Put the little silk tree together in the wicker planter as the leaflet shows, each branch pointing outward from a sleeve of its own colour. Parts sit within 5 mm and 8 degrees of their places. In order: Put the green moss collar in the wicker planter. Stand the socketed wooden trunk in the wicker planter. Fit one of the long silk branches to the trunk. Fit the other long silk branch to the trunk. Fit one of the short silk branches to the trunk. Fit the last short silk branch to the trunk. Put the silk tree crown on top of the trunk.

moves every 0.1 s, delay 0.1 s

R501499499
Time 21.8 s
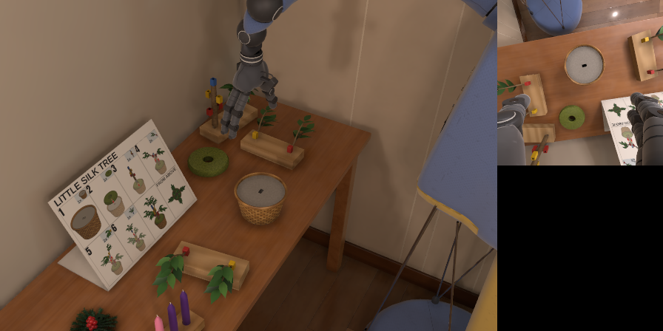C541 R501749594501600500431500428152t500408677i515590678m485590678e582633660

R501497499
R500493499e499496500
R500488499e499490500
R500482499e499485500
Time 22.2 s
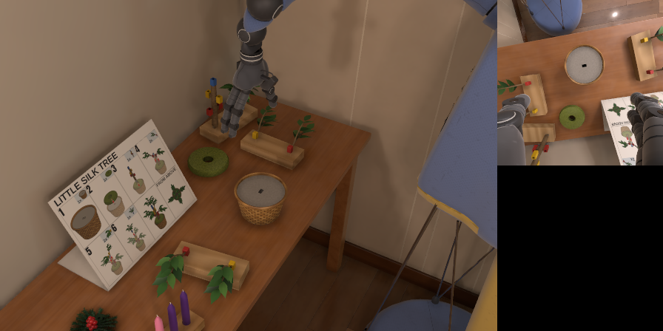C541 R501748594501600500431500428152t500408677i515590678m485590678e582632660

R501478499e499482500
R501473499e500478500
R501473499e500478500
R501476499e499480500
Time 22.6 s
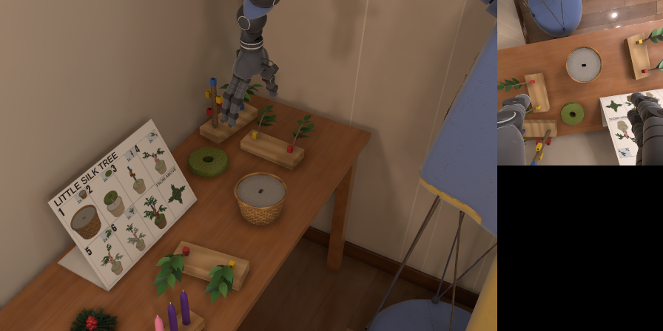C541 R501738594501600500431500428152t500408677i515590678m485590678e583623660

R500477499e499480500
R500476498e499480500
R500478498e499481500
R501479499e499481500
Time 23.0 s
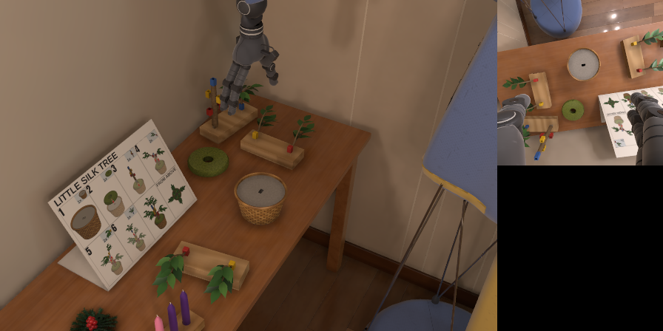C541 R501728594501600500431500428152t500408677i515590678m485590678e583614660

R501478499e499480500
R501476499e499480500
R501478499e499481500
R500479499e499481500
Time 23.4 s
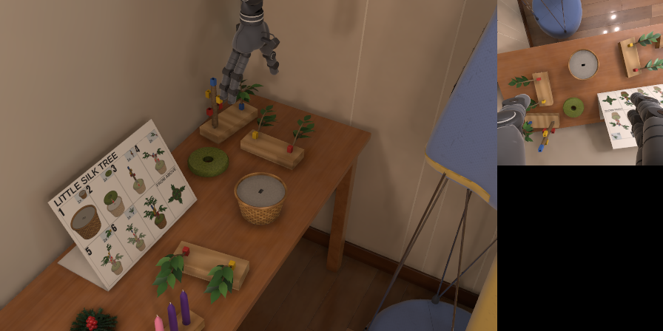C541 R501718594501600500431500428152t500408677i515590678m485590678e583602660

R500479498e499481500
R501478498e499481500
R501478499e499482500
R501479499e499482501
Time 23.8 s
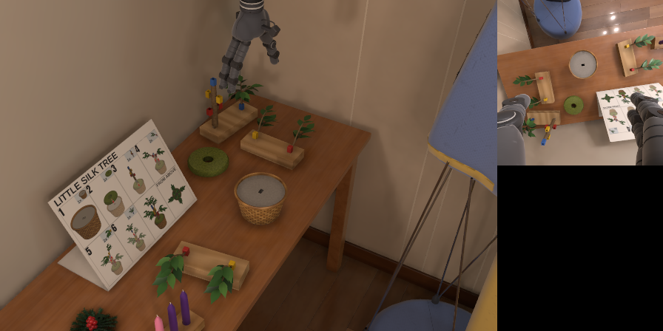C541 R501710594501600500431500428152t500408677i515590678m485590678e583594660

R500479499e499481500
R501478499e499481500
R501479499e499482500
R501485499e497486501
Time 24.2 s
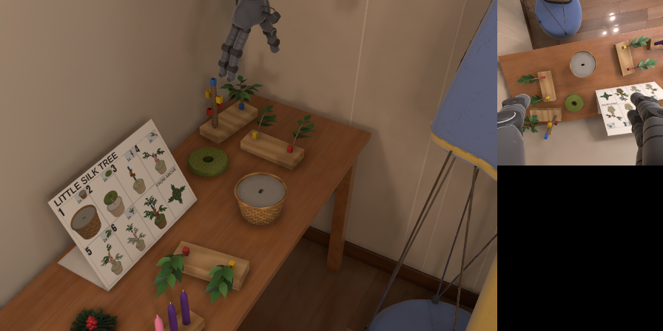C541 R501702594501600500431500428152t500408677i515590678m485590678e583587660

R500492498e497492500
R500496499
hold
hold
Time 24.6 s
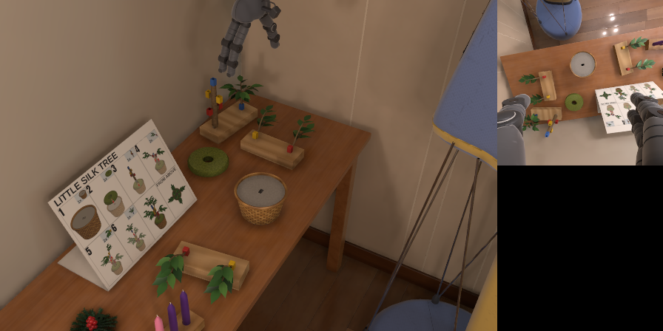C541 R501700594501600500431500428152t500408677i515590678m485590678e582583660

hold
R501498498
B500501500
B500505500
B499512499
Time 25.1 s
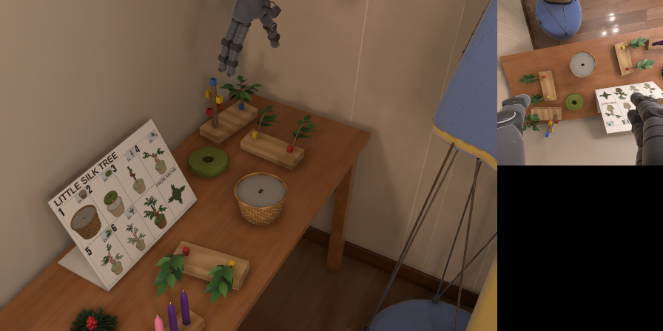C541 R501699594501600500431500428152t500408677i515590678m485590678e582582660

B498520499
B498528499
B498535498
B497541497
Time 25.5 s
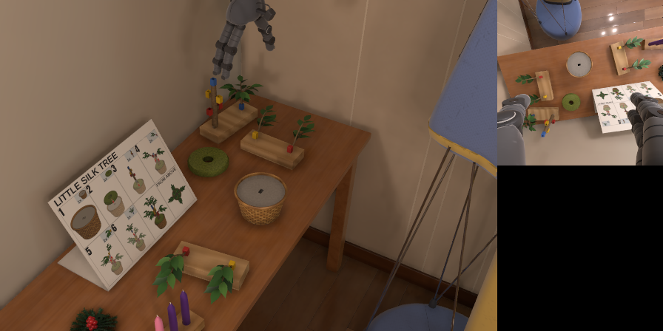C541 R497699589501600499430500428152t500408677i515590678m485590678e577583653

B496548497
B496553497
B496557497
B496561497
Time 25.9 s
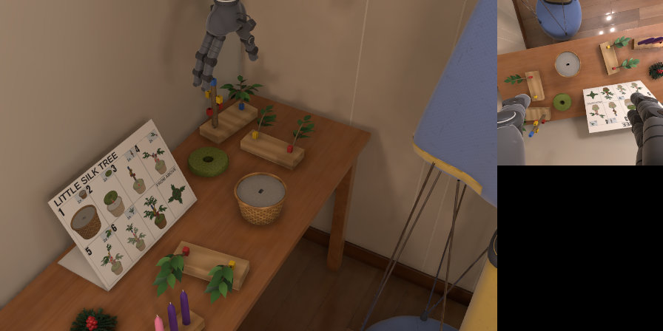C541 R484699575501600500430500429152t500408677i515590678m485590678e566582640

B496565497
B496567497
B495569497
B495569497
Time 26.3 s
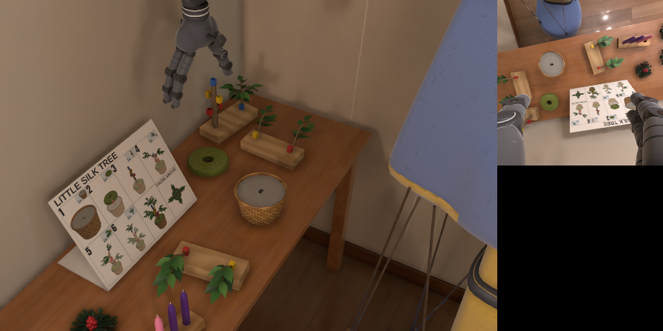C541 R467699556501600500429500429152t500408677i515590678m485590678e550582620

B495568497
B495568496
B495565496
B496562497
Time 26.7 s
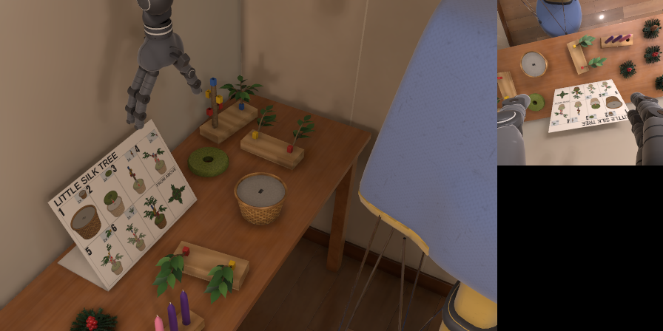C541 R449699536501600500428500430152t500408677i515590678m485590678e532582600

B496558497
B496554497
B497549498
B497543498
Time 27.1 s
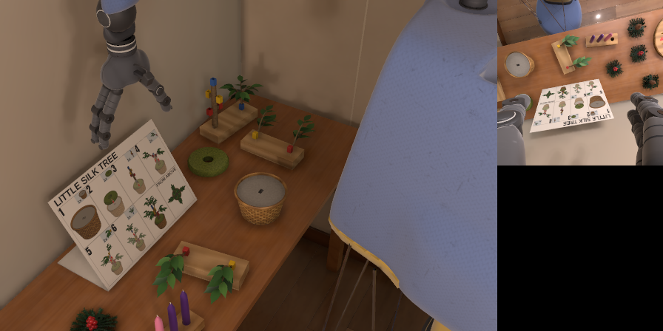C541 R433699519501600500428501431152t500408677i515590678m485590678e517582582

B498536498
B498528498
B498522499
B499514500
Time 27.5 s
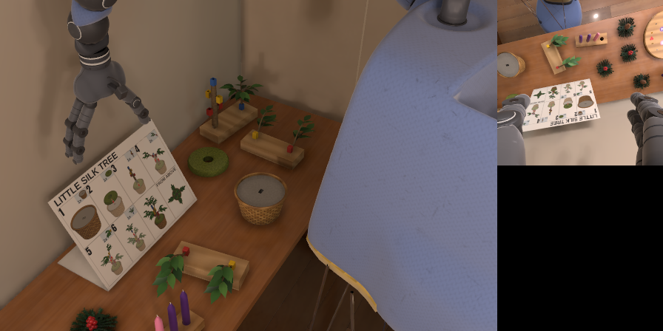C541 R423699508501600500427501431152t500408677i515590678m485590678e507582571

B500506500
hold
hold
hold
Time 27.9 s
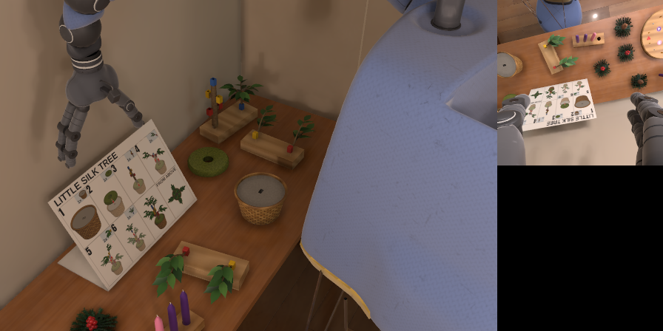C541 R420699506501600500427501431152t500408677i515590678m485590678e505582568

hold
hold
hold
hold
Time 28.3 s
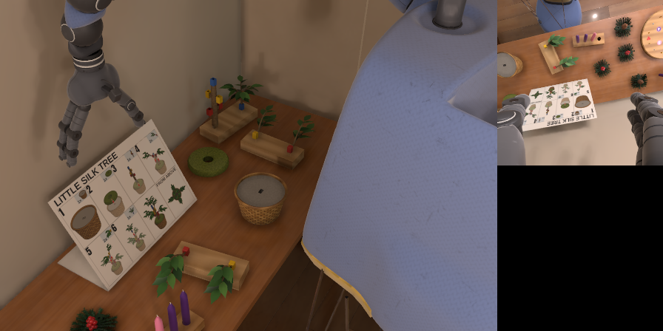C541 R421699506501600500427500431152t500408677i515590678m485590678e505582568

hold
R506508509500501500500
R511518521500503500500
R518530534500506500500
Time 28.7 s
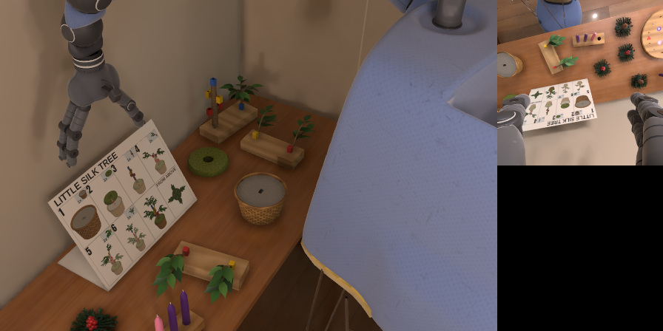C541 R421700507501600500427500432152t500408677i515590678m485590678e505583569

R522536542500508500500e518523537
R524540547500510500500e521526539
R526541548500512500500e523528540
R526540547500514500500e525529539
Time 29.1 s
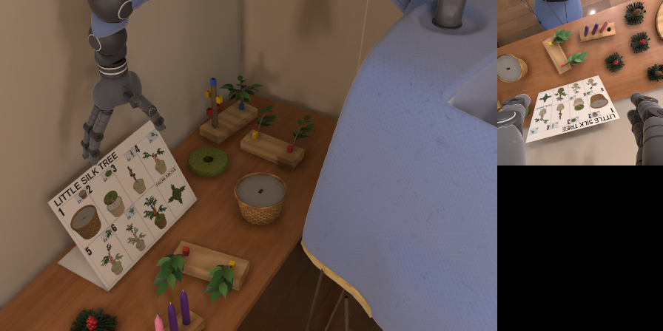C541 R429715524501600500420500440152t500408677i515590678m485590678e512592584

R526539547500515501500e527528537
R527539547501515500500
R527537548501516500500
R527538548501517500500e531530533
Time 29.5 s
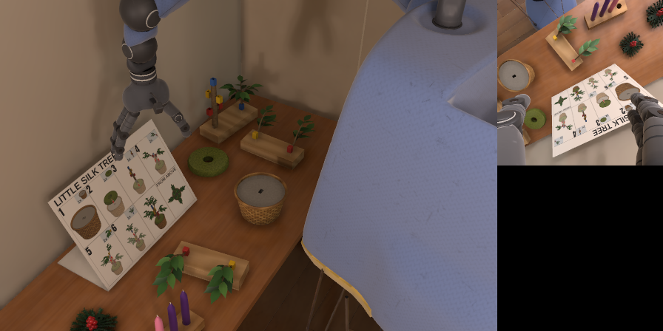C541 R441732545500600499409500458152t500408677i515590678m485590678e524603600

R528537548500517500500e532528530
R528536549500518500500e533527528
R527536549501518500500e533527526
R526535549501518500500e533528524
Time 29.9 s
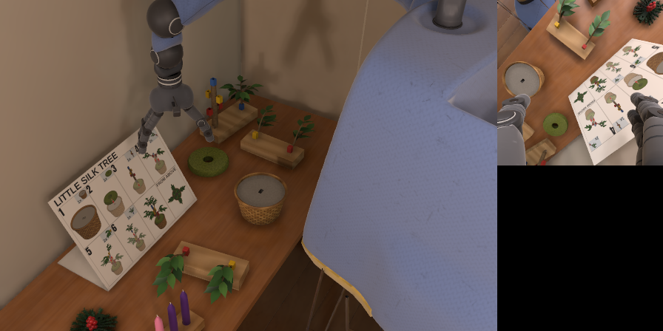C541 R452749566501600499401500483152t500408677i515590678m485590678e538615613

R526536548501518500500e533528522
R524537550501518501500e533528520
R522539551501518501500e529529516
R518540551501518500500e524530513
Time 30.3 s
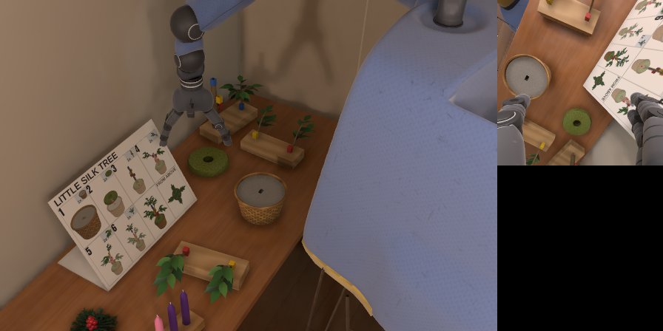C541 R463764587500600499400500509152t500408677i515590678m485590678e551626622

R515541549500517500500e519531510
R510542548501515500500
R506545548501514500500
R501547547501514501500
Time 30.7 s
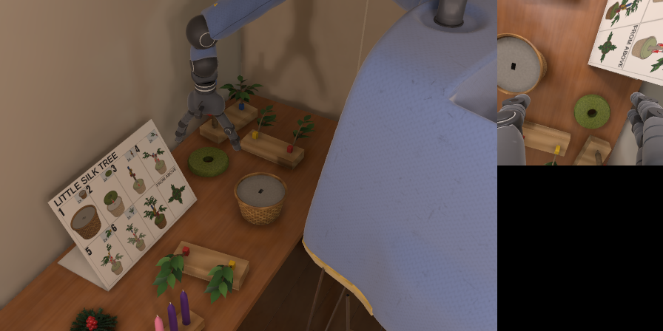C541 R469782609501600499406501533152t500408677i515590678m485590678e559638626

R498548546501513501500e495538495
R495548543501510501500e487538491
R491544539502508501500e482536487
R492536531502506501500
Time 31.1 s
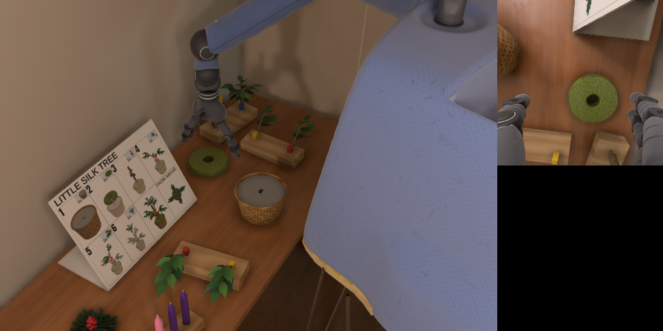C541 R469803629501600499413501550152t500408677i515590678m485590678e557654624

R493523520501504501500
R496512510
hold
hold
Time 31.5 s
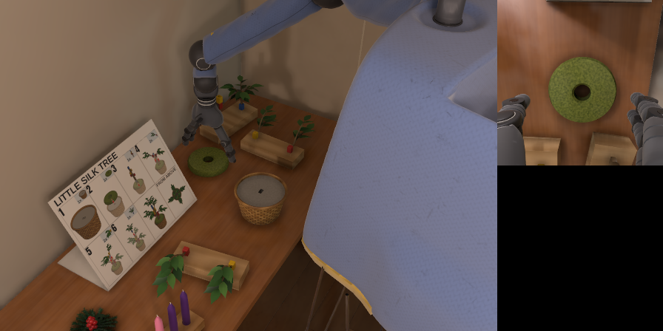C541 R467815639501600499417501556152t500408677i515590678m485590678e552664620

R500498498
hold
hold
R499498498
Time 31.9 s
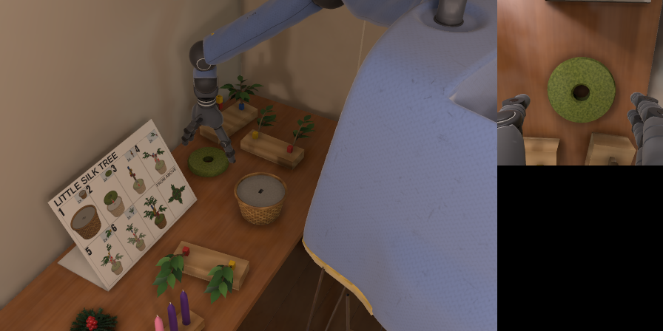C541 R467815639500600499417500556152t500408677i515590678m485590678e553664620

R499497497
hold
hold
R500498499
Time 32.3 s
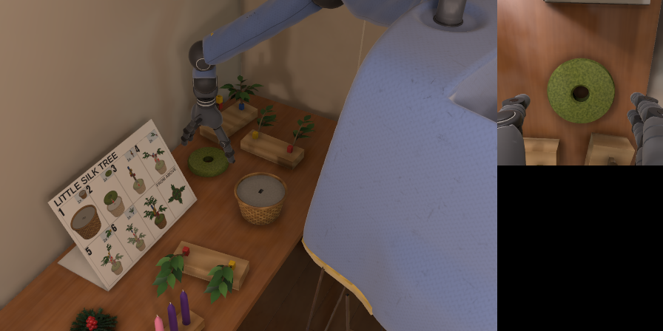C541 R466815639500600500417500556152t500408677i515590678m485590678e553663620

hold
R499503498501500500500t500502501i500499501m500499501
R498514497t500510504i500492503m500492503
R497522496t500503501i500498501m500498501
R498523497t500511504i500491503m500491503
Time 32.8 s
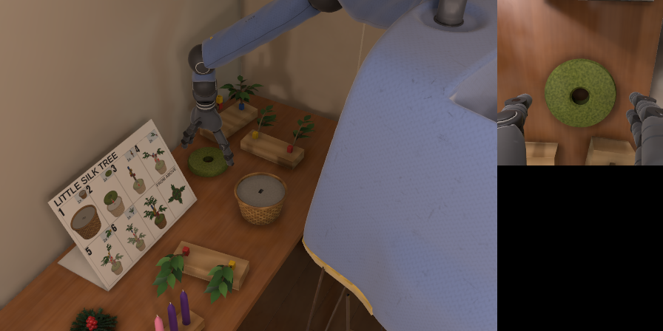C541 R465820638500600500417500556149t500414679i515586680m485586680e550668618

R500517498t500519505i500485504m500485504e492514492
R501507499t500524505i500481504m500481504
hold
Rt500510501i500492501m500492501
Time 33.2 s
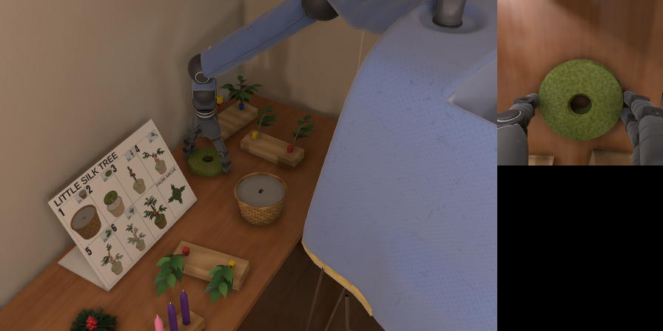C541 R465825638500600500417500556133t500423682i515579682m485579682e549670617

Rt500506501i500496501m500496501
Rt500501500i500499500m500499500
Rt500498499i500502499m500502499
Rt500495499i500504499m500504499
Rt500498498i500501499m500501499
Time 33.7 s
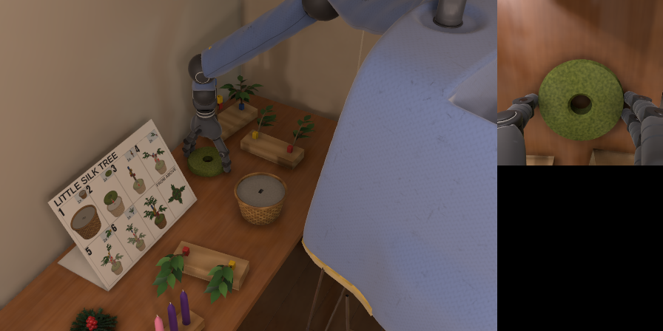C541 R465825638500600500417500556137t500421680i515581681m485581681e549670617

Rt500495498i500503499m500503499
Rt500492497i500506498m500505498
Ri500506498m500506498
Rt500501498i500501498m500501498
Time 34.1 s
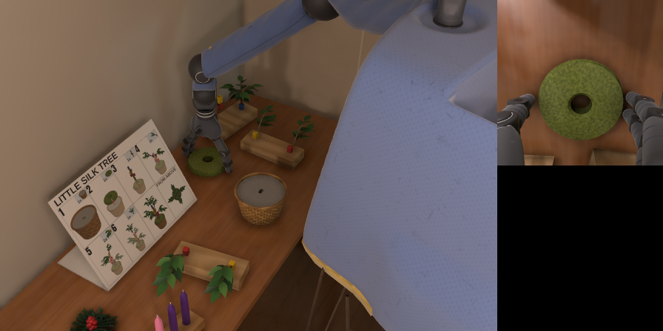C541 R465825638500600500417500556149t500414678i515585679m485585679e549670617

Rt500513499i500490499m500490499
Ri500489500
Rt500507500i500494500m500494500
Rt500503502i500498501m500498501
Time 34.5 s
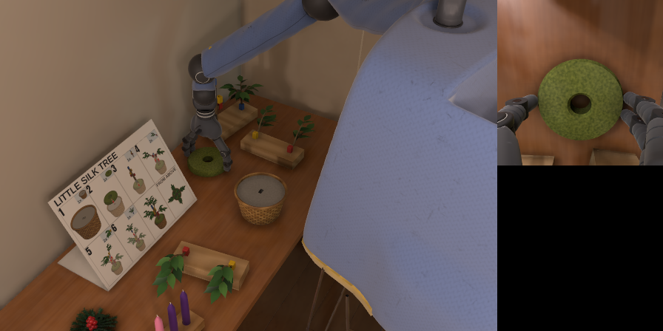C541 R465825638500600500417500556134t500422676i515579678m485578678e549670617

Rt500515504i500490503m500489503
Rt500526504i500481504m500480504
Rt500527503i500480504m500480504
R500498499t500529502i500477503m500477503
R501492499
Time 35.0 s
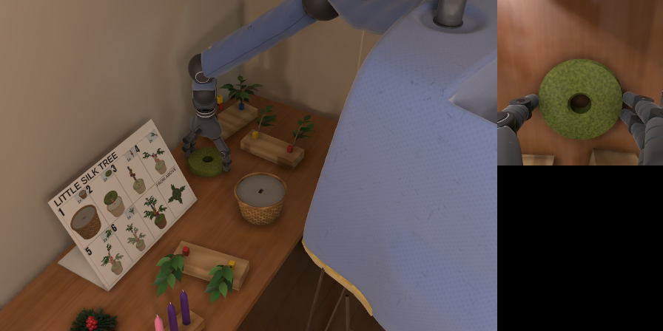C541 R465825638500600500417500556132t500423678i515577679m485577679e549670617

R501484498
R500480499
R500481498
R500488498
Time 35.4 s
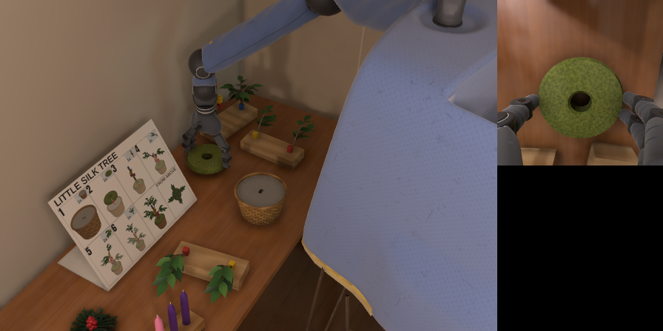C541 R465820638500600500417500556130t500424678i515578679m485576679e551667619

R500495498500500500500
hold
hold
R504490494500499500500
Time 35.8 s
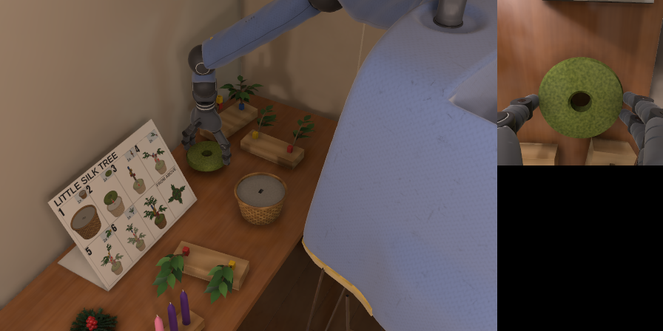C541 R465818638500600500417500556130t500424678i515578679m485576679e552666620

R509482486500497500500
R515472477500493500500e516476511
R521467468500489500500e519470513
R526462463500485500500
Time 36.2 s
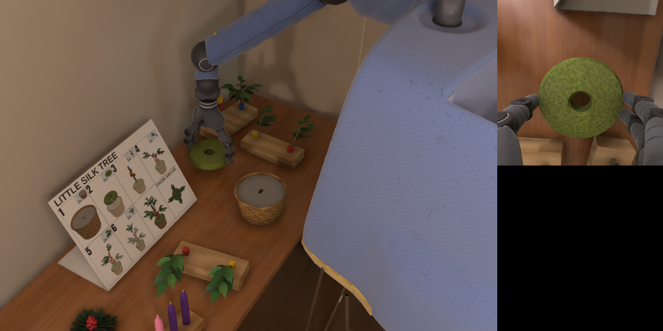C541 R469812633500600501414499551130t500424678i515578679m485576679e557660623

R530463460500482500500
R532464459499480499500e525470511
R535469459499479499500e527480510
R537475458499479499500e533493510
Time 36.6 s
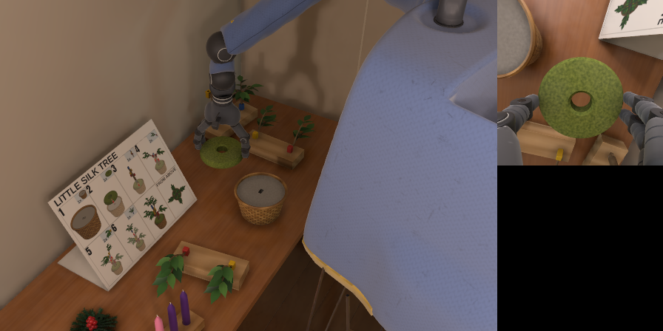C541 R483795615498600501403498525130t500424678i515578679m485576679e572643630

R540483457499480499500e530498508
R539495455499482499500e521500505
R537506455499485499500e514504503
R530516461499489499500e507511501
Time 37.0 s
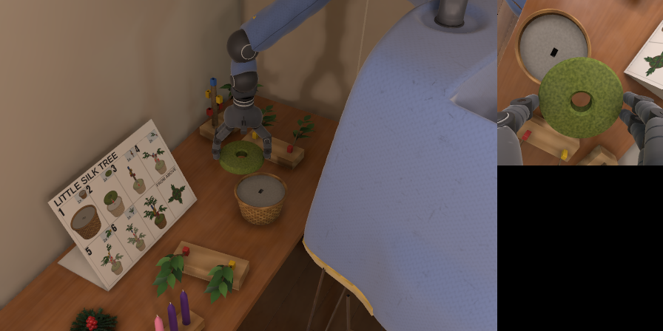C541 R497789600498600501400498501130t500424678i515578679m485576679e581642633

R523518469499493499500
R517518478
R513514484
R508507490
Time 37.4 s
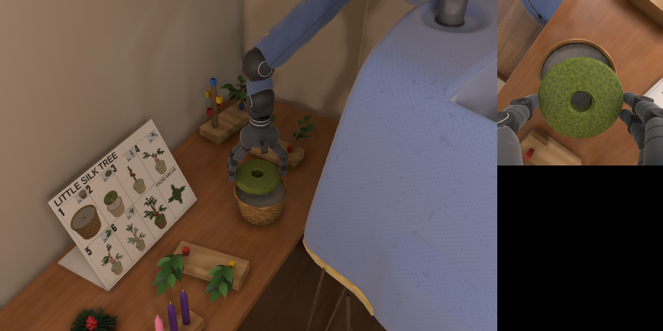C541 R507797587499600500401499489130t500424678i515578679m485576679e583647633

R503501495
hold
hold
R499502494
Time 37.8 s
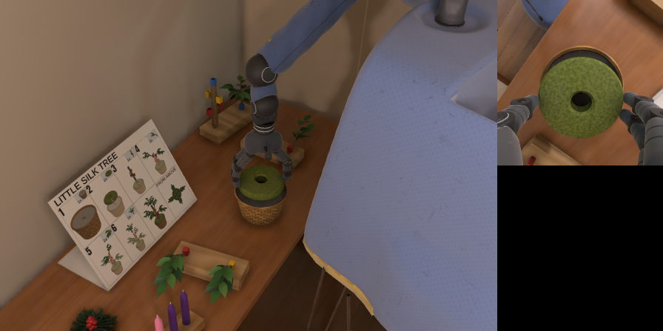C541 R509799585499600499401499490130t500424678i515578679m485576679e583649633

R499505490
R500505491
R500504495
R500504498
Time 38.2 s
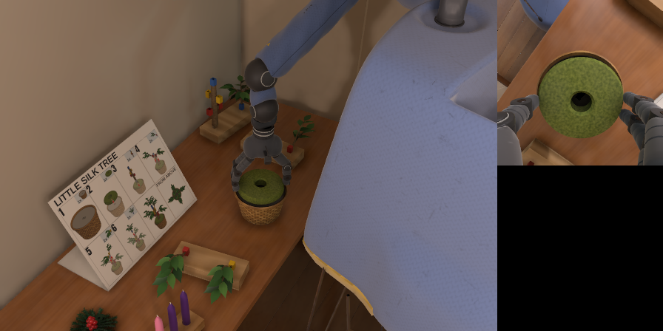C541 R509801582499600499401499490130t500424678i515578679m485576679e582651632

R500504499
hold
hold
hold
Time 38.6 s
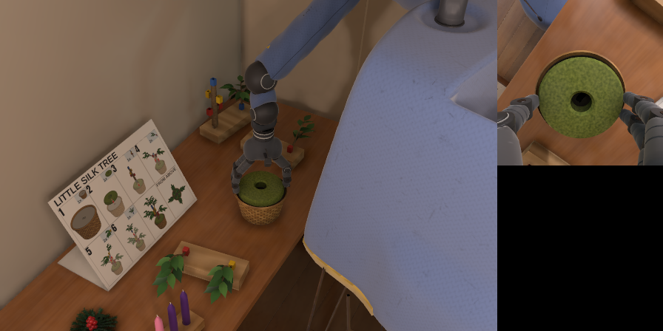C541 R509803582499600499401499490130t500424678i515578679m485576679e582652632

R500500498
R501501498t500521502i500482503m500484503
Rt500507501i500494501m500495501
Rt500499500i500501500m500501500
Rt500498500i500502500m500502500
Rt500497500i500503500m500503500
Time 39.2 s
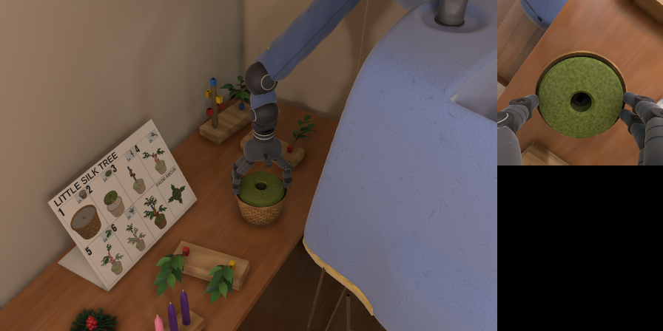C541 R510803582499600499401499490134t500422677i515579679m485578679e582653632

Rt500497500i500504500m500504500
Rt500492500i500507500m500507500
Ri500504500
Rt500495499m500503499
Rm500501499
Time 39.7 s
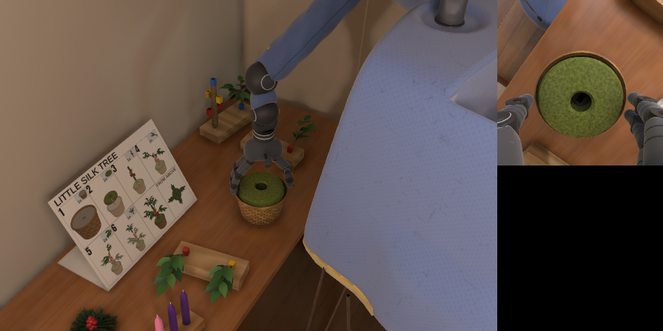C541 R510803582499600499401499490150t500413677i515586679m485586679e582653632

Ri500500499
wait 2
R500487498i500501500e502490502
R499475499t500505500i500496500m500495500e504482503
R498473501t500512500i500487500m500487500
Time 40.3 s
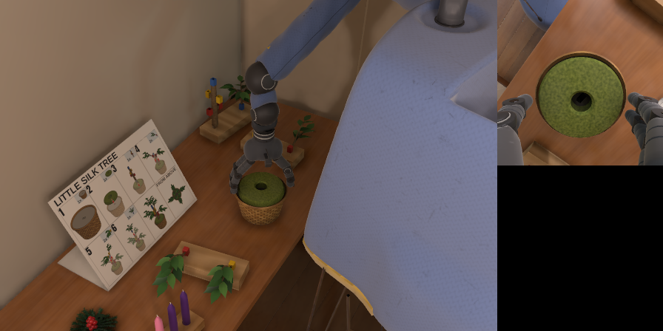C541 R510802582499600499401499490151t500412677i515586678m485586678e582651632

R498479504500499500500t500512500i500488500m500488500
R494481515500497500500t500509500i500489500m500488500
R489479528500496500500t500505500i500488500m500488500
R484476541501493499500t500505500i500488500m500488500e504477502
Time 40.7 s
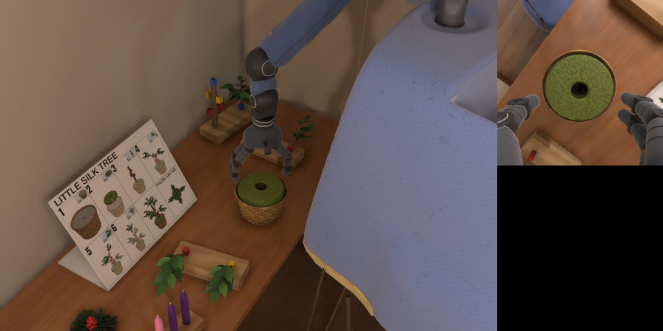C541 R508792585498600499401498488125t500425677i515573678m485573678e584644633

R481473548501490499500t500506500i500488500m500488500e501476501
R478471552500488499500t500508500i500488500m500488500e500474500
R478473554500486499500t500508500i500488500m500488500e501482500
R478475555501485500500t500509500i500488500m500488500e502495500
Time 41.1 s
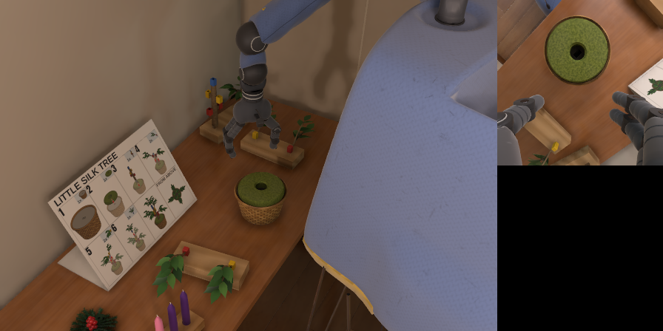C541 R501782604499600499403499475103t500432677i515558678m485558678e586634634

R478476556501484500500t500509500i500488500m500488500e500498500
R479481556501484500500t500509500i500488500m500488500e488494497
R477485557501484500500t500509500i500488500m500488500e479492495
R476487557502484500500t500509500i500488500m500488500e475493494
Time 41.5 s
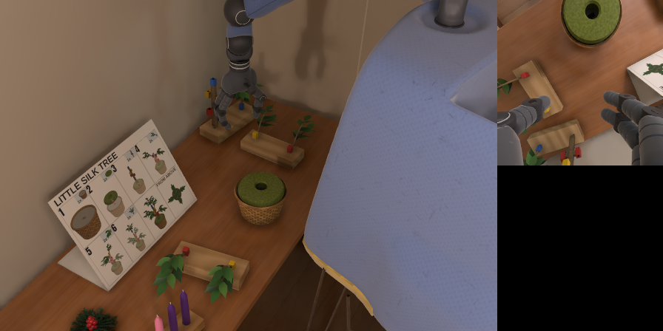C541 R491773629499600499412499453078t500443677i515544678m485544678e585631633

R476488558502485500500t500511500i500488500m500488500e472495493
R476489558502485500500t500512500i500495500m500495500e469504492
R476489557501486500500t500512500i500495500m500496500e469515492
R477488554501489500500t500512500m500498500
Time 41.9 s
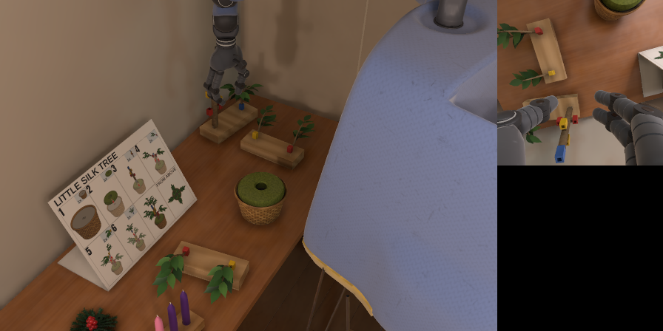C541 R481769654500600499425499434053t500455677i515531678m485531678e574628631

R478487551502491500500t500501500i500499500m500499500
R482489539502494500500t500507498i500493499m500493499
R488491526502496500500t500505500i500499500m500499500
R494494513t500508498i500496499m500496499
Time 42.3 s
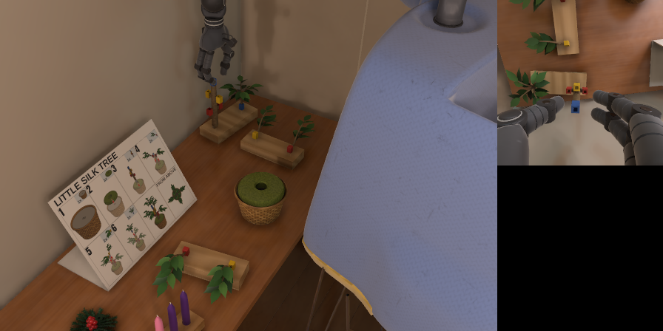C541 R472765675500600499435499424042t500464677i515528678m485528678e560632626

Rt500515496i500491497m500491497
Rt500501500i500502500m500502500
hold
Rm500507502
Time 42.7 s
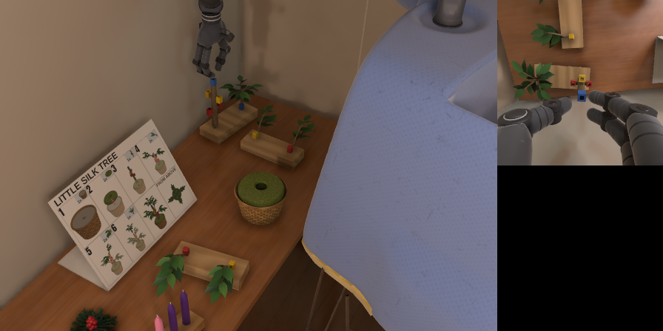C541 R470763679500600500436500423023t500476674i515522676m485522676e557632625

hold
hold
R500499497
hold
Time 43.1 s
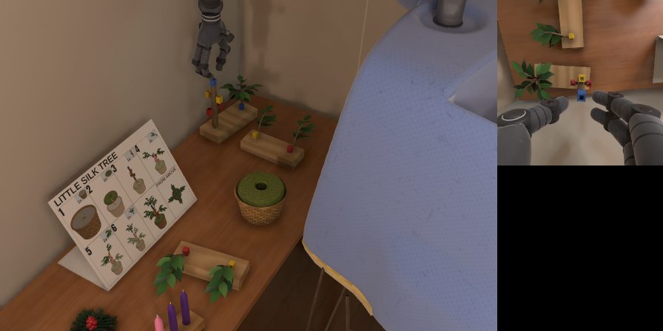C541 R470764679500600500436500423035t500470676i515528678m485528678e557632625

R501499498
hold
hold
R500510497t500501500i500499500m500498500
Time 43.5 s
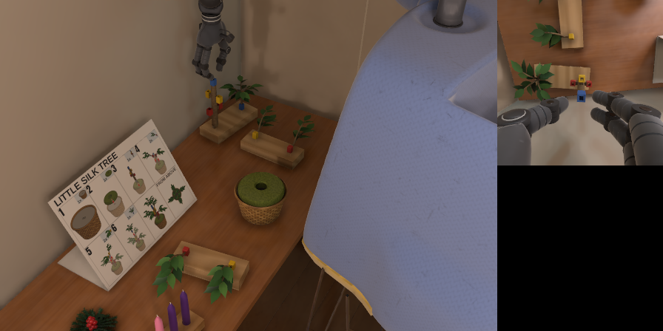C541 R470764679500600500436500423035t500470676i515528678m485528678e557632625

R500522497500501500500t500509498i500493499m500493498
R500533497t500503500i500498500m500497500
R499535498t500511497i500492498m500491498
R500534497t500497501i500502501m500502501
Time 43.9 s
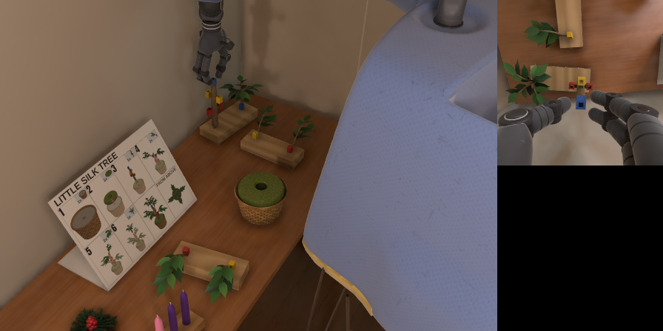C541 R470772679500600500435500424026t500476675i515524677m485524677e555638624

R501529498
R501523498t500494502
R500517498
R500509498
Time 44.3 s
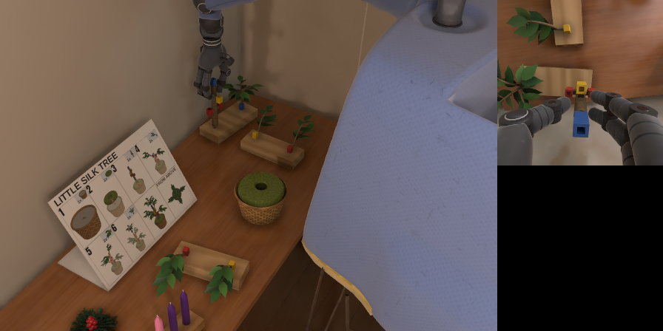C541 R470787678500600500435500424030t500473676i515526678m485525678e552649622

hold
hold
R501498498t500504500i500496500m500496500
Rt500511500i500489500m500489500
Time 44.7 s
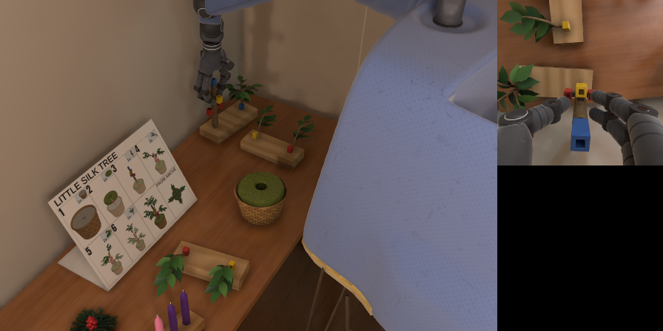C541 R470788678500600500435500424030t500473676i515526678m485526678e552650622

Rt500506499i500495499m500495499
Rt500502500i500497500m500498500
Rt500501500i500498500m500499500
Rt500512496i500490497m500491497
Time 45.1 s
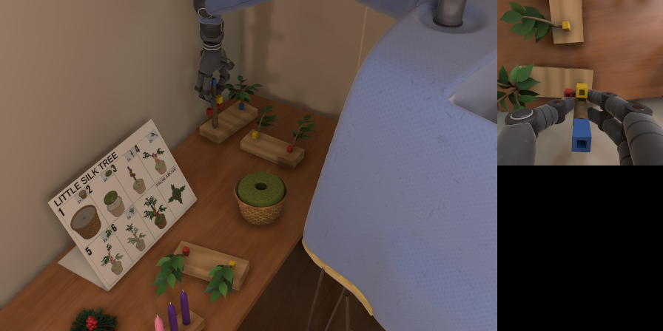C541 R470788678500600500435500424017t500479676i515519678m485519678e552650622

Rt500521491i500483494m500483494
Rt500525488i500481492m500480492
R501496498t500523489
R501486498t500523489i500481492
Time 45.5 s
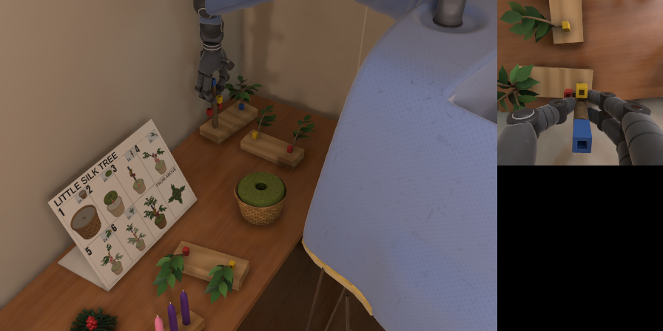C541 R470788678500600500435500424011t500483676i515517678m485517677e552650622

R500476499
R500470499
R501473498
R501482498500500499500
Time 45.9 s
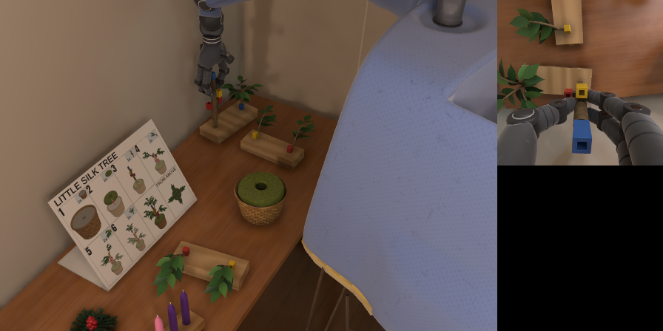C541 R470781678499600500435500424011t500483675i515516678m485517677e554645624

hold
hold
hold
R504491491
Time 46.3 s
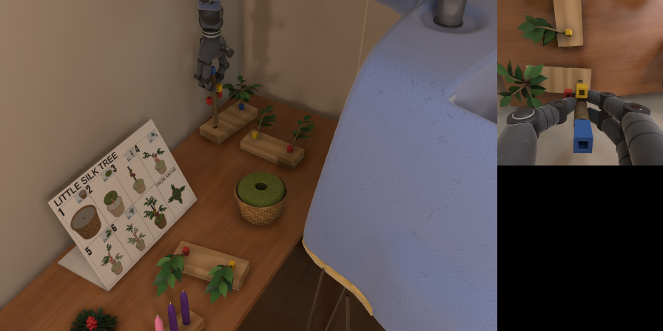C541 R470777678500600500435500424011t500483675i515516678m485517677e555642624

R508483482
R514473471
R518467460500499500500e532473512
R521463454499498500500e536470511
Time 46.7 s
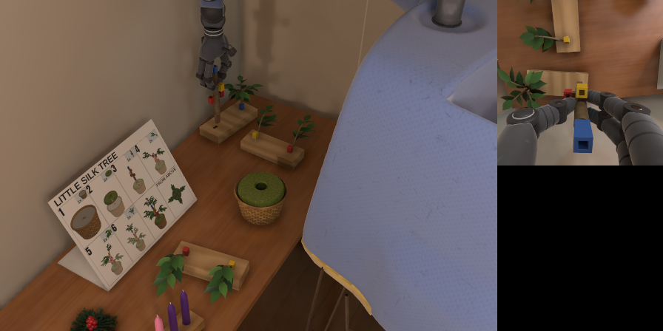C541 R473772672500600501435501424011t500483675i515516678m485517677e563637627

R521462450499497500500e536473509
R522464449498497500500e534478507
R521463448498497500500e531478505
R522468447498497499500e526481503
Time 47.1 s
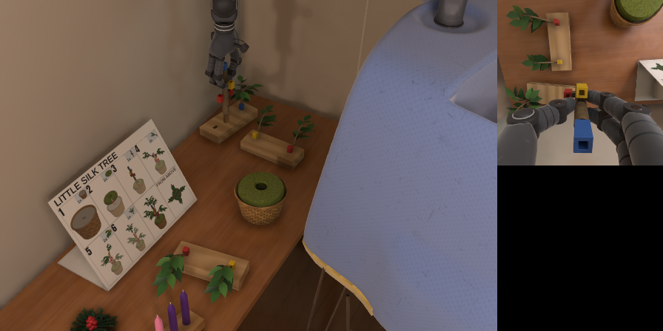C541 R482757652499600501438500421011t500483675i515516678m485517677e580623632

R522471443499496499500e526485503
R523477441499496500500e523489502
R523483438498496500500e521493502
R523494438498497499500e512498501
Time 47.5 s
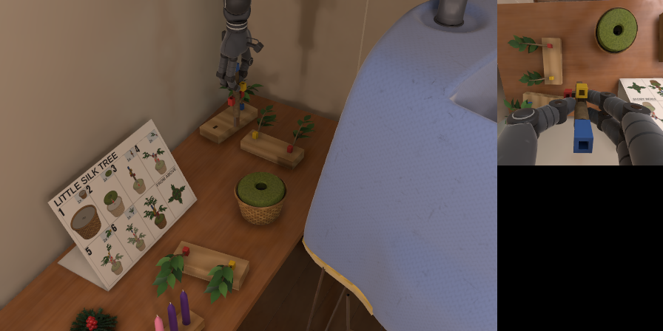C541 R493744626498600501443500418011t500483675i515516678m485517677e595615633

R522502438498497499500e509503502
R521511438498497499500e503509502
R520516440499497500500e500512502
R519521444e496516502
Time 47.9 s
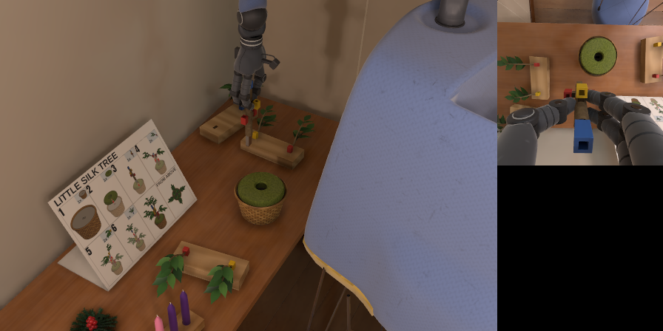C541 R501746604498600500446499416011t500483675i515516678m485517677e596615634

R518522449e494519502
R514520461e492517501
R509516475
R504516487
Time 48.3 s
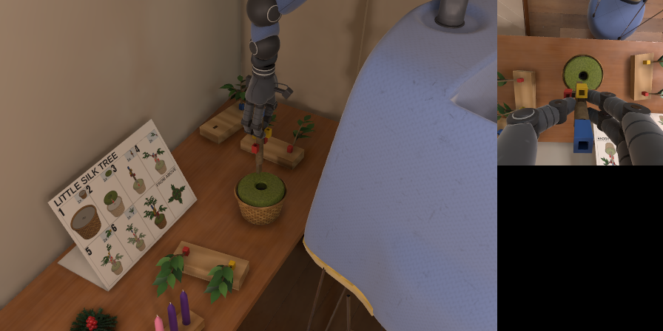C541 R509755584498600500447499415011t500483675i515516678m485517677e593622634

R502516495
R501511498
hold
hold
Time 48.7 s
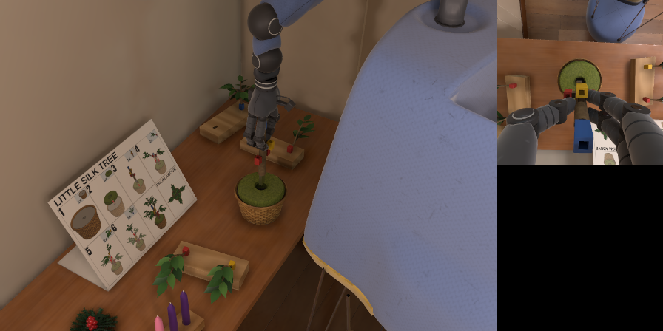C541 R510761581499600499447498415011t500483675i515516678m485517677e591626634

hold
hold
R499510499
R498521498
R499518498
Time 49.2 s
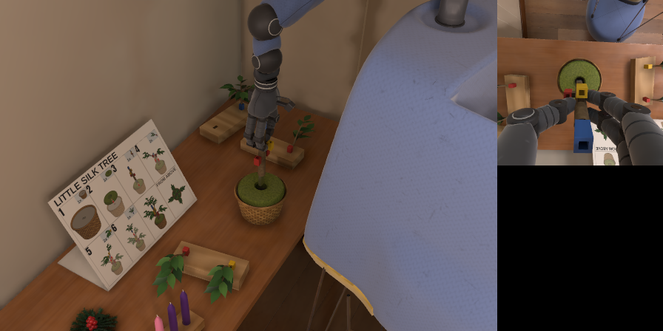C541 R510763581498600499447498415011t500483675i515516678m485517677e591627634

R500507498
R500503498
R500503498e500501500
hold
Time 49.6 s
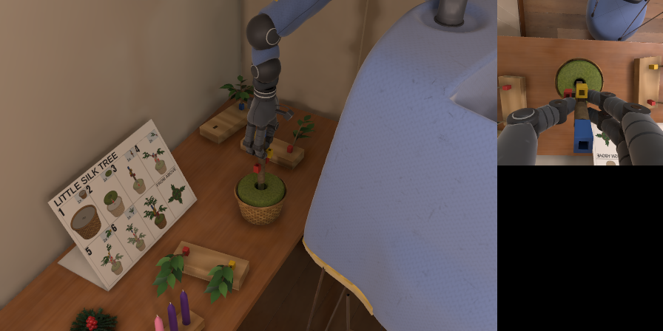C541 R509769581498600499447498415011t500483675i515516678m485517677e589632634

hold
hold
hold
hold
R501508499
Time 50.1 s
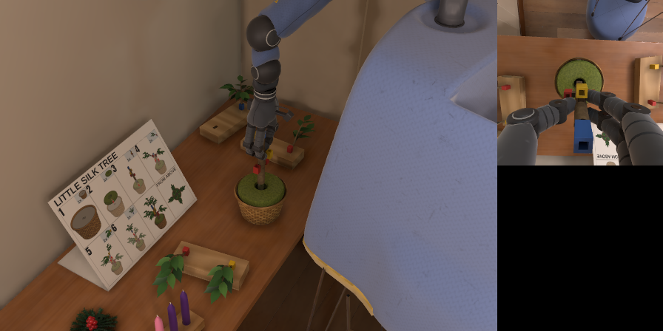C541 R509769581498600499447498415011t500483675i515516678m485517677e589631634

R501517499
R501521499
R501519499t500517492i500486494m500486494
R501511498t500506498i500495499m500495499
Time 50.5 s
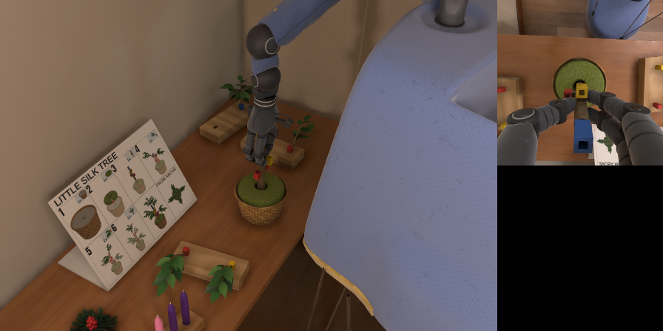C541 R510776581499600499447498415011t500483675i515516678m485517677e588636634

R500503498500500501500t500499500i500501500m500501500
Rt500498500i500502500m500502500
Rt500497500i500503500m500503500
R500499499t500496500i500504500m500504500
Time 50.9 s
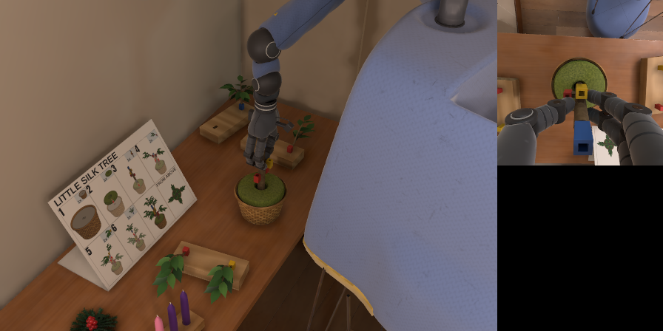C541 R510779581498600499447498415016t500480676i515518678m485519678e588638634

Rt500491500i500509500m500508500
Rt500493500
hold
hold
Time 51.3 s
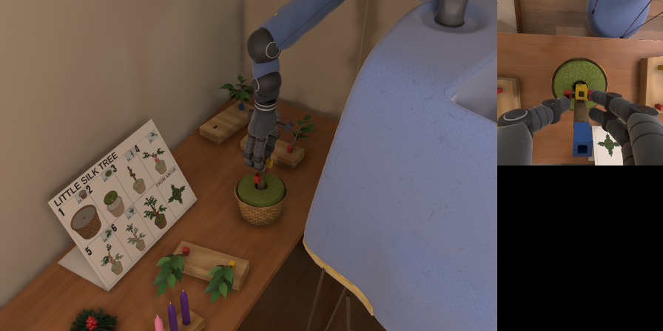C541 R510779581498600499447498415031t500472676i515526678m485526678e589638634

hold
hold
hold
Rt500499500
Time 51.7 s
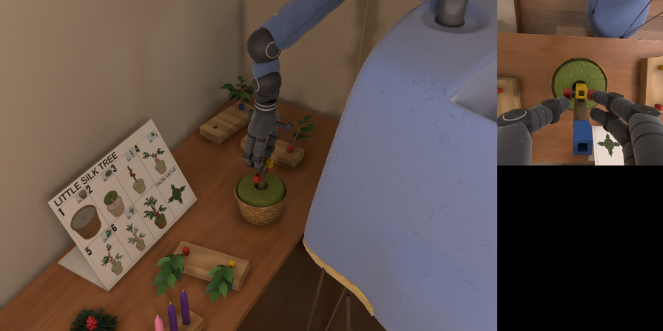C541 R510779581498600499447498415033t500472676i515528678m485527678e589638634

hold
hold
R500485498
R500471498e505481500
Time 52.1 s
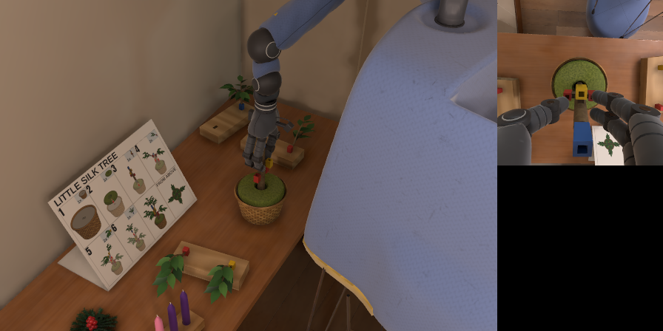C541 R510778581498600499447498415034t500471676i515528678m485527678e589638634

R500458499e507472500
R500454498e510472500
R499455498e510471500
R501464499
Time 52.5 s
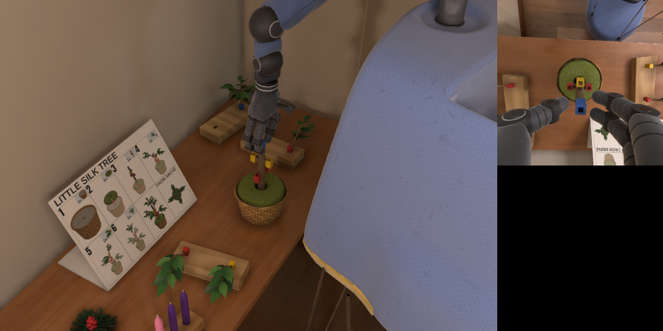C541 R510761581497600499447497415034t500471676i515528678m485527678e591628634

R502475506500498499500
R506487513500495499500
R511495527500489499500
R517499539500483499500
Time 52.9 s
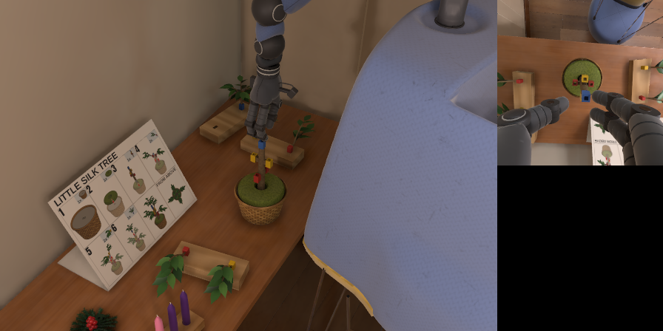C541 R511753585498600499452498412034t500471676i515528678m485527678e596621634

R521505546501476499500e536499502
R521510547501470500500e533499501
R517517542501468500500
R514525536501467499500
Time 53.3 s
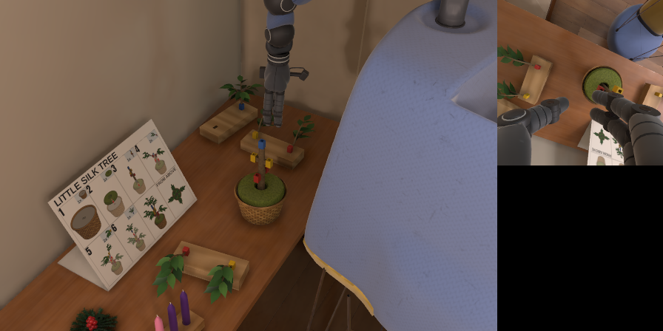C541 R520756605499600498487497401034t500471676i515528678m485527678e610620635

R513533531502465499500e512528502
R512537529502463500500e511529502
R514539528501464500500
R513537529501464500500e508525501
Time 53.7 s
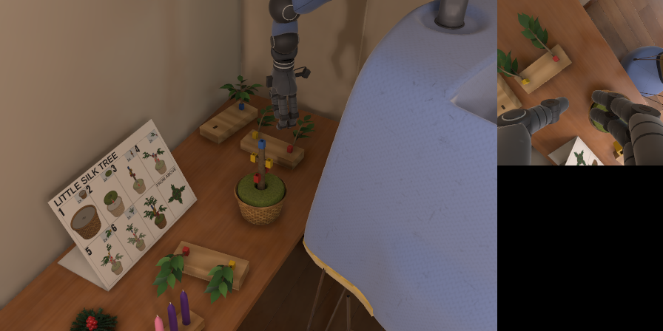C541 R525771619501600498537498407034t500471676i515528678m485527678e616628636

R515537531502465501500
R517536534502466501500
R518534538502469501500
R517532538501473500500
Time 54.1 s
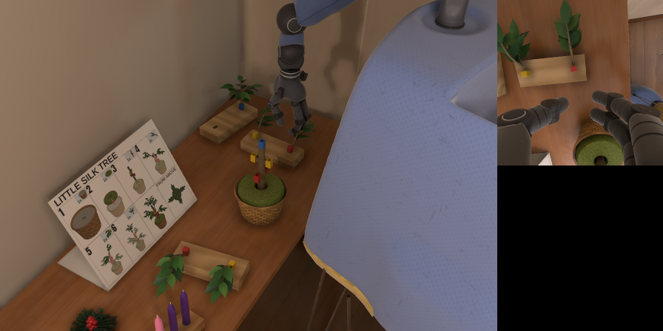C541 R531787633501600499577499437034t500471676i515528678m485527678e619636636

R514525531501481500500
R511517522501489501500e515525498
R506507510501495501500
hold
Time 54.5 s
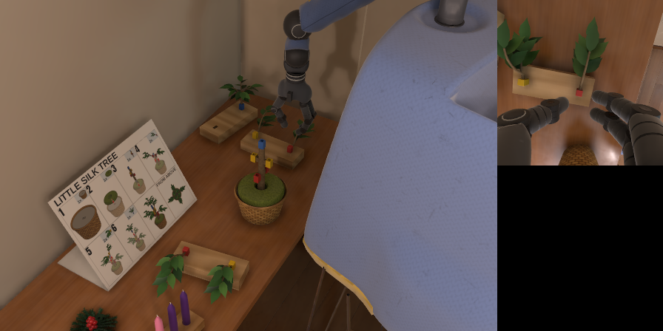C541 R537797646501600499590499457034t500471676i515528678m485527678e621642636

R499499498
hold
hold
hold
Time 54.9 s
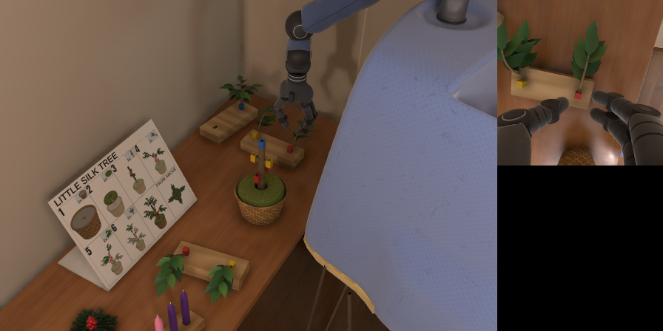C541 R537797646500600500591500458034t500471676i515528678m485527678e623644636

R500498499
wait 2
R497511497
R495525495501499500500t500506499i500495499m500496499
R497534495t500502500i500497500m500498500
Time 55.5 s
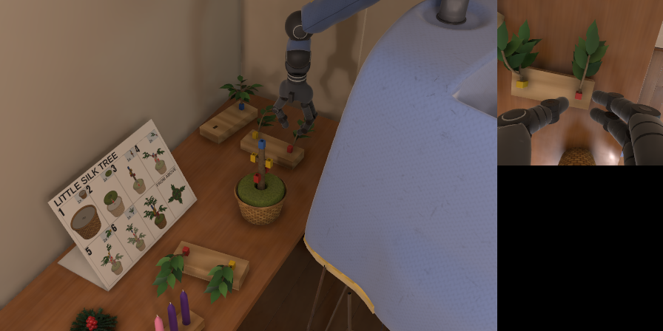C541 R537799646500600500591500458034t500471676i515528678m485527678e622645636

R498534497t500505499i500496499m500496499
R500529499t500513496i500489497m500489497
R500522498t500501500i500499500m500499500
R501511498t500508498i500493499m500494499e501514498
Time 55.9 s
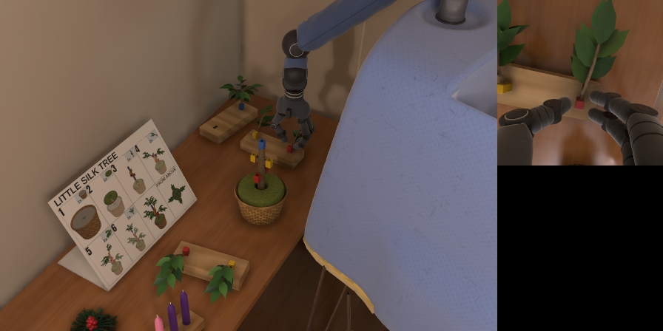C541 R536813645501600500591499459022t500478675i515522677m485522676e616654635

Rt500493503i500505502m500505502e502507499
Rm500504502
Rt500499503i500500502m500500502
Rt500508501i500495501m500491501
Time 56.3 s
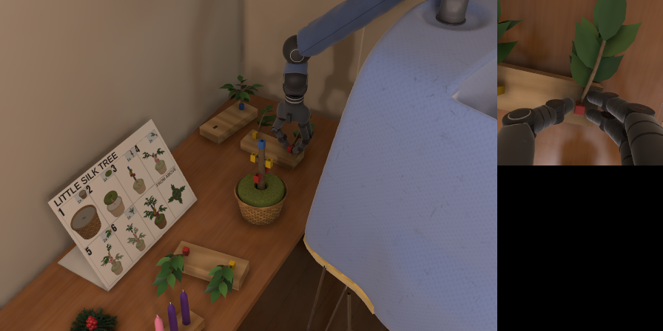C541 R536816645500600500591500459022t500477676i515521677m485522677e616657635

Rt500502500i500498500m500498500
Rt500511496i500491497m500491497
Rt500501499i500497499m500499499
Rt500511497i500492498m500491498
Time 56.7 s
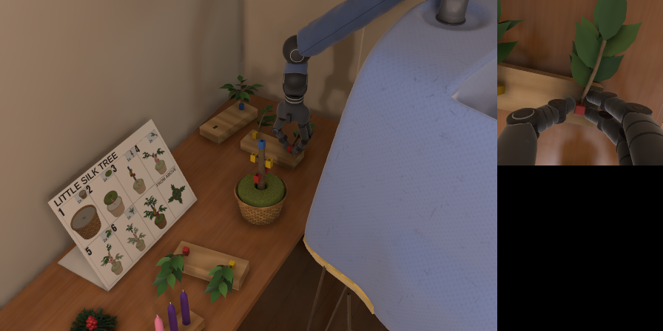C541 R536816645500600500591500459013t500482676i515518678m485517678e616657635

Rt500518492i500487495m500484494
Rt500524488i500482492m500480491
R500497499
R500490499t500523489i500483493m500480492
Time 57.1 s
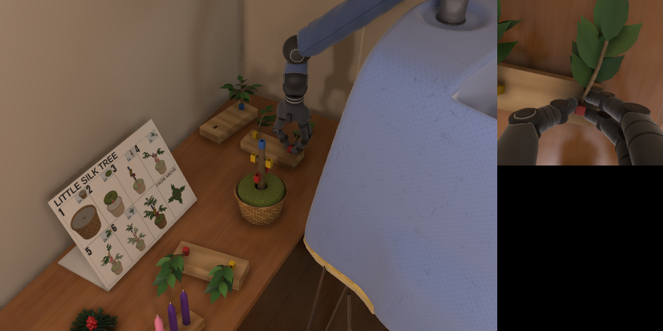C541 R536816645500600500591500459008t500485675i515515677m485516677e616657635

R500482499
R500478498
R500480498
R500487499500500500500
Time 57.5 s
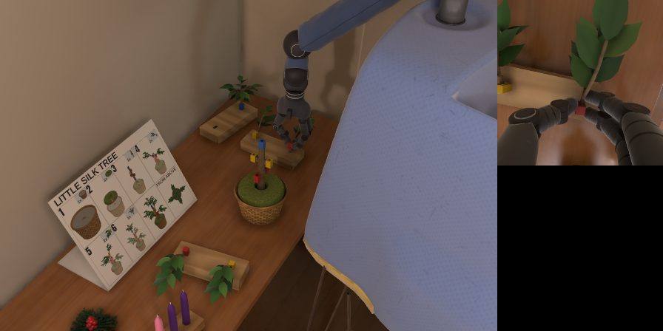C541 R536811645500600500591500459007t500485675i515515677m485516678e619654635

hold
hold
hold
R497490492
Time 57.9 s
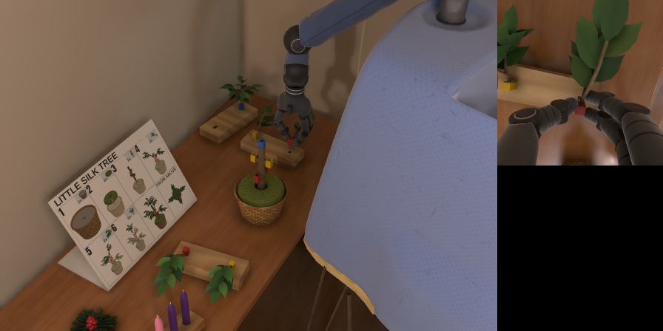C541 R536808645500600500591500459007t500485675i515515677m485516678e620653635

R495480484
R491470473501499499500
R487464463500499498500
R484462454500499497500e485483502
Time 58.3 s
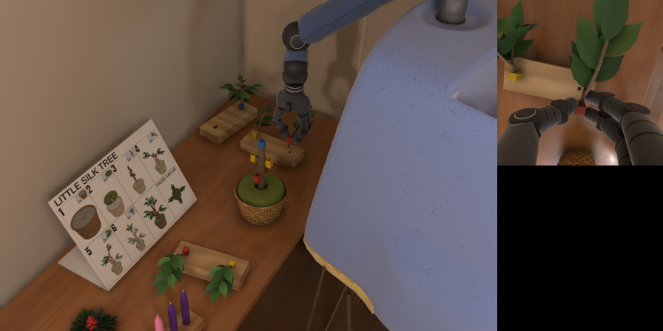C541 R534801639500600501591500459007t500485675i515515677m485516678e621649635

R483463450500499497500
R481462448500499497500
R479461450500499496500
R478460451500499496500e465483500
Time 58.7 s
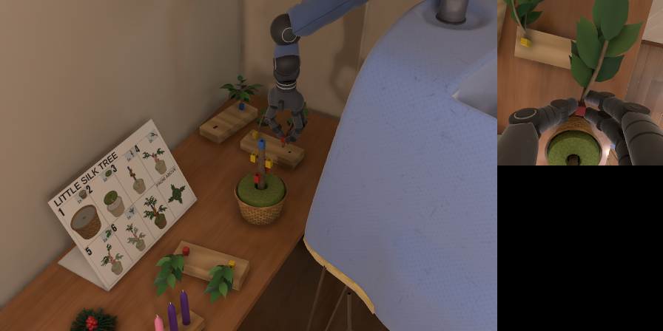C541 R527786619503600502592498460007t500485675i515515677m485516678e614643636

R477460451500499497500e463481499
R480464456500499497500
R483470462t500522489m500479490
R488480472
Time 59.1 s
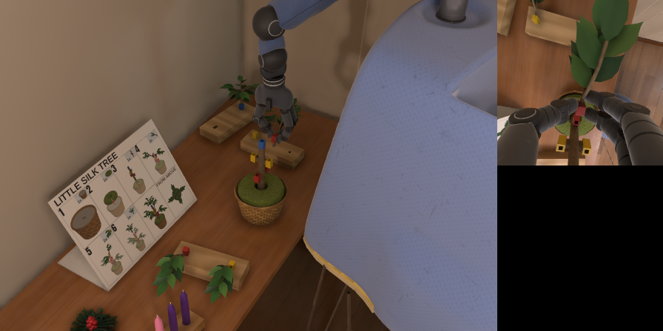C541 R518769599507600503592494462007t500485675i515515677m485516678e597634635

R492493482
R495508487
R495519488
R495523489e487515498
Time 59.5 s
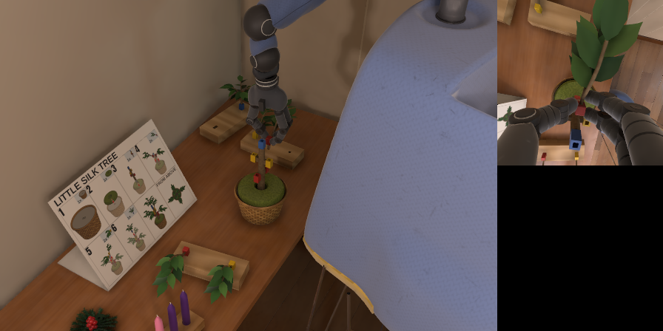C541 R515767592508600502592494462007t500485675i515515677m485515677e593634635

R496520490
R498511492
R500503496
hold
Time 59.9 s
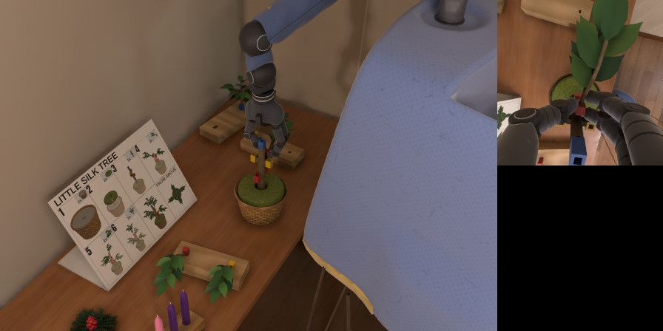C541 R513775589508600502592493462007t500485675i515515677m485515677e588639634

hold
hold
hold
R498500498
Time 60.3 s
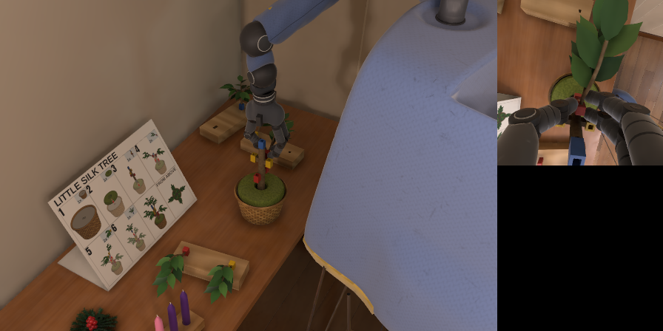C541 R513776589508600502592493462007t500485675i515515677m485515677e588640634

R498502498
R499504499
R500504499
R500503499
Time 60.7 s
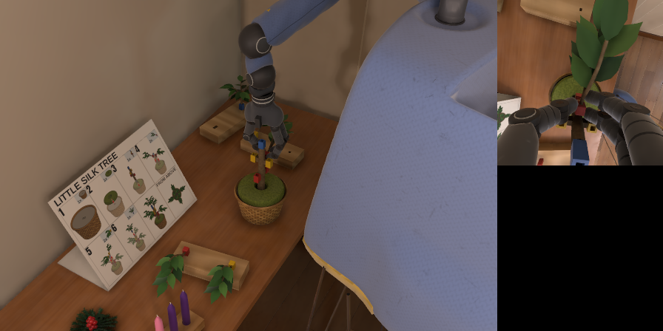C541 R513777589508600502592493462007t500485675i515515677m485515677e588640634

R500503498
hold
hold
hold
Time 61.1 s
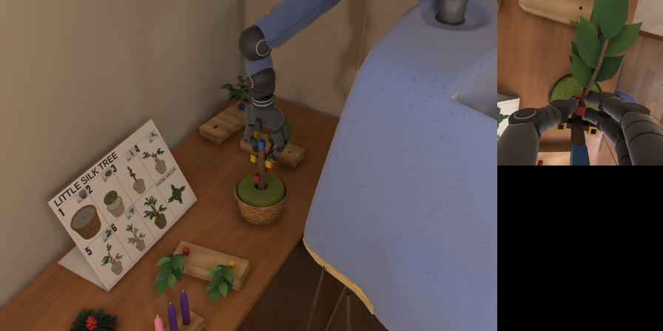C541 R513779589508600502592493462007t500485675i515515677m485515677e587642634

R500507499501499499500
R500515499t500517492i500488495m500484493
R500513498t500506498i500496499m500494498
Rt500499500i500501500m500501500
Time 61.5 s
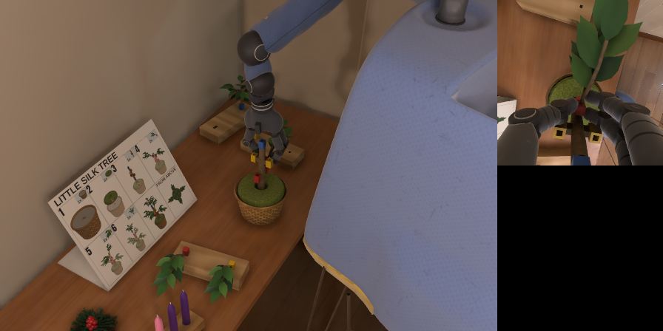C541 R513783589509600503592493462008t500485675i515515677m485516677e586644634

Rt500498500i500502500m500502500
Rt500497500i500503500m500503500
Rt500496500i500504500m500504500
R499499499t500493500i500505500m500505500
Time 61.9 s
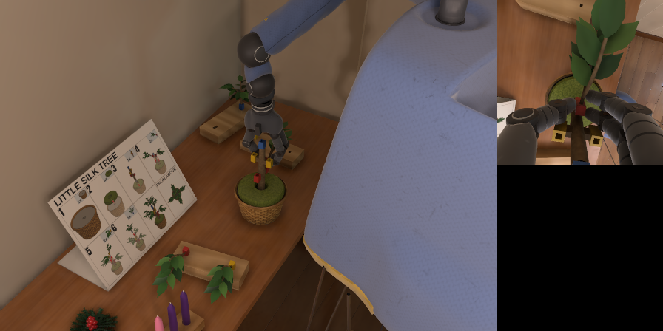C541 R513783589509600503592493462014t500482676i515518677m485519678e586645634

hold
Rt500496501i500503501
hold
hold
hold
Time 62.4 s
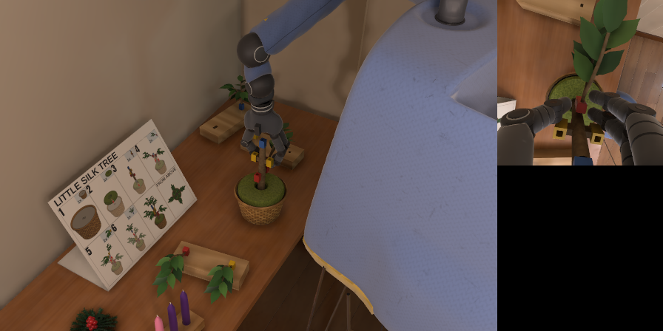C541 R513783589509600503592493463025t500475676i515523678m485523678e585645633

R500484499
R500468500e507481502
R501455500e509472503
R502452499
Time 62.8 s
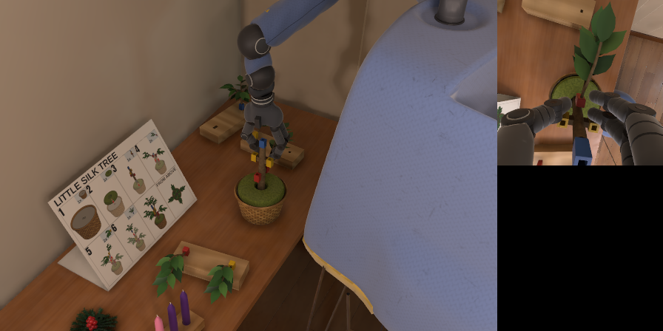C541 R513773589508600503592493462025t500475677i515523678m485523678e588638634

R501456500
R500463499500501499500t500496500i500504500m500504500e502470499
R498472493500505499500e496474498
R493476485500509500500i500504500e492480497
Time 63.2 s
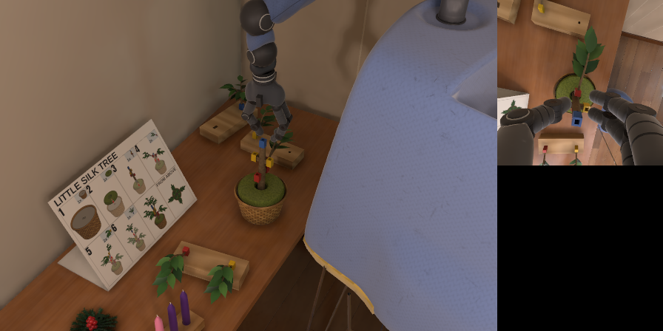C541 R513758589508600503592494461029t500474677i515525678m485525678e590628634

R488478473500517500500e480476494
R483477465500525500500m500501500e474477493
R479484462499530501500e472492492
R477495464499532501500e474507494
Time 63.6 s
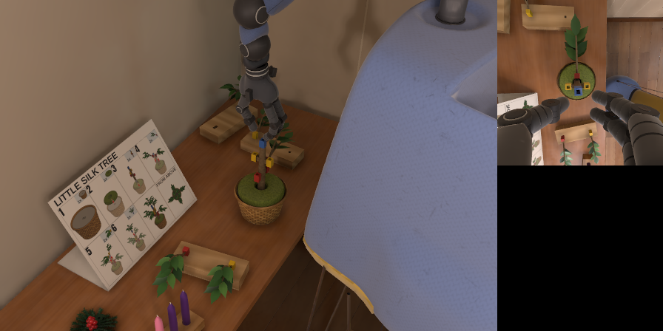C541 R507749578508600501577494437033t500471677i515527678m485527678e582618632

R476506468499535501500e475516495
R475513470500538502500
R475519472500540502500
R475521474500541502500
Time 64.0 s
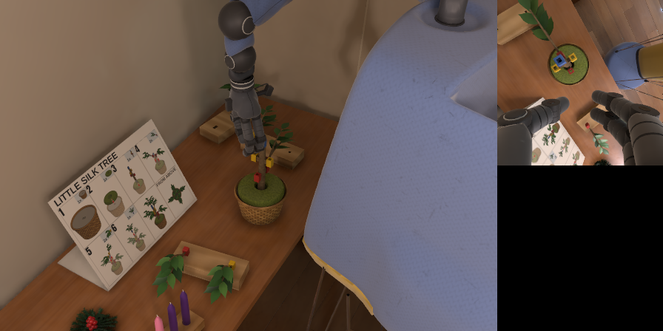C541 R497753565506600498535496406034t500471677i515528678m485527678e569623629

R476524476500542502500e480531494
R477524478501542502500e480529494
R477525479501542501500e480532492
R477525479501542501500e480532491
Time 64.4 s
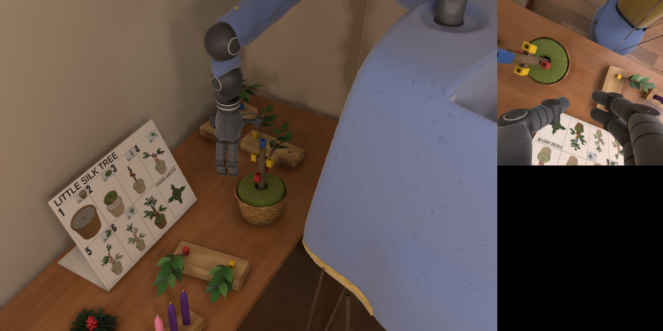C541 R487763556503600496475497403034t500471677i515528678m485527678e559635626

R477527479501542501500e479533489
R477527479502542501500e479534488
R476526479502541501500e478531486
R476529477502542501500e476533483
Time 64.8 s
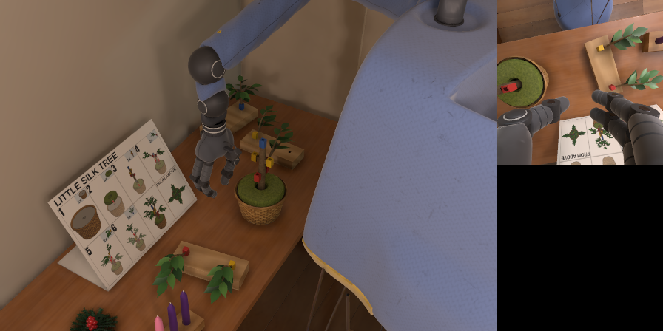C541 R477775548501600497424499435034t500471677i515528678m485528678e549648621

R474528475501541501500
R472529472501540501500e469526476
R470529470501538500500e462517471
R469528470501533500500e463519469
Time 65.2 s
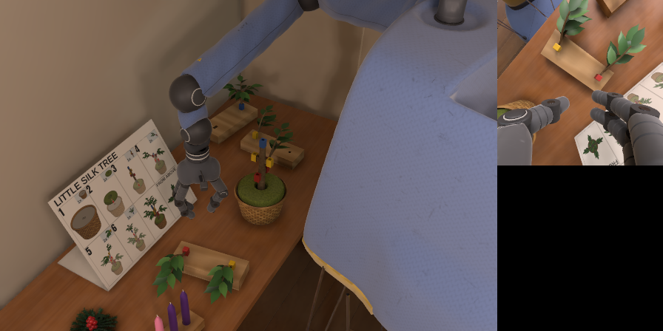C541 R466787537500600499401500488034t500471677i515528678m485528678e536661612

R474524473501525500500
R481516480501516501500
R490508488
R497502495500502501500
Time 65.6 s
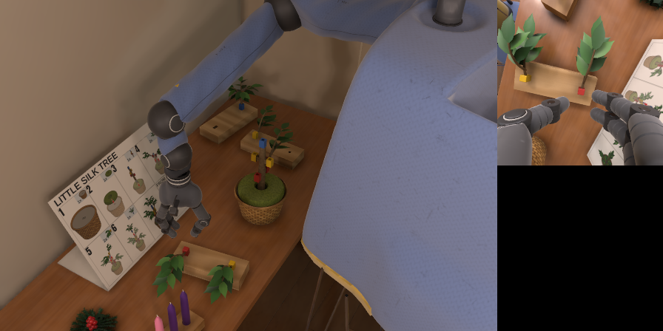C541 R455796528501600500402501521034t500471677i515528678m485528678e524669600

hold
hold
R500513500t500503500i500497500m500497500
R499527500t500506498i500495498m500496499
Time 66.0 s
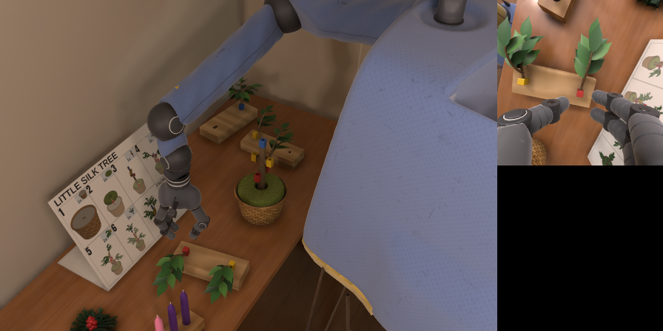C541 R455797527500600500402500521033t500471677i515528678m485527678e523670599

R500535499t500503500i500497500m500497500e501521493
R500534499t500507498i500494499m500495499e500520492
R500530499t500513496i500490497m500490497e501519493
R500522499t500498501i500501501m500500501e502516495
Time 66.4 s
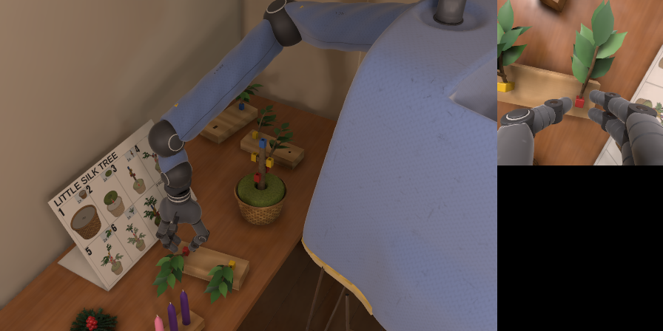C541 R455812528501600500402501521022t500478675i515522678m485523677e523678596

R500511499i500504501e501509497
Rt500490503e501502500
Rt500496501
Rt500504500i500496500m500496500
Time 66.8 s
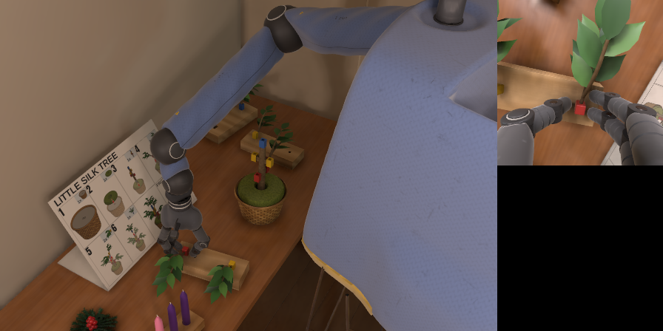C541 R455816528500600500402500521026t500474677i515524678m485523678e523682595

R500499498t500511500i500489500m500494500
Rt500511500
Rt500505500i500495500m500494500
Ri500499500m500498500
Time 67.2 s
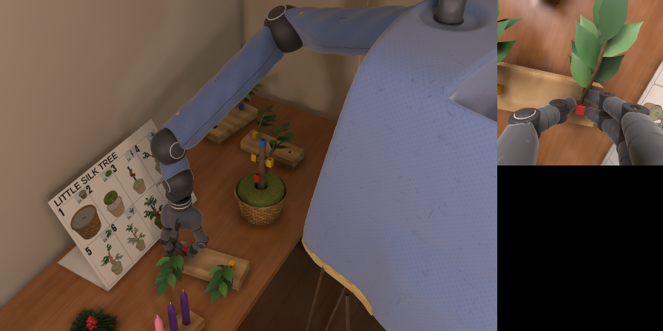C541 R455816528500600500402500521011t500483677i515516679m485518678e523682595

Rt500509496i500493497m500493497
Rt500518492i500486494m500488495
Rt500521490i500484493m500485494
R500497499m500486494
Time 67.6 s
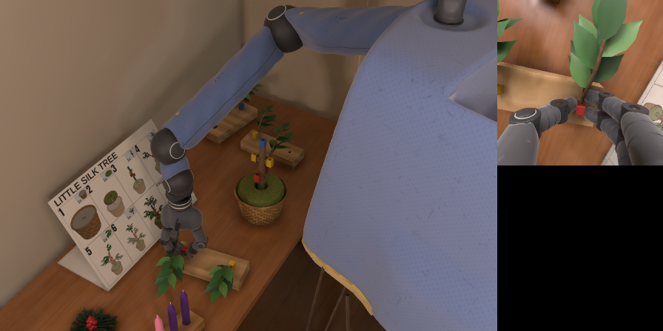C541 R455816528500600500402500521008t500484676i515514678m485516678e523682595

R500490499i500484494m500485494
R500483499t500520491
R500479499i500484493m500484493
R500481499
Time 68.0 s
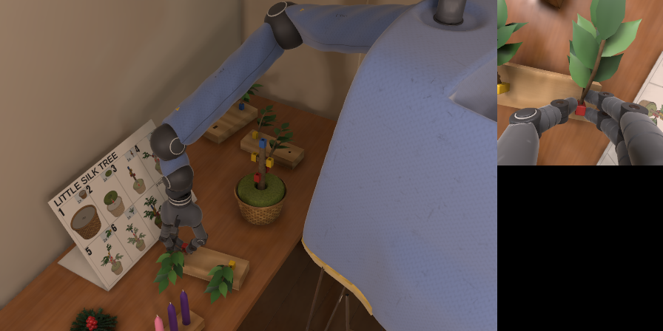C541 R455812528500600500402500521007t500485676i515514678m485516678e524680596

R500488498
hold
hold
hold
hold
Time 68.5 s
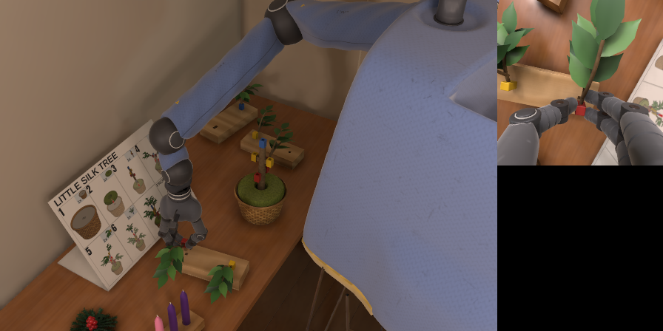C541 R455808528500600500402500521007t500485676i515514678m485516678e524677597

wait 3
R507492505
R515483511e513486516
R524472520e523478526
R532464527500502501500e533474533
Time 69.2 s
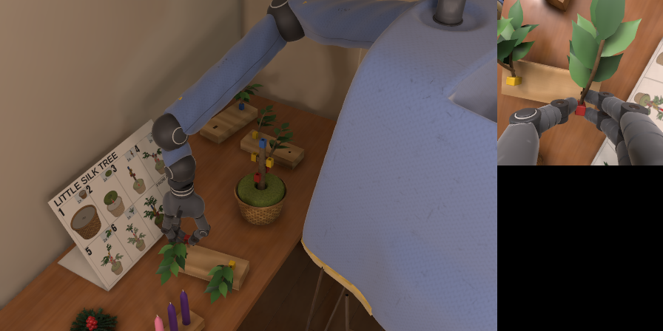C541 R458805530500600500402500521007t500485676i515514678m485516678e526675600

R539461532499504501500e544473538
R542459534499506501500
R543460535499507501500
R543463535498508500500
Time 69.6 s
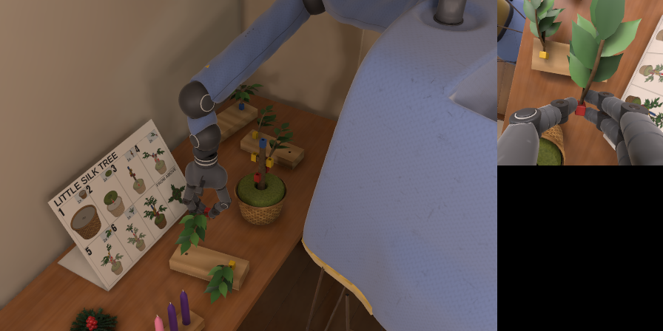C541 R473789543497600500404498526007t500485676i515514678m485516678e544663616

R543464536498508500500e562473531
R542463536499507501500
R540464534499506501500
R536469530499504500500
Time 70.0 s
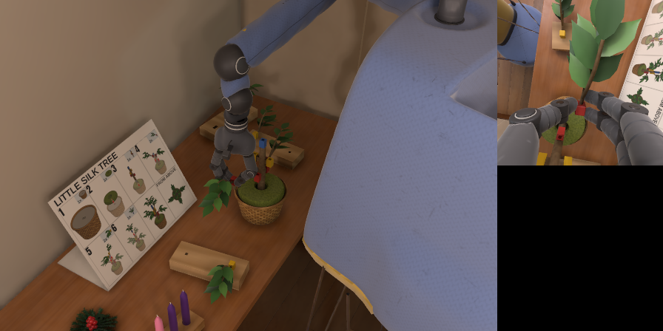C541 R493772560494600498407495538007t500485676i515514677m485516678e576650631

R526480522e539484510
R516491515
R508506511
R506518510
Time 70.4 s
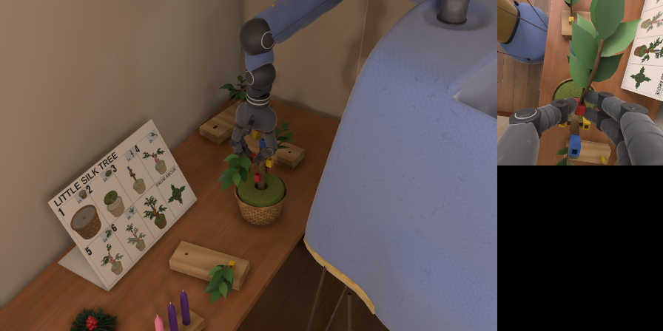C541 R503765569494600497408496540007t500485676i515514677m485516678e587645634

R505524509
R505522507
R503513504
hold
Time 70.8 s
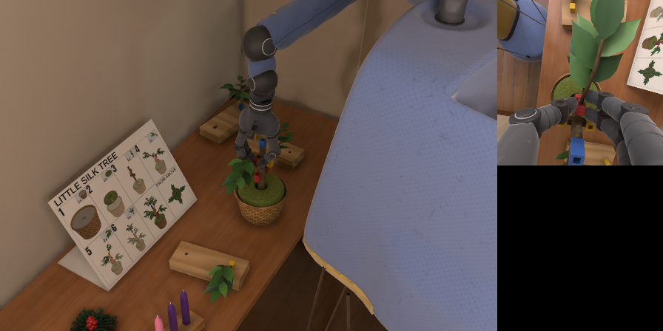C541 R505774573495600497408497540007t500485676i515514677m485516678e591651634

hold
hold
hold
hold
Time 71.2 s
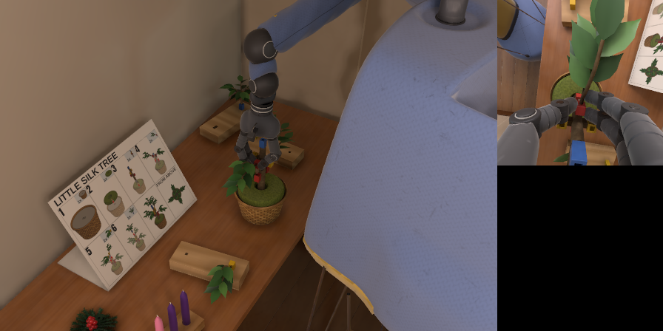C541 R505776574495600497408496540007t500485676i515514677m485516678e591652634

R501500501499501500500
R502502503498501501500
R501503502
R501503500
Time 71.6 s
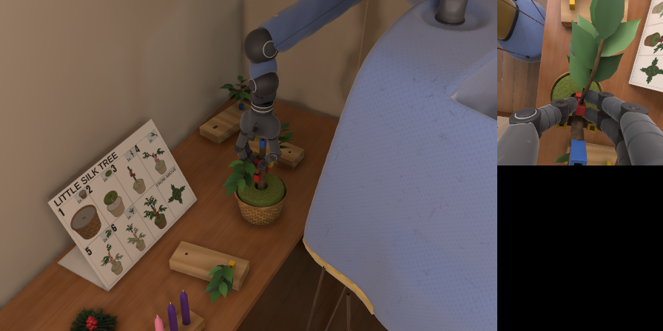C541 R506776575494600496409496541007t500485676i515514677m485516678e593652634

R500503498
R500504498
hold
R500500498
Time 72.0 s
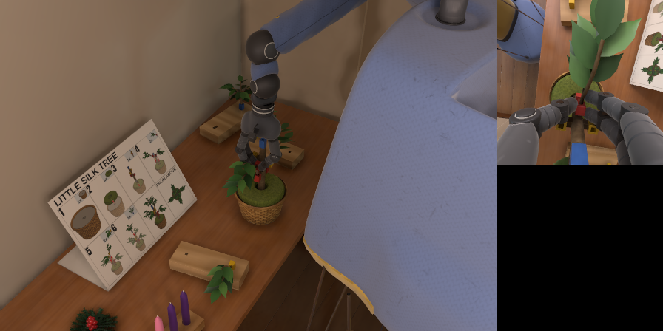C541 R506778575494600496409496541007t500485676i515514677m485516678e594654634

hold
hold
hold
R500508498e501503500
R500516498500499500500t500515494i500488496m500489496
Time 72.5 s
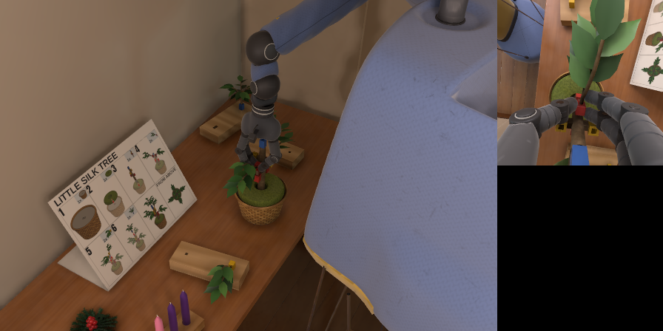C541 R506779575494600496409496541007t500485676i515514677m485516678e594654634

R500513498t500505498i500496499m500496499
R500503499t500499500i500501500m500501500
Rt500498500i500502500m500502500
Rt500497500i500503500m500503500
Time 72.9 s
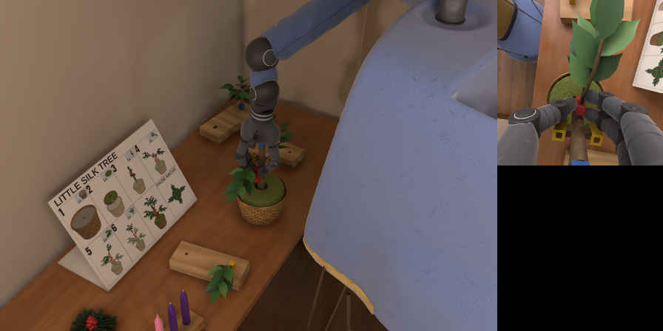C541 R506783575494600495408496540011t500483676i515515678m485517678e593656634

Rt500496500i500504500m500504500
Rt500493500i500507500m500506500
Rm500504500
hold
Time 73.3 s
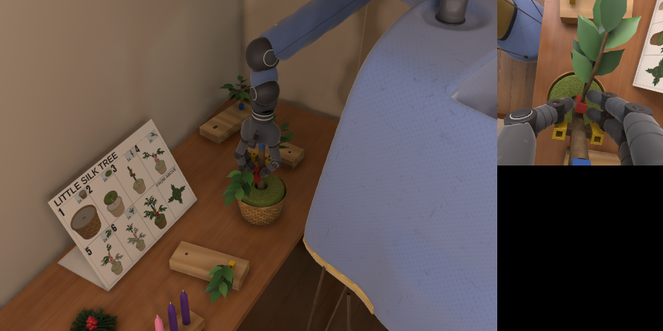C541 R506783575494600495408496540021t500477676i515521678m485522678e593656634

hold
hold
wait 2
R500485498
R499469497
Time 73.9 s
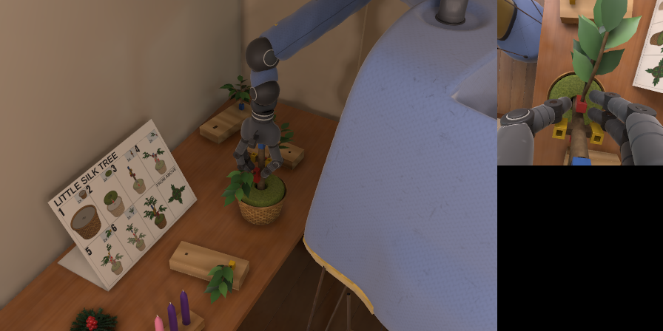C541 R506783575494600495408496540025t500475676i515523678m485523678e593656634

R499456497e505473504
R499452496e503471503
R499455497e503474502
R499464495t500496500i500504500m500504500e503479502
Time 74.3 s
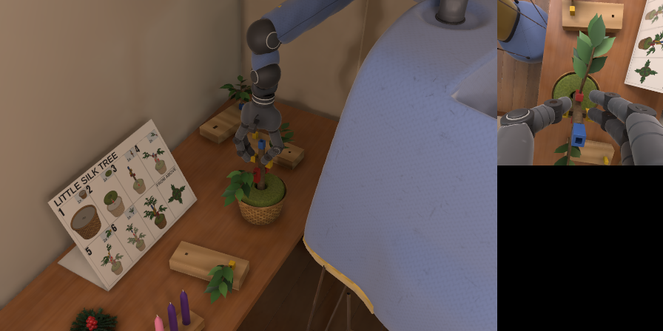C541 R506767574493600496409496540026t500475676i515523678m485523678e595646635

R495474489
R492481480
R485481465500499499500
R479481450500498499500e452492491
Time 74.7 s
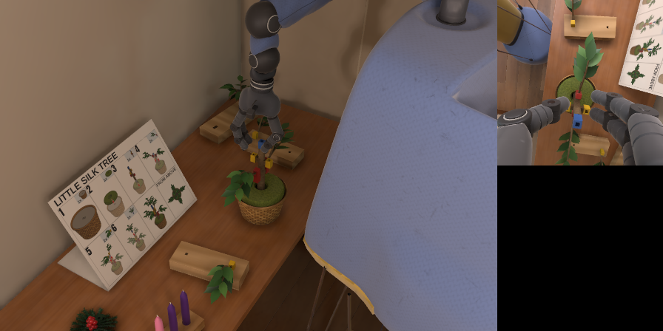C541 R503755569494600496408496540033t500471676i515527678m485527678e587639634

R474485439501495498500e435492485
R473493437502493497500
R474504437502492497500
R476514439502492498500e430514469
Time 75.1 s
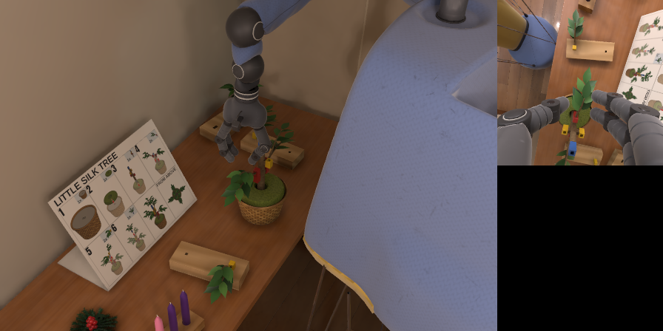C541 R493750544497600497406498533033t500471676i515527678m485527678e556638625

R479528445502492498500e438520469
R483540450502493498500e443527466
R489551460501495499500e455521470
R496557469e470526476
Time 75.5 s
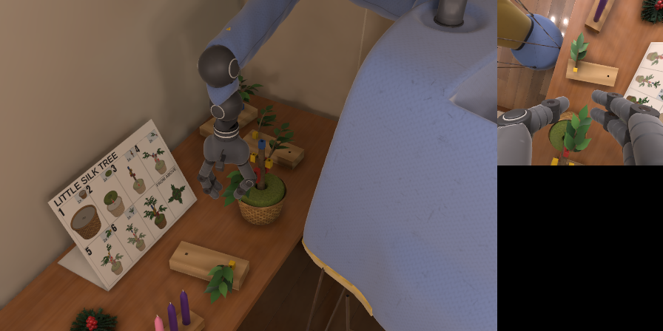C541 R485761525500600500403500524033t500471676i515527678m485527678e536645613

R503562480e486539484
R508560487e500547492
R510549493e507541497
R509535496e512537500
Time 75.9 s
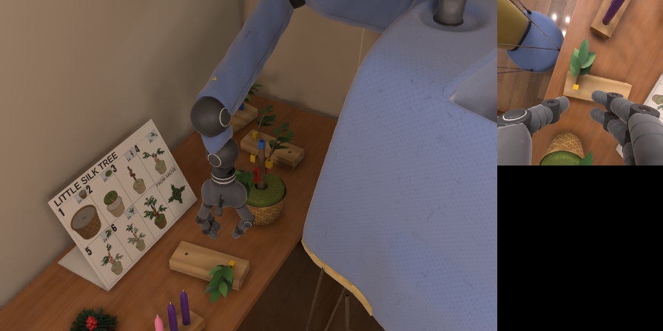C541 R485787515501600500402501522033t500471676i515527678m485527678e526659605

R505519498e512526502
Re508513502
R500500499
hold
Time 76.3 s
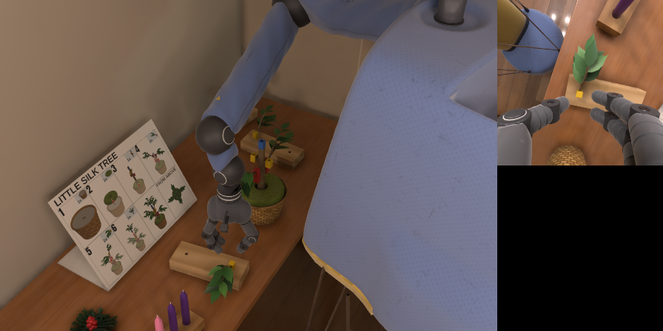C541 R487796515500600500402500521033t500471676i515527678m485527678e529669604

R500499499
hold
R500505500t500501500i500499500m500499500
R501519500501500500500t500509497i500493498m500493498
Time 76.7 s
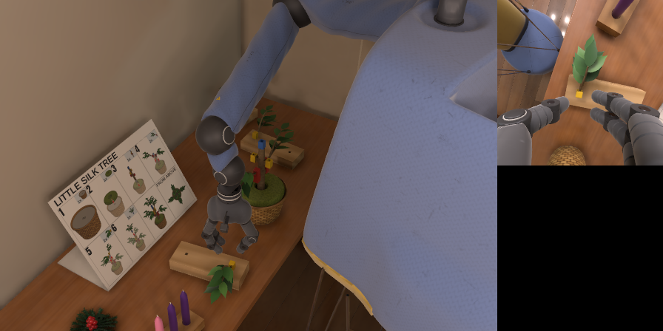C541 R487797514500600500402500522033t500471676i515527678m485527678e529669605

R501531500t500502500i500498500m500499500
R501535499t500510497i500492498m500492498e504523494
R500533500t500498502i500501501m500501501e504520495
R500527499t500504499i500496499m500496499
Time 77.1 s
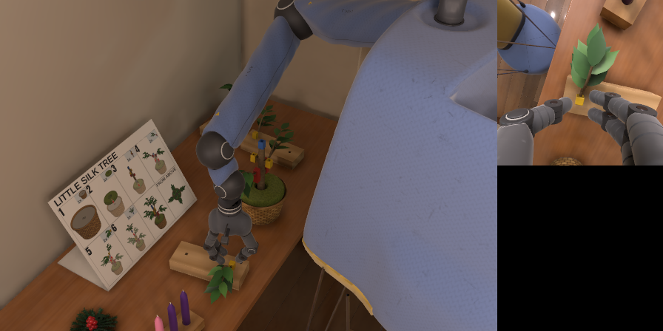C541 R488810515501600500402501522021t500478675i515522677m485522677e530677603

R500518498t500496502i500503501m500503501
R501508498t500497501m500502501
R500501499
hold
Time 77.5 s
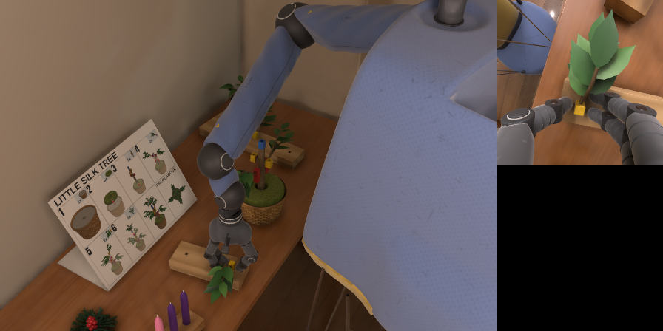C541 R488816515500600500402500522025t500476676i515523678m485523678e531683601

Rt500507500i500493500m500493500
Rt500502500i500499500m500498500
Rt500510497i500493498m500492498
Rt500505500i500495500m500495500
Ri500496500
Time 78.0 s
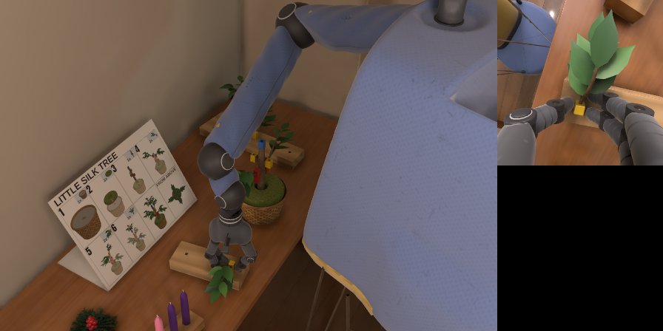C541 R488816515500600500402500522018t500480676i515520678m485520678e531683601

Rt500497501i500498501m500502501
Rt500501500m500499500
Rt500510496i500493498m500492497
Rt500520491i500486494m500484493
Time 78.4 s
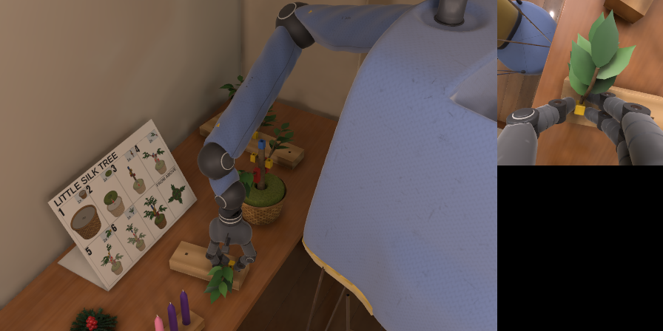C541 R488816515500600500402500522013t500481676i515516678m485518678e531683601

Rt500524488i500482492m500480492
R500495499m500481492
R500487499m500481492
R500481499
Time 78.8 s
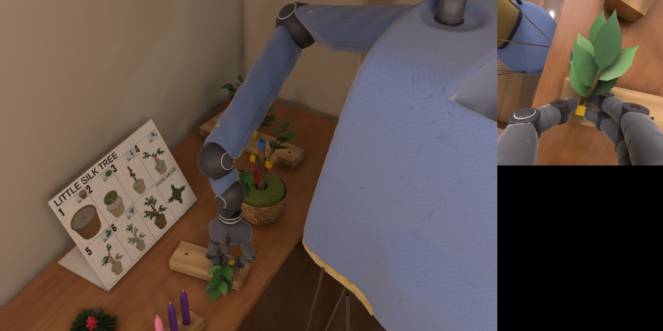C541 R488816515500600500402500522007t500485675i515514677m485515677e531682601

R500480498
R500484498e497488502
R500491498e498492501
hold
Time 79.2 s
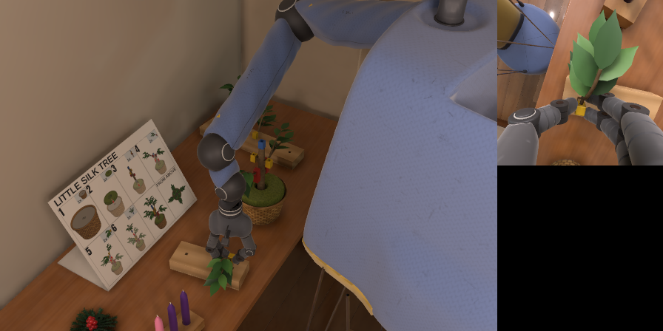C541 R488809515500600500402500522007t500485675i515514677m485515677e531678603

hold
hold
R503484500500497500500
R507468502500493500500
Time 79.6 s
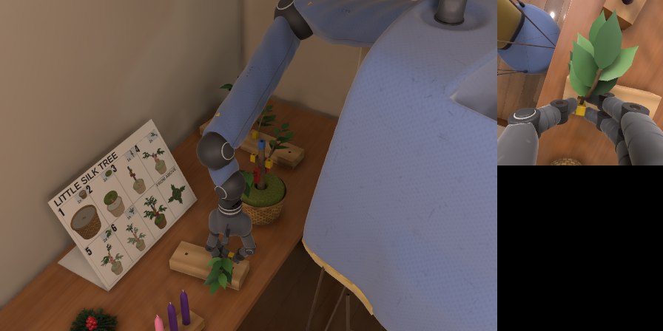C541 R488808515500600500402500521007t500485675i515514677m485516677e530677603

R513452504500487501500e506463516
R521444507500481501500e510455519
R526439511500475501500e517449523
R528441514500472500500e525451526
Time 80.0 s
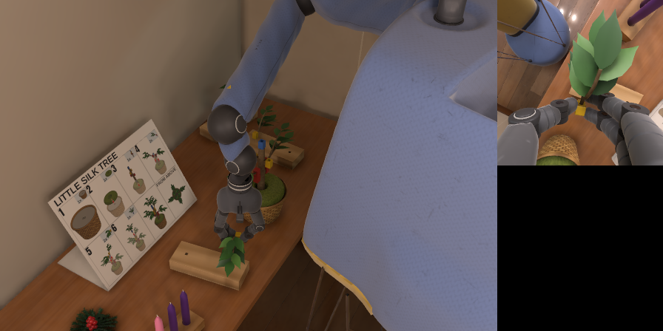C541 R494787518498600500400498500007t500485675i515514677m485515677e532663609

R529444521499469500500e537451529
R529451528499468500500e548453532
R529458539499467500500
R526466547499468500500
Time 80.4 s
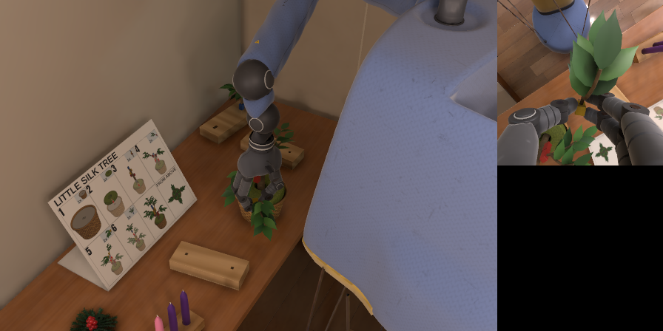C541 R507765528496600497410495456007t500485675i515514677m485515677e546643620

R523476554499469499500
R520483560499469499500e580479524
R517489563499472499500e576483518
R516492564499475499500e571485513
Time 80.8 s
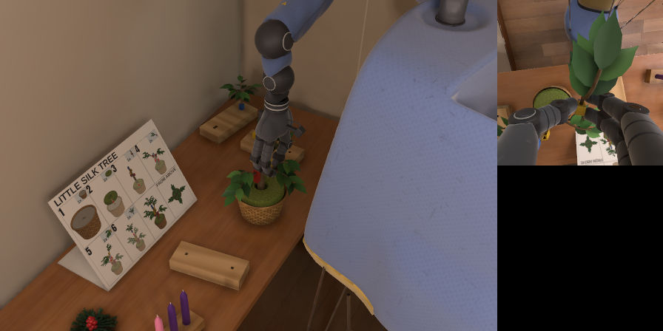C541 R517756555498600493442493419007t500485675i515514677m485515677e585629633

R513496557499481499500e558491508
R509500546500487500500e542494504
R503504529501493500500e523501502
R498509516501497499500e507507501
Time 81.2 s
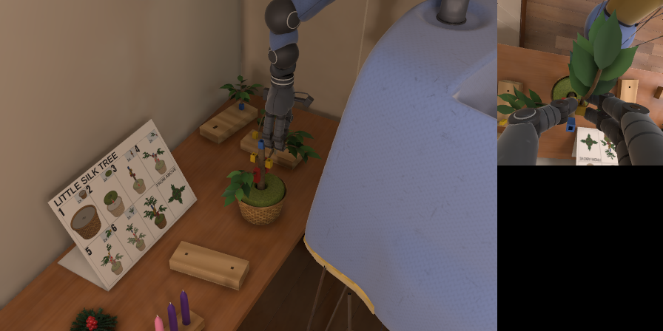C541 R521755574499600491460492409007t500485675i515514677m485515677e601626635

R493516507501499499500e494511500
R490518503
R493513501
hold
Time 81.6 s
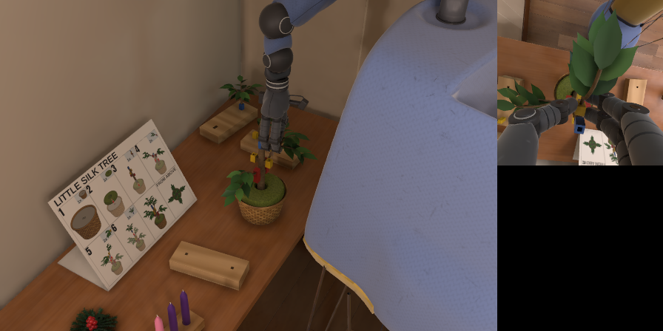C541 R518762578501600492461493408007t500485675i515514677m485516677e600629636

hold
hold
hold
hold
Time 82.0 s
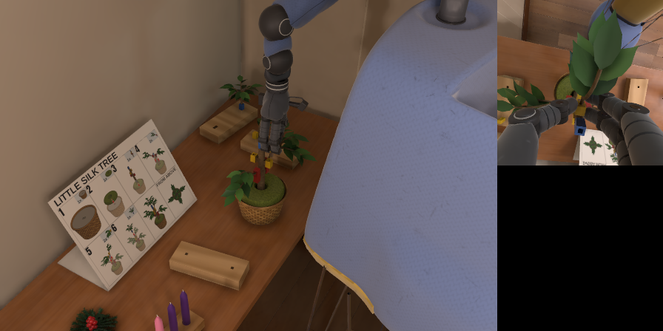C541 R518763578500600492461493408007t500485675i515514677m485516677e600630636

R498499498
hold
R499498498
hold
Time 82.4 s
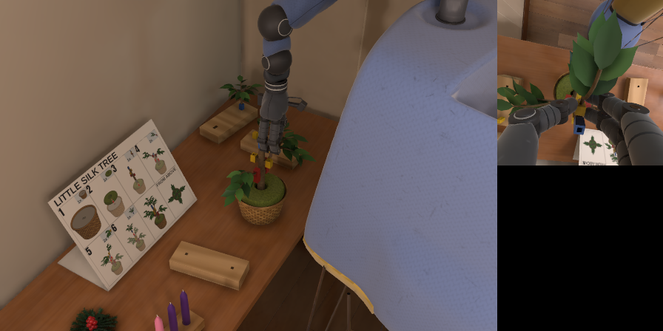C541 R517763578500600492461493408007t500485675i515514677m485516677e599630636

hold
hold
R497502497501500499500
R495504496502500499500
R496504497
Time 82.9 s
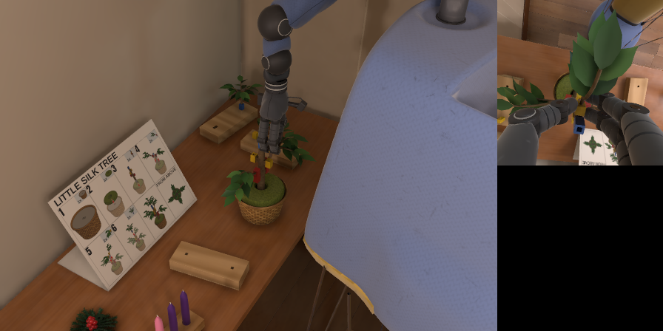C541 R517763578501600493461493408007t500485675i515514677m485515677e598631635

R499503498
R501503499
R501503499
R501502498
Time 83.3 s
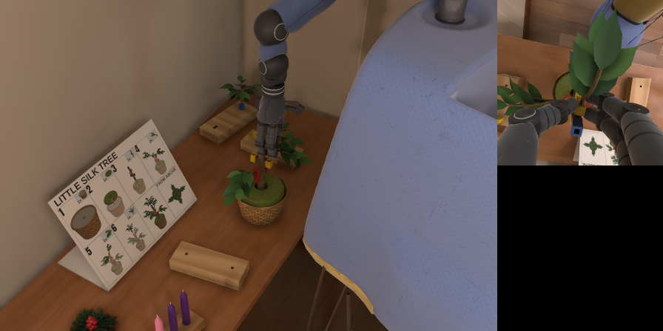C541 R516765577501600494461495408007t500485675i515514677m485516677e595632635

hold
hold
hold
Rt500522490m500480492
hold
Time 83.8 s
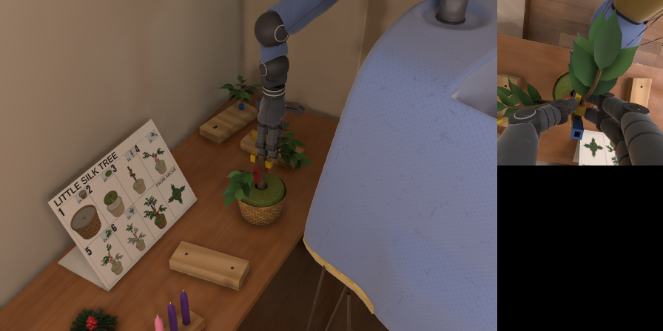C541 R516766577501600494461495408007t500485675i515514677m485515677e595633635

R501499499
hold
hold
hold
R499507498501499499500
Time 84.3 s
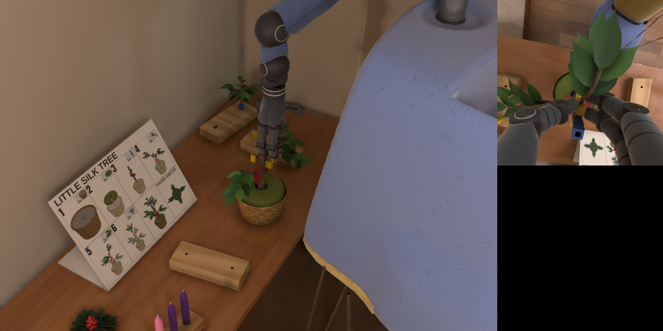C541 R517766577501600494461495408007t500485675i515514677m485516678e596633635

R499515498t500516493i500487495m500484494
R499512498501500500500t500506498i500495498m500495498
Rt500499500i500501500m500501500
Rt500498500i500502500m500502500
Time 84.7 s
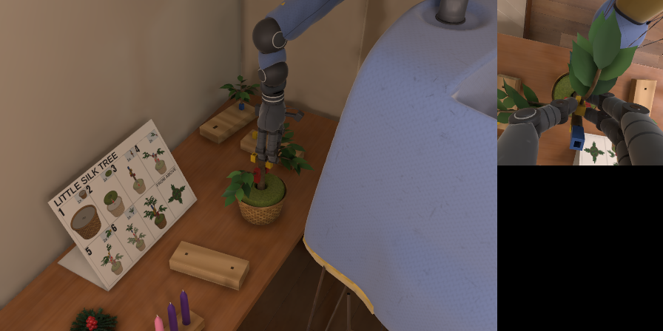C541 R516771577502600495462496408008t500485676i515514677m485516678e594635635

Rt500497500i500503500m500503500
Rt500496500i500504500m500504500
Rt500493500i500506500m500505500
R500499498
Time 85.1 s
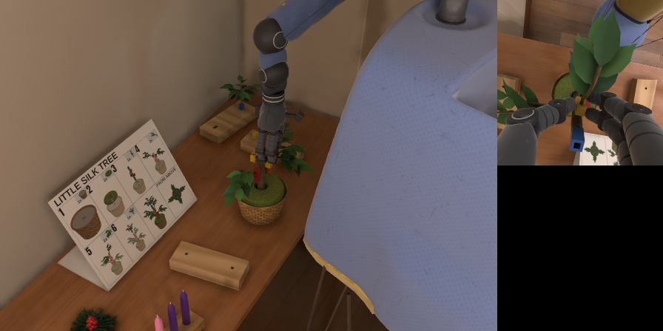C541 R516771577502600495462496408015t500481676i515518677m485519678e594636635

Rt500496501i500504501
hold
Rm500501500
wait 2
R501485499e504490500
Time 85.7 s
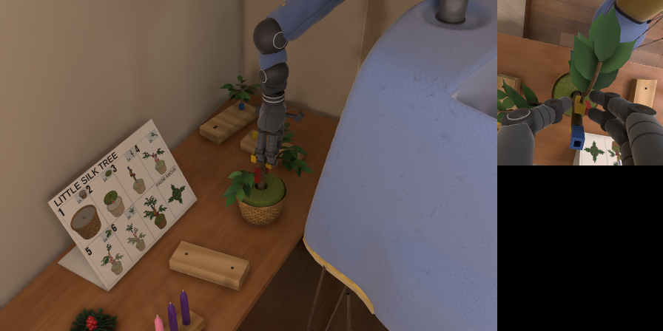C541 R516771577502600495462496408026t500475677i515523678m485523678e594636635

R501471498e506480500
R501460497e509474500
R502459497t500496500i500504500m500504500
R501467500
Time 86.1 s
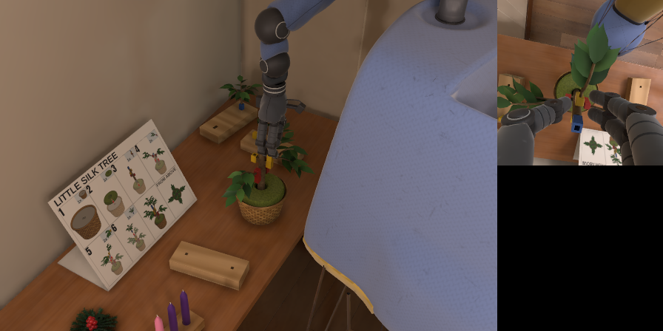C541 R517759577501600495462496408026t500475677i515523678m485524678e597626635

R499479506500498499500
R494490518500495499500
R489495532501491500500
R486500545501485500500e507495500
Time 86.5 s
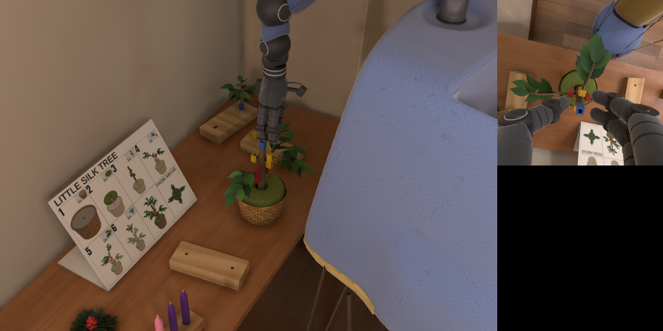C541 R515751582502600495466496406033t500471677i515527678m485527678e599622635

R484503554501479500500e502494499
R483505556501475500500e498497499
R484508556502472500500e497499500
R487513554502471501500e495502500
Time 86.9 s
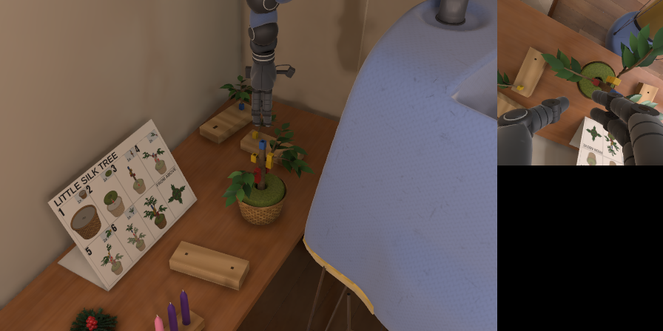C541 R509753602503600496492496400033t500471677i515527678m485527678e599620635

R488517553502469501500e492505500
R491523551502468501500e491507500
R494528548502468501500e490510500
R499535544502468502500
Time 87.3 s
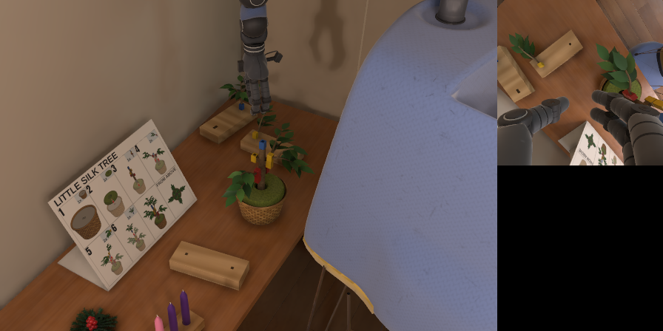C541 R504762628503600498541497409034t500471677i515527678m485527678e594622634

R502539540502469502500e498530502
R505543539502471502500e499534502
R507545539501473502500e499537501
R506543540501476501500
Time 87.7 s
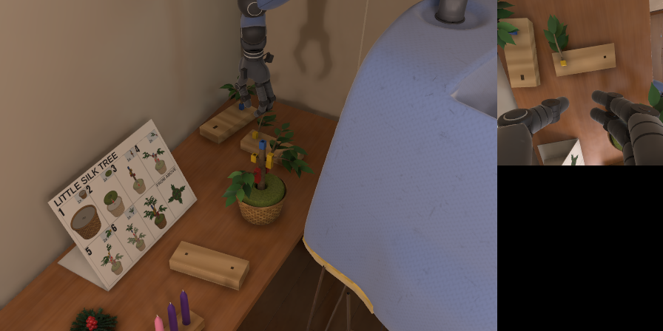C541 R504777644502600499573498432034t500471677i515527678m485527678e593630635

R505540540501480501500e492535498
R502528533502486501500e491527498
R503521523502492501500e491518498
R501509511502496501500e493510499
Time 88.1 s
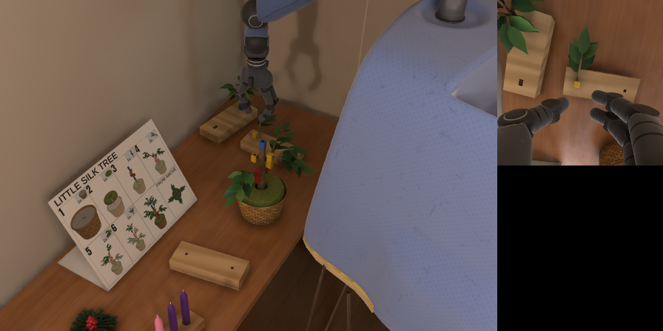C541 R506793661501600499590498456034t500471677i515527678m485527678e590642634

R501501503501499501500
hold
hold
R500514498t500503500i500497500m500497500
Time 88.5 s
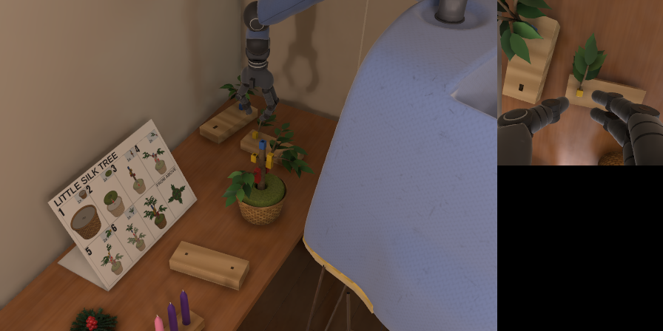C541 R507796664500600500591500459034t500471677i515527678m485527678e590644634

R500528498t500507498i500495499m500496499
R501538497t500503500i500497500m500497500
R500537499t500507498i500494499m500495499
R500532498t500499500i500500501m500500501
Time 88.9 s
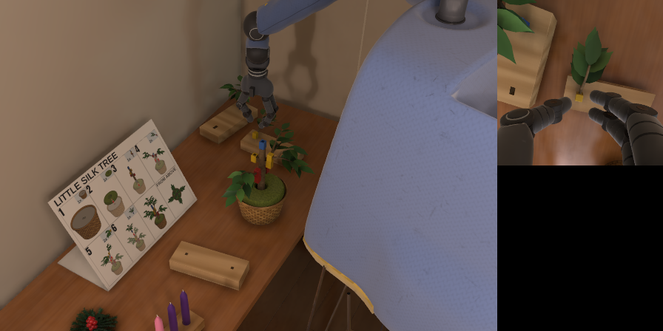C541 R507806664500600500591500459026t500476676i515524678m485524678e586650633

R500522498t500498500i500501500
R500510498
R501503498t500498501
hold
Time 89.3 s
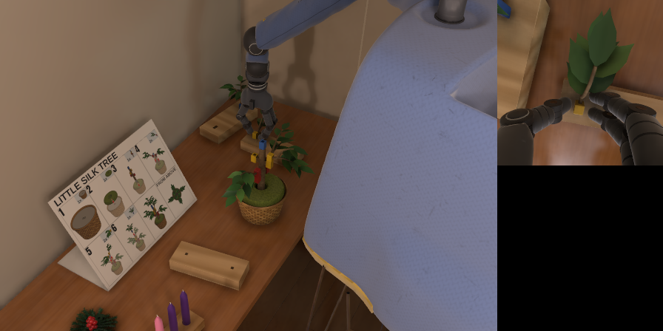C541 R507817664500600500591500459026t500475676i515523678m485524678e583658632

Rt500503500i500496500m500495499
Rt500511500i500489500m500494499
Rm500494500
Rt500504500i500495500m500495500
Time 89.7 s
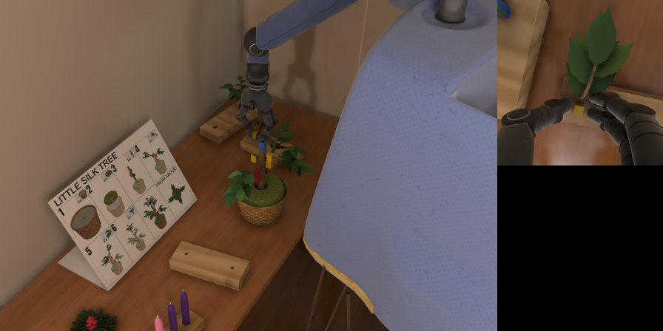C541 R507817664500600500591500459020t500478676i515520678m485521678e584658632

Rt500498500i500497500m500496500
Rt500501500i500499500m500498500
Rt500511496i500493497m500494497
Rt500521491i500486494m500487494
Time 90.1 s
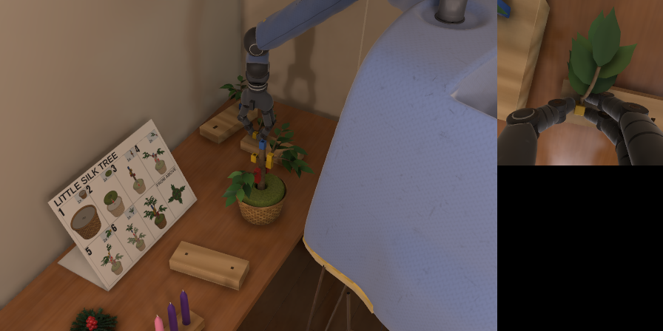C541 R507817664500600500591500459011t500481677i515515678m485516678e584658632

R500497499t500526487i500481491m500482492
R500489498t500523488i500482492m500484493
R501481498t500523489
R501478499m500483493e501488502
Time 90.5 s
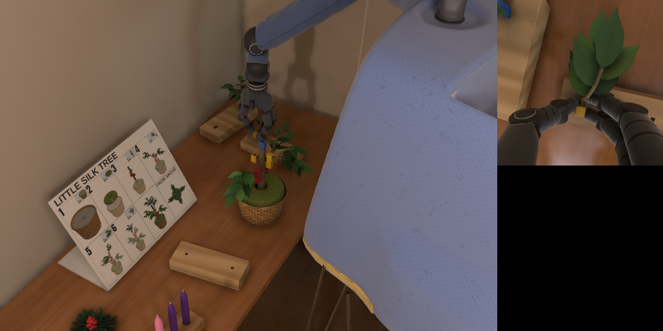C541 R506816664500600500591500459007t500485676i515514677m485515677e584657632

R501481498t500523489i500482492
R499487499
hold
hold
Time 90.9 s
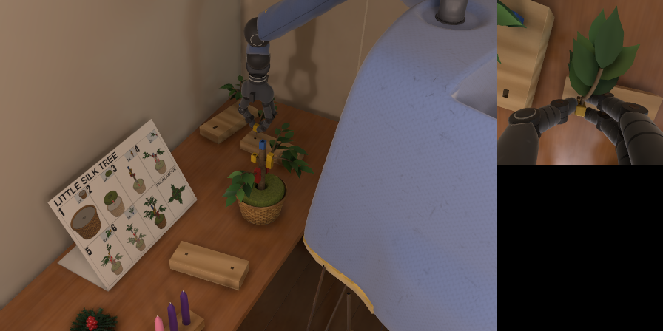C541 R507808664500600500591500459007t500485676i515514677m485515677e586652633

hold
R499489491500497500500
R498479481500493500500e508494502
R495467469501486499500e509489503
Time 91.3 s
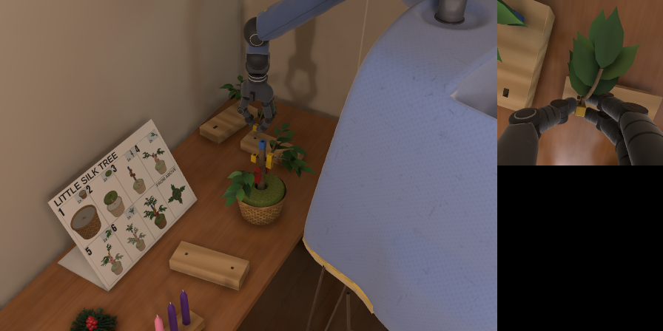C541 R507808663500600500592500460007t500485676i515514677m485515677e586651633

R493462459501479499500
R489458454500473498500
R488459452500468498500
R487462450500465498500
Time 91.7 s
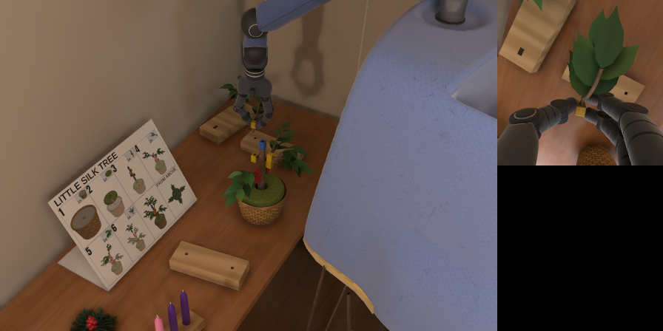C541 R503791645501600502600499493007t500485676i515514677m485515677e589638634

R488465449500464498500e489477498
R490468448501463497500e490487498
R493471448501463498500e491486498
R495471446501464498500e486480496
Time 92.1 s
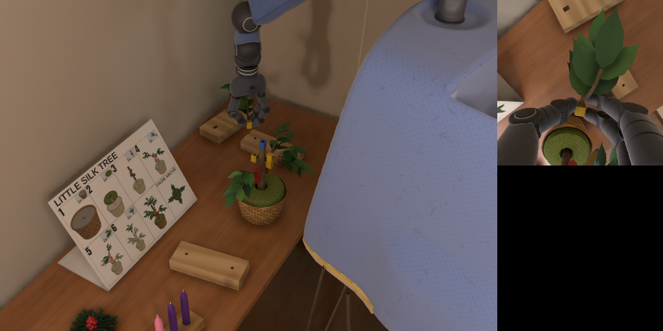C541 R499778627501600504592497538007t500485676i515514677m485515677e587631634

R497469445501465498500e484476495
R499469443501467499500e485476494
R499467444500470499500
R501472449500477499500
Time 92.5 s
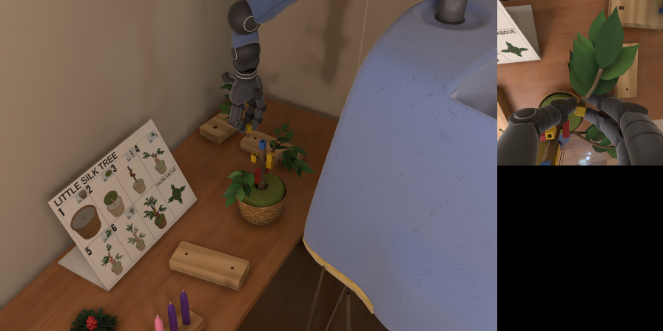C541 R498766605500600507562495579007t500485676i515514677m485515677e582621632

R501477457500484499500
R503490471500491499500
R505503484
R509514491
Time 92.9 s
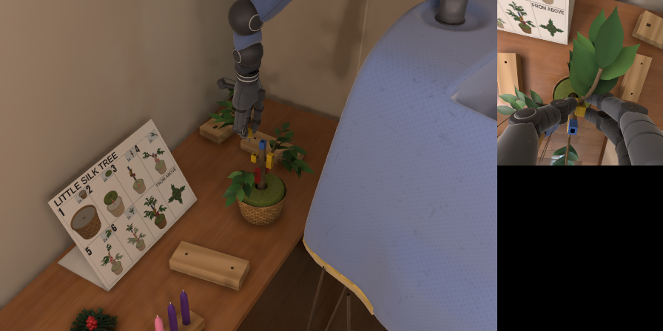C541 R498757587499600507540494592007t500485676i515514677m485515677e576614630

R510518493499500500500
R507513496
hold
hold
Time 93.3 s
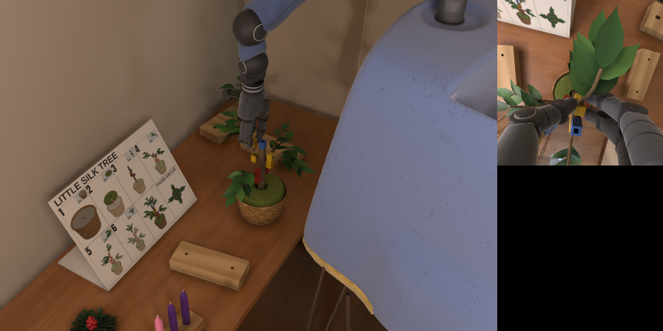C541 R502764585499600506539494592007t500485676i515514677m485515677e576619630

hold
hold
R501500497
R502502497
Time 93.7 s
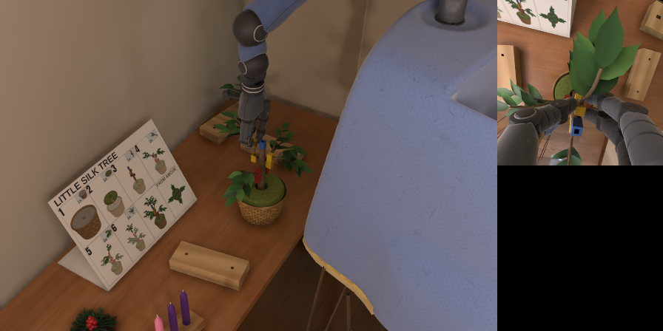C541 R502764585499600506539494592007t500485676i515514677m485515677e576619631

R502503497
R501503498
R500503498
R500503498
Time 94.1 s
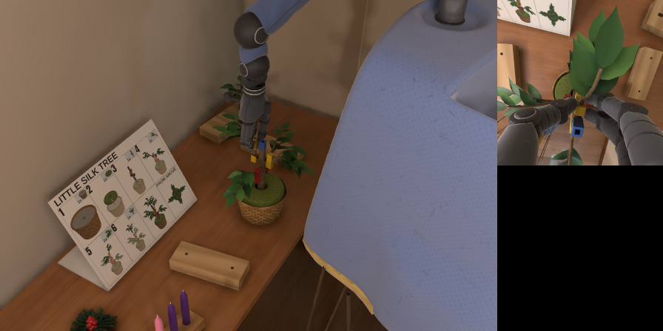C541 R503766584499600506539494592007t500485676i515514677m485515677e576620631

hold
R500500499
hold
hold
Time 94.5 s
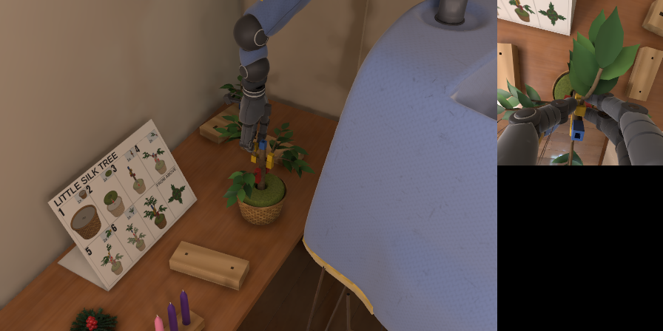C541 R503767584499600506539494592007t500485676i515514677m485515677e576621631

R500507498501500501500e501505501
R501515498502500502500t500517493i500486495m500487495e499510501
R501512498t500506498i500495499m500495499
R500503499t500499500i500501500m500501500
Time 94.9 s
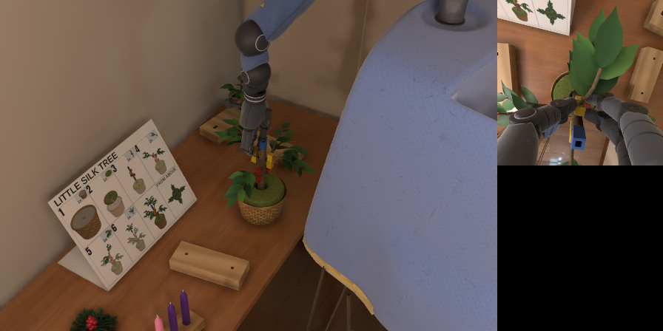C541 R503771584498600508539494592007t500484676i515514678m485515677e575623631

Rt500498500i500502500m500502500
Rt500497500i500503500m500503500
Rt500496500i500504500m500504500
Rt500494500i500507500m500506500
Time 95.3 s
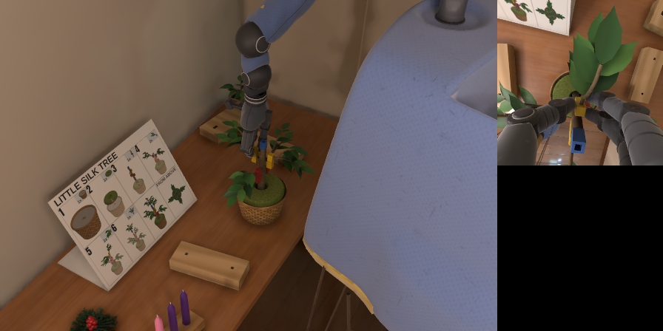C541 R503771584498600508539494592015t500481676i515517678m485519678e575623631

Rm500504500
hold
Rt500498500i500502500
Rm500501500
hold
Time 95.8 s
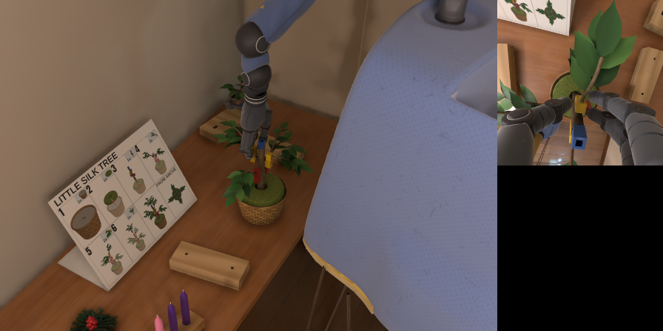C541 R503771584498600508539494592025t500475676i515523678m485523678e575623631

hold
R499485499
R499470499
R498458499
R499457499t500495500i500505500m500505500
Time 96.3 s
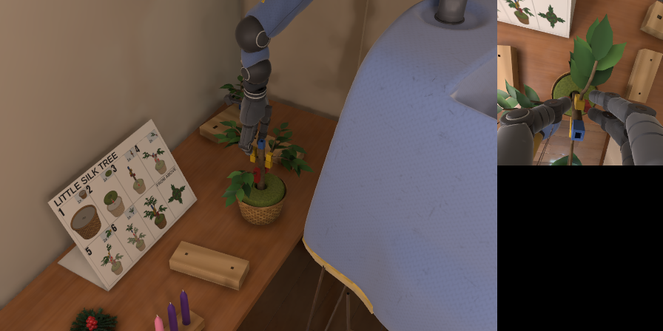C541 R502766585497600508539494592026t500475676i515523678m485523678e577620631

R498465501t500487500i500514500m500513500e508478498
R499475507500501499500t500479500i500521500m500521500e509484499
R498479520499502499500t500475500i500526500m500526500e517487501
R498477535499503500500t500477500i500524500m500524500e525487502
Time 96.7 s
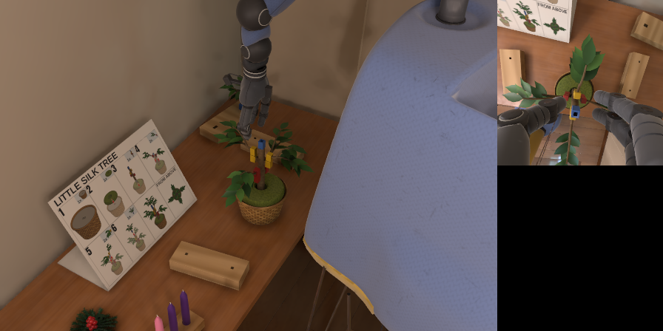C541 R502751586497600508540494592049t500463676i515535678m485534678e581610630

R498477550499505500500
R498482560499506499500
R498492566499507499500t500497500
R497504565499508499500
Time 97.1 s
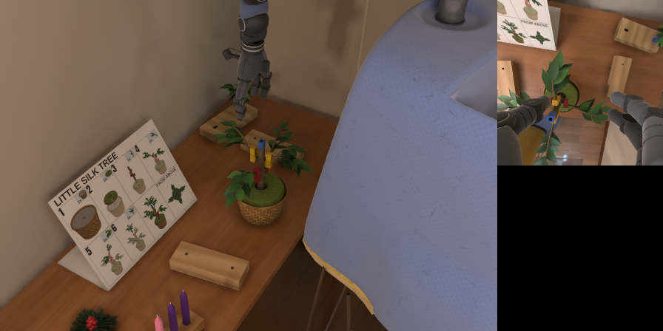C541 R501743606498600506545495589094t500441676i515558678m485557678e592605631

R497516564499509500500e506515504
R497524562500510500500e500520504
R497530559500510500500e495525504
R498534556500509500500e489527503
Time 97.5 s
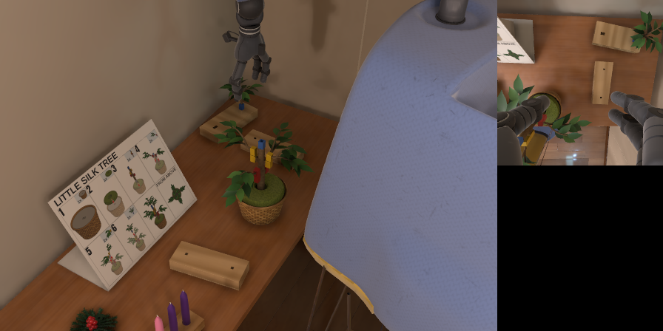C541 R499750637500600503558497582095t500440677i515558678m485558678e594613633

R498536556500509501500
R498536556500509501500
R498535556500509500500
R496532557500508501500
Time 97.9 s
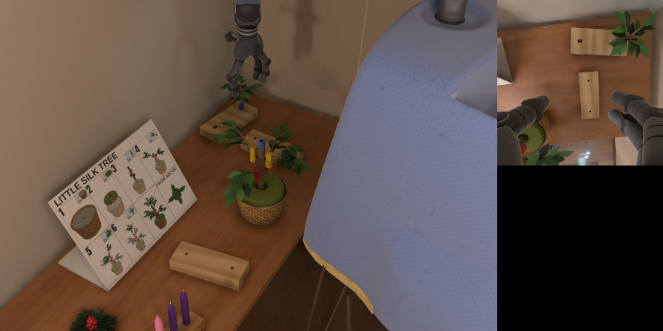C541 R499764658500600501567499574095t500440677i515558678m485558678e590622634

R496529558501507501500
R497526559501506501500
R497521557501504500500
R497517554
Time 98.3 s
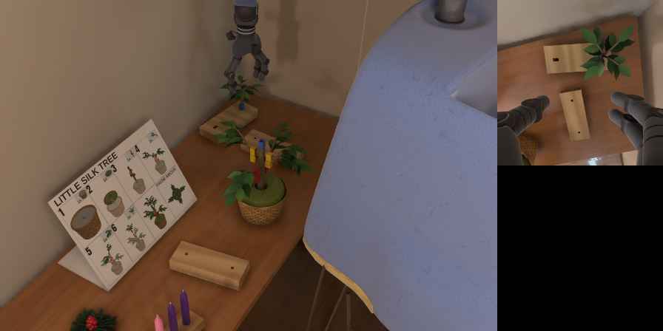C541 R497778687500600498575501566095t500440677i515558678m485558678e574638631

R496512545502501501500
R497509533
R499504518
hold
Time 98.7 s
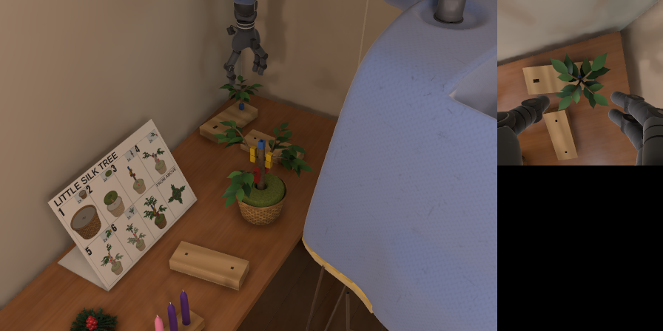C541 R496783704500600498576501565095t500440677i515558678m485558678e563647627

hold
R499498497
hold
R499500498
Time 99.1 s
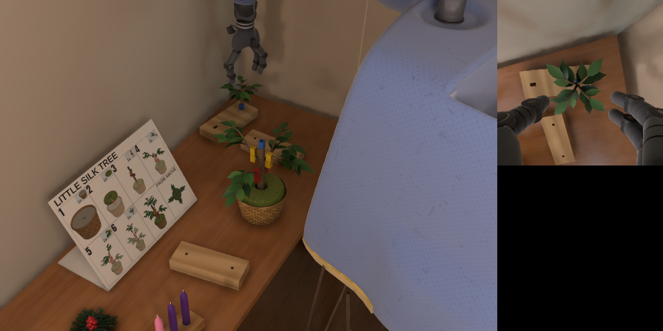C541 R496784705499600500576501565095t500440677i515558678m485558678e562648626

R499509498501500499500
R498520497
R498529496
R500531498
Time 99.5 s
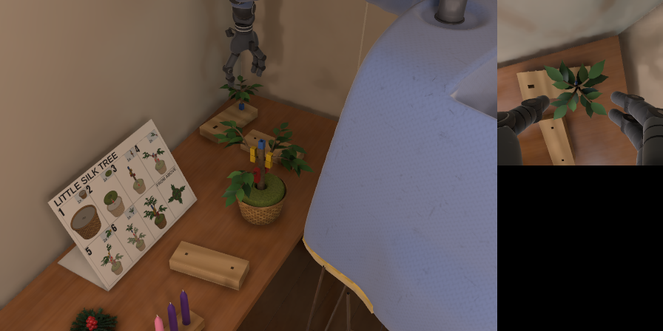C541 R495788705500600500576500566095t500440677i515558678m485558678e558653625

R501528498
R501521497
R501511497
hold
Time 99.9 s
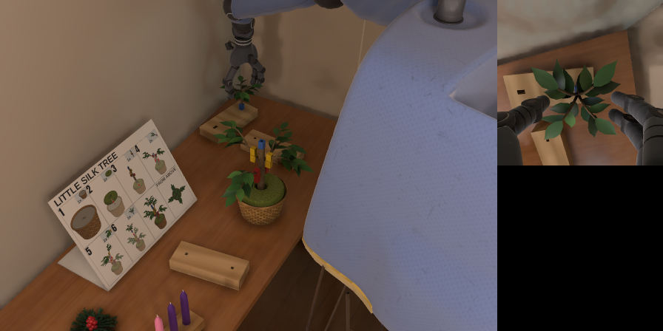C541 R495800706500600500576500566095t500440677i515558678m485558678e553664620

hold
Rt500503500i500498500m500497500
R502498497t500512500i500490500m500489500
Rt500512500i500488500m500488500
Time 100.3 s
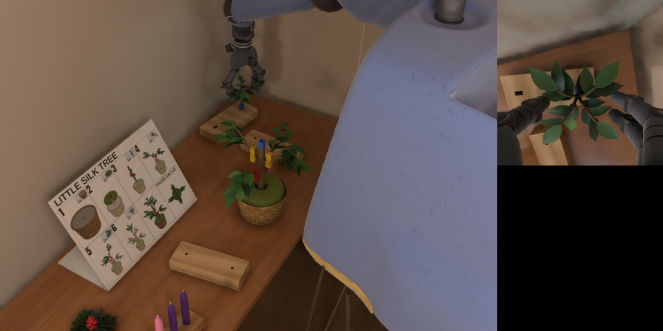C541 R495801706500600500575500566095t500440677i515558678m485558678e552666620

Rt500510500i500488500m500488500
Rt500511500i500488500m500488500
Rt500502500i500499500m500498500
Rt500512498i500494499m500492499
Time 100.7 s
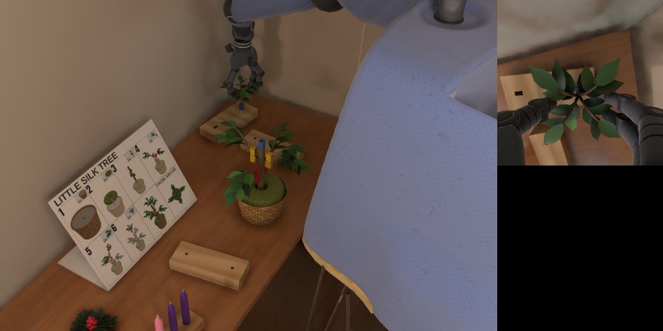C541 R495802706500600500575500566071t500452677i515545678m485546678e553665620

Rt500522495i500488497m500485497
R502497497t500526494i500483497m500480497
R502491497i500487498m500480497
R502483497t500528493i500483497m500475496
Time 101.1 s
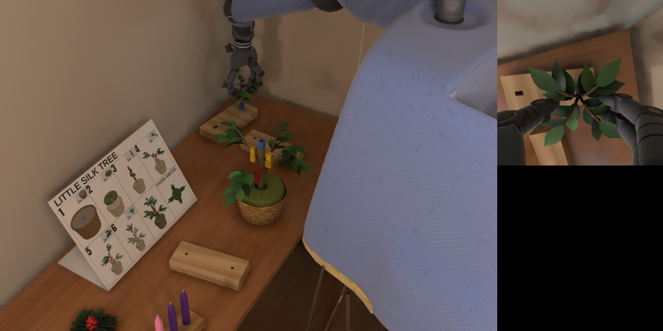C541 R495801706500600500575500566063t500456676i515539677m485544677e553665620

R502478498t500528493
R502479497
R502485497
hold
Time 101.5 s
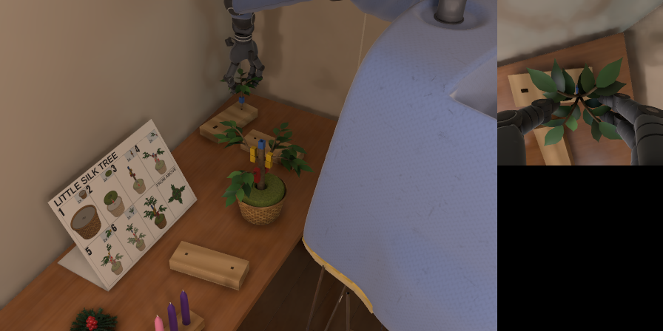C541 R495794706500600501576500566059t500457676i515536677m485542677e556658623

R501498497
hold
hold
hold
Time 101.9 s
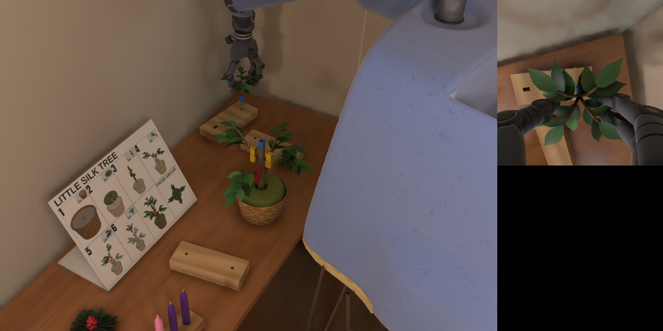C541 R495793705500600500576500565059t500457676i515536677m485542677e557657623

hold
R502497497
R502497497
hold
hold
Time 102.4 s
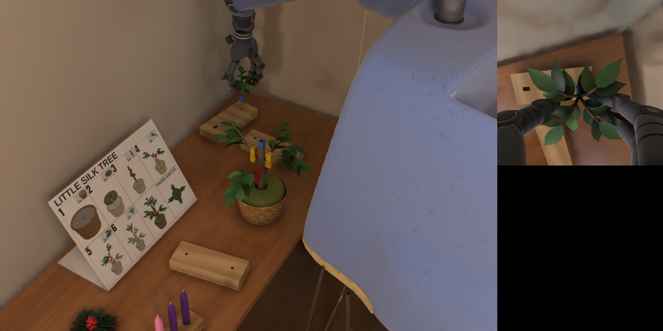C541 R495793705500600500576499565059t500457676i515536677m485542677e557656624

R504491489
R507483478
R510473466e539477518
R510467456e548483517
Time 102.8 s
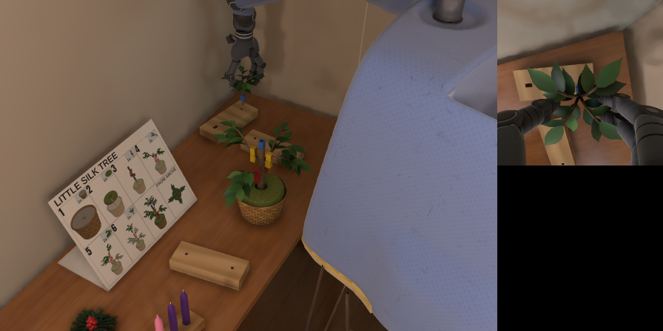C541 R497789700500600501576499565059t500457676i515536677m485542677e569647629

R510461450e547481515
R508459445
R504459442499499499500
R503460441
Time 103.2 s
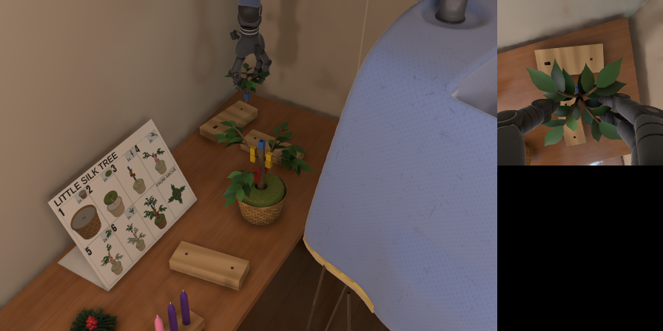C541 R500775682500600502576499565059t500457676i515536677m485542677e587639634

R502460440498499499500
R502461440498498500500
R503465441498497500500e514477500
R504468441498497500500e510477499
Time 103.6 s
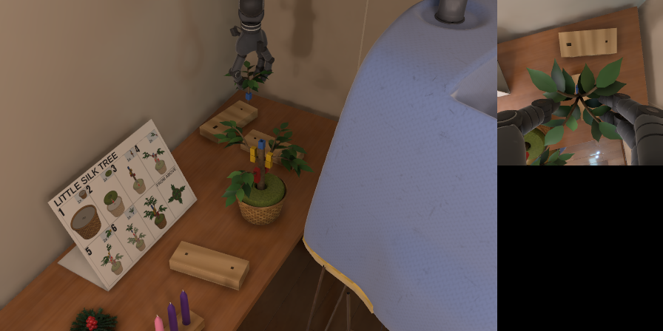C541 R501759658500600502574499567059t500457676i515536677m485542677e599628635

R506470439498497499500e510481499
R508471437499496499500e510486499
R511472436499496499500e510487499
R513474435498496499500e509488499
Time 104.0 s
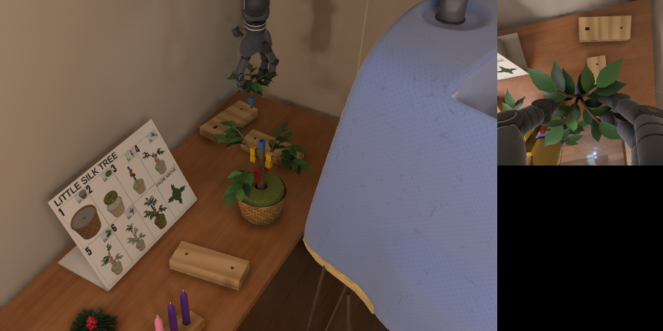C541 R504747633499600502571499571059t500457676i515536677m485542677e604619635

R515475435498496499500e507489499
R516475434498496500500e505490498
R518476435499497500500e503491498
R519478435499497499500e501490499
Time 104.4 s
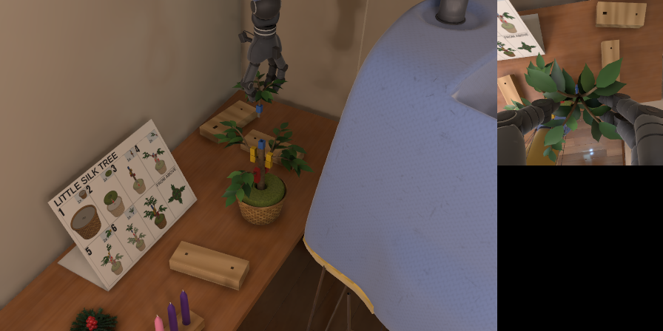C541 R511735603499600501566500575059t500457676i515536677m485542677e608612634

R518479438e493478496
R517482443e489471494
R513487455e490479495
R509495470
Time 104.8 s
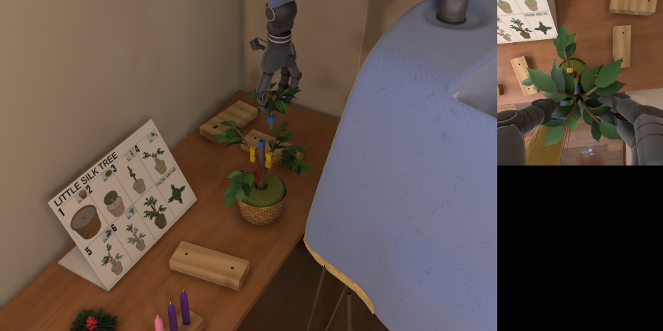C541 R518728582499600502565500576059t500457676i515536677m485542677e604604632

R503506486
R498517496
R496516500
R498508499499500500500
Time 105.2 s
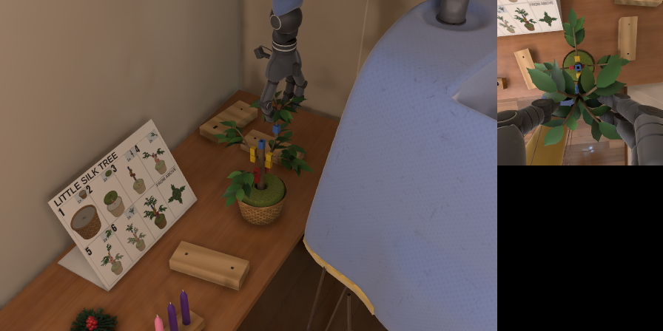C541 R520732575500600501565500576059t500457676i515536677m485542677e600606632

hold
hold
hold
hold
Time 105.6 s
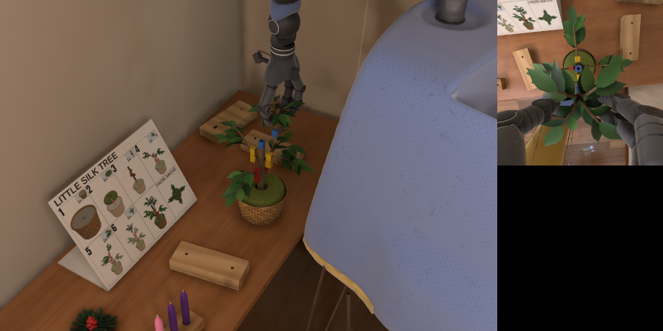C541 R520733575500600500565500576059t500457676i515536677m485542677e600606632

R499499499
R498500500
hold
hold
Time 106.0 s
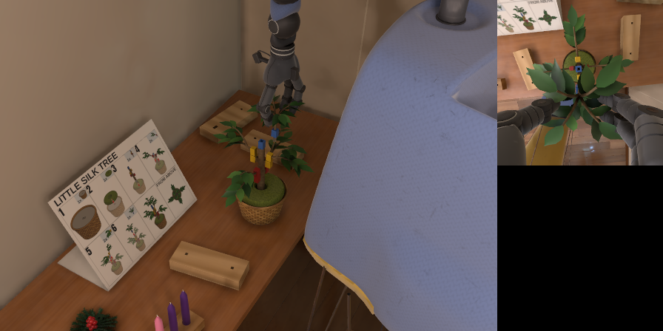C541 R519733575500600500565500576059t500457676i515536677m485542677e600606632

R499498498
hold
hold
R493499503
R484500508500500499500
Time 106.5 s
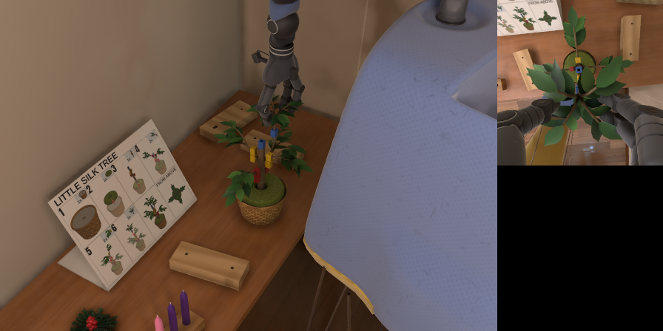C541 R518733575499600500565500576059t500457676i515536677m485542677e599606632

R479503511e488501499
R479504511500500499500
R486504507
R495503501
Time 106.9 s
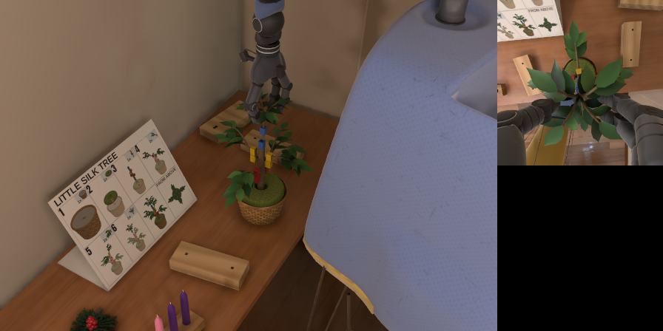C541 R511735580501600499565500576059t500457676i515536677m485542677e594606632

R501503498500500500500
R501503498
R500503498
R500501498
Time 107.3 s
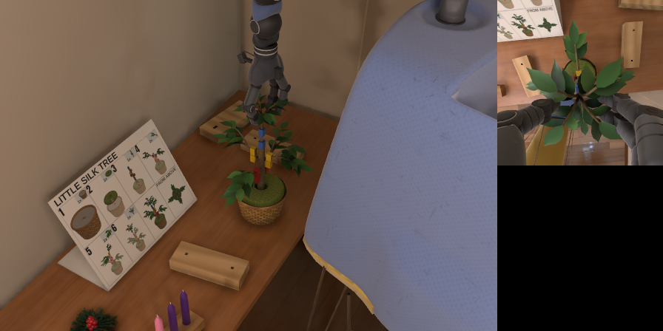C541 R510736580501600499565500576059t500457676i515536677m485542677e593608632

hold
hold
hold
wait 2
R500498498
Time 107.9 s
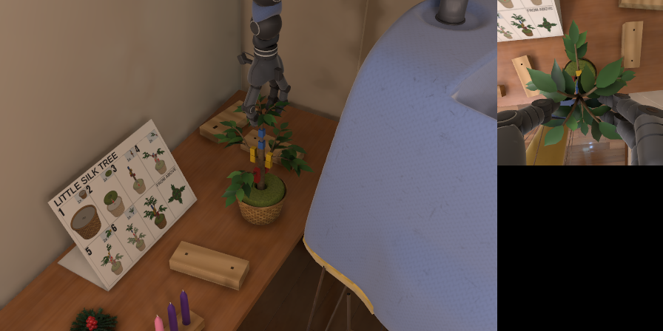C541 R510737580501600499565500576059t500457676i515536677m485542677e593608632

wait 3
R502508498
R503516498500500501500t500521495i500489498m500483498
R503513498t500507499i500496500m500494500
Rt500499500i500501500m500501500
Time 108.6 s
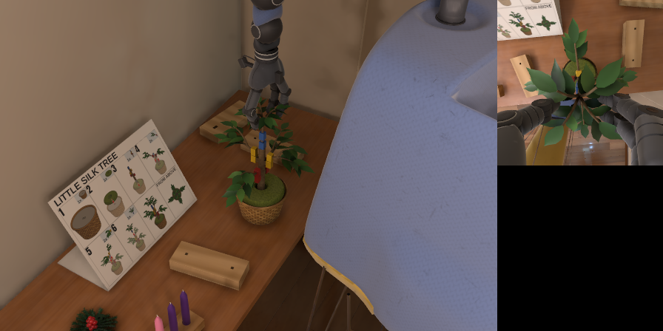C541 R511741580501600499565500576060t500457676i515536677m485542677e594612633

Rt500498500i500502500m500502500
Rt500498500i500504500m500503500
Rt500497500i500504500m500503500
Rt500489500i500516500m500511500
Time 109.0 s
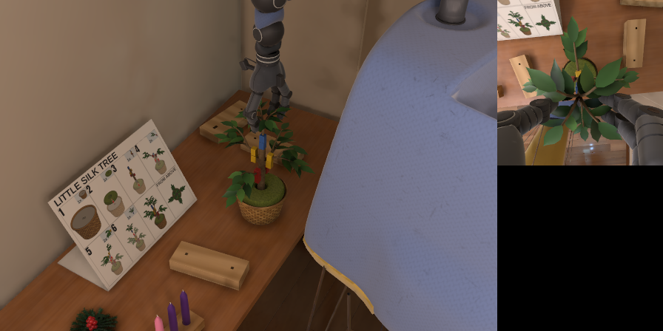C541 R511741580500600499565500576066t500453676i515539677m485545677e594612633

Rt500488500i500516500m500511500
Rt500491500i500511500m500507500
R500499498t500499500m500501500
Ri500500501m500499501
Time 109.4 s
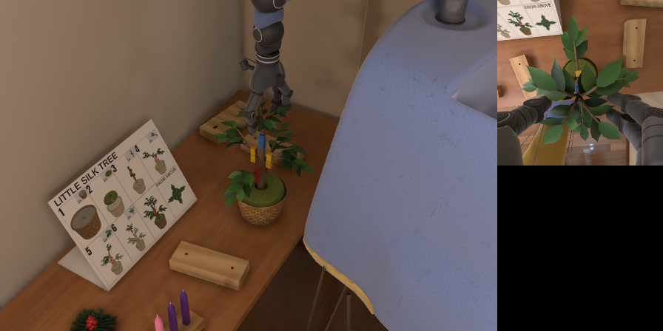C541 R511741580500600499565501576089t500442676i515554677m485555677e594612633

hold
Rt500502500
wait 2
R500485498t500494500i500506500m500506500
R501470496e508481497
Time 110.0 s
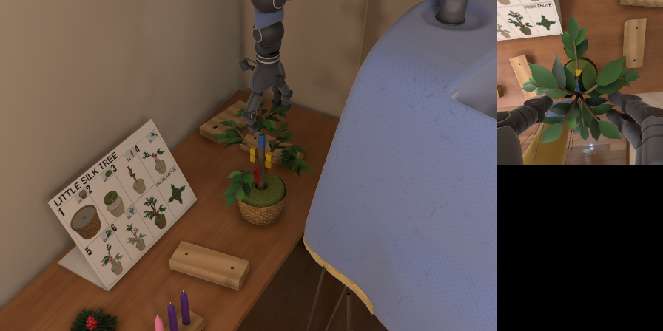C541 R511742580500600499565501576086t500445676i515554678m485554678e594612633

R505461488m500505500e510474496
R510462479
R514468470
R516475465
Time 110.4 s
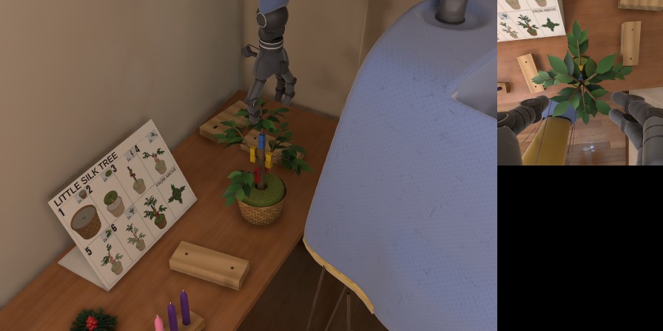C541 R514728576500600499565501576097t500439676i515559678m485559678e596602631

R516482467
R513486473e499489497
R507492484e500493498
R502496493e503499500
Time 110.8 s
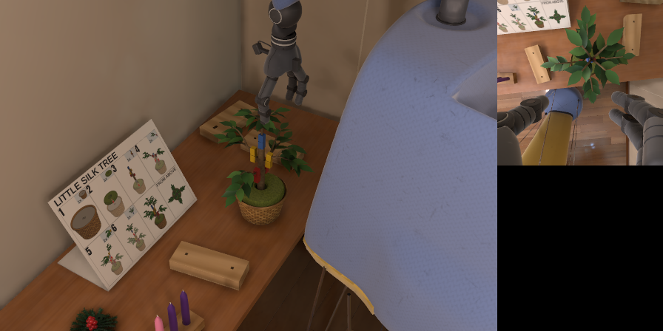C541 R521719563500600500565500576098t500439676i515559678m485559678e595595629

hold
hold
hold
hold
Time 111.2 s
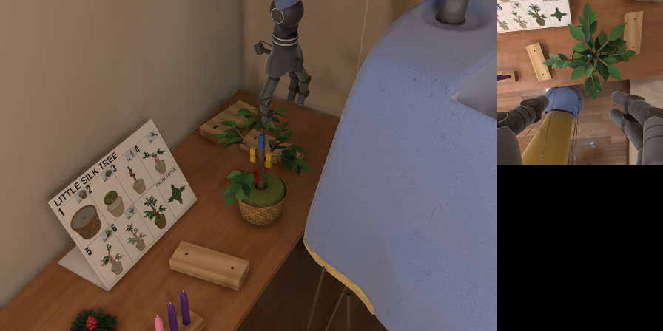C541 R521719562500600499565500576098t500439676i515559678m485559678e595596629

hold
hold
hold
hold
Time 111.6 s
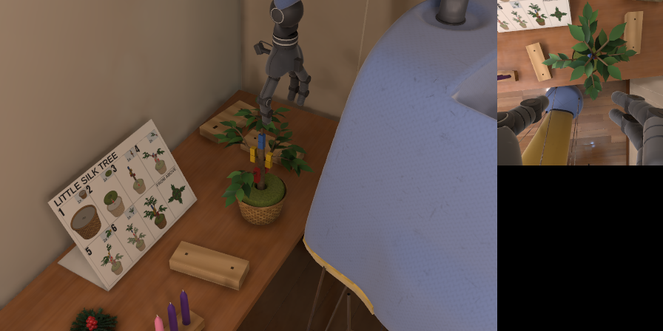C541 R521719562501600499565500576098t500439676i515559678m485559678e595596629

hold
hold
hold
hold
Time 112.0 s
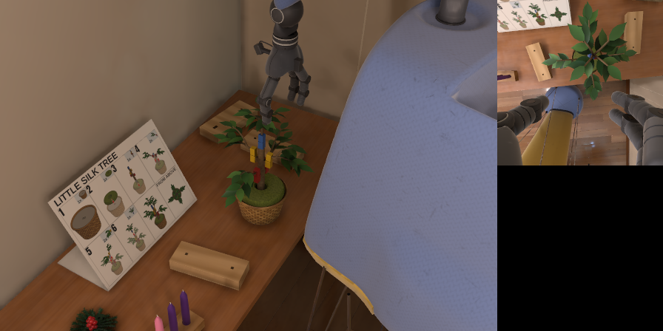C541 R521719562501600499565500576098t500439676i515559678m485559678e595596629

done
